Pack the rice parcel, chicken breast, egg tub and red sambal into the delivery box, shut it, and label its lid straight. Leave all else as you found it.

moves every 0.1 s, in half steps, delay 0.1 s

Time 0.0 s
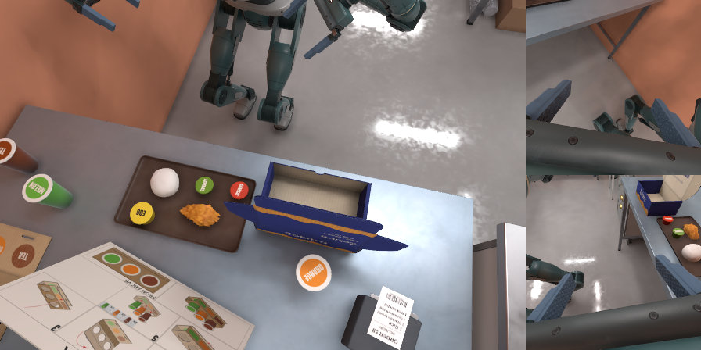C567 R408635417579551466474477406110e350661485 L513642403427568487461475588110e595660438

hold
B501501500
B503504501
B505509502
B508514503
B511518504
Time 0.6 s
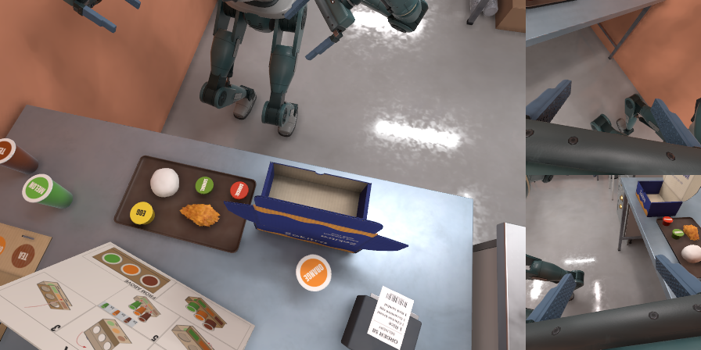C567 R410635415579551466474477406110e352661481 L515642401428568487460475588110e598660436

B514521504
B516525505
B518528506
B520531506
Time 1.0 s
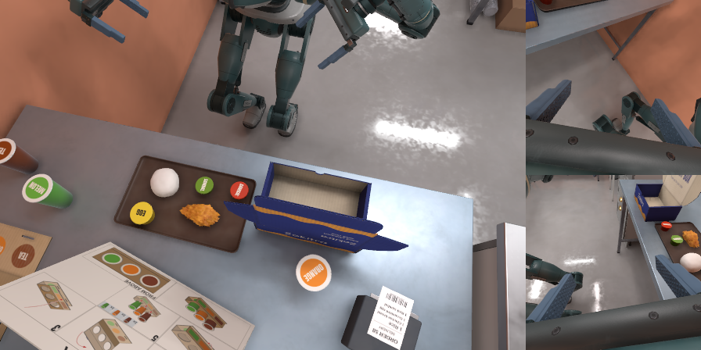C567 R419635404580551467476477406110e360661469 L524642392428568486459475588110e606660427

B521533507
B522535507
B523537508
B524538508
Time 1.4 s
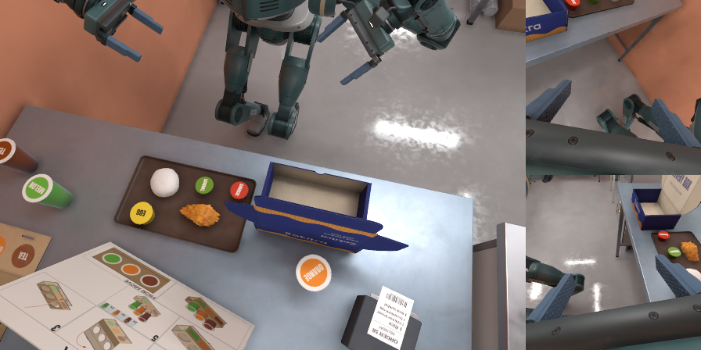C567 R431635389580551469478477405110e371661452 L536642378428568484457475587110e618660416

B524538508
B523537507
B523536507
B522535508
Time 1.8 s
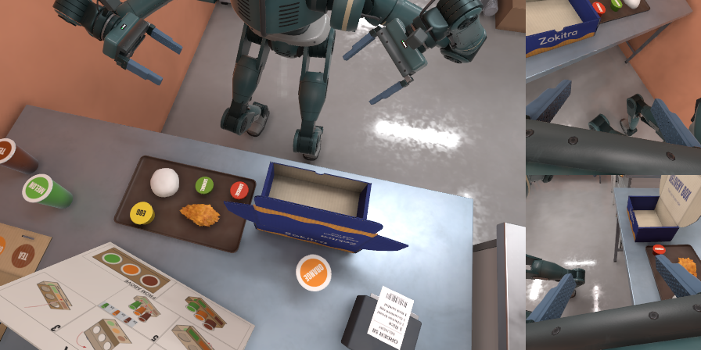C567 R445635372581551471480477405110e384661434 L551642364428568483455475586110e631660403

B521534507
B520532506
B518529506
B516526506
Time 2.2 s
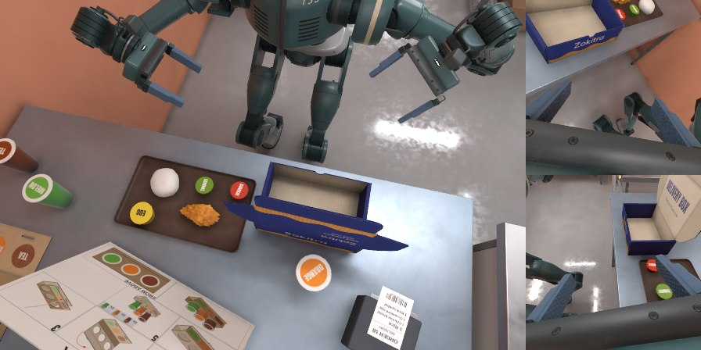C567 R458635357581551472482477404110e395661418 L564642352429568481453475585110e643660393

B514522505
B512518504
B509514503
B507510502
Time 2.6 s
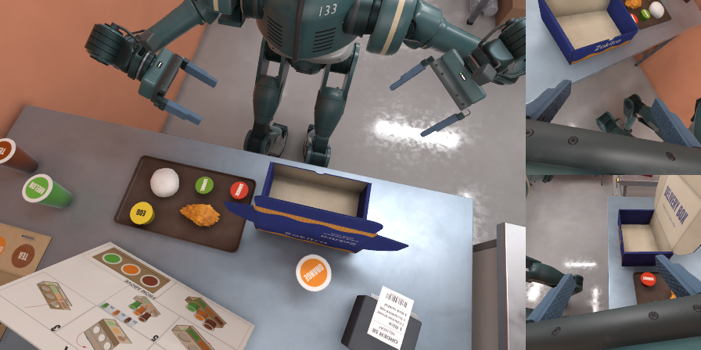C567 R466635348582551474484477404110e402661409 L572642344429568480452474584110e650660387

B504506501
hold
hold
hold
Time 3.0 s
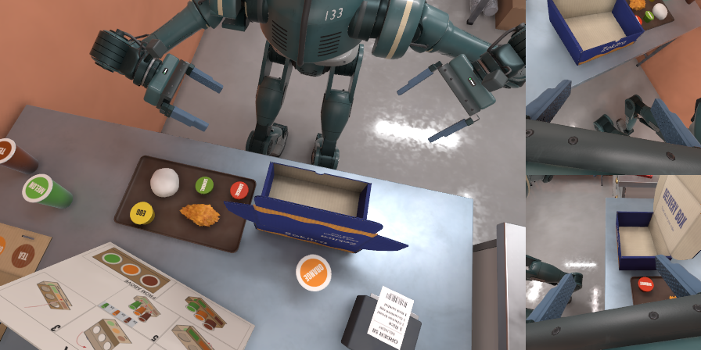C567 R468635346582551474484477404110e403661408 L574642342429568480452475584110e652660386

hold
hold
R491506495502504502500
R480516489507510505494
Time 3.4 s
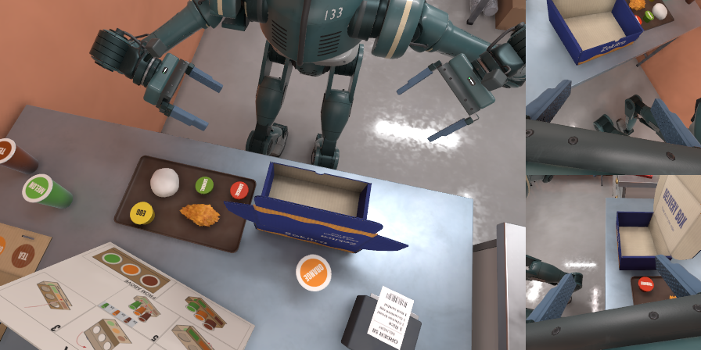C567 R468635346581552473483477404110e403661408 L574642342429568480452475584110e652660386

R465530481511518509500
R452540472516526512490
R443544467518530514500
R439546466518530514500
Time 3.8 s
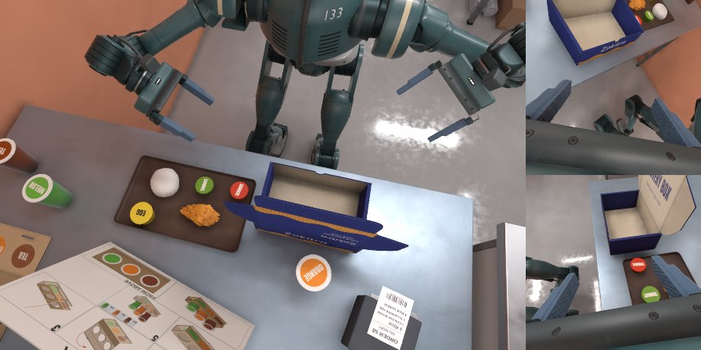C567 R458643340571561466468486406100e401660412 L574642342429568480452475584110e652660386

R437548468518530514500
R435548470520532513500
R436546472520532515500
R438548474518532516500
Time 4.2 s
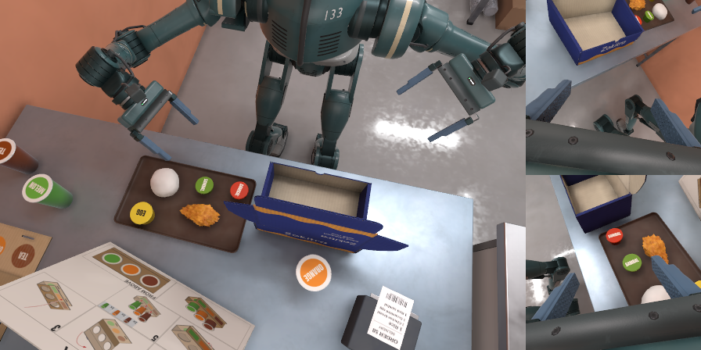C567 R444653333556573461448495415100e399657414 L574642342429568480452475584110e652660386

R438550474518532514500
R436550476518530514500
R438548478518530514500
R445544481518528514500
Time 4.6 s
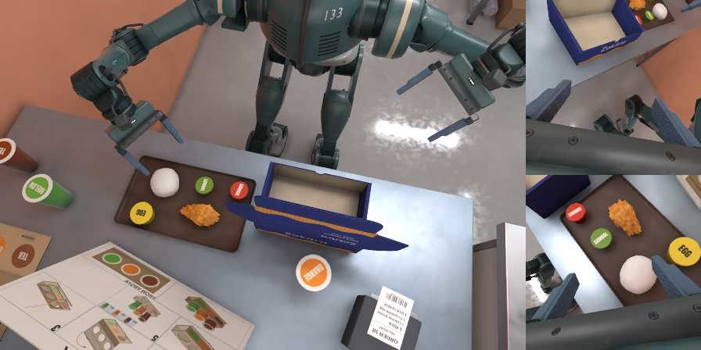C567 R430664328538584461430499429100e399656414 L574642342429568480452475584110e652660386

R460534487514520510500
R475522493507512507500
R487510496503506504500
hold
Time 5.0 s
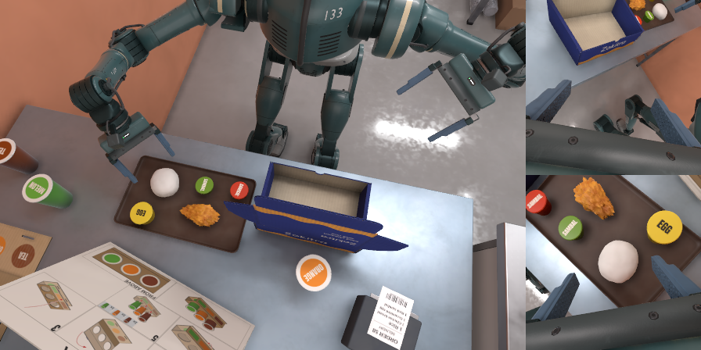C567 R424670326530588463422500437100e399656413 L574642342429568480452475584110e652660386

hold
R500498500500500500500
R500500500
R504512497
R505526493
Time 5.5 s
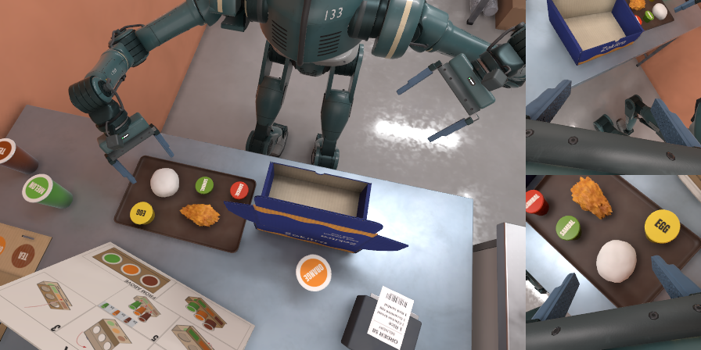C567 R424670326529588463422500437100e399656413 L574642342429568480452475584110e652660386

R506546487
R508560483
R510560483
R508548487
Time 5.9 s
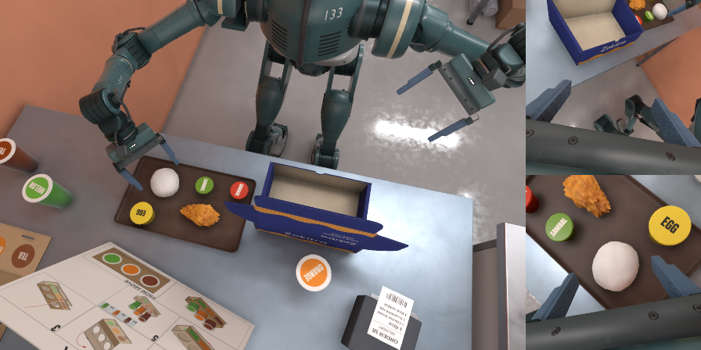C567 R426680323530588464422500437100e401661412 L574642342429568480452475584110e652660386

R505532491
R503518495
R502508500
R500504500
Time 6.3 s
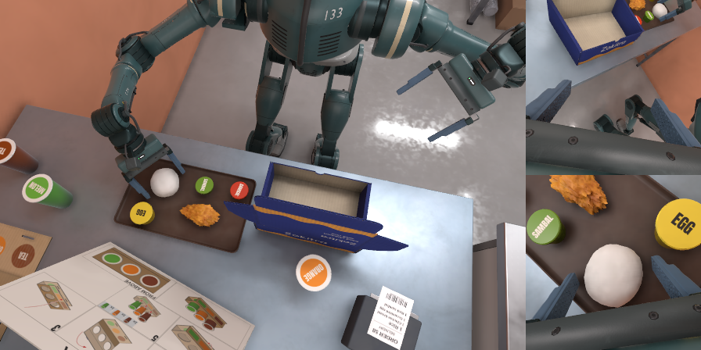C567 R427687321530588463422500437100e401662412 L574642342429568480452475584110e652660386

hold
R500500500500500500496
hold
R500500500500500500496
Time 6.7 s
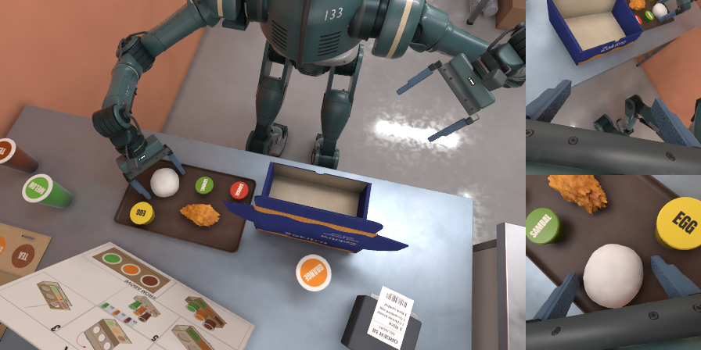C567 R427687321530588463422500437096e401663412 L574642342429568480452475584110e652660386

R500500500
R500500500500500500496
hold
R500500500500500500496
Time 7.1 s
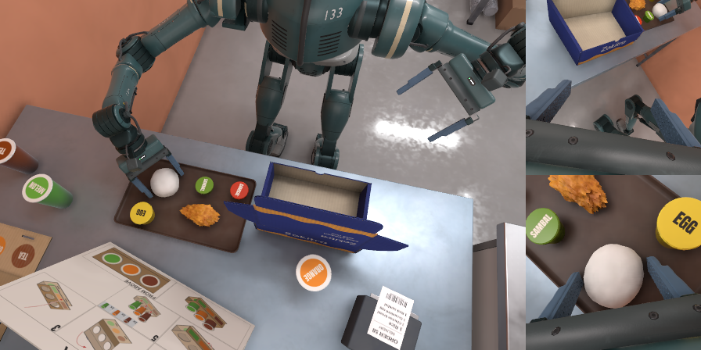C567 R427687321530588463422500437088e401663412 L574642342429568480452475584110e652660386

hold
R500500500500500500496
hold
R500500500500500500496
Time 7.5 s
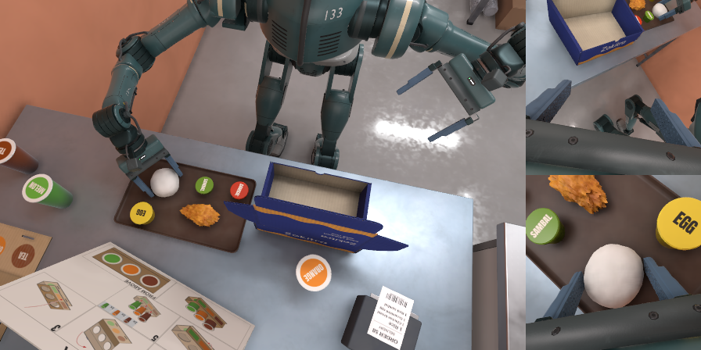C567 R427687321530588463422500437080e401663412 L574642342429568480452475584110e652660386

hold
R500500500500500500496
hold
R500500500500500500496
R500500500500500500505
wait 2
R500488500
R500474502
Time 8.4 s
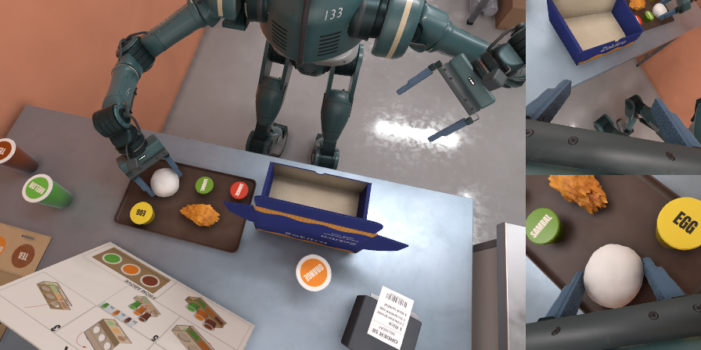C567 R427686321530588463422500437076e401662412 L574642342429568480452475584110e652660386

R505450503
R508432503500502500500
R522430501500506500500
R540436497500510500500
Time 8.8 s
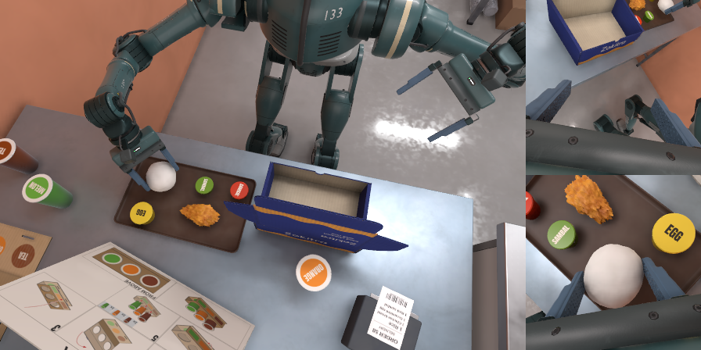C567 R429674322529588463421500439076e401658409 L574642342429568480452475584110e652660386

R559446492500516500500
R577454487500520500500
R589464486500524500500
R597470483500524498500
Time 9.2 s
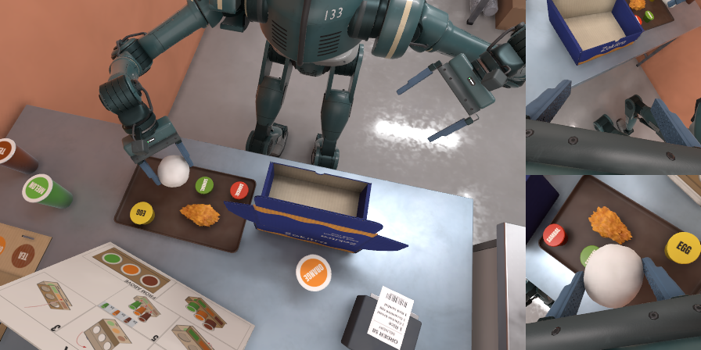C567 R445663320523588459413499451076e405655400 L574642342429568480452475584110e652660386

R599474483500524498500
R599476483500526498500
R599480483500526500500e557488432
R598484481500526500500e558476436
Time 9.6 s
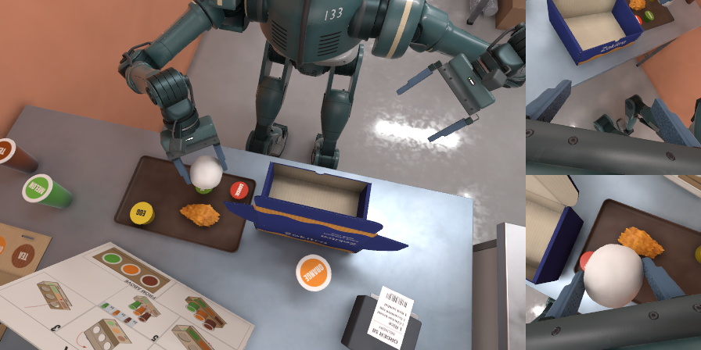C567 R466658316515588456405500468076e415652386 L574642342429568480452475584110e652660386

R600488480500526498500e557460442
R601490482500526498500e563462445
R599496483500526500500e568458448
R599502483500526500500e576464451
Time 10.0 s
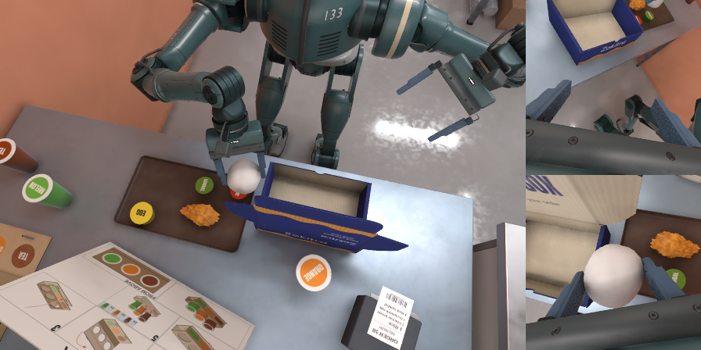C567 R488657312506588454401500487076e429643373 L574642342429568480452475584110e652660386

R599506483500526500500e587474454
R601510482500524498500e589472460
R601514484498524498500e592468467
R599514486498526500500e595474475
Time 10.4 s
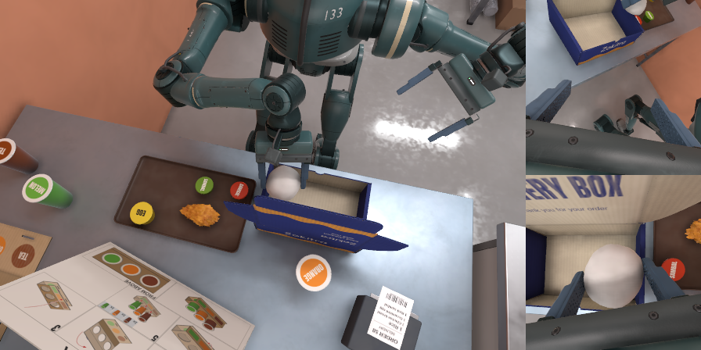C567 R510659308497588453400500507076e448637365 L574642342429568480452475584110e652660386

R595516487500524500500
R587516488500522498500e597480487
R563512491500516498500e566474497
R540508495500510500500e544480500
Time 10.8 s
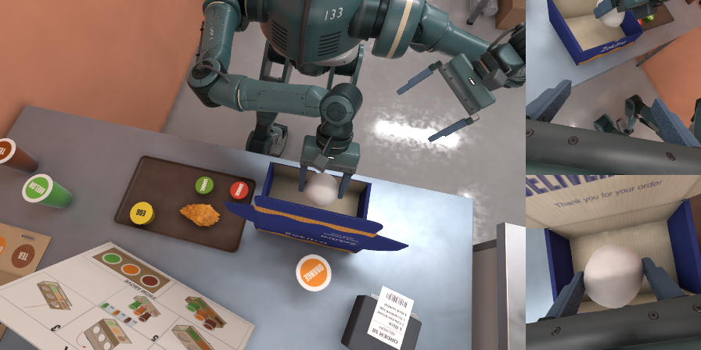C567 R528662305489588454403500523076e468632362 L574642342429568480452475584110e652660386

R518504498
hold
hold
hold
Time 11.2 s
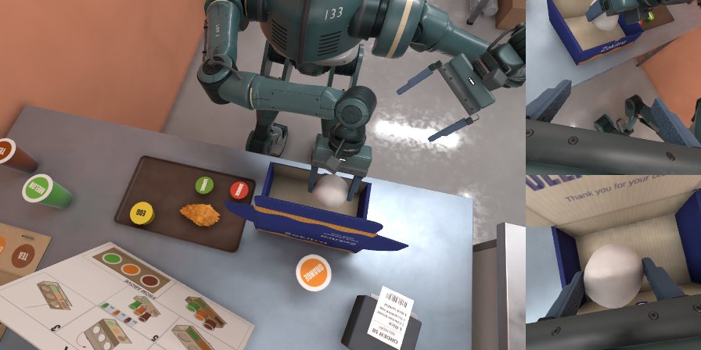C567 R530663305488588455403500525076e471631362 L574642342429568480452475584110e651660386

R502512500
R502528502
R502552502
R502568502
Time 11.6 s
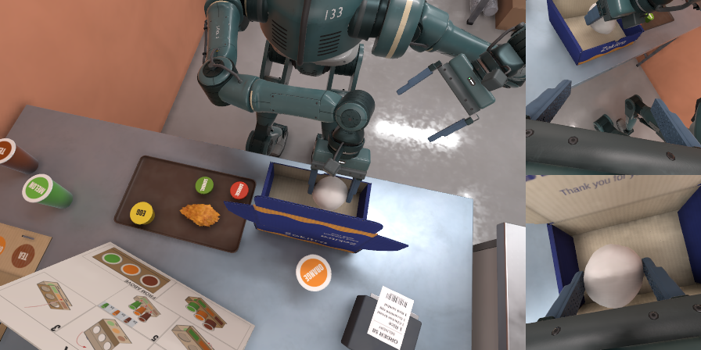C567 R531669305488588455403500525076e470634362 L574642342429568480452475584110e652660386

R500574502500502500500
R503568504
R501552504
R500536502
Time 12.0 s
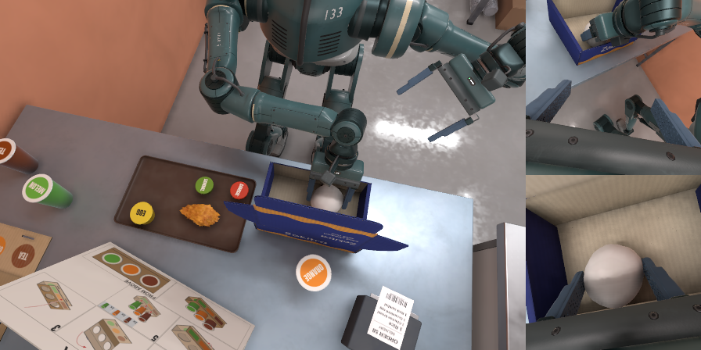C567 R531684306488588455403500525076e469642362 L574642342429568480452475584110e652660386

R500522500
R500514500500500500511
R500506502
hold
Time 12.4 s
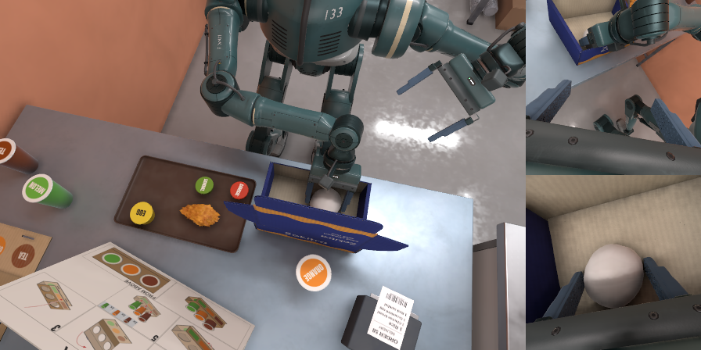C567 R531687306488588455403500525087e469644362 L574642342429568480452475584110e652660386

hold
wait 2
R500486500
R500466502
R501438504
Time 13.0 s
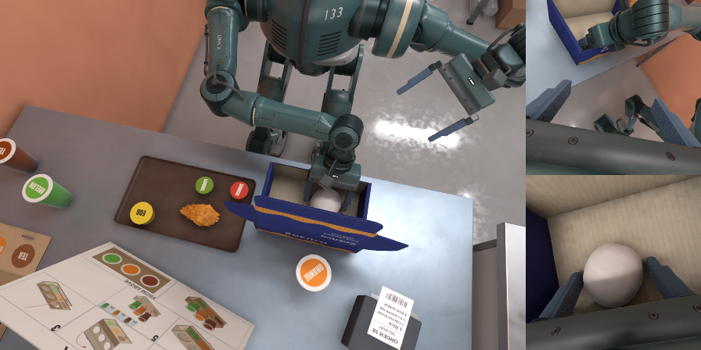C567 R531685306488588455403500526087e469642362 L574642342429568480452475584110e651660386

R497418506
R491414507500494500500
R481424509500488500497
R465446507502482502500
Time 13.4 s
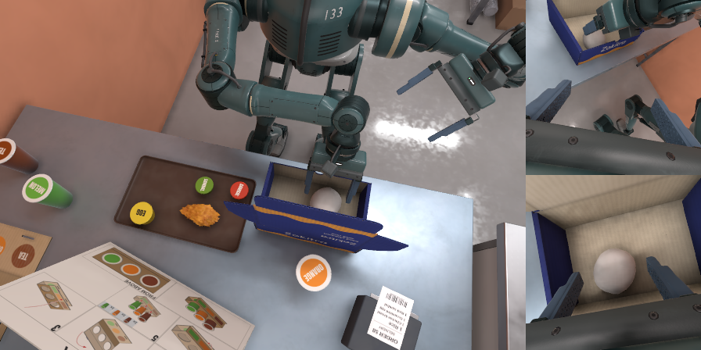C567 R530668307489588454403500523087e466633362 L574642342429568480452475584110e651660386

R452468506502474502497
R445484508504468501500
R439494508505464503500
R434500507505462503500
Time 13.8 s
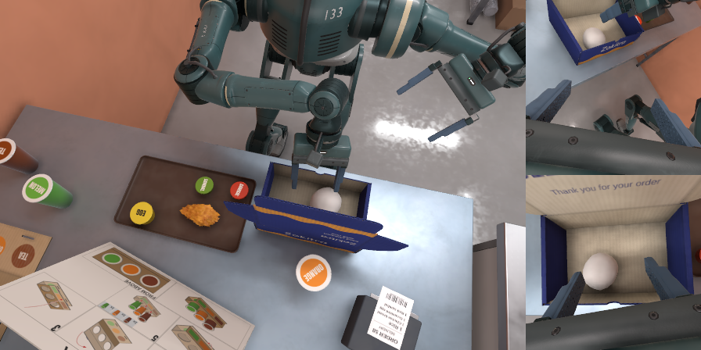C567 R519662309498589455400498502082e452632364 L574642342429568480452475584110e651660386

R434500507504462501497
R434500507505464503500
R434502507505464503500
R434504505505462503500
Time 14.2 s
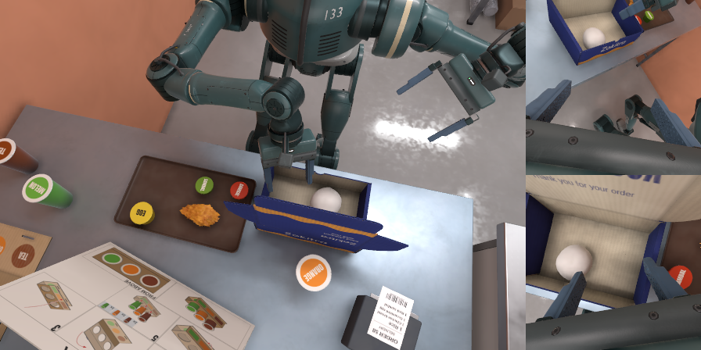C567 R505662311508591459404496474079e436635370 L574642342429567480452475584110e651660386

R434502505504462501500
R434504503504464501500
R435506499505464503500
R437506495505462503500
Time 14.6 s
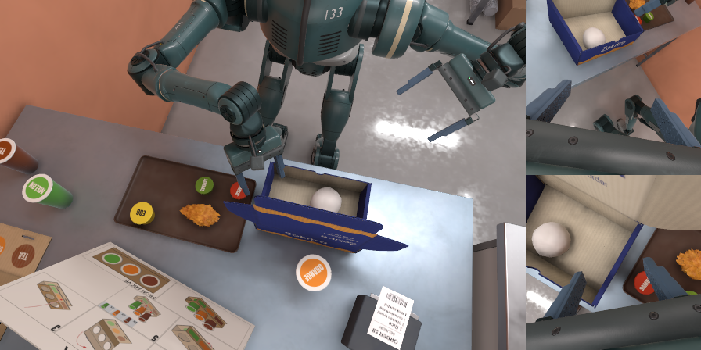C567 R490663312518592465415496448079e425638376 L574642342429568480452475584110e651660386

R436508493505462503500
R436510489503462504500
R438510486503462504500
R439510482505462503500
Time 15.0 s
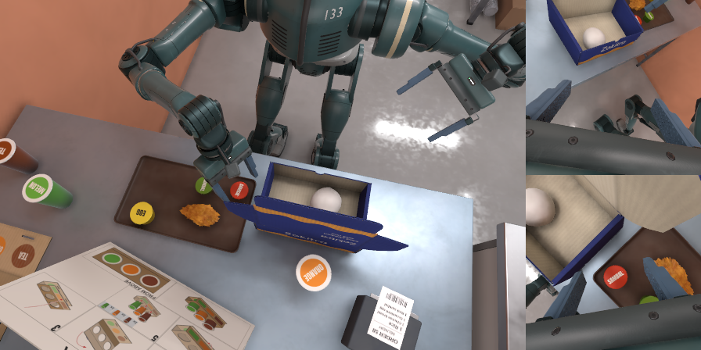C567 R476664310524593474433496426079e420640380 L574642342429568480452475584110e651660386

R438510478505462503500
R438512476504462501500
R440512474504462501500
R444512473503464504500
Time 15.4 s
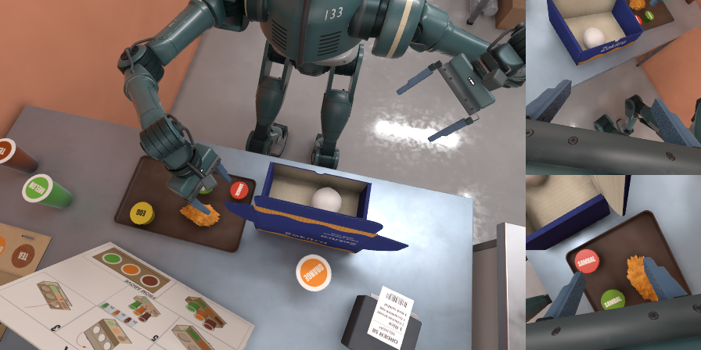C567 R462667305529594485457499410079e421639379 L574642342429568480452475584110e651660386

R448512477503466504500
R459510483502474502500
R474506487500484502500
R489502493
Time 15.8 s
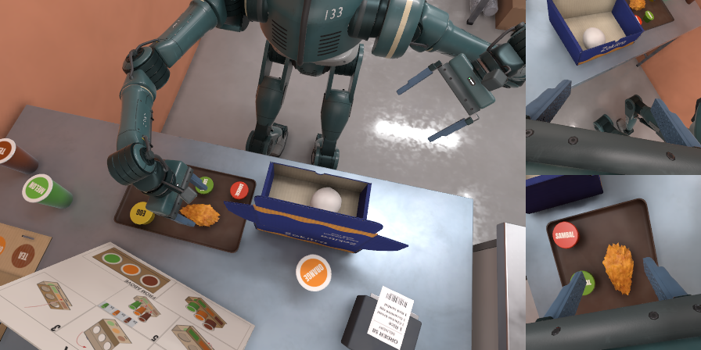C567 R453669300530595493478500403079e426637375 L574642342429568480452475584110e652660386

R496500499500498502500
hold
hold
R504514499
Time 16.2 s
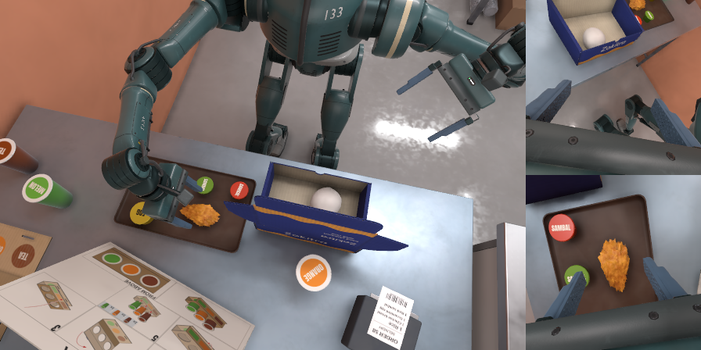C567 R451669300529595494480500402079e426636375 L574642342429568480452475584110e652660386

R504528497
R506550497
R510562497
R510562497
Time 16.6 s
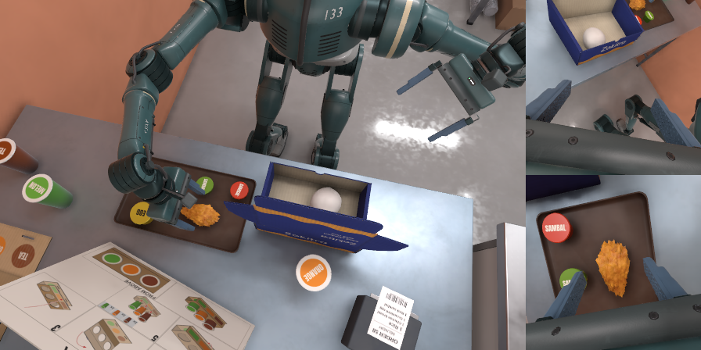C567 R453677299529595494480500402079e426641375 L574642342429568480452475584110e652660386

R508550497
R504534499
R502520500
R502508500
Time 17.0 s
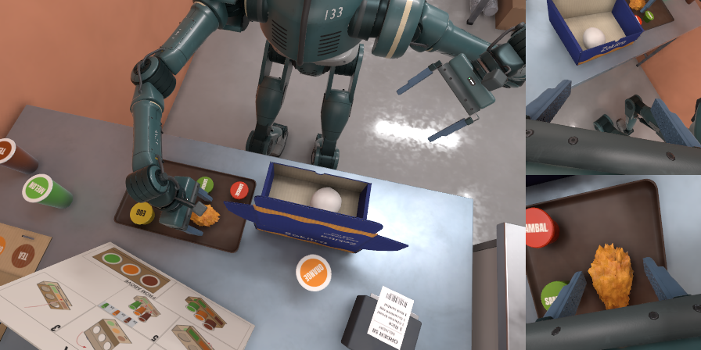C567 R454687299529595494480500402079e426645376 L574642342429568480452475584110e652660386

hold
hold
R500500500500498500493
hold
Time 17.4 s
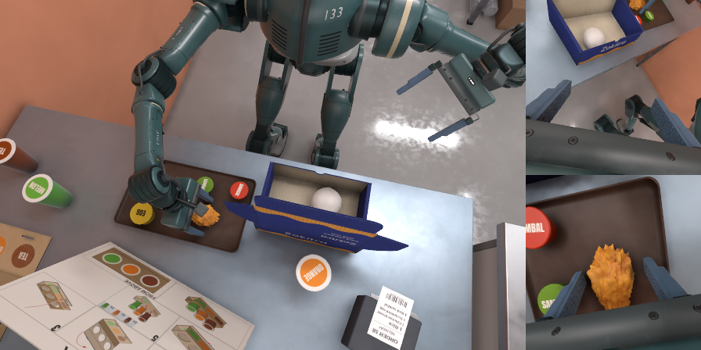C567 R454687299529595494480500402079e426646376 L574642342429568480452475584110e652660386

hold
R500500500500500500493
hold
R500500500500500500493
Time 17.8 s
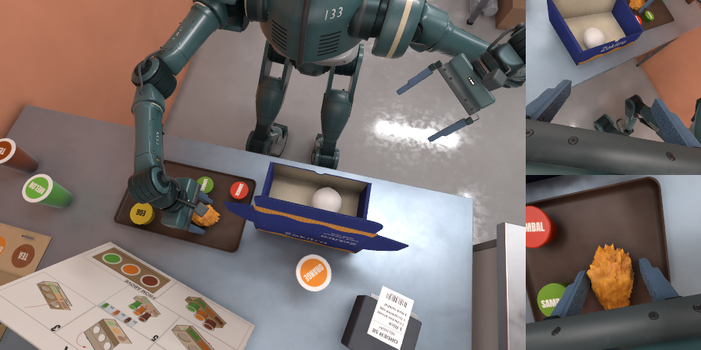C567 R454687299529595494480500402065e426646376 L574642342429568480452475584110e652660386

hold
R500500500500500500493
hold
hold
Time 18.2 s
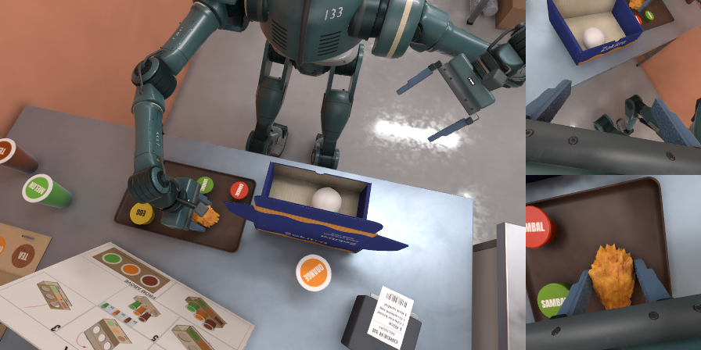C567 R454687299529595494480500402056e426646376 L574642342429568480452475584110e652660386

R500500500500500500493
hold
R500500500500500500493
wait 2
R500486500
R500470502
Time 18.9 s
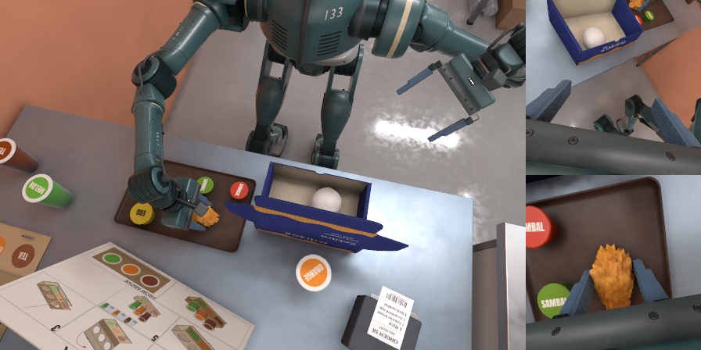C567 R454687299529595495480500402053e426645375 L574642342429568480452475584110e652660386

R503448504498502500500
R505432505500504500500
R510428511500510500500
R516438516500516500500
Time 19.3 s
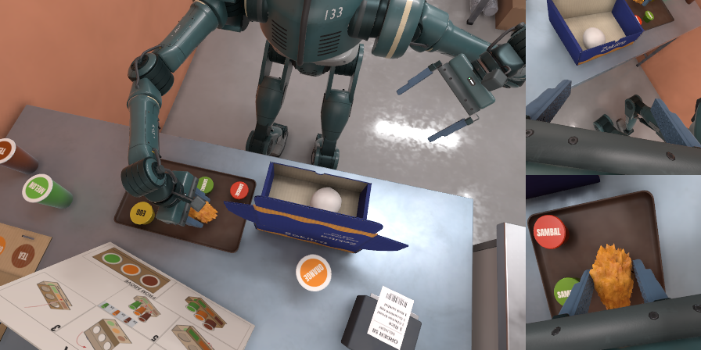C567 R455675300529595493478500402053e425639376 L574642342429568480452475584110e652660386

R525452521500524500500
R534464524500532498500
R538472525500536500500
R538478525502536500500
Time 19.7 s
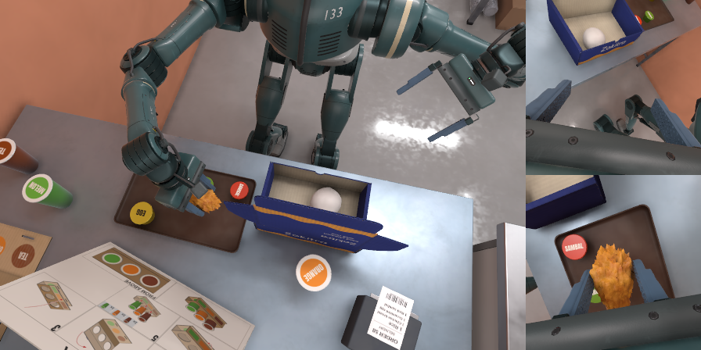C567 R461666304527595487459499409053e421637379 L574642342429568480452475584110e652660386

R541482523502538500500e495504505
R543484522500538500500
R545486520500538500500
R545488518500538498500
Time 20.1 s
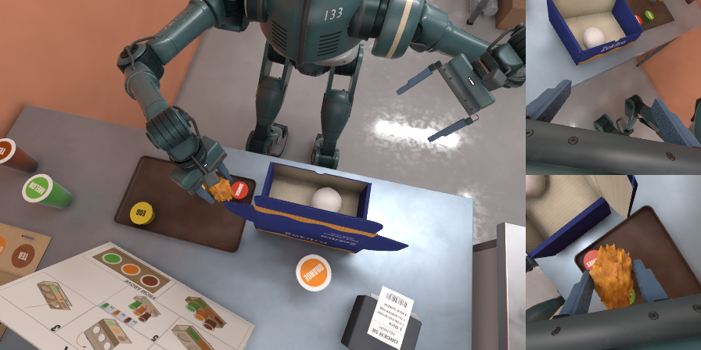C567 R470662310522595480435500424053e421637379 L574642342429568480452474584110e652660386

R549492518500538498500
R551496515500538500500
R550498509502538500500
R549500503502538500500
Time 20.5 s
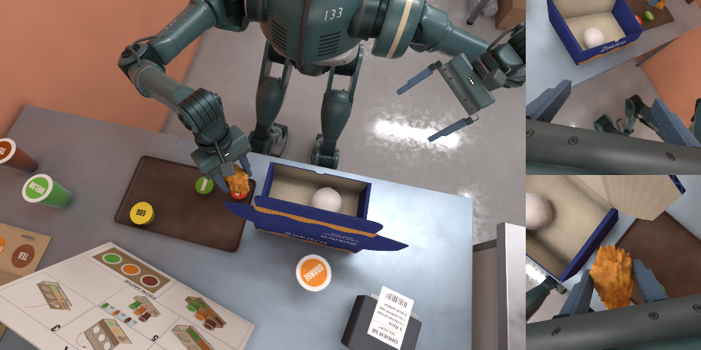C567 R481661313516595474416500446053e424636377 L574642342429568480452475584110e652660386

R548502499500538500500
R548502495500538500500
R547504492500538500500
R546504486500540500500
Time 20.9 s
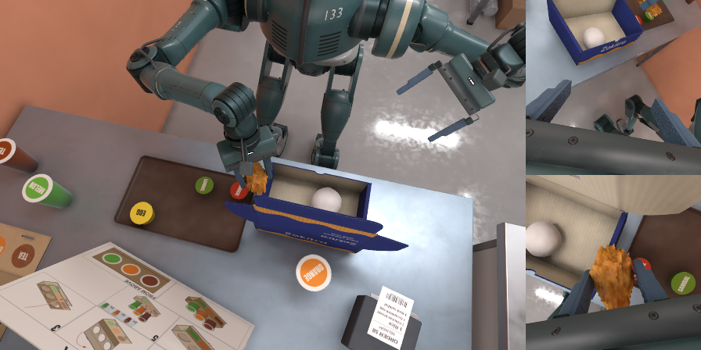C567 R492661313508595471404500472053e432634371 L574642342429568480452475584110e652660386

R546506482500538500500
R545506478500538498500
R543506476498536500500
R539506476500534500500
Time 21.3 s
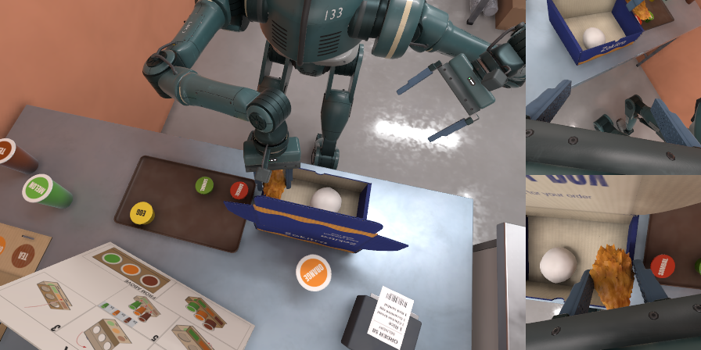C567 R502663308500595470400500501053e445632366 L574642342429568480452475584110e652660386

R530504482500526500500
R518502487500516500500
R507500495
hold
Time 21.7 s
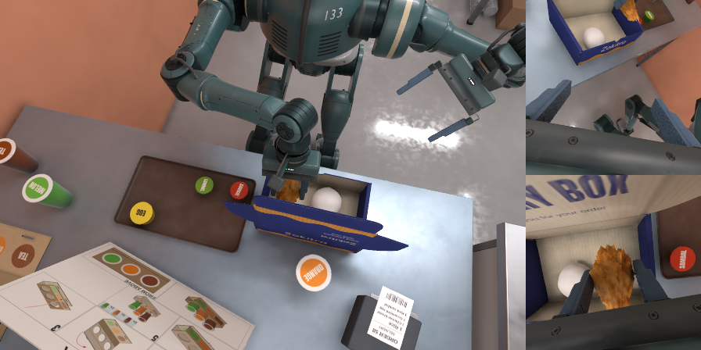C567 R507663305495595471402500518053e452631364 L574642342429568480452475584110e652660386

R500500500
hold
R500502500
R500512502
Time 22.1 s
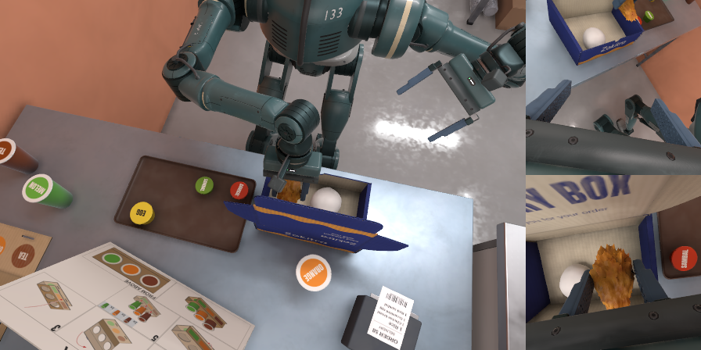C567 R507664305495595471402500517053e452631364 L574642342429568480452475584110e652660386

R500526502500502500500
R500550502
R499570504500502500500
R499574504
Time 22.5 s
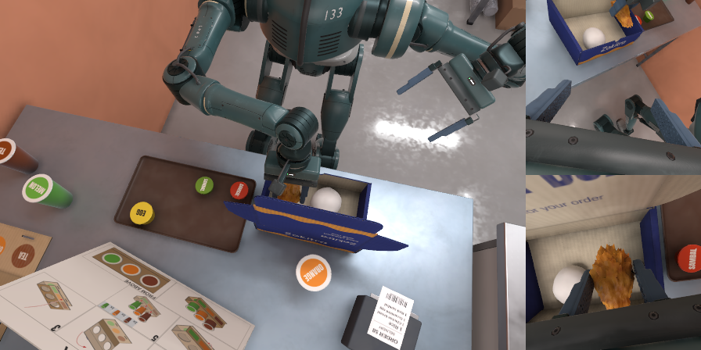C567 R507674305494595471402500519053e450636364 L574642342429568480452475584110e652660386

R499566504500502500500
R500552502
R500538502500502500500
R500522502
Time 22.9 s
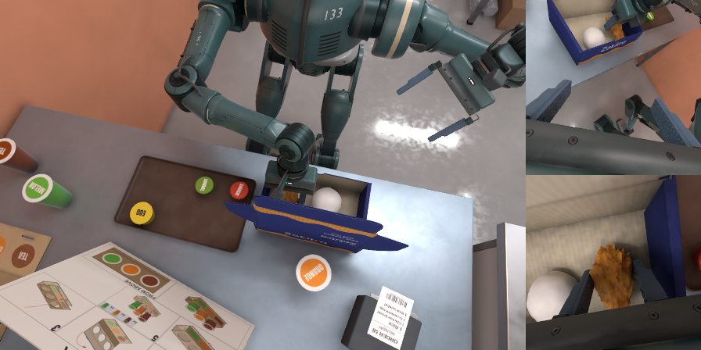C567 R507686306494595471402500520053e449642365 L574642342429568480452475584110e652660386

R498514502500500500511
hold
R500502500
hold
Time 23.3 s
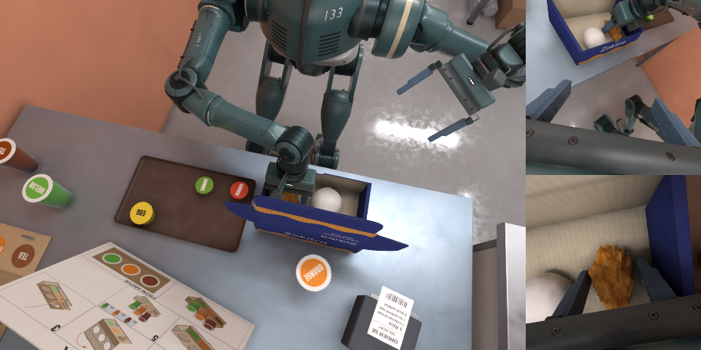C567 R507688306494595471402500520064e448643365 L574642342429568480452475584110e652660386

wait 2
R502486502
R502466502
R505436503
R505416503500500500503
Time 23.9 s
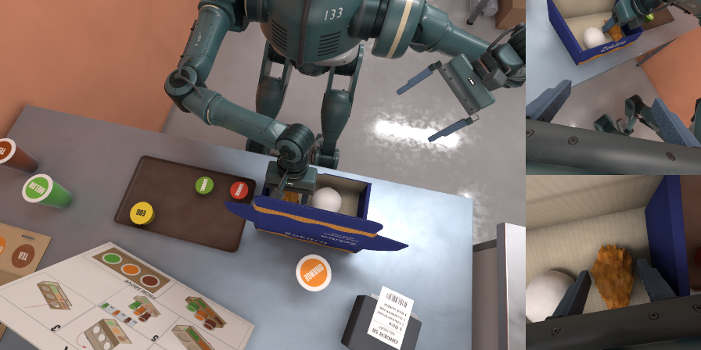C567 R507683306494595471402500520064e449640364 L574642342429568480452475584110e652660386

R492414503498502500500
R472428504494502501503
R444454502490504503500
R419478497487506506504
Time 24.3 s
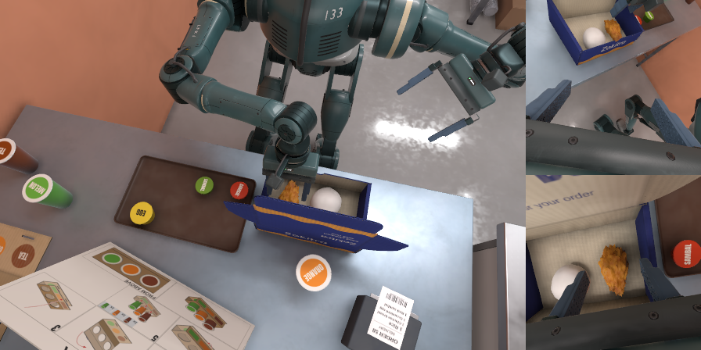C567 R504666307493594467402500521070e445632366 L574642342429568480452475584110e652660386

R398498496485508506500
R391506497483510506500
R387508497481510507500
R386508495481510507503
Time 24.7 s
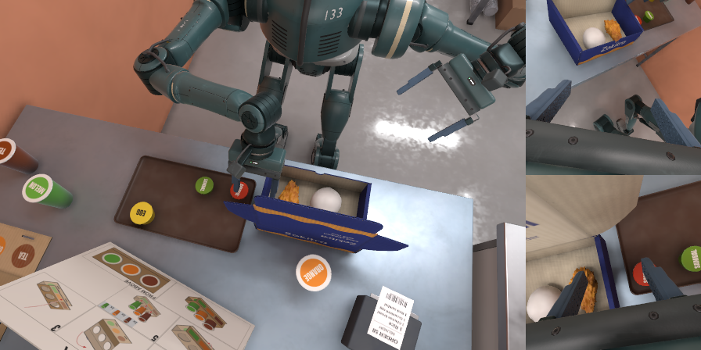C567 R482665306486589457404499528074e427634375 L574642342429568480452475584110e652660386

R386510495483510506500
R387510497483510506500
R387508497481508507500
R385506498481508507500
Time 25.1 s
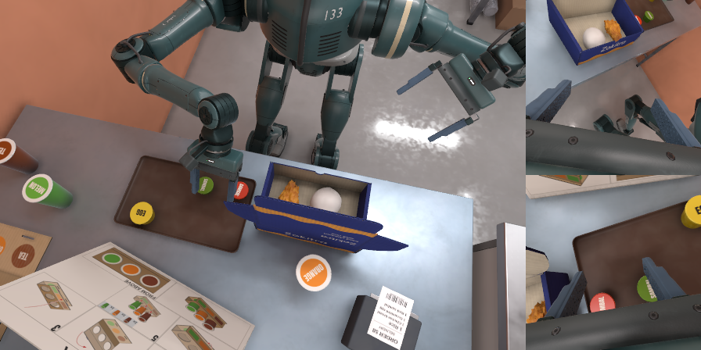C567 R457667306479581446406499534077e412637387 L574642342429567480452475584110e652660386

R385508498483510506500
R387508497483510508500
R391508499483510506500
R399506498483508506500
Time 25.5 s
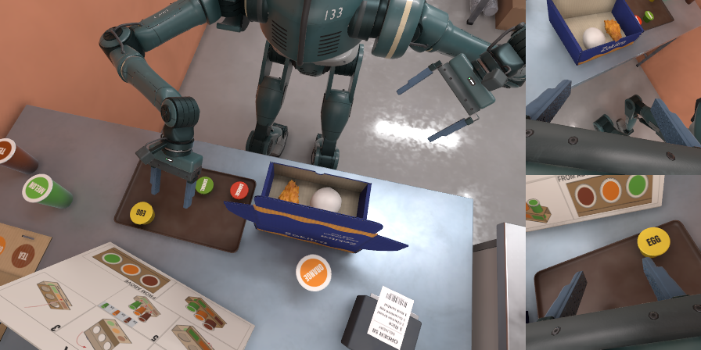C567 R432669305471572437409499541077e402641401 L574642342429567480452475584110e652660386

R423504498487506506500
R451502499492504503500
R478500499496502501500
hold
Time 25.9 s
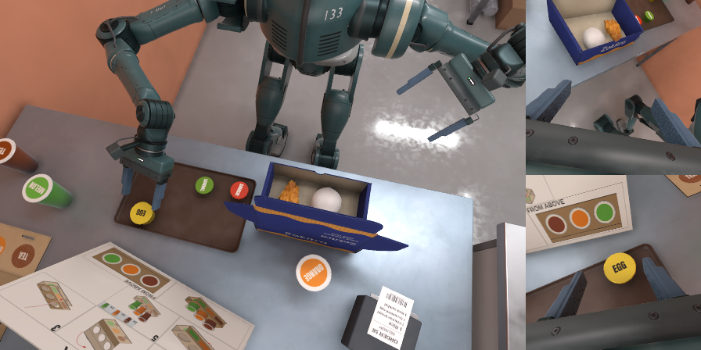C567 R417670305467566433410500544077e399643407 L574642342429568480452475584110e652660386

hold
hold
R499512496
R494524489
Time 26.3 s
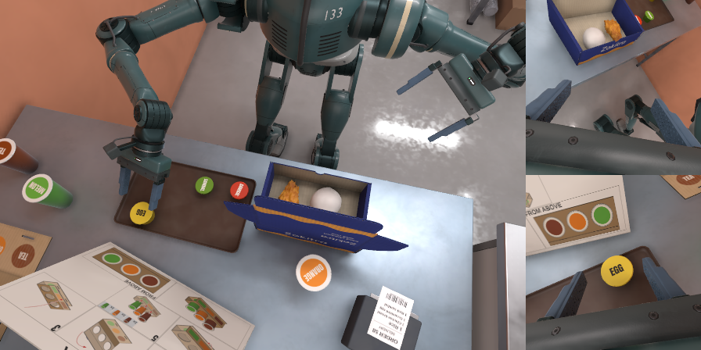C567 R417670304467566432410500545077e399643407 L574642342429568480452475584110e652660386

R489542479
R486554474
R487554476
R489544479e507510489
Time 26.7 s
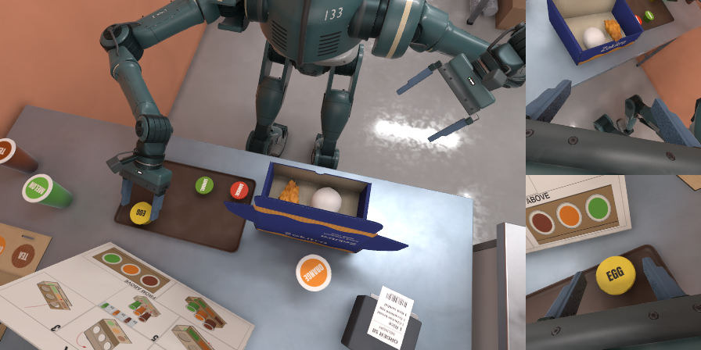C567 R414681299467566433410500545077e401647405 L574642342429568480452475584110e652660386

R492528487
R497516492
R499508496
R500502498
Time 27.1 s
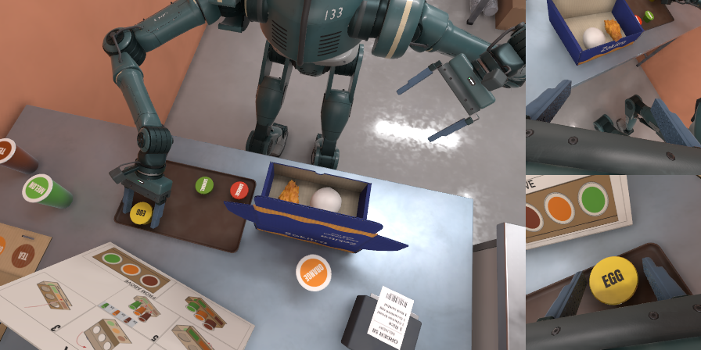C567 R413685297467566432410500544077e402648404 L574642342429568480452475584110e652660386

hold
R498500500500500500496
hold
R500500500500500500496
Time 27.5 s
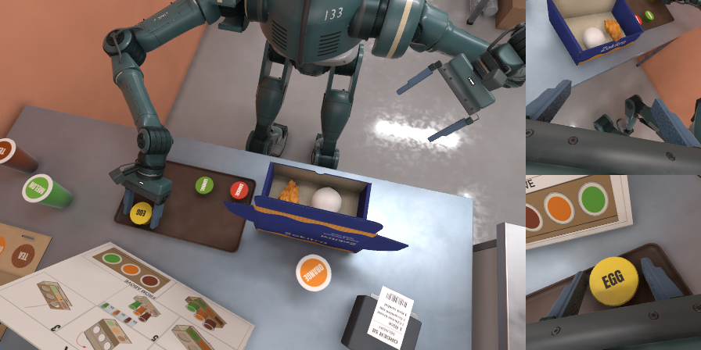C567 R413685297467566432410500544073e402648404 L574642342429568480452475584110e652660386

hold
R500500500500500500496
hold
R500500500500500500496
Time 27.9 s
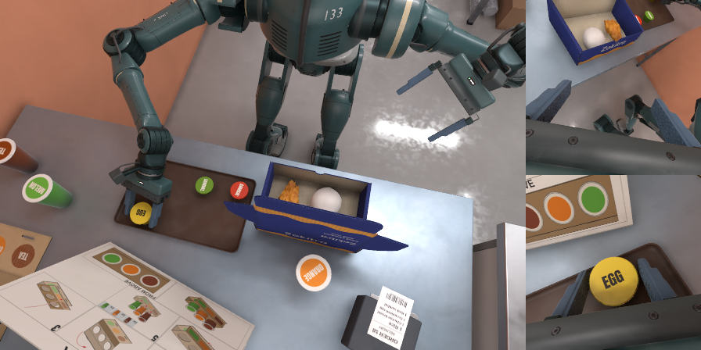C567 R413685297467566432410500544066e402648404 L574642342429568480452475584110e652660386

hold
R500500500500500500496
hold
R500500500500500500496
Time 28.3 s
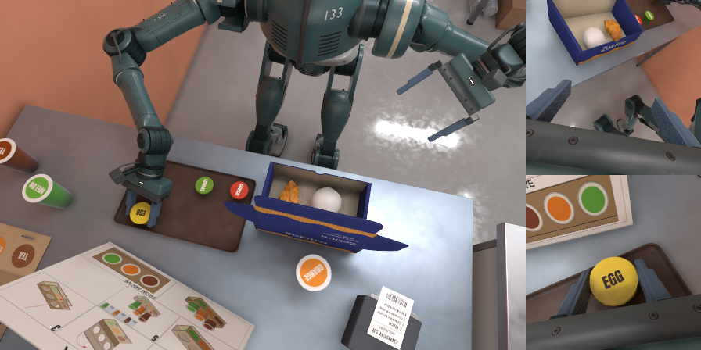C567 R413685297467566432410500544056e402648404 L574642342429568480452475584110e652660386

hold
hold
R500500500500500500496
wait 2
R500486502
R502470502
R505446503
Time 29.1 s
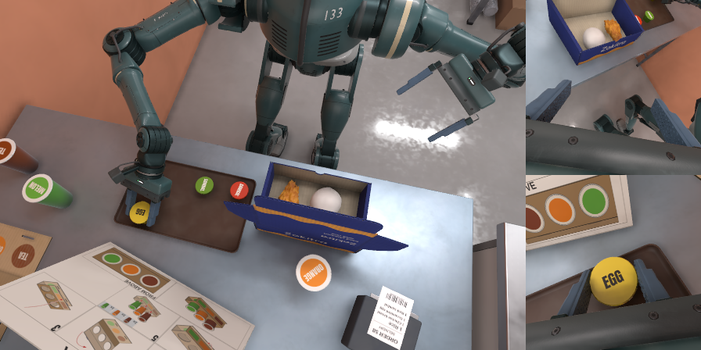C567 R413682297467566432410500544056e402647404 L574642342429568480452475584110e652660386

R513432506
R532430510500498500500
R552440513500494500500
R575454518500492500500
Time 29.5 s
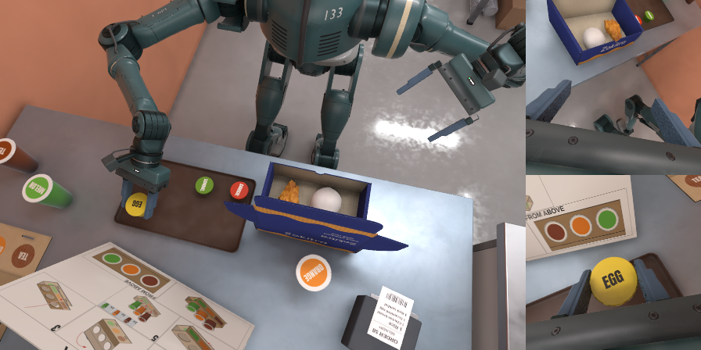C567 R420668299468566432410500543056e402642403 L574642342429568480452475584110e652660386

R594466522500492500500e511482478
R606476520500490500500e518484469
R609480517500490500500e523486461
R611482515500490500500
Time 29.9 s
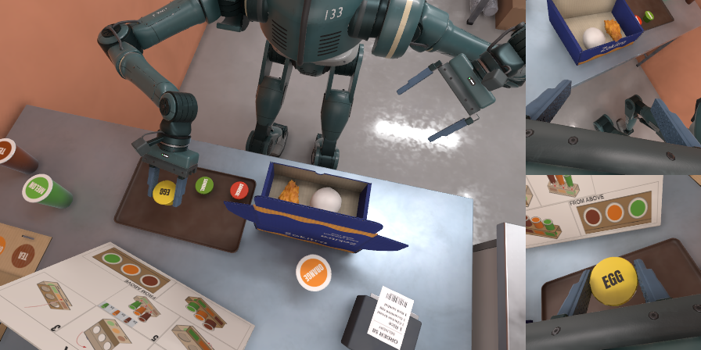C567 R442662304473565429407500536056e405639396 L574642342429568480452475584110e652660386

R611484513500490500500
R613484511500488500500
R614486507500488500500
R611490501500490500500
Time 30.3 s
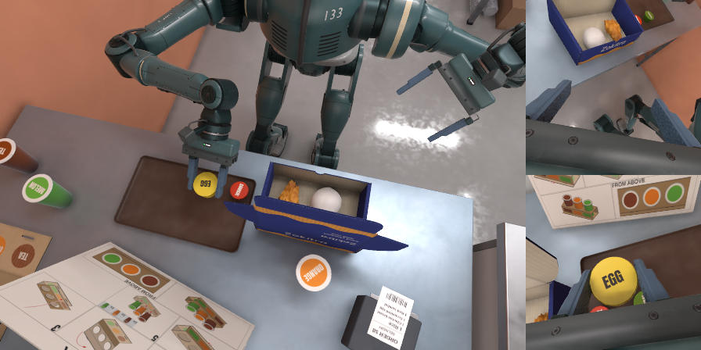C567 R466659306478565427404500528056e415637385 L574642342429568480452475584110e652660386

R610494493500490500500
R609500483500488500500e571490446
R608502475500488498500e572488452
R605504468500488498500
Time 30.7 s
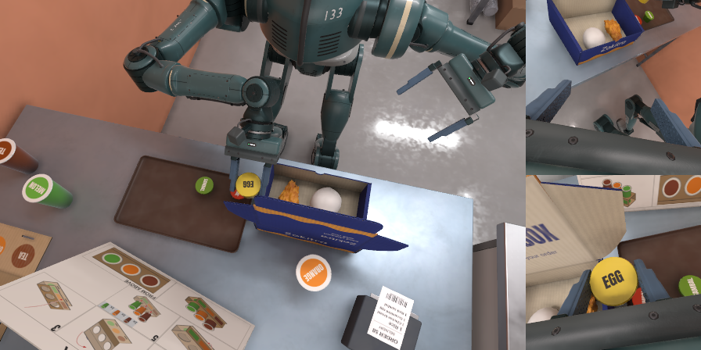C567 R490658303484565426402500521056e430635373 L574642342429568480452475584110e652660386

R602508462500490500500
R597512456500490500500
R589512456500490500500
R564510465500492500500
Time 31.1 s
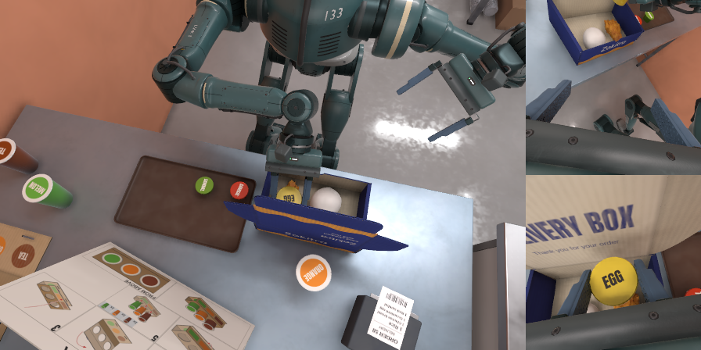C567 R511660294490566425401500514056e448635365 L574642342429568480452475584110e652660386

R539508476500494500500
R518504487
hold
hold
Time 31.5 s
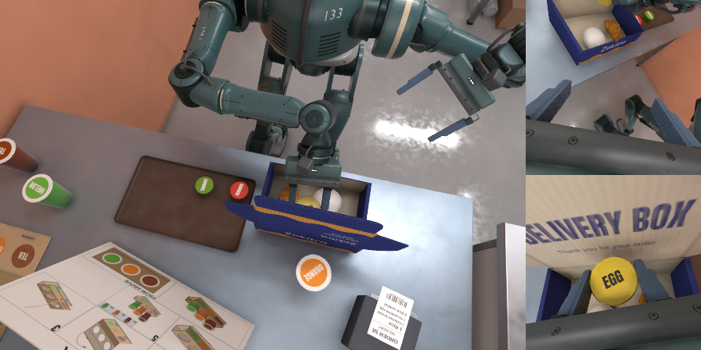C567 R517661291492566425401500511056e454635363 L574642342429568480452475584110e652660386

R498500500
hold
hold
R500512498
R499530496
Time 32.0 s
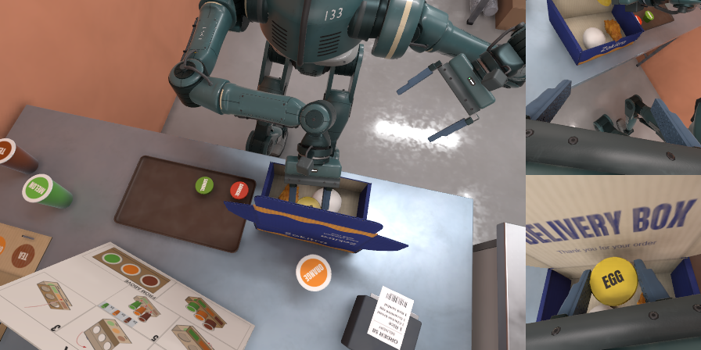C567 R517662291492566425401500511056e454636363 L574642342429568480452475584110e652660386

R499552496
R499568494
R499572494
R499568494
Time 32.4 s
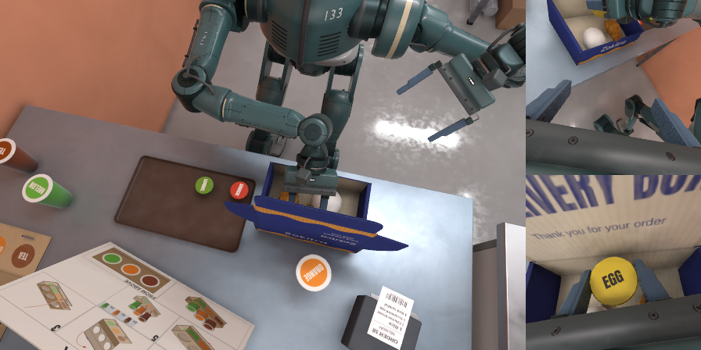C567 R517676290492566425401500511056e453643363 L574642342429568480452475584110e652660386

R499552496
R501538496
R500524498
R500514500500500500511
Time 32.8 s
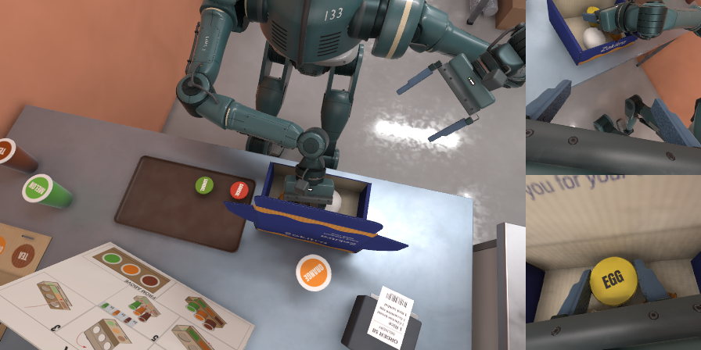C567 R517685289492566425401500511056e454648364 L574642342429568480452475584110e652660386

R500506500
hold
hold
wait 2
R500484502
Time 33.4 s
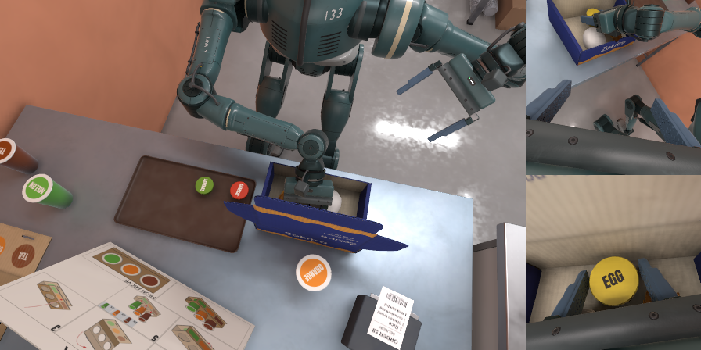C567 R517686289492566425401500511067e454648364 L574642342429568480452475584110e652660386

R500464502
R501436504
R499414508
R490412515500496500500
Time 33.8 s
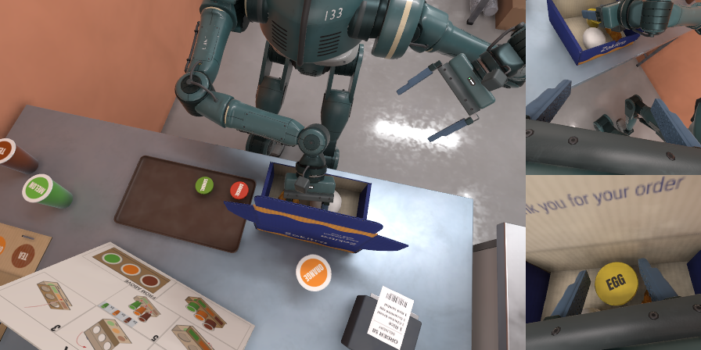C567 R517675289492566425401500511067e453642363 L574642342429568480452475584110e652660386

R475428524500490500500
R453456537502484500500
R434482547504480499500
R419502555504476501500e388502552
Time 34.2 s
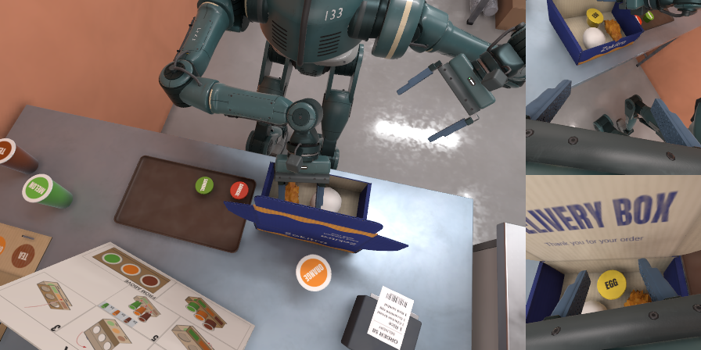C567 R509662296498566425400500502067e439637368 L574642342429567480452474584110e652660386

R413512560504474501500
R412518563504472501500
R412522563504472501500
R414524562504472501500
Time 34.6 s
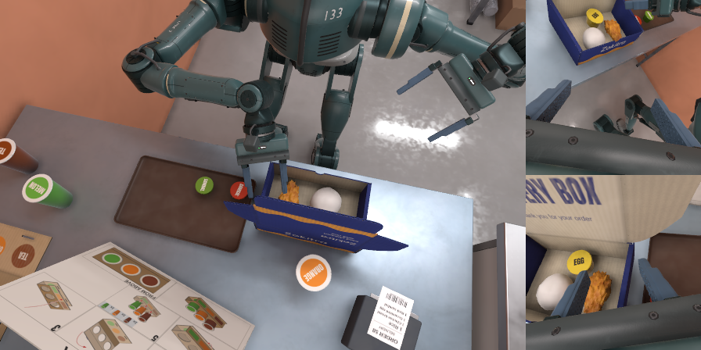C567 R491665309513568428402499482067e415640385 L574642342429567480452474584110e652660386

R419524557504474501500
R439518543504482499500
R463510525504488499500e469498551
R484506512e483494526
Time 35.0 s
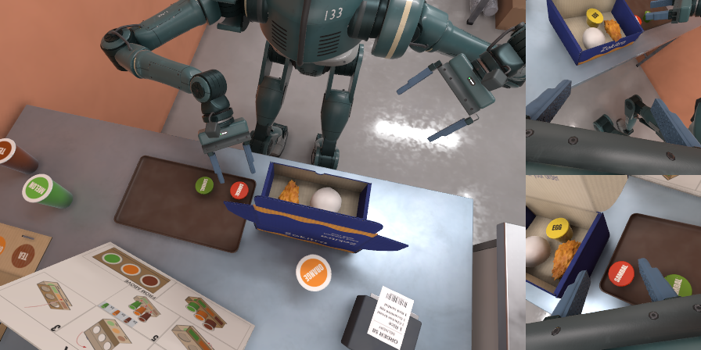C567 R476669320524570433406500466067e402642402 L574642342429567480452475584110e652660386

hold
hold
R500502498
hold
R500500500
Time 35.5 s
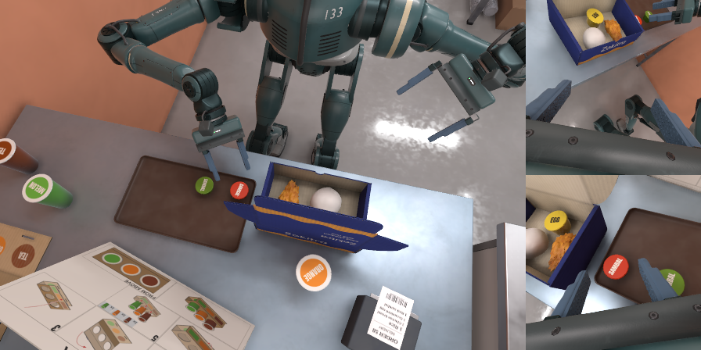C567 R474669321525571434406500465067e402642403 L574642342429568480452475584110e651660386

R502506498
R503516494
R504532485
R509548477
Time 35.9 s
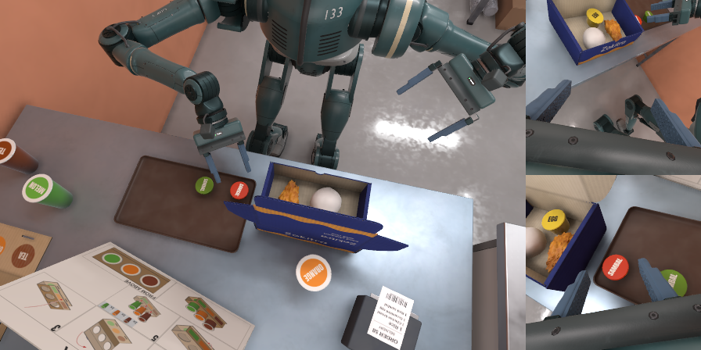C567 R475673319525571434406500465067e402644402 L574642342429568480452475584110e651660386

R511554474
R509548477
R506534483
R503522490
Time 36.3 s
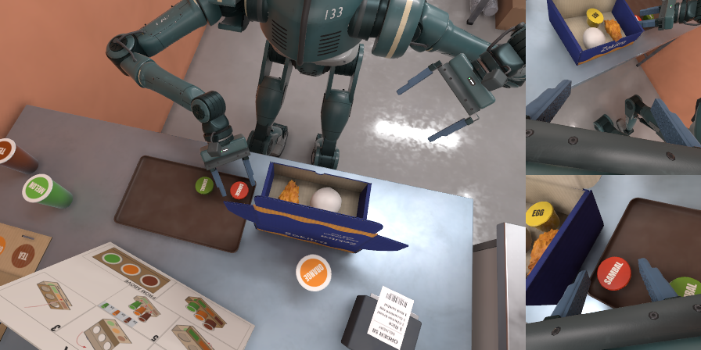C567 R477683315525571434406500465067e405649398 L574642342429568480452475584110e651660386

R501512496
hold
hold
R500498500500500500496
hold
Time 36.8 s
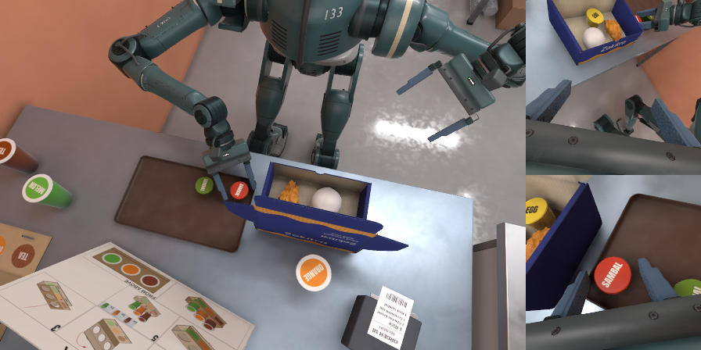C567 R477684314525571434406500465067e405650398 L574642342429568480452475584110e651660386

hold
R500500500500500500496
hold
R500500500500500500496
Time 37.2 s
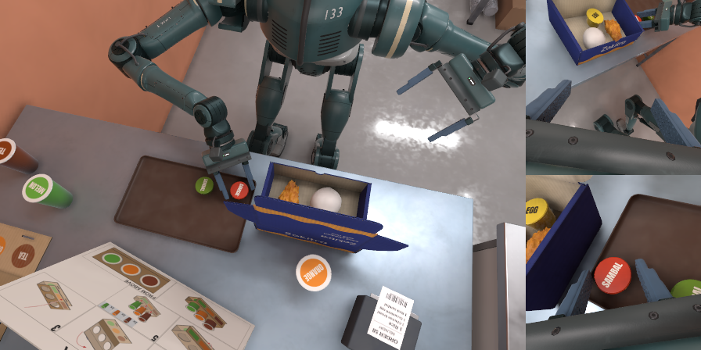C567 R477684314525571434406500465059e405650398 L574642342429568480452475584110e651660386

hold
R500500500500500500496
hold
R500500500500500500496
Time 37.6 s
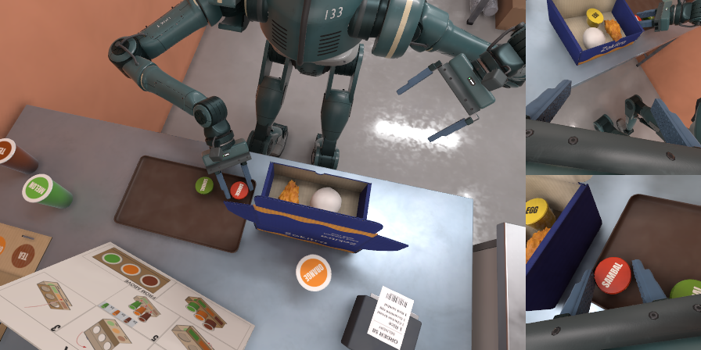C567 R477684314525571434406500465051e405650398 L574642342429568480452475584110e651660386

hold
R500500500500500500496
hold
hold
R500500500500500500496
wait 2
R502488500
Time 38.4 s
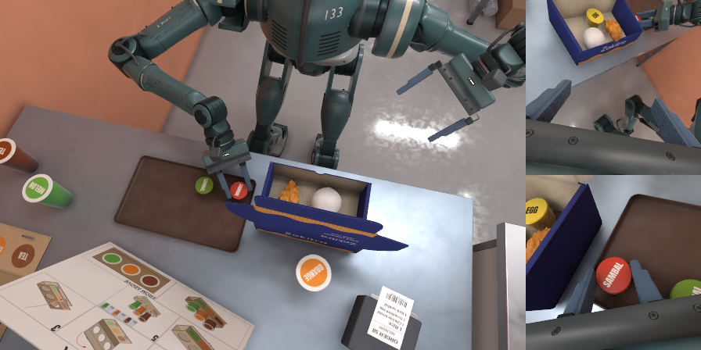C567 R477684314525571434406500465046e405650398 L574642342429568480452475584110e651660386

R502474502
R504452501
R508438501e501462490
R524436495500502500500e513460474
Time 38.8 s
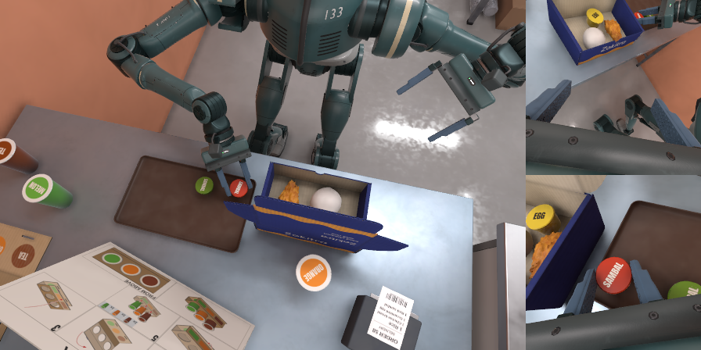C567 R478677314525571434406500465046e405645397 L574642342429568480452475584110e652660386

R539444489500506500500e529472458
R560458478500510500500e544480441
R577472469500512500500
R588484464500512500500
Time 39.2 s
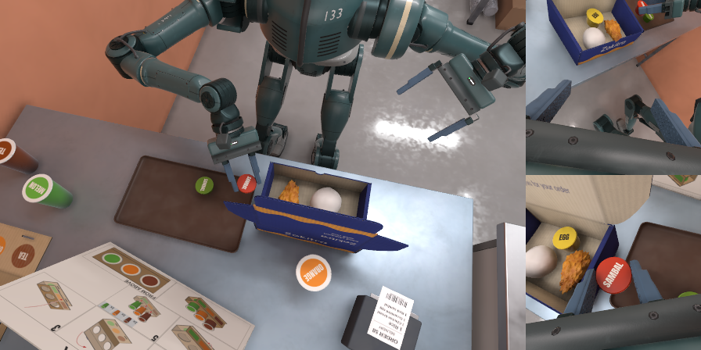C567 R488666311521571433405500470046e415640384 L574642342429568480452475584110e652660386

R594488463498514500500
R596488463498514500500
R596488463500514498500
R596490461500514498500
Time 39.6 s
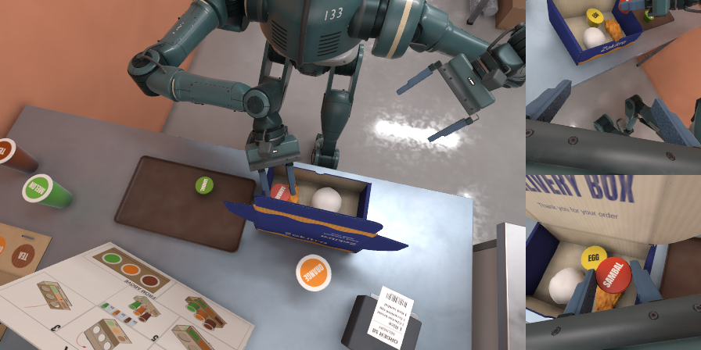C567 R508663302514571431402500480046e436637369 L574642342429568480452475584110e652660386

R596492461500514500500
R592490463500514500500
R583492469498512500500
R561494475498508500500
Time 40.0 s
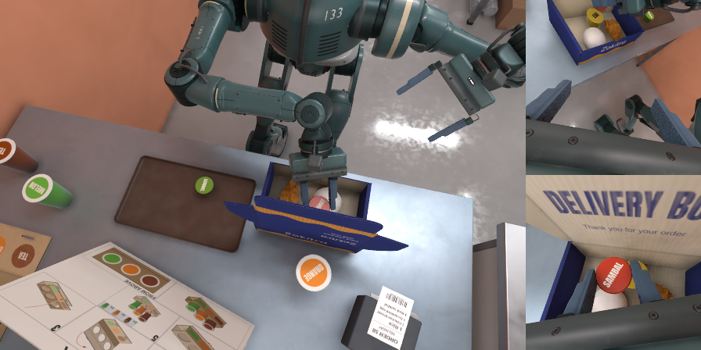C567 R529661294506571430400500491046e460634362 L574642342429568480452475584110e652660386

R538496485500506500500
R517498492
hold
hold
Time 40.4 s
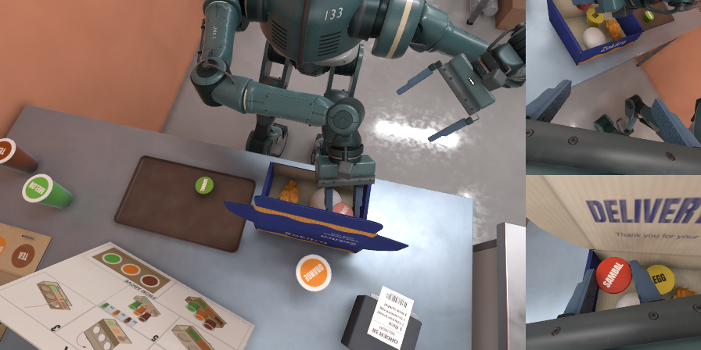C567 R536661291503571430400500495046e467633362 L574642342429568480452475584110e652660386

hold
hold
R500512498
R499528496
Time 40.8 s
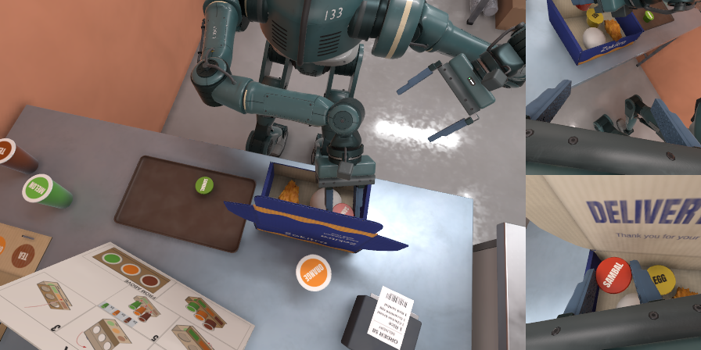C567 R536661291504571429400500494046e467634362 L574642342429568480452475584110e652660386

R499552494
R499570492
R501574492
R501568492
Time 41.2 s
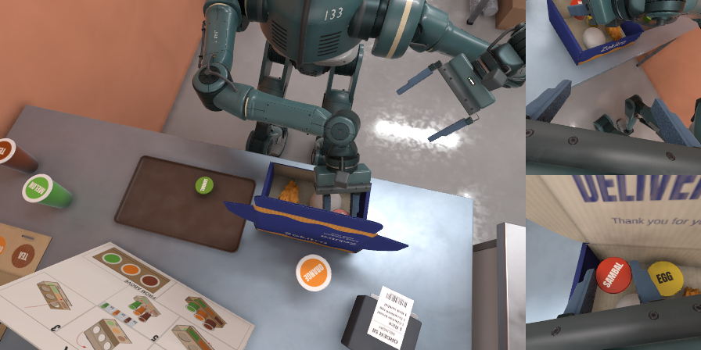C567 R536673290504571430400500494046e466641362 L574642342429568480452475584110e652660386

R499554494
R499538496
R500524498
R502514500500500500511
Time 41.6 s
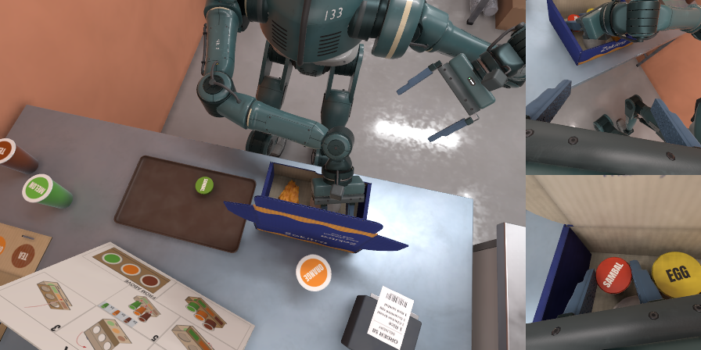C567 R536684288504571430400500494046e467645362 L574642342429568480452475584110e652660386

R500508500
hold
hold
hold
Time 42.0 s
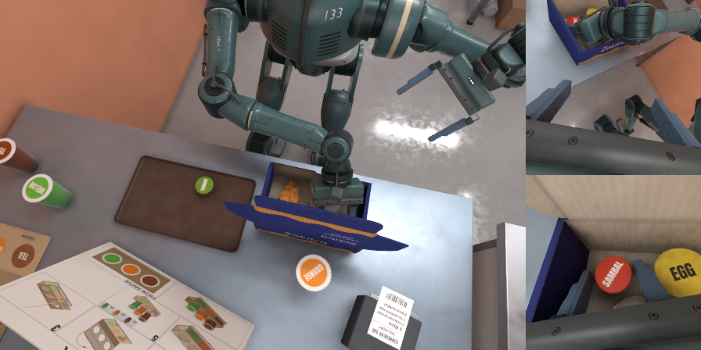C567 R536685288504571430400500494057e467646362 L574642342429568480452475584110e652660386

hold
R500484500 L494496489499502504490
R498466502 L489492475497502510463
R497442505 L482488456496504519500
R495420507 L474482439496506527460
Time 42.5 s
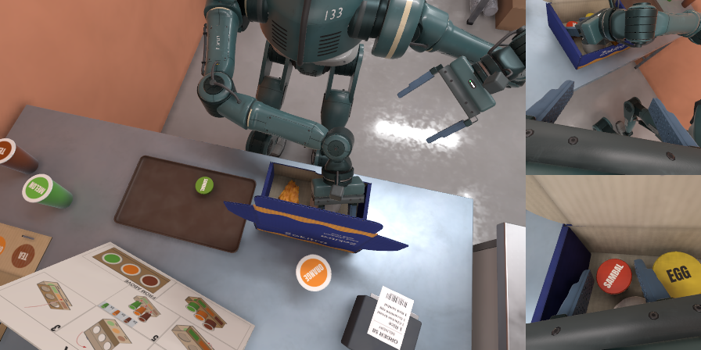C567 R536680289504571430400500494057e466642362 L572641339425563480455473585094e652659385

R485412512502496500500 L471480433492508531463
R472416516502494500496 L473480435488510532461
R450428521504490501500 L474480441484510530500
R435440527508484503496e427466514 L477480447482508529477
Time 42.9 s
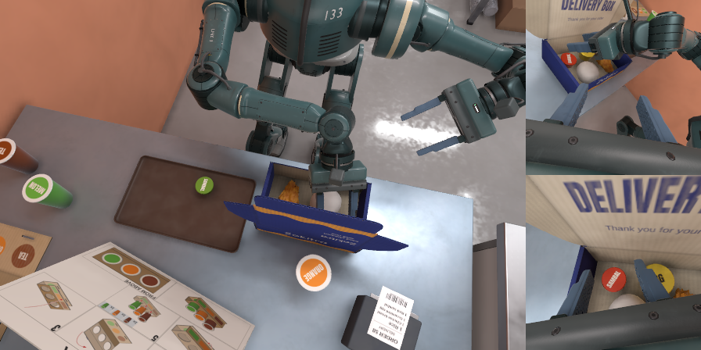C567 R531662291506572430400500491053e459633362 L566636325411543483468469589058e652655383

R421450531510482503500 L479482452479508525500
R416456532508480503496 L482486458478508519500
R414462532508478503500 L485488464478508513500
R419466531508476503497 L487490467479506507500
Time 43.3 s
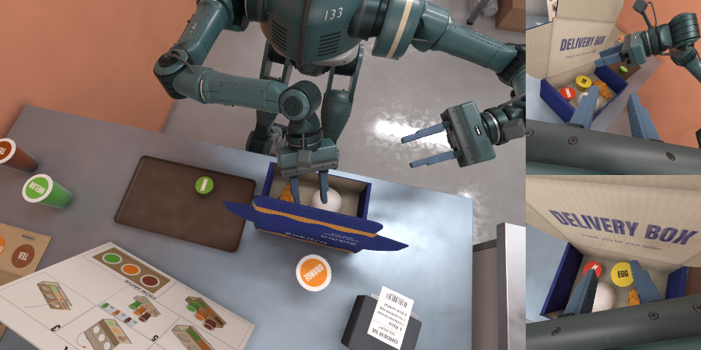C567 R514651298514576437403499477045e440629368 L562633315404525484479478595040e652651379

R427468528508474503500 L490494471480504501500
R435472525506474503500 L492498473483504494500
R438474523504474501500 L493500475486504488500
R442476520504472501500 L493500477487504482500
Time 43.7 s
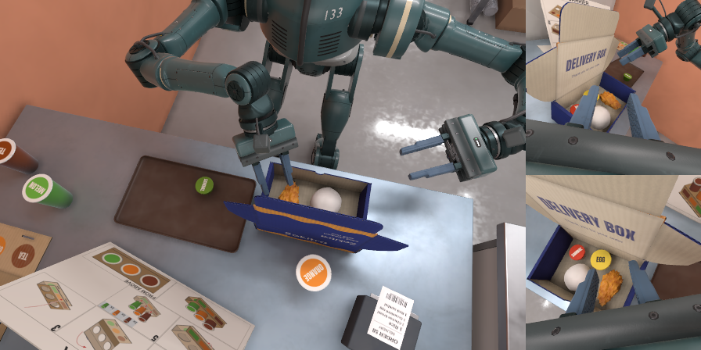C567 R498644304524579444409498459042e426629376 L559631309404524485482492598040e649650373

R444478520503468504500 L495502476486502474500
R450482519501466504497 L497504476487500467500
R452488515501466504500 L499504478489500465500
R453492510503468504500 L499504478489500465500
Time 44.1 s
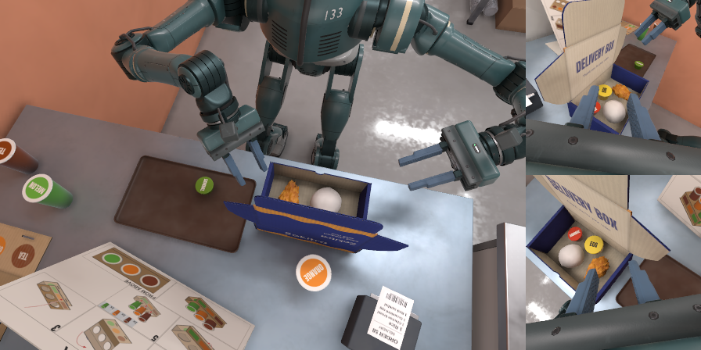C567 R487640309535581452422497438039e419631381 L558632304411541483484506599040e643651363

R453496508507470505500 L499504478487500463500
R450502507509472507500 L501504480487500463500
R452506501511474509500 L501502480489498465500
R459508494511474507500 L501502478489498465500
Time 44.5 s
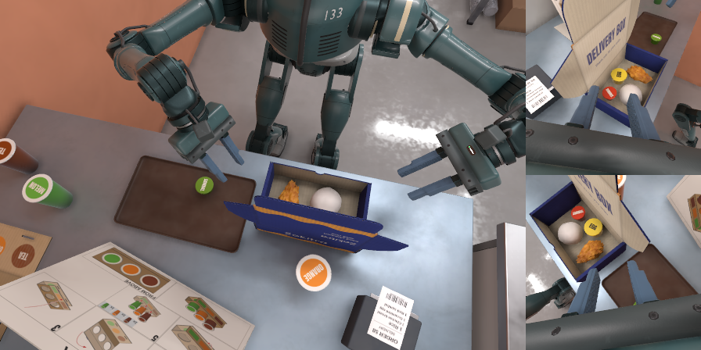C567 R476639310541584465437498422039e417631383 L558633299425562478488520597040e636647354

R468508486509474505500 L501502478489500463500
R475508477507476505500 L501502478489500463500
R484508470505476505500 L501502476491502465500
R493508465503476504500 L500502474493504467500
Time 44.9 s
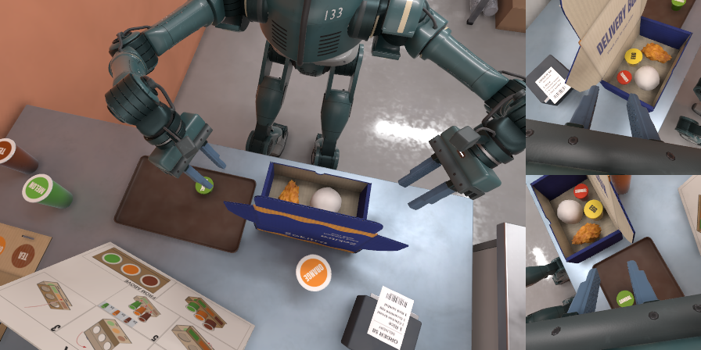C567 R469641306543588479453501412039e423629378 L558633294444578471494531595040e628642346

R504508459500476500500 L498502474498504470500
R514504458497476496500 L498500472502506471500
R515500466495480497500 L498500468508508473500e459456477
R513500476495486497500 L495500466513510474500e457442480
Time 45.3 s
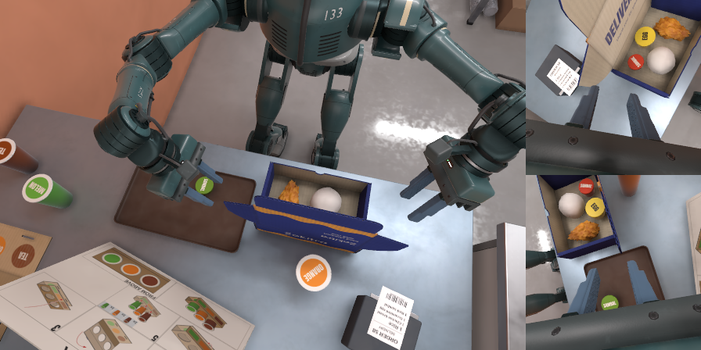C567 R470642298547587487470502405039e434625372 L558633287462589473506531595040e618634340

R507500489 L495498464517510477500e447446481
R503500495498498498500 L493500463522512481500e433446479
L493500463524512483500e421444481
L493496465524512485500e407442484
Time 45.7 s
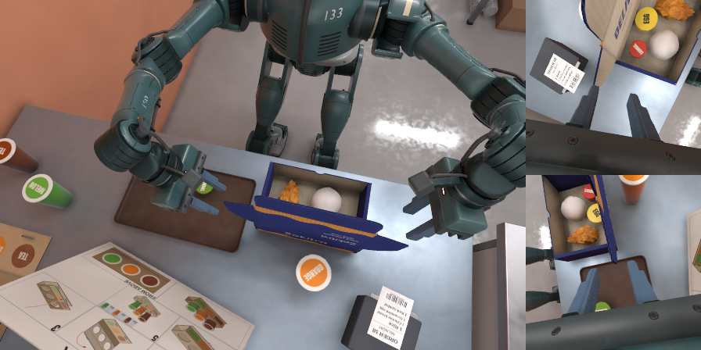C567 R472642295549586487475500403039e436625371 L557633279476597489518515597040e604622335

L494498473520510487500e410448492
L495500480513508492500e427458500
L501498490505504495500e458474502
L501498496502500498500
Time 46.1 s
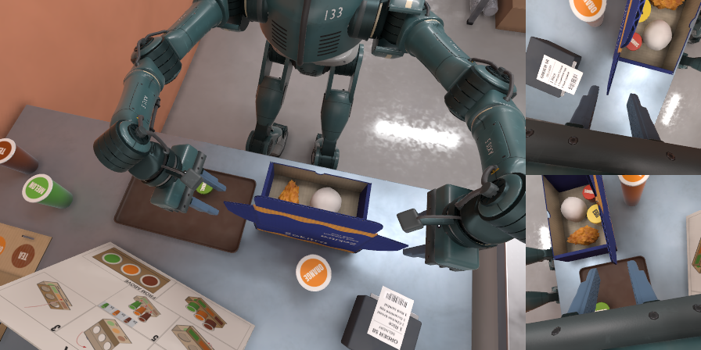C567 R472642295549586487475500403039e436625371 L555633274484599504526500597040e588613335

hold
R500500500
hold
hold
L498496498
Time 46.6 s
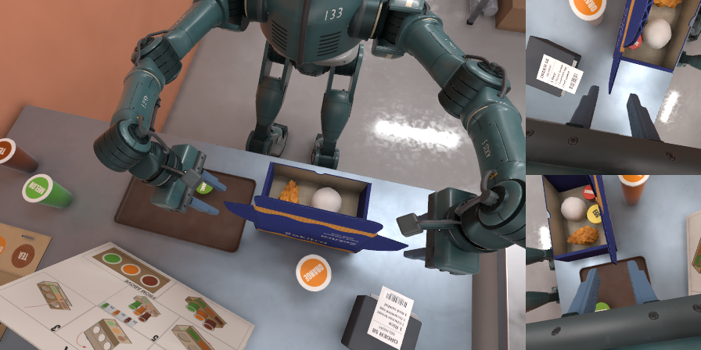C567 R472642295549586487475500403039e436625371 L555633274485599504525500597040e587612334

R500504498500500500495 L494496497500500500494
R506516497 L490510499
R514530496500500500493 L490528499500502500493
R519538493500502500493 L494540499500500500493
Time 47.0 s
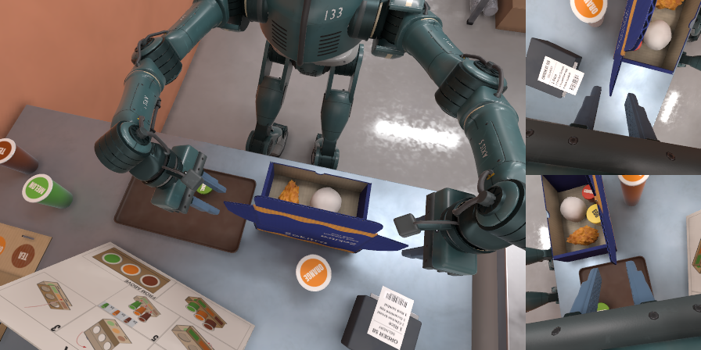C567 R473644295549586487475500403032e436627370 L554634273485599504526500597031e587614334

R521540493 L494542501500500500494
R517530494500500500497 L494536503
R512522496 L496524501
R506510499 L498512500
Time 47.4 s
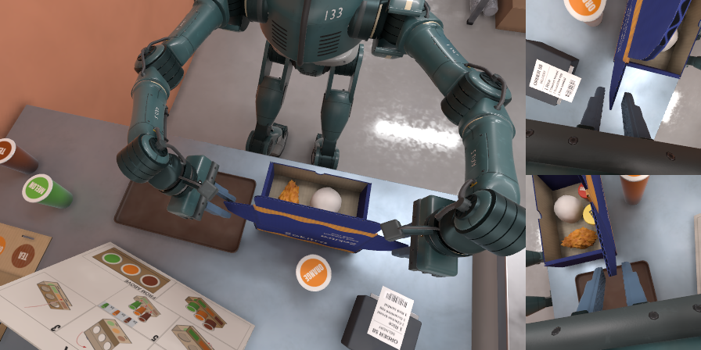C567 R477651294549586487474500403024e436631370 L553642274485599504526500597024e592619333

hold
R500500500
R500500500500500500493 L500500500500500500493
hold
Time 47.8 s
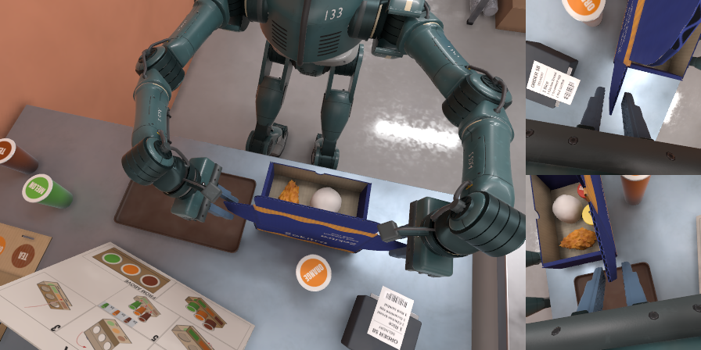C567 R477652294549586487474500403020e436631370 L553643274485599504526500597024e592619333

R500500500500500500493
L500500500500500500493
R500500500500500500497
L500500500500500500496
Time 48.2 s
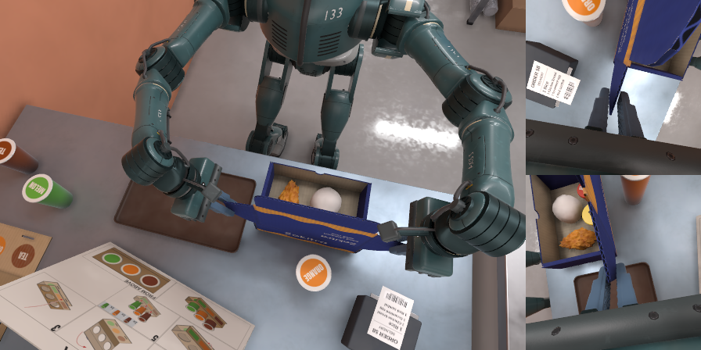C567 R477652294549586487474500403006e436631370 L553643274485599504526500597010e592619333

R500500500500500500497
L500500500500500500497
hold
hold
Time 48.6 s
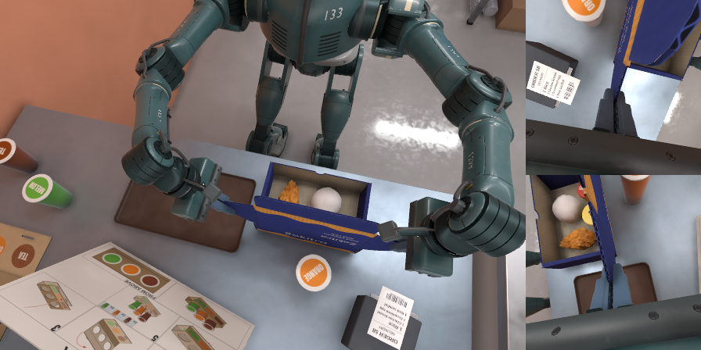C567 R477652294549586487474500403002e436631370 L552643274485599504526500597002e592619333

L500500500500498500504
R500500502500506500504 L500500502500494500500
R503500506500514500500 L501500506500486500500
R503500510500524502500 L501498510500476500500e525496507
R506500513500532500500 L502498512500468500500e532492510
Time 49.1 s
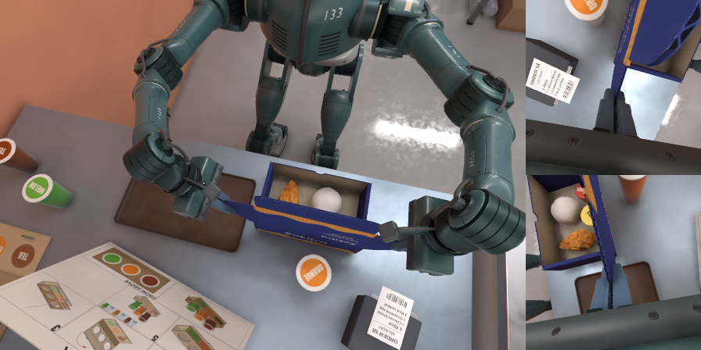C567 R477652294547586483467500406002e432633372 L553643274485599503519500598002e596619334

R506500513500536500500 L500498514500464500500e529496506
R508500513500536500500 L500498514500462500500e527500506
R510500513500538500500 L498498514500462500500
R510500513500538500500 L498498514500462500500
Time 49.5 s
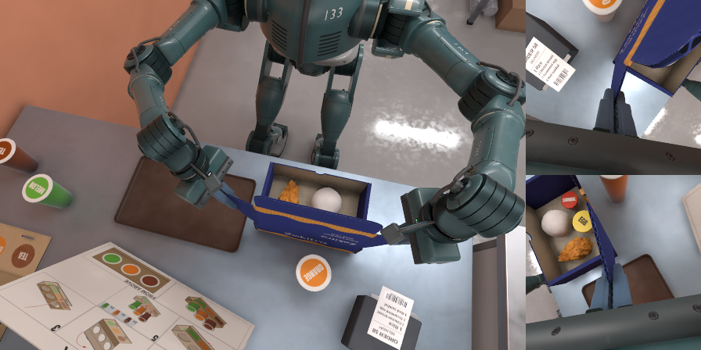C567 R479652298541586471443500418003e425635376 L553643278485599498492500600002e602619335

R510500511500538500500 L496498513500462500500
R512498511500538500500 L496498513500462500500
R512498511502538500500 L494498513500462500500
R513498508502536500500 L494498513500464500500
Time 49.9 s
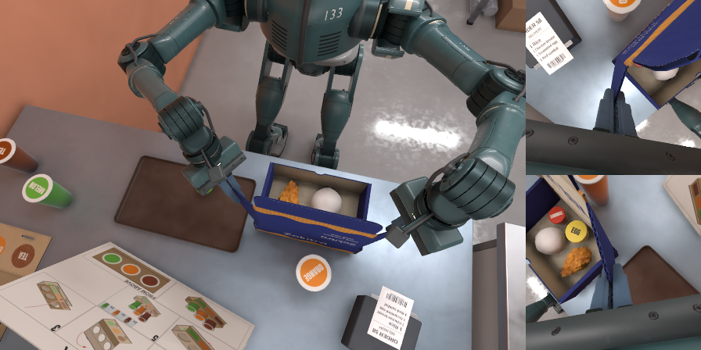C567 R481652300532586461422500437003e423634378 L552643281486599494464500593002e605619336

R513500508500538500500 L492500513500464500500
R515500508500538500500 L492500513500462502500
R515500506500536500500 L491498511500462502500
R515500506500538500500 L491498511500462500500
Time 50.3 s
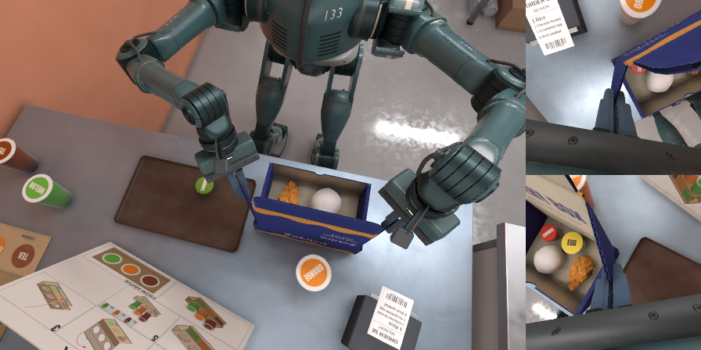C567 R484652302520586454408500461003e424631377 L551643283487599490440500580002e607619337

R515500506498538500500 L489500512498462500500
R515502506496536501500 L490500514496464503500
R517502506494536501500 L490502515492464503500
R517504508490536501500 L490504517491464505500
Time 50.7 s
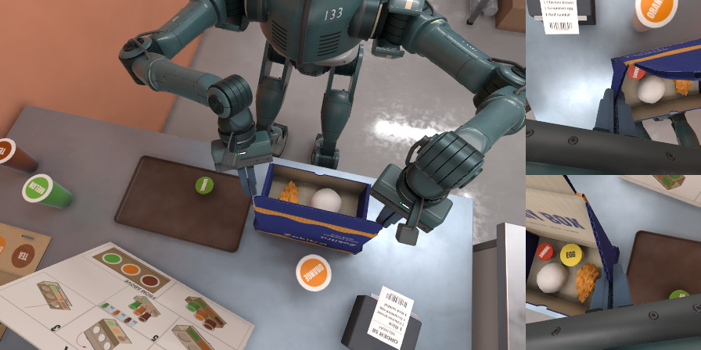C567 R488653303506585448401499487003e428629375 L548644286490598485420501560002e609619338

R517506510486534502500 L493504519487466508500
R515508510484532500500 L493506519485468508500
R515512510480530501500 L495510521481470509500
R514516510476528501500 L495514521477472511500e535502517
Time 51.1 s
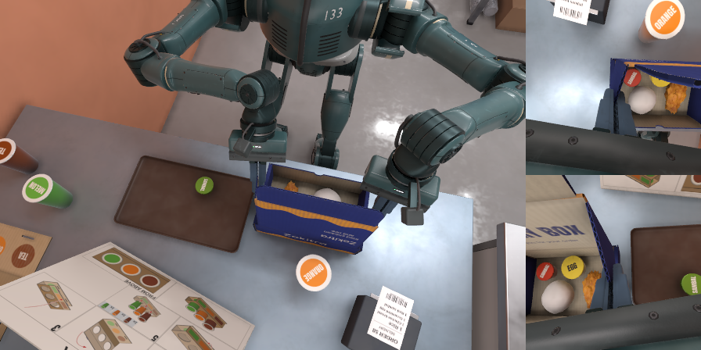C567 R491654305491579439401498512003e432628372 L547645290490596472408502538002e615621340

R512518513472524502500 L497516523473478512500
R510518513468520504500 L499518524471482512500
R508522513468514504500 L503522524469486512500e539528519
R506522513467508507500 L505524522469492510500e537532519
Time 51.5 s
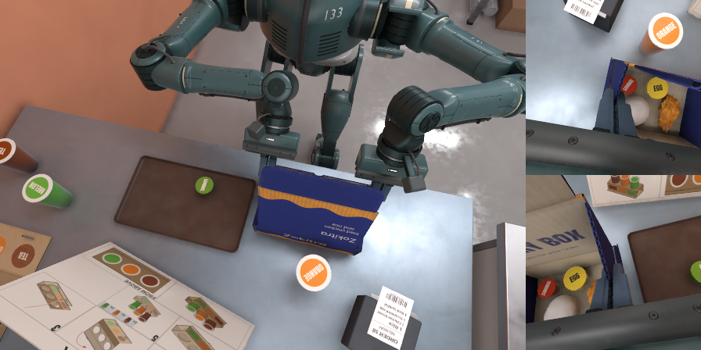C567 R494658308479563425404501528003e434631371 L546649296487586451403499524003e623624344

R504524512467506509500e506498497 L505526520469496508500
R503522510469504508500e510484497 L506526517469498508500
R503518508478502505500e510484497 L504520514478500505500
R501510506486500504500e510490497 L503514510486500504500
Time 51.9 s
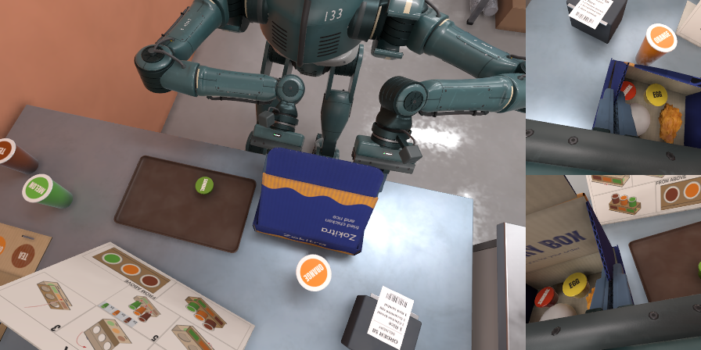C567 R495663310475541413404503529003e436629370 L547654300482571432403497522003e631630349

R501506504e506496497
hold
R500500500
L500502500500498500500
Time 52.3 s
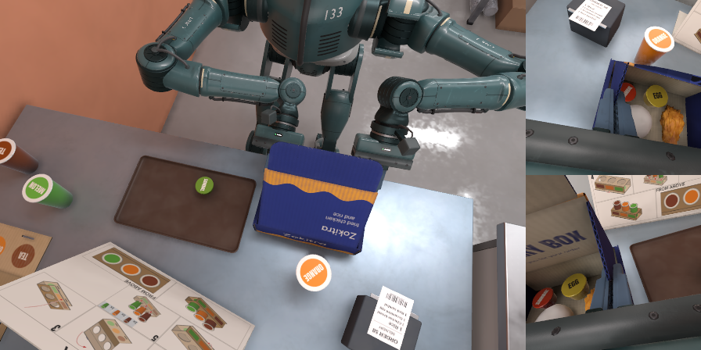C567 R495664311474537411404503529003e436629370 L547655301481568429403497522002e632630350

hold
hold
L500502500500500500513
hold
hold
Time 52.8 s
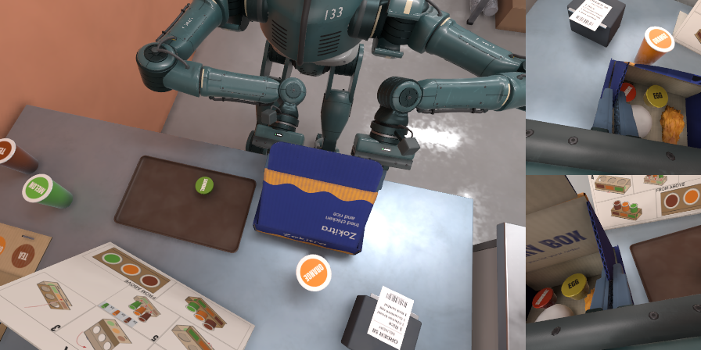C567 R495664311474538411404503529003e436629370 L548656301481568429403497522014e632630350

hold
L500498502
L503492508
L506482515
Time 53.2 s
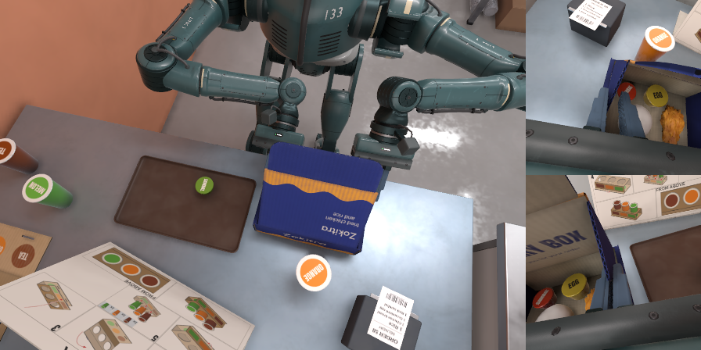C567 R495664311474538411404503529003e436629370 L548655301481568429403497522015e632630350

L511468525502502500500
L516458532504506499505
L522450527504516497500
L523446517505526495509
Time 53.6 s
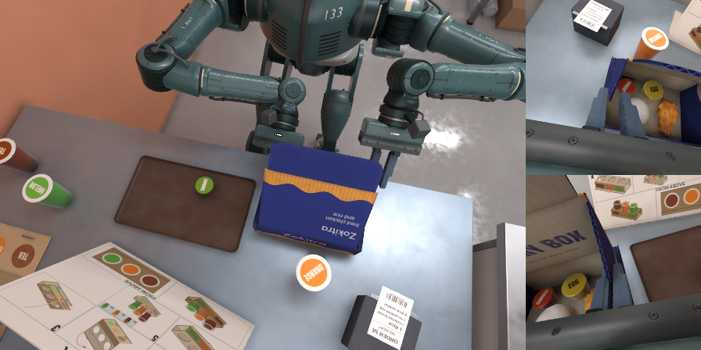C567 R495664311474538411404503529003e436629370 L551647307478569431404497528020e636628354

L523442509507534493500
L521442507509536493505
L515448504509538493500
L508454501507538493507
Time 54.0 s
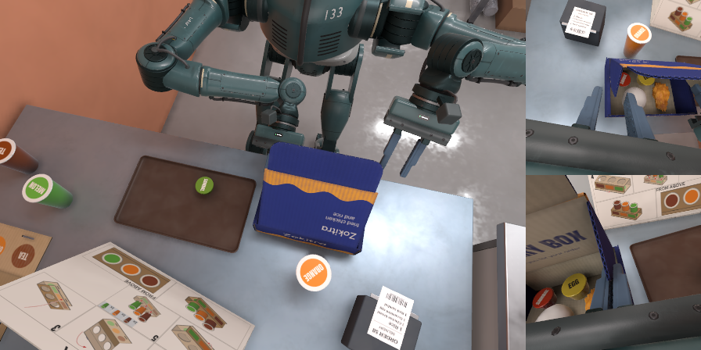C567 R495664311474538411404503529003e436629370 L556634309465575443415500552031e640626359

L500460498507538493500
L490466497507538493507
L481472495505538491500
L475476491505536491507
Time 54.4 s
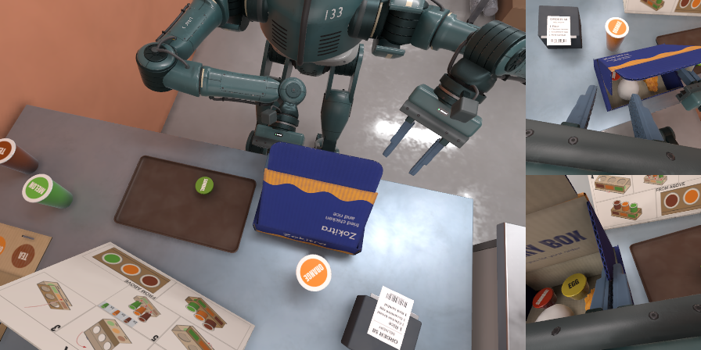C567 R495664311474538411404503529003e436629370 L554626308455579459433501574045e637624356

L470478490505536491500
L470478490505538491507e462478471
L468480490505538493500
L466484490505536493504
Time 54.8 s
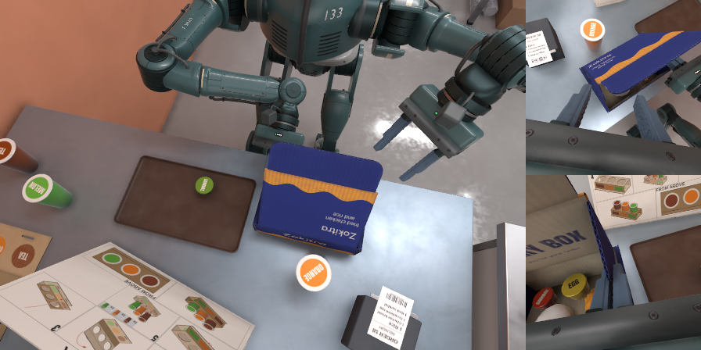C567 R495664311474538411404503529003e436629370 L547621306451584475457501590059e628620349

L460490491503536492500
L456494490501538492503
L450500489499538492500
L446506489497536492500
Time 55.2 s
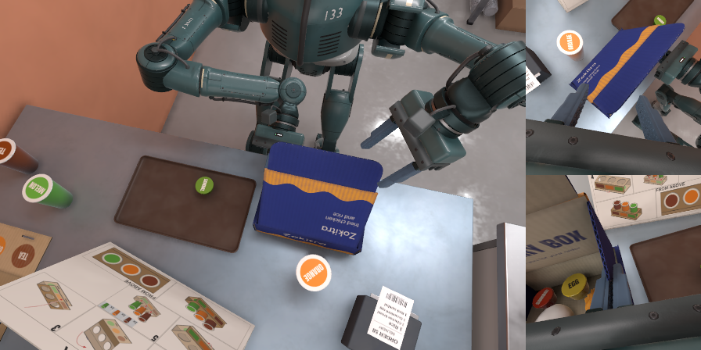C567 R495664311474538411404503529003e436629370 L538620304451587491484502599066e616617342

L438514490495536493500
L434518489495536493500
L434520487495536493500
L438518488495534495500
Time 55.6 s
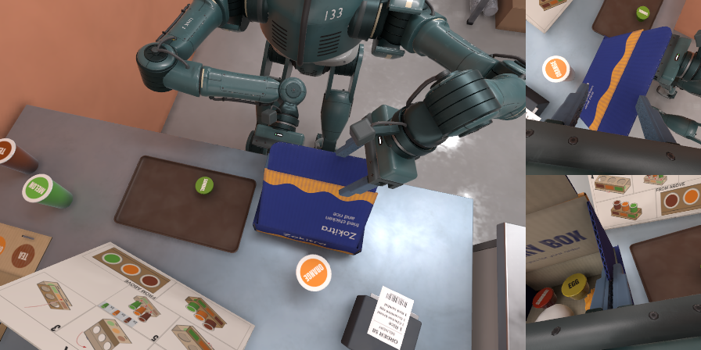C567 R495664311474538411404503529003e436629370 L524623302455589501512505599066e601616336

L455514492495526497500
L471510494498516498500
L488504498
L496502499
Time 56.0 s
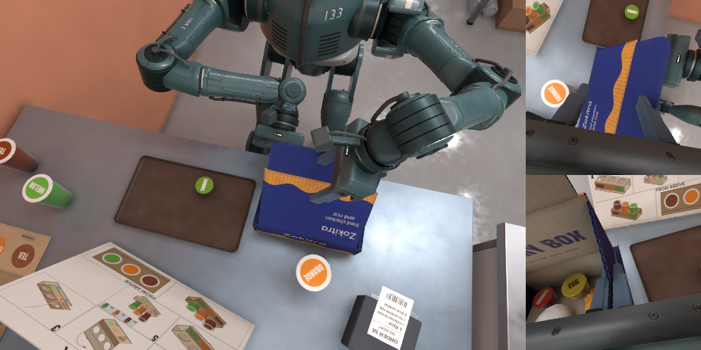C567 R495664311474538411404503529003e436629370 L517626301457590506526506596066e593615334

L500500500498500500500
hold
hold
R500500500500502498490 L502504502
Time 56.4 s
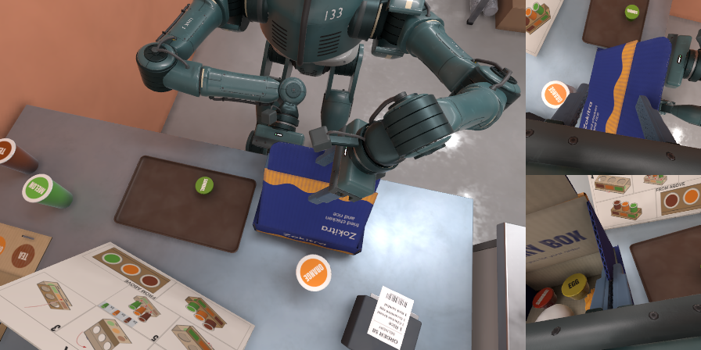C567 R495664311474538411404503529003e436629370 L517626301457590505526507596066e594615334

L505508503
L507516505500498500500
R498502500498500500500 L507522509
L508524513
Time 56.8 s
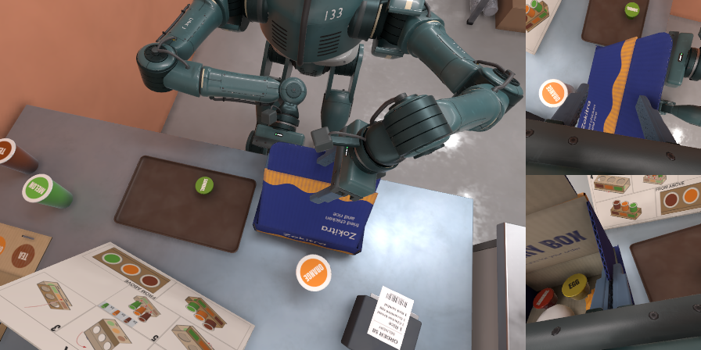C567 R495664311474537411404503529002e436629370 L518629302457590504525507597066e597617334

L508526515
R500498498 L506530515
R500498498 L506534515
L506536513500500498500
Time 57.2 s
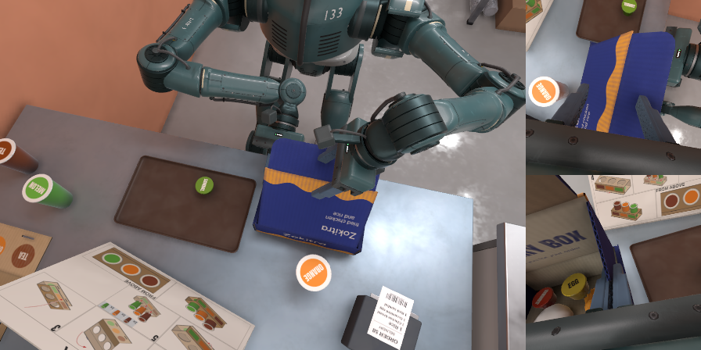C567 R495664311474537411404503529002e436629370 L519633306457590505525507597065e601621335

L506536511
L503536510
L503536510e514510502
L503536506
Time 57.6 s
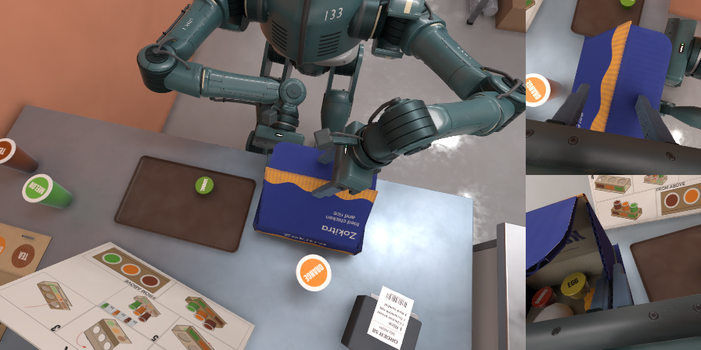C567 R496665311474537411404503529003e436629370 L520639308457590504524507597065e605624335

L500538502
L499538496
L499534490498500498488
L498530486494500499500
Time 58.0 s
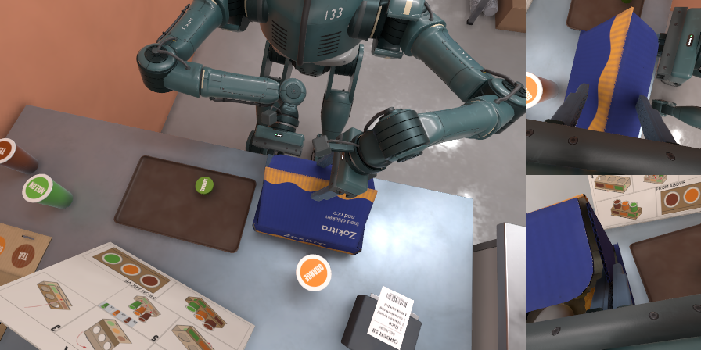C567 R495664311474538411404503529002e436629370 L520645307457590504525507597064e606626335

L496526486492500501482
L498520488494500501500
R502496502498500500514 L499520492496500499500
hold
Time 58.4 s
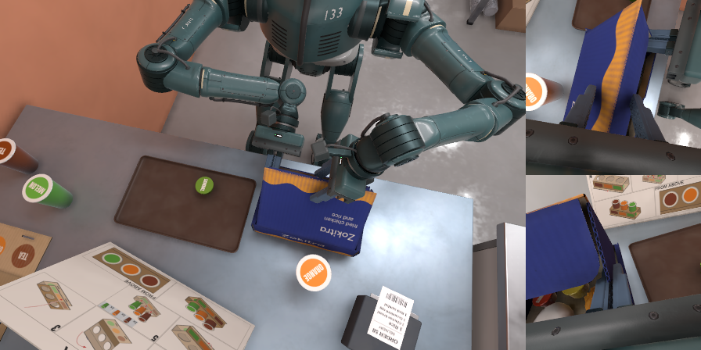C567 R495665311474538411405503530002e436629370 L519648305456590500525512596047e607627335

hold
hold
R500502500
R503500508e504492499 L502508498500500500503
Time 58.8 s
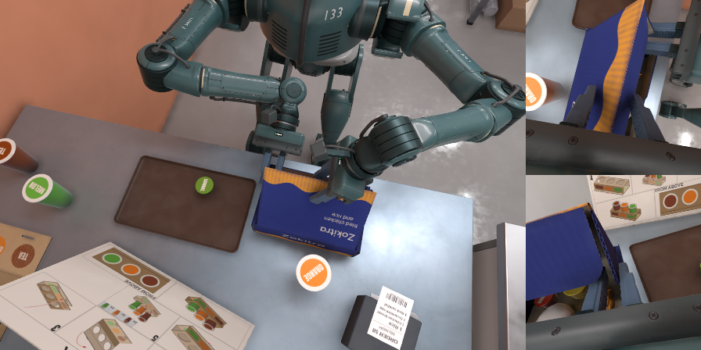C567 R495664311474537411405503530016e436629370 L519648305456590500525512596047e607628335

R505498520e506476501
R511494537e512462500 L499506496
R511492551e519446504 L499504496500500498497
R497492551e505448509
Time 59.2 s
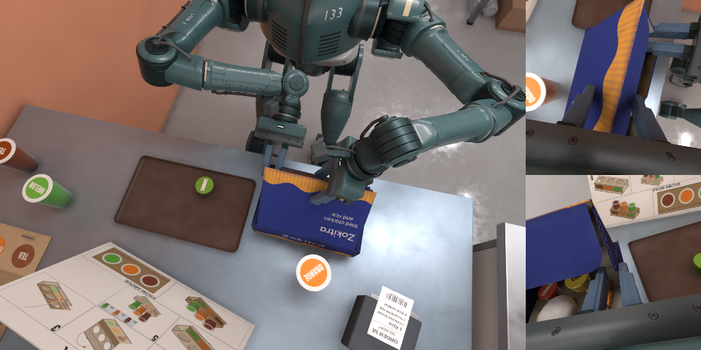C567 R497662319474537411405503529016e439621370 L519649305456590500525512596050e607628335

R477494541500498500500e485456520 L500504498500500500496
R465494525504492499500e458466532 L500504498500498500490
R463494513506484501500 L500506500498498500500
R469490506508476503500 L501512508492500501507
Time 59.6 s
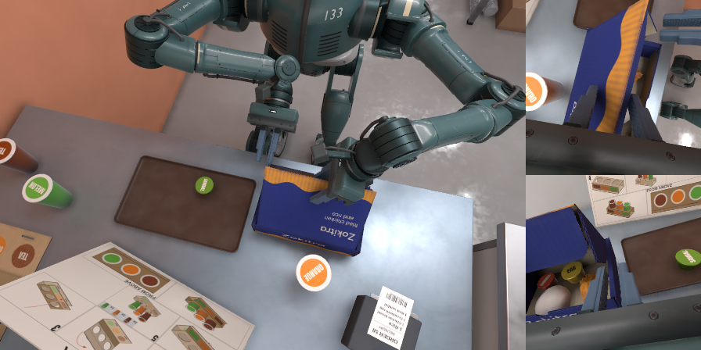C567 R491661325479539410403503524016e431614377 L519649305455590498524514596042e607628335

R478488503510470503500 L504518514484500502500
R484486500510468503500 L504526516476500505500
R484486502510466503500 L504530518473500506500
R484486502510466503500 L504534518471500506500
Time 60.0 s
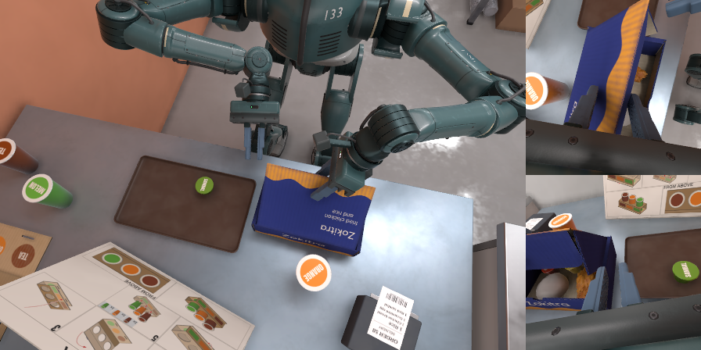C567 R487658326500546411400500500016e416613390 L520653308452586483523531592042e615631338

R482488502512468500500 L504536518469500506500
R486488502510470501500 L504536514469500506500
R488490502508474501500 L504536512471502506500
R494494501504486501500 L503534510475502505500
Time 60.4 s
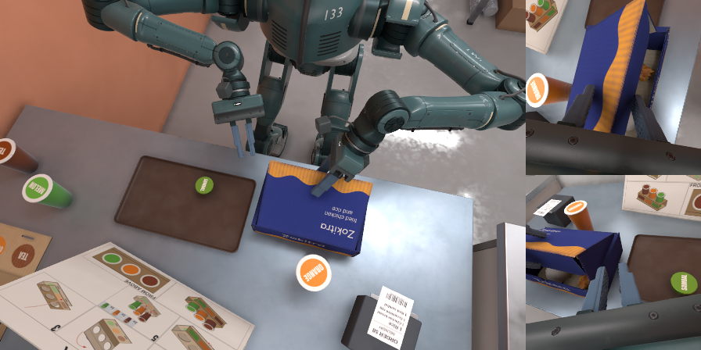C567 R483656327519553417402500478016e406614404 L521660312447577464521553582051e623635342

R498498500 L501532510480500505507
L502524512500500500500
L502516512520500495508
L504514514531500492500
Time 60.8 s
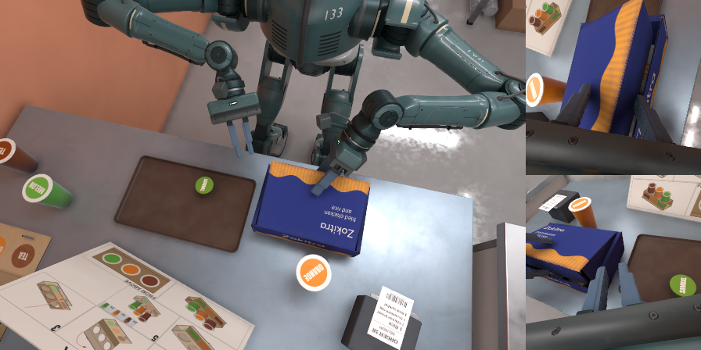C567 R483655327520553418403500476016e405614404 L522665314447576463520554581067e625638344

L504516514535500491503
L502522516531500492500e487492492
L502524512525500495500
L501526510522500495500
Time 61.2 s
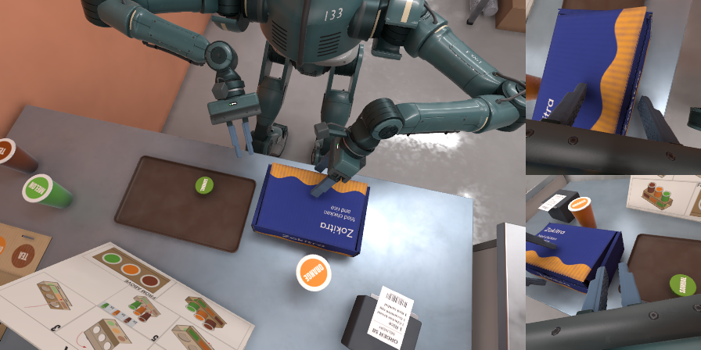C567 R483655327520553418403500476016e405614405 L522669317451585480523534591071e622637342

L501528506516500496500
L501522504510500497500
L500514502
L500512502506500497500
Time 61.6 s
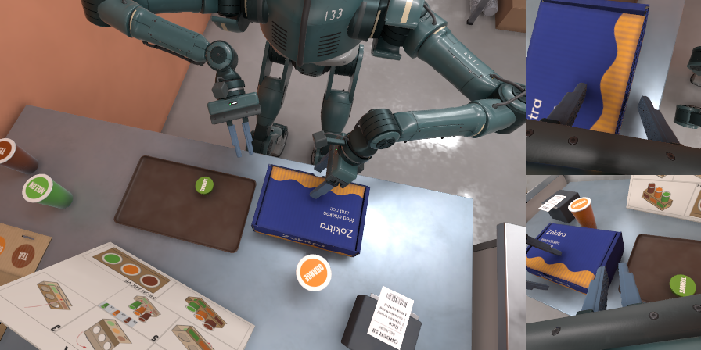C567 R483655327520553417403500476016e405614405 L522672317452587486523528593071e621638341

L502510502
L502504502
L504492501
L506470499
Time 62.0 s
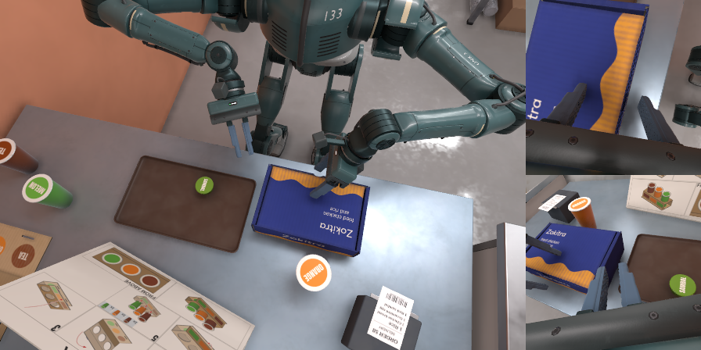C567 R483655327520553418403500476016e405614405 L523672318453588487524526594070e621637341

L508446497
L508438497
L508442497
L506456497500500502500
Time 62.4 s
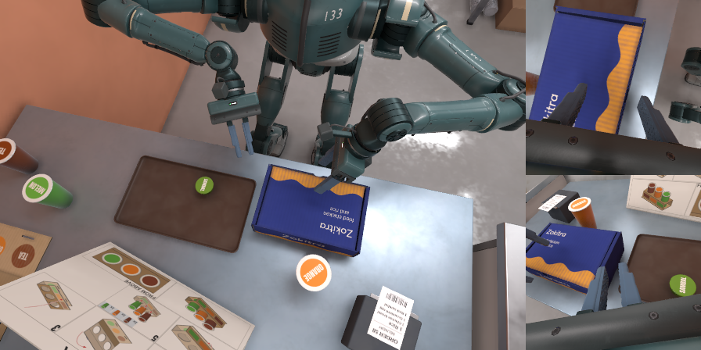C567 R483655327520553418403500476016e405614405 L524660317454588488524526594070e620633341

L502472500
L500488500
L500496500
hold
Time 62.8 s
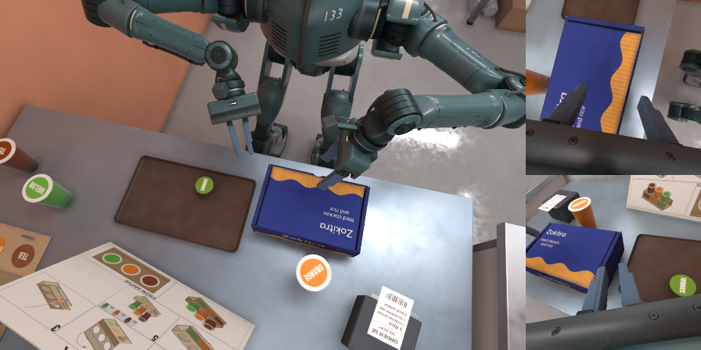C567 R483655327520553418403500476016e405614405 L525656317453587488524526594070e620632341

hold
L509500489496500499497
L523498477490500497500
L542496456480498499500
L556496438471498498483
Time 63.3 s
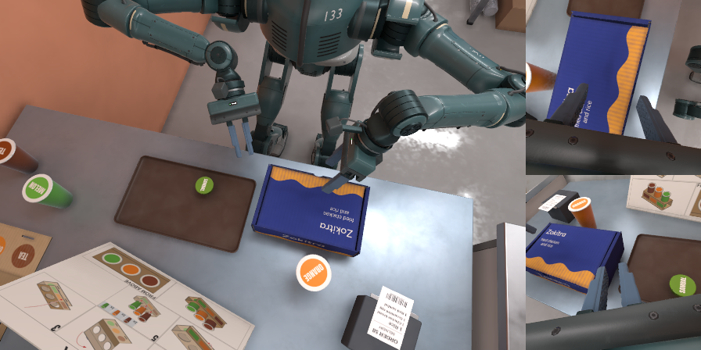C567 R483655327520553418403500476016e405614405 L530655312454586480523533591067e624632343

L564498425465498497500
L566502418463496497488e545506534
L563506417463496497500
L559510415465496497500
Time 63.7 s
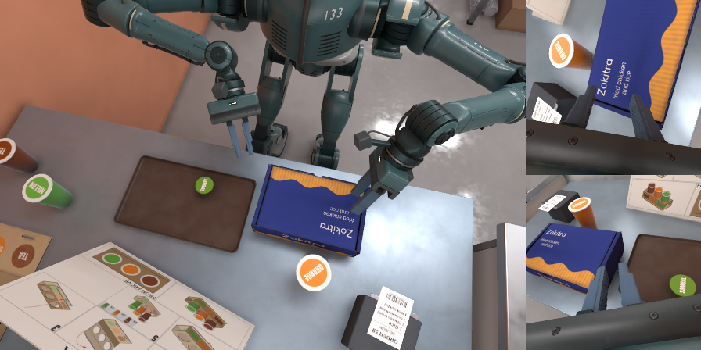C567 R483655327520553417403500476016e405613404 L543655294456579457522556580047e632634350

L557518414465496497500
L555524412463496497500
L553530414463498497500
L549534419463498497500
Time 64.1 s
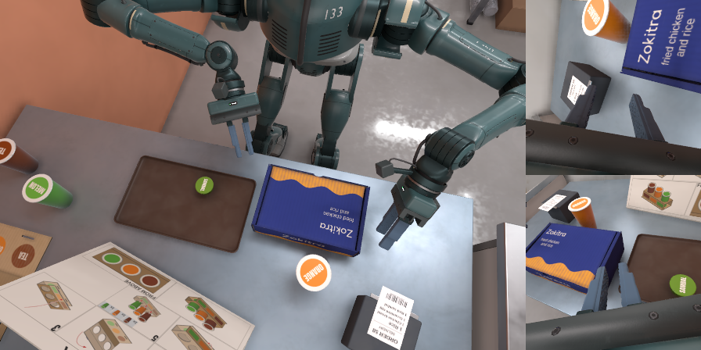C567 R483655327520553418403500476016e405613404 L554660275458565437521575563047e637639354

L548536425465496497500
L543536434469496498500
L532528451476498499500
L520518469484500498500
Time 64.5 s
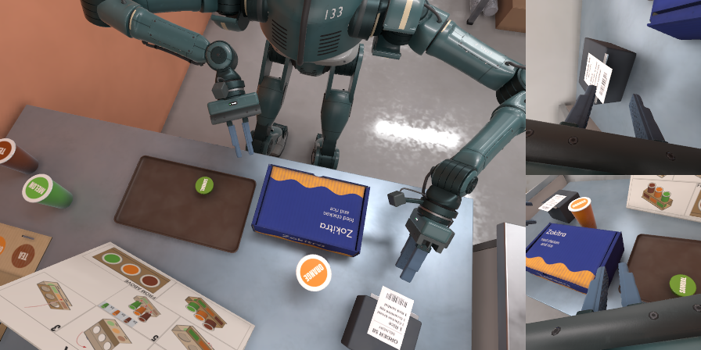C567 R483655327520553418403500476016e405613404 L563668260460549423521587545047e639643356

L508508485
hold
hold
hold
hold
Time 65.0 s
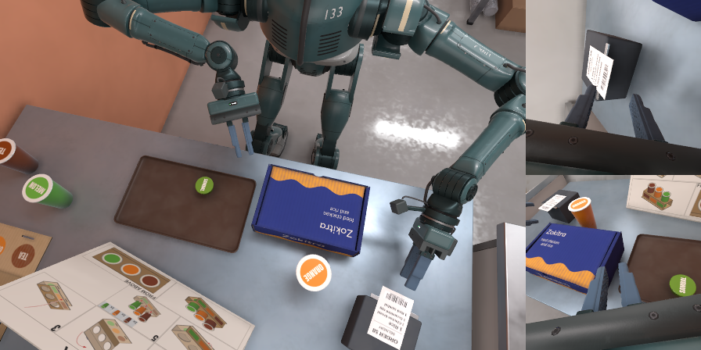C567 R483655327520553418403500476016e405613404 L564669258460547421522588542047e638644356

L492498499
L483496494
L479496483
L478498473
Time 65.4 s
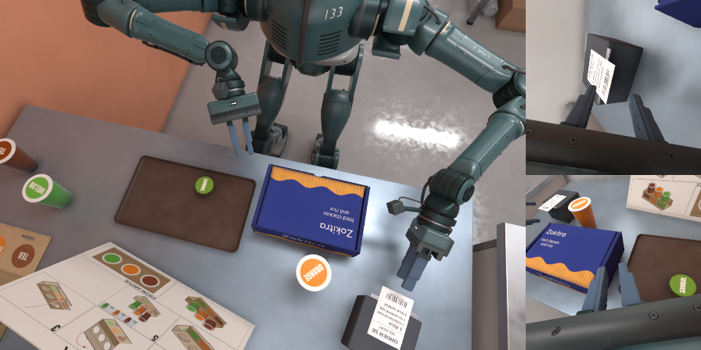C567 R483655327520553418403500476016e405613404 L561668257460547421522588542047e636644354

L477498467
L481498466
L486498474
L492500483
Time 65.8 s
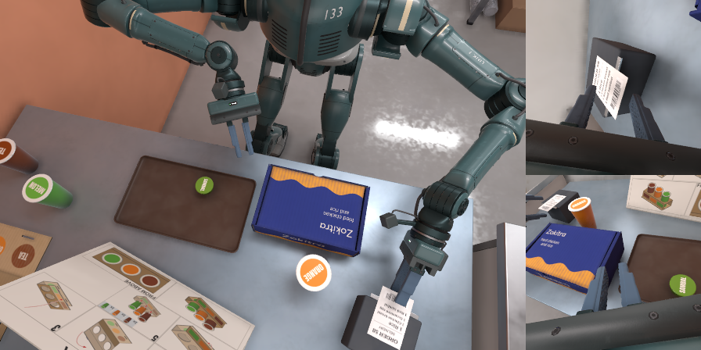C567 R483655327520553418403500476016e405613404 L557668250460547421521588542047e631645349

hold
L500500498
L500500500500498500493
hold
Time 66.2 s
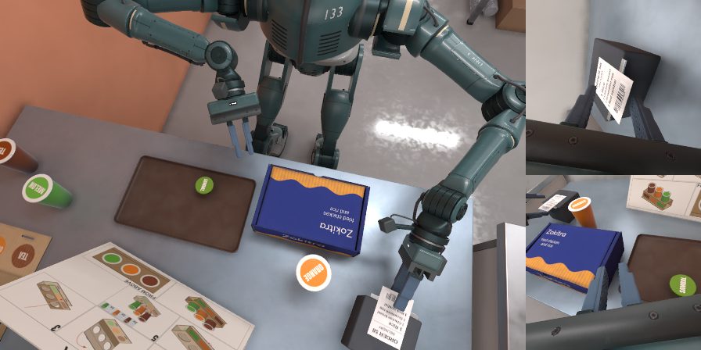C567 R483655327520553418403500476016e405613404 L557668249461547421521588542047e630645348

hold
L500500500500502500493
hold
L502500500500500500493
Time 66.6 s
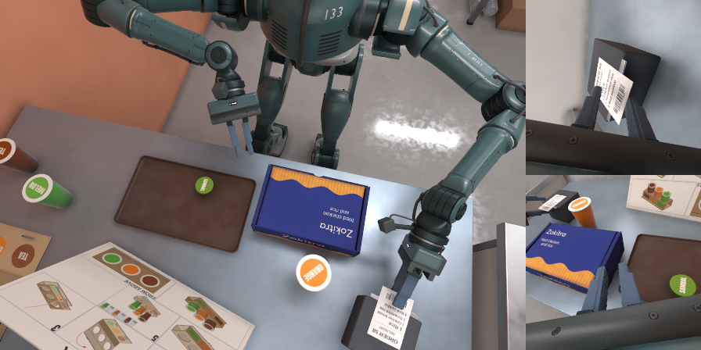C567 R483655327520553418403500476016e405613404 L557668249460547421521588542033e630645348

hold
L500500500500500500493
hold
L500500500500500500493
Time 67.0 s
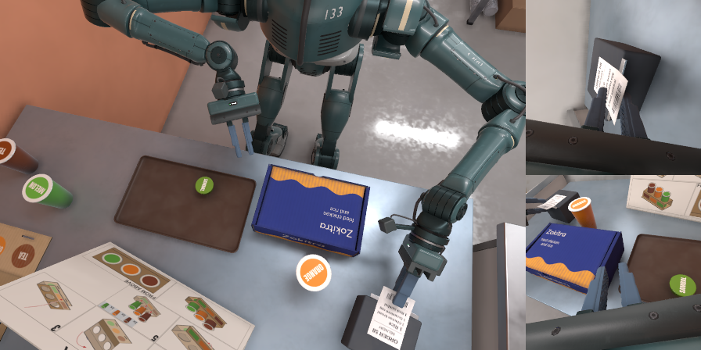C567 R483655327520553418403500476016e405613404 L557668249460547421521588542019e630645348

hold
L500500500500500500496
hold
L500500500500500500497
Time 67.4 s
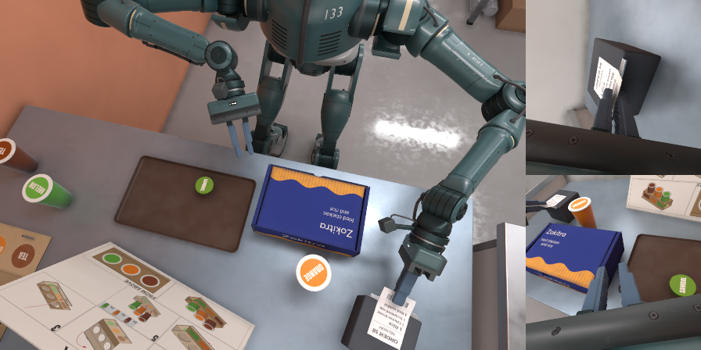C567 R483655327520553418403500476016e405613404 L557668249460547421521588542005e630645348

hold
hold
hold
hold
L500502500
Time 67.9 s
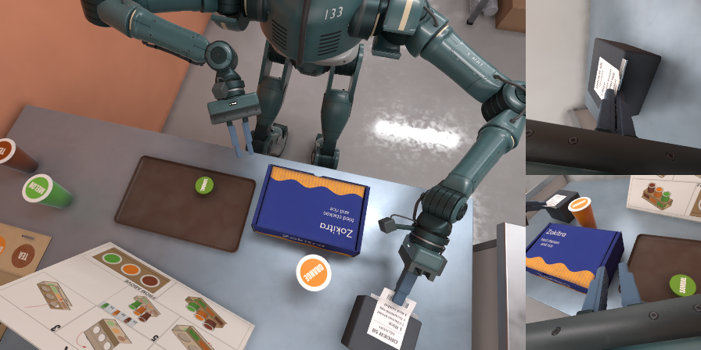C567 R483655327520553418403500476016e405613404 L557668249460547421521588542000e630645348

hold
L500504500
hold
hold
R503500494502494502500 L498498500e500490498
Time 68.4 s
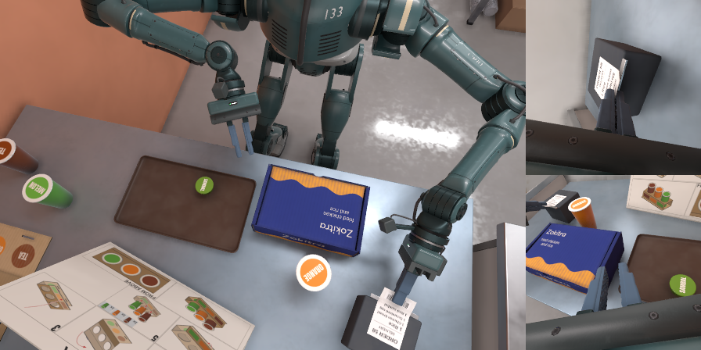C567 R483655327520553418403500476016e405613404 L557668249460547421521588542000e630645348

R506500487504490501500 L498488500
R509502477507482505500 L498470498500500500500
R514504468509474507497 L498458498
R517504463511470509500 L495448507
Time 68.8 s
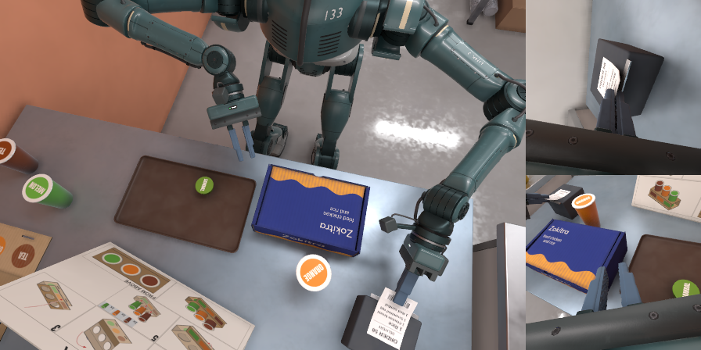C567 R485656323527557422406498466016e406612403 L557664249460547421521588542000e630642347

R519502461511468509500 L488446518500498500500
R519502461511468509500 L477452535500496500500
R519502461511468509500e526488470 L465464555500494500500
R517502461511466509500e525500464 L451476573500494500500
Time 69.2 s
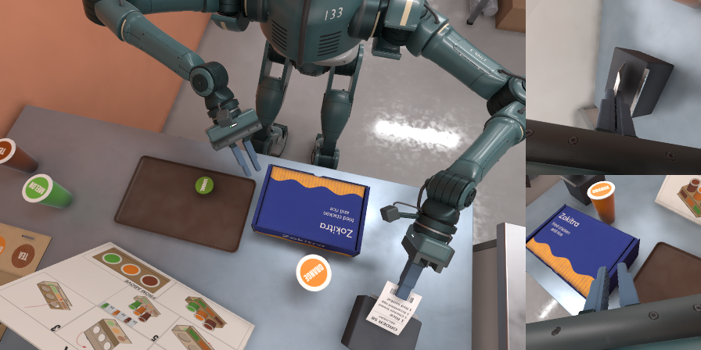C567 R489656314540565435416497445013e411609398 L553653255462547421521588543000e630640348

R517502461511466509500 L443488584500492500500
R517504463511466509500 L436494590500492500500
R517504465511466509500 L434496590500492502500
R515502466509468509500 L434496590500492502500
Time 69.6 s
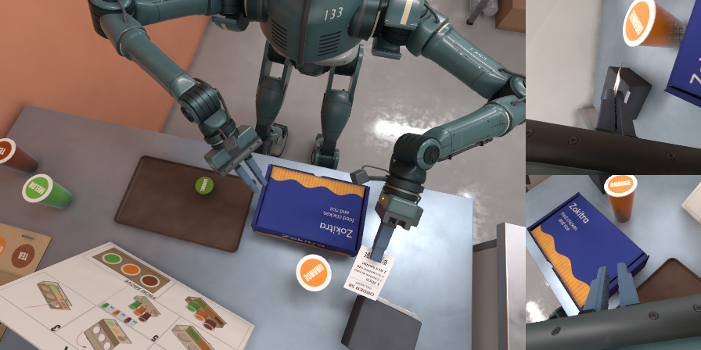C567 R492657305550573453433498426013e417614388 L541651274467547418518588544000e627639345

R514502468509472509500 L431500588500492500500e453490466
R511502476507480505500 L429504586500492500500e440490460
R506502487505486503500 L429506584500492500500e425494456
R501502494 L430510582500492500500e412496460
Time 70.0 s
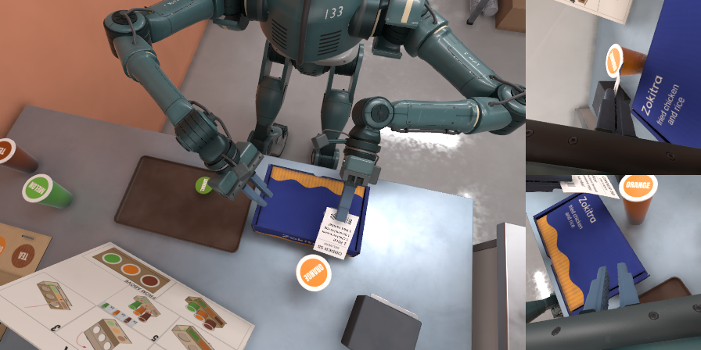C567 R495657299554578467448500415013e424618380 L526651293471547416515588544000e614638337

L436510575500492500500
L449508557
L468504535500496500500e452486486
L486504516e477482495
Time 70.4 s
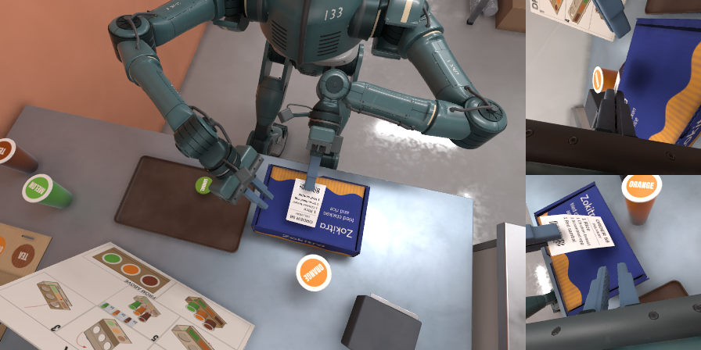C567 R495657299554578469449500414013e425618379 L514653308475547415513588545000e598636332

Le494490499
hold
R500500500
hold
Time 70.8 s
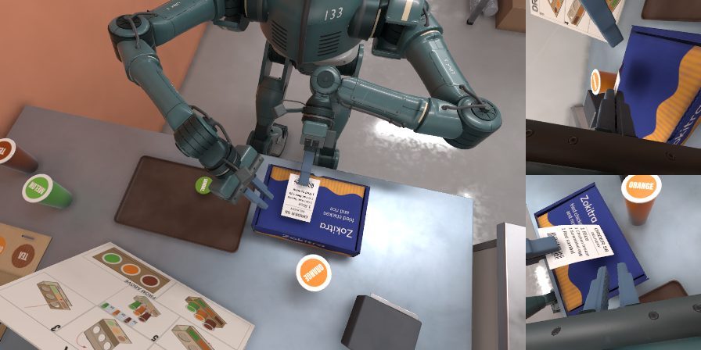C567 R495657299554578468449500414013e425618379 L513653309476547415512588545000e598635332

hold
hold
L500498500
hold
hold
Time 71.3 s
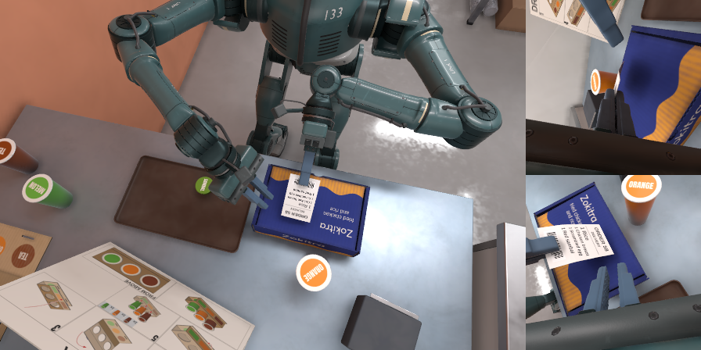C567 R495657299554578468449500414013e425618380 L513653309476547415512588545000e598635332

hold
R502500500 L506506497
R506502497 L514516496500502500500
R510504497 L516528498
R512506496 L512538502
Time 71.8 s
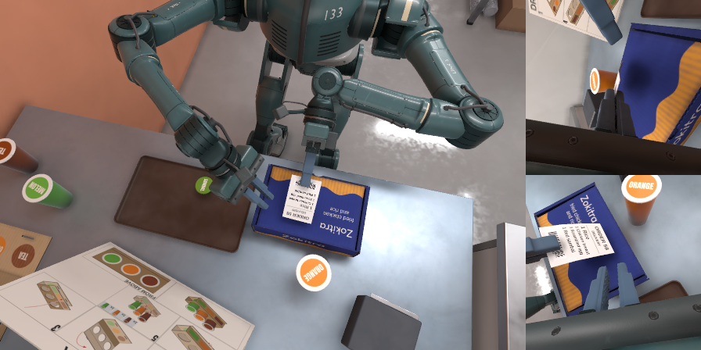C567 R496657299554578468449500414013e425618379 L515655308476547415513588545000e601637332

R514506496 L507538507
R514506496 L506534511
R514504496 L504530512
R515506494 L503528510
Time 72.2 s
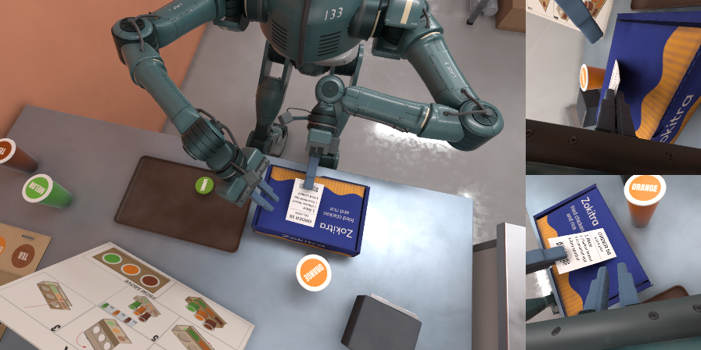C567 R499659298553578468449500414013e427619377 L517663310475547415513588545000e602641333

R525510493 L501522506
R533512491500502500500 L501516504
R539514489 L500508502
R543516486
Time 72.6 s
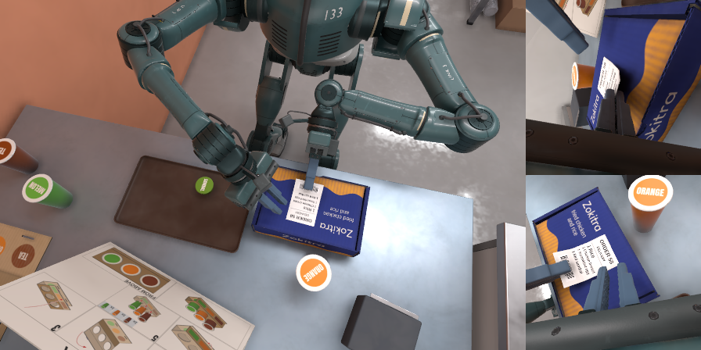C567 R505661296553578468448500414013e432619374 L517667311476547415513588545000e602643333

R539518489
R531522492
R518526496
R508526497
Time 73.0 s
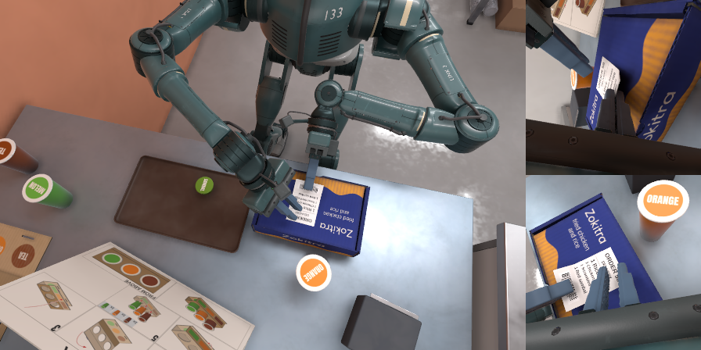C567 R512665294553578468448500414013e437621371 L517667311475547415513588545000e602643333

R500522500
R500518500
hold
R500502500
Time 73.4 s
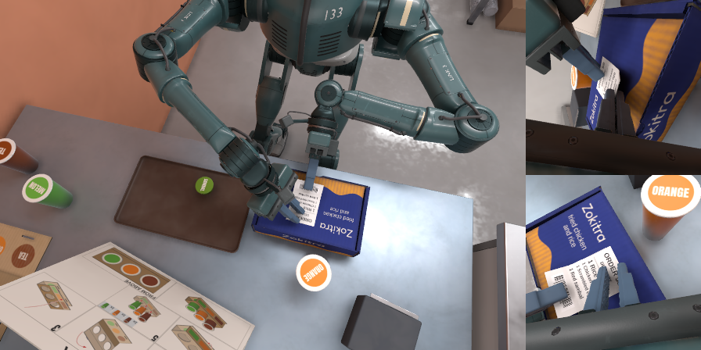C567 R513670294553578468448500414013e437623371 L517667311476547415513588545000e602643333

hold
hold
R500504500
R500506500
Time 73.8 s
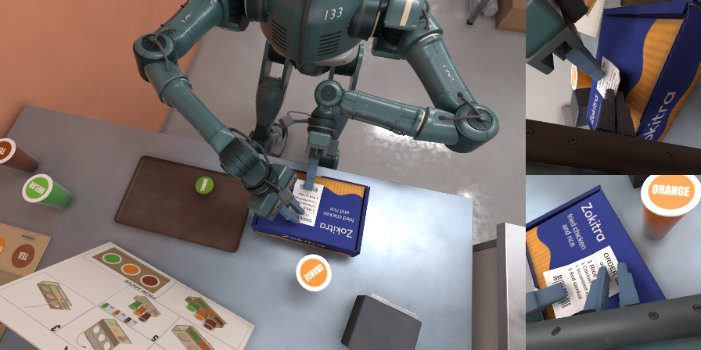C567 R513670294553578468448500414013e437623371 L517667311475547415513588545000e602643333

hold
hold
L500500500500500500509
hold
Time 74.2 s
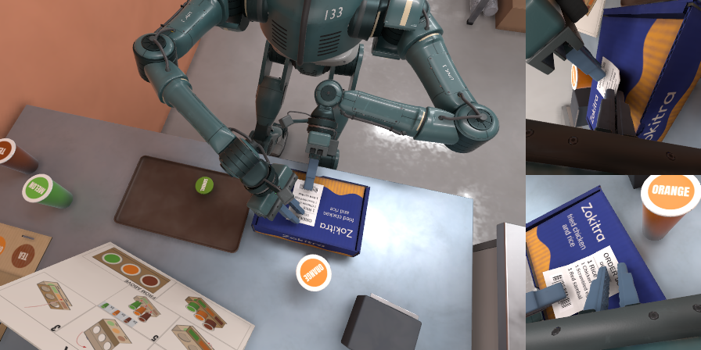C567 R513670294553578467448500414013e437623371 L517667311476547415513588545000e602643333

L500500500
R500506500
L501498504
L504492514
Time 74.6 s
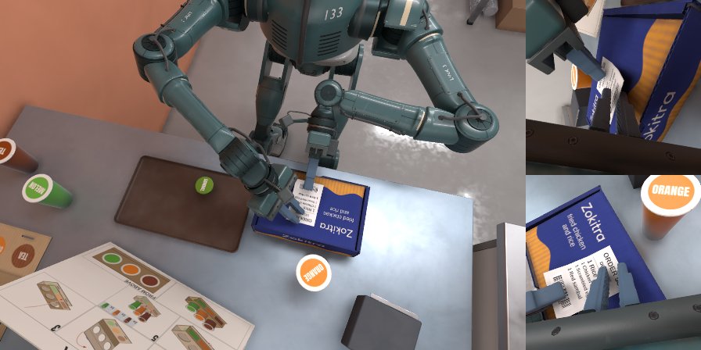C567 R513670294553578467448500414013e437623371 L517667311476547415513588545009e602643333

L511484521502500500500
L519476522504500499505e512466502
Re504500497 L536470511508500499511e536452511
L555466492514498496500
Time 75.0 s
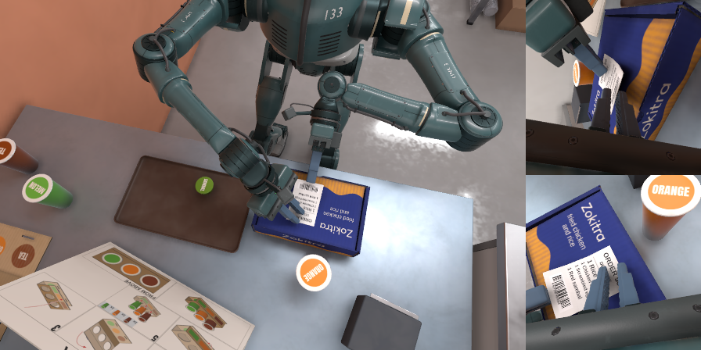C567 R513670294553578467448500414013e437623371 L520663315476548416513588546015e605637334

R500500502 L569466476518498496512
R501492504 L574464468520498495500
R504484514 L578462467520498495513
R508482527 L578462467520498495500
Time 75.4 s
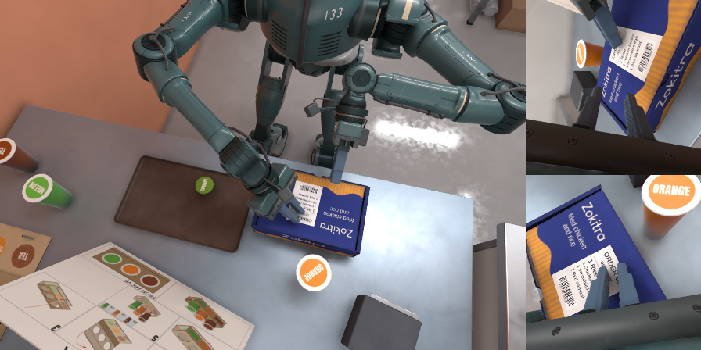C567 R513669294553578468448500414013e436622371 L535655310479560423516580558035e623632343

R511492535 L575466470518498496510
R511506533 L565468473516498496500
R507516523 L546478482512500496500
R504518512 L521490491
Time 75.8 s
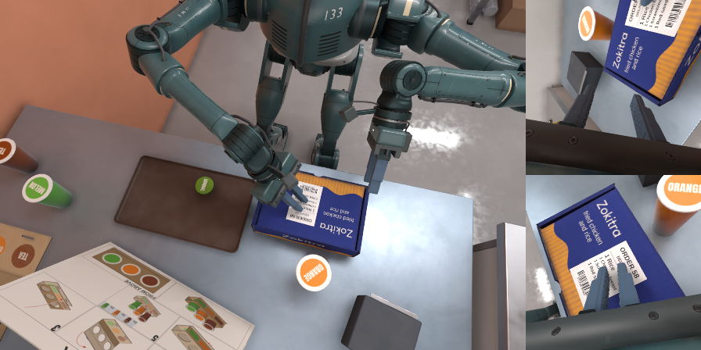C567 R515668301553578468448500414013e433619373 L550648304482570431517572567050e633631351

R503512506 L506498497
R501500504
R501490510
R504480518
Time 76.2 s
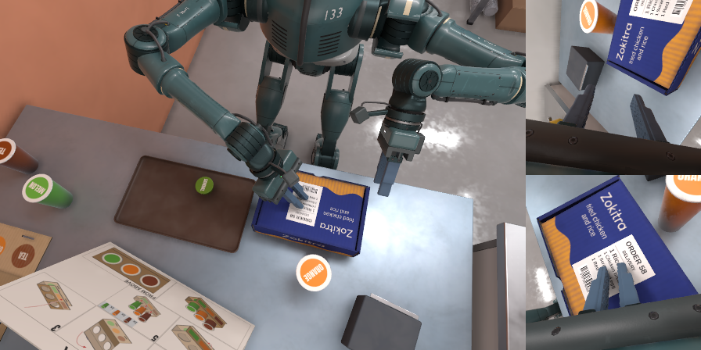C567 R515670303553578468448500414013e433619374 L552647303482570431518571568050e633630351

R507486525e493478511
R508500529e493480511
R507514523
R504520514
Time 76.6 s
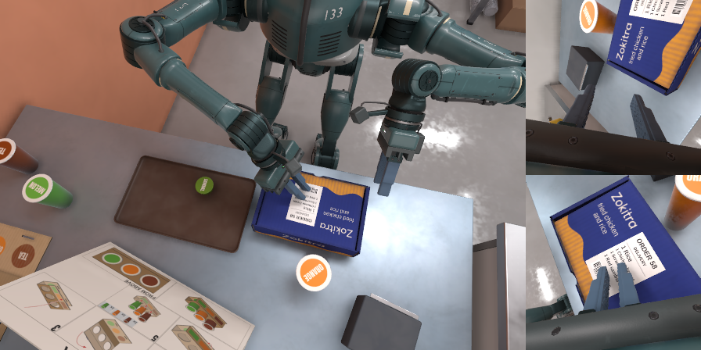C567 R517668308553578468448500414013e431616376 L552647303482570431518571568050e633631351

R503516506
hold
hold
hold
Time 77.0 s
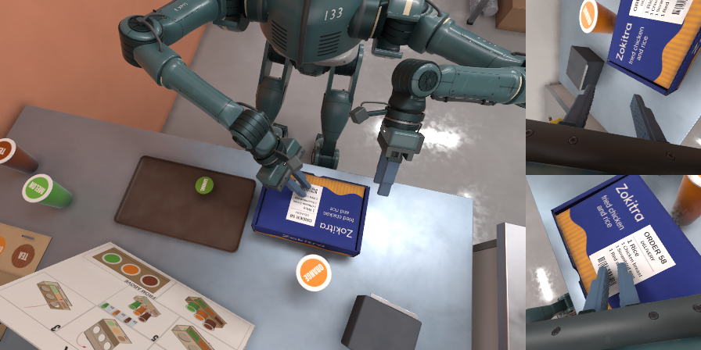C567 R517670310553578468448500414014e431616376 L552647303482570431518571568050e633631351

R498494502
R492482503500500500505
R480462505
R469446506500500500514
R453440510
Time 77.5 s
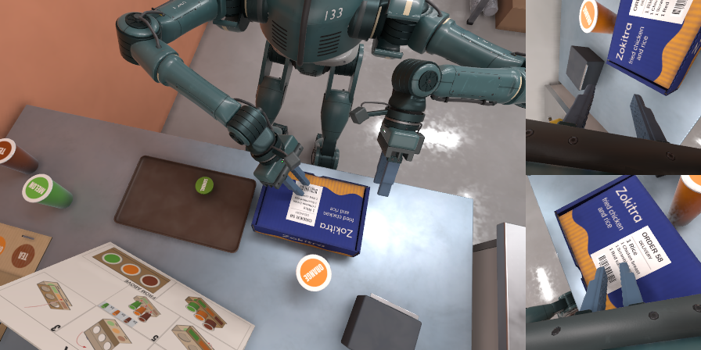C567 R514665310553578468448500415023e428613379 L552647303482570431518571568050e633631351

R439442512500500500518
R431448513
R433456513500498500511
R449468509
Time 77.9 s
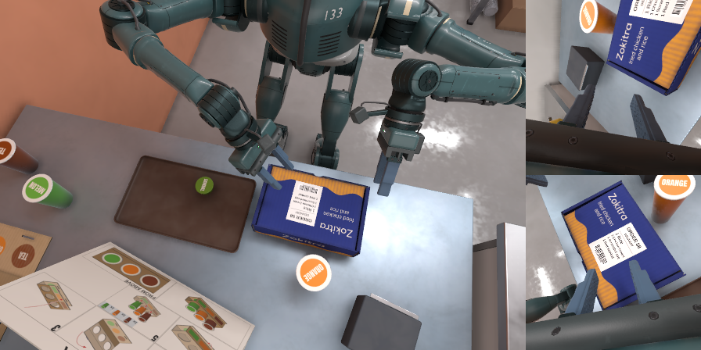C567 R501653313553578467448500414049e419612387 L552647303482570431518571568050e633631351

R469482506
R488492502
R496498501
R500500500
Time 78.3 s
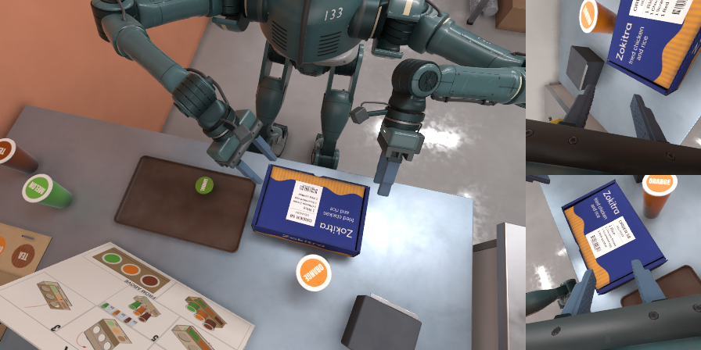C567 R495649314554578468449500414050e417612389 L552647303482570431518571568050e633631351

hold
hold
hold
hold
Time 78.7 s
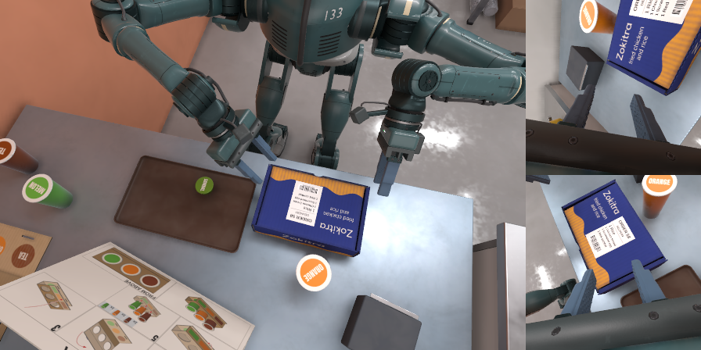C567 R495649314553578468449500414050e417612389 L552647303482570431518571568050e633631351

hold
hold
hold
hold
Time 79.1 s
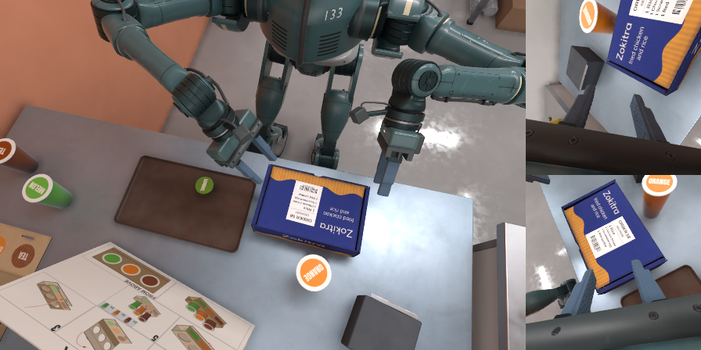C567 R495649314553578468449500414050e417612389 L552647303482570431518571568050e633631351

done
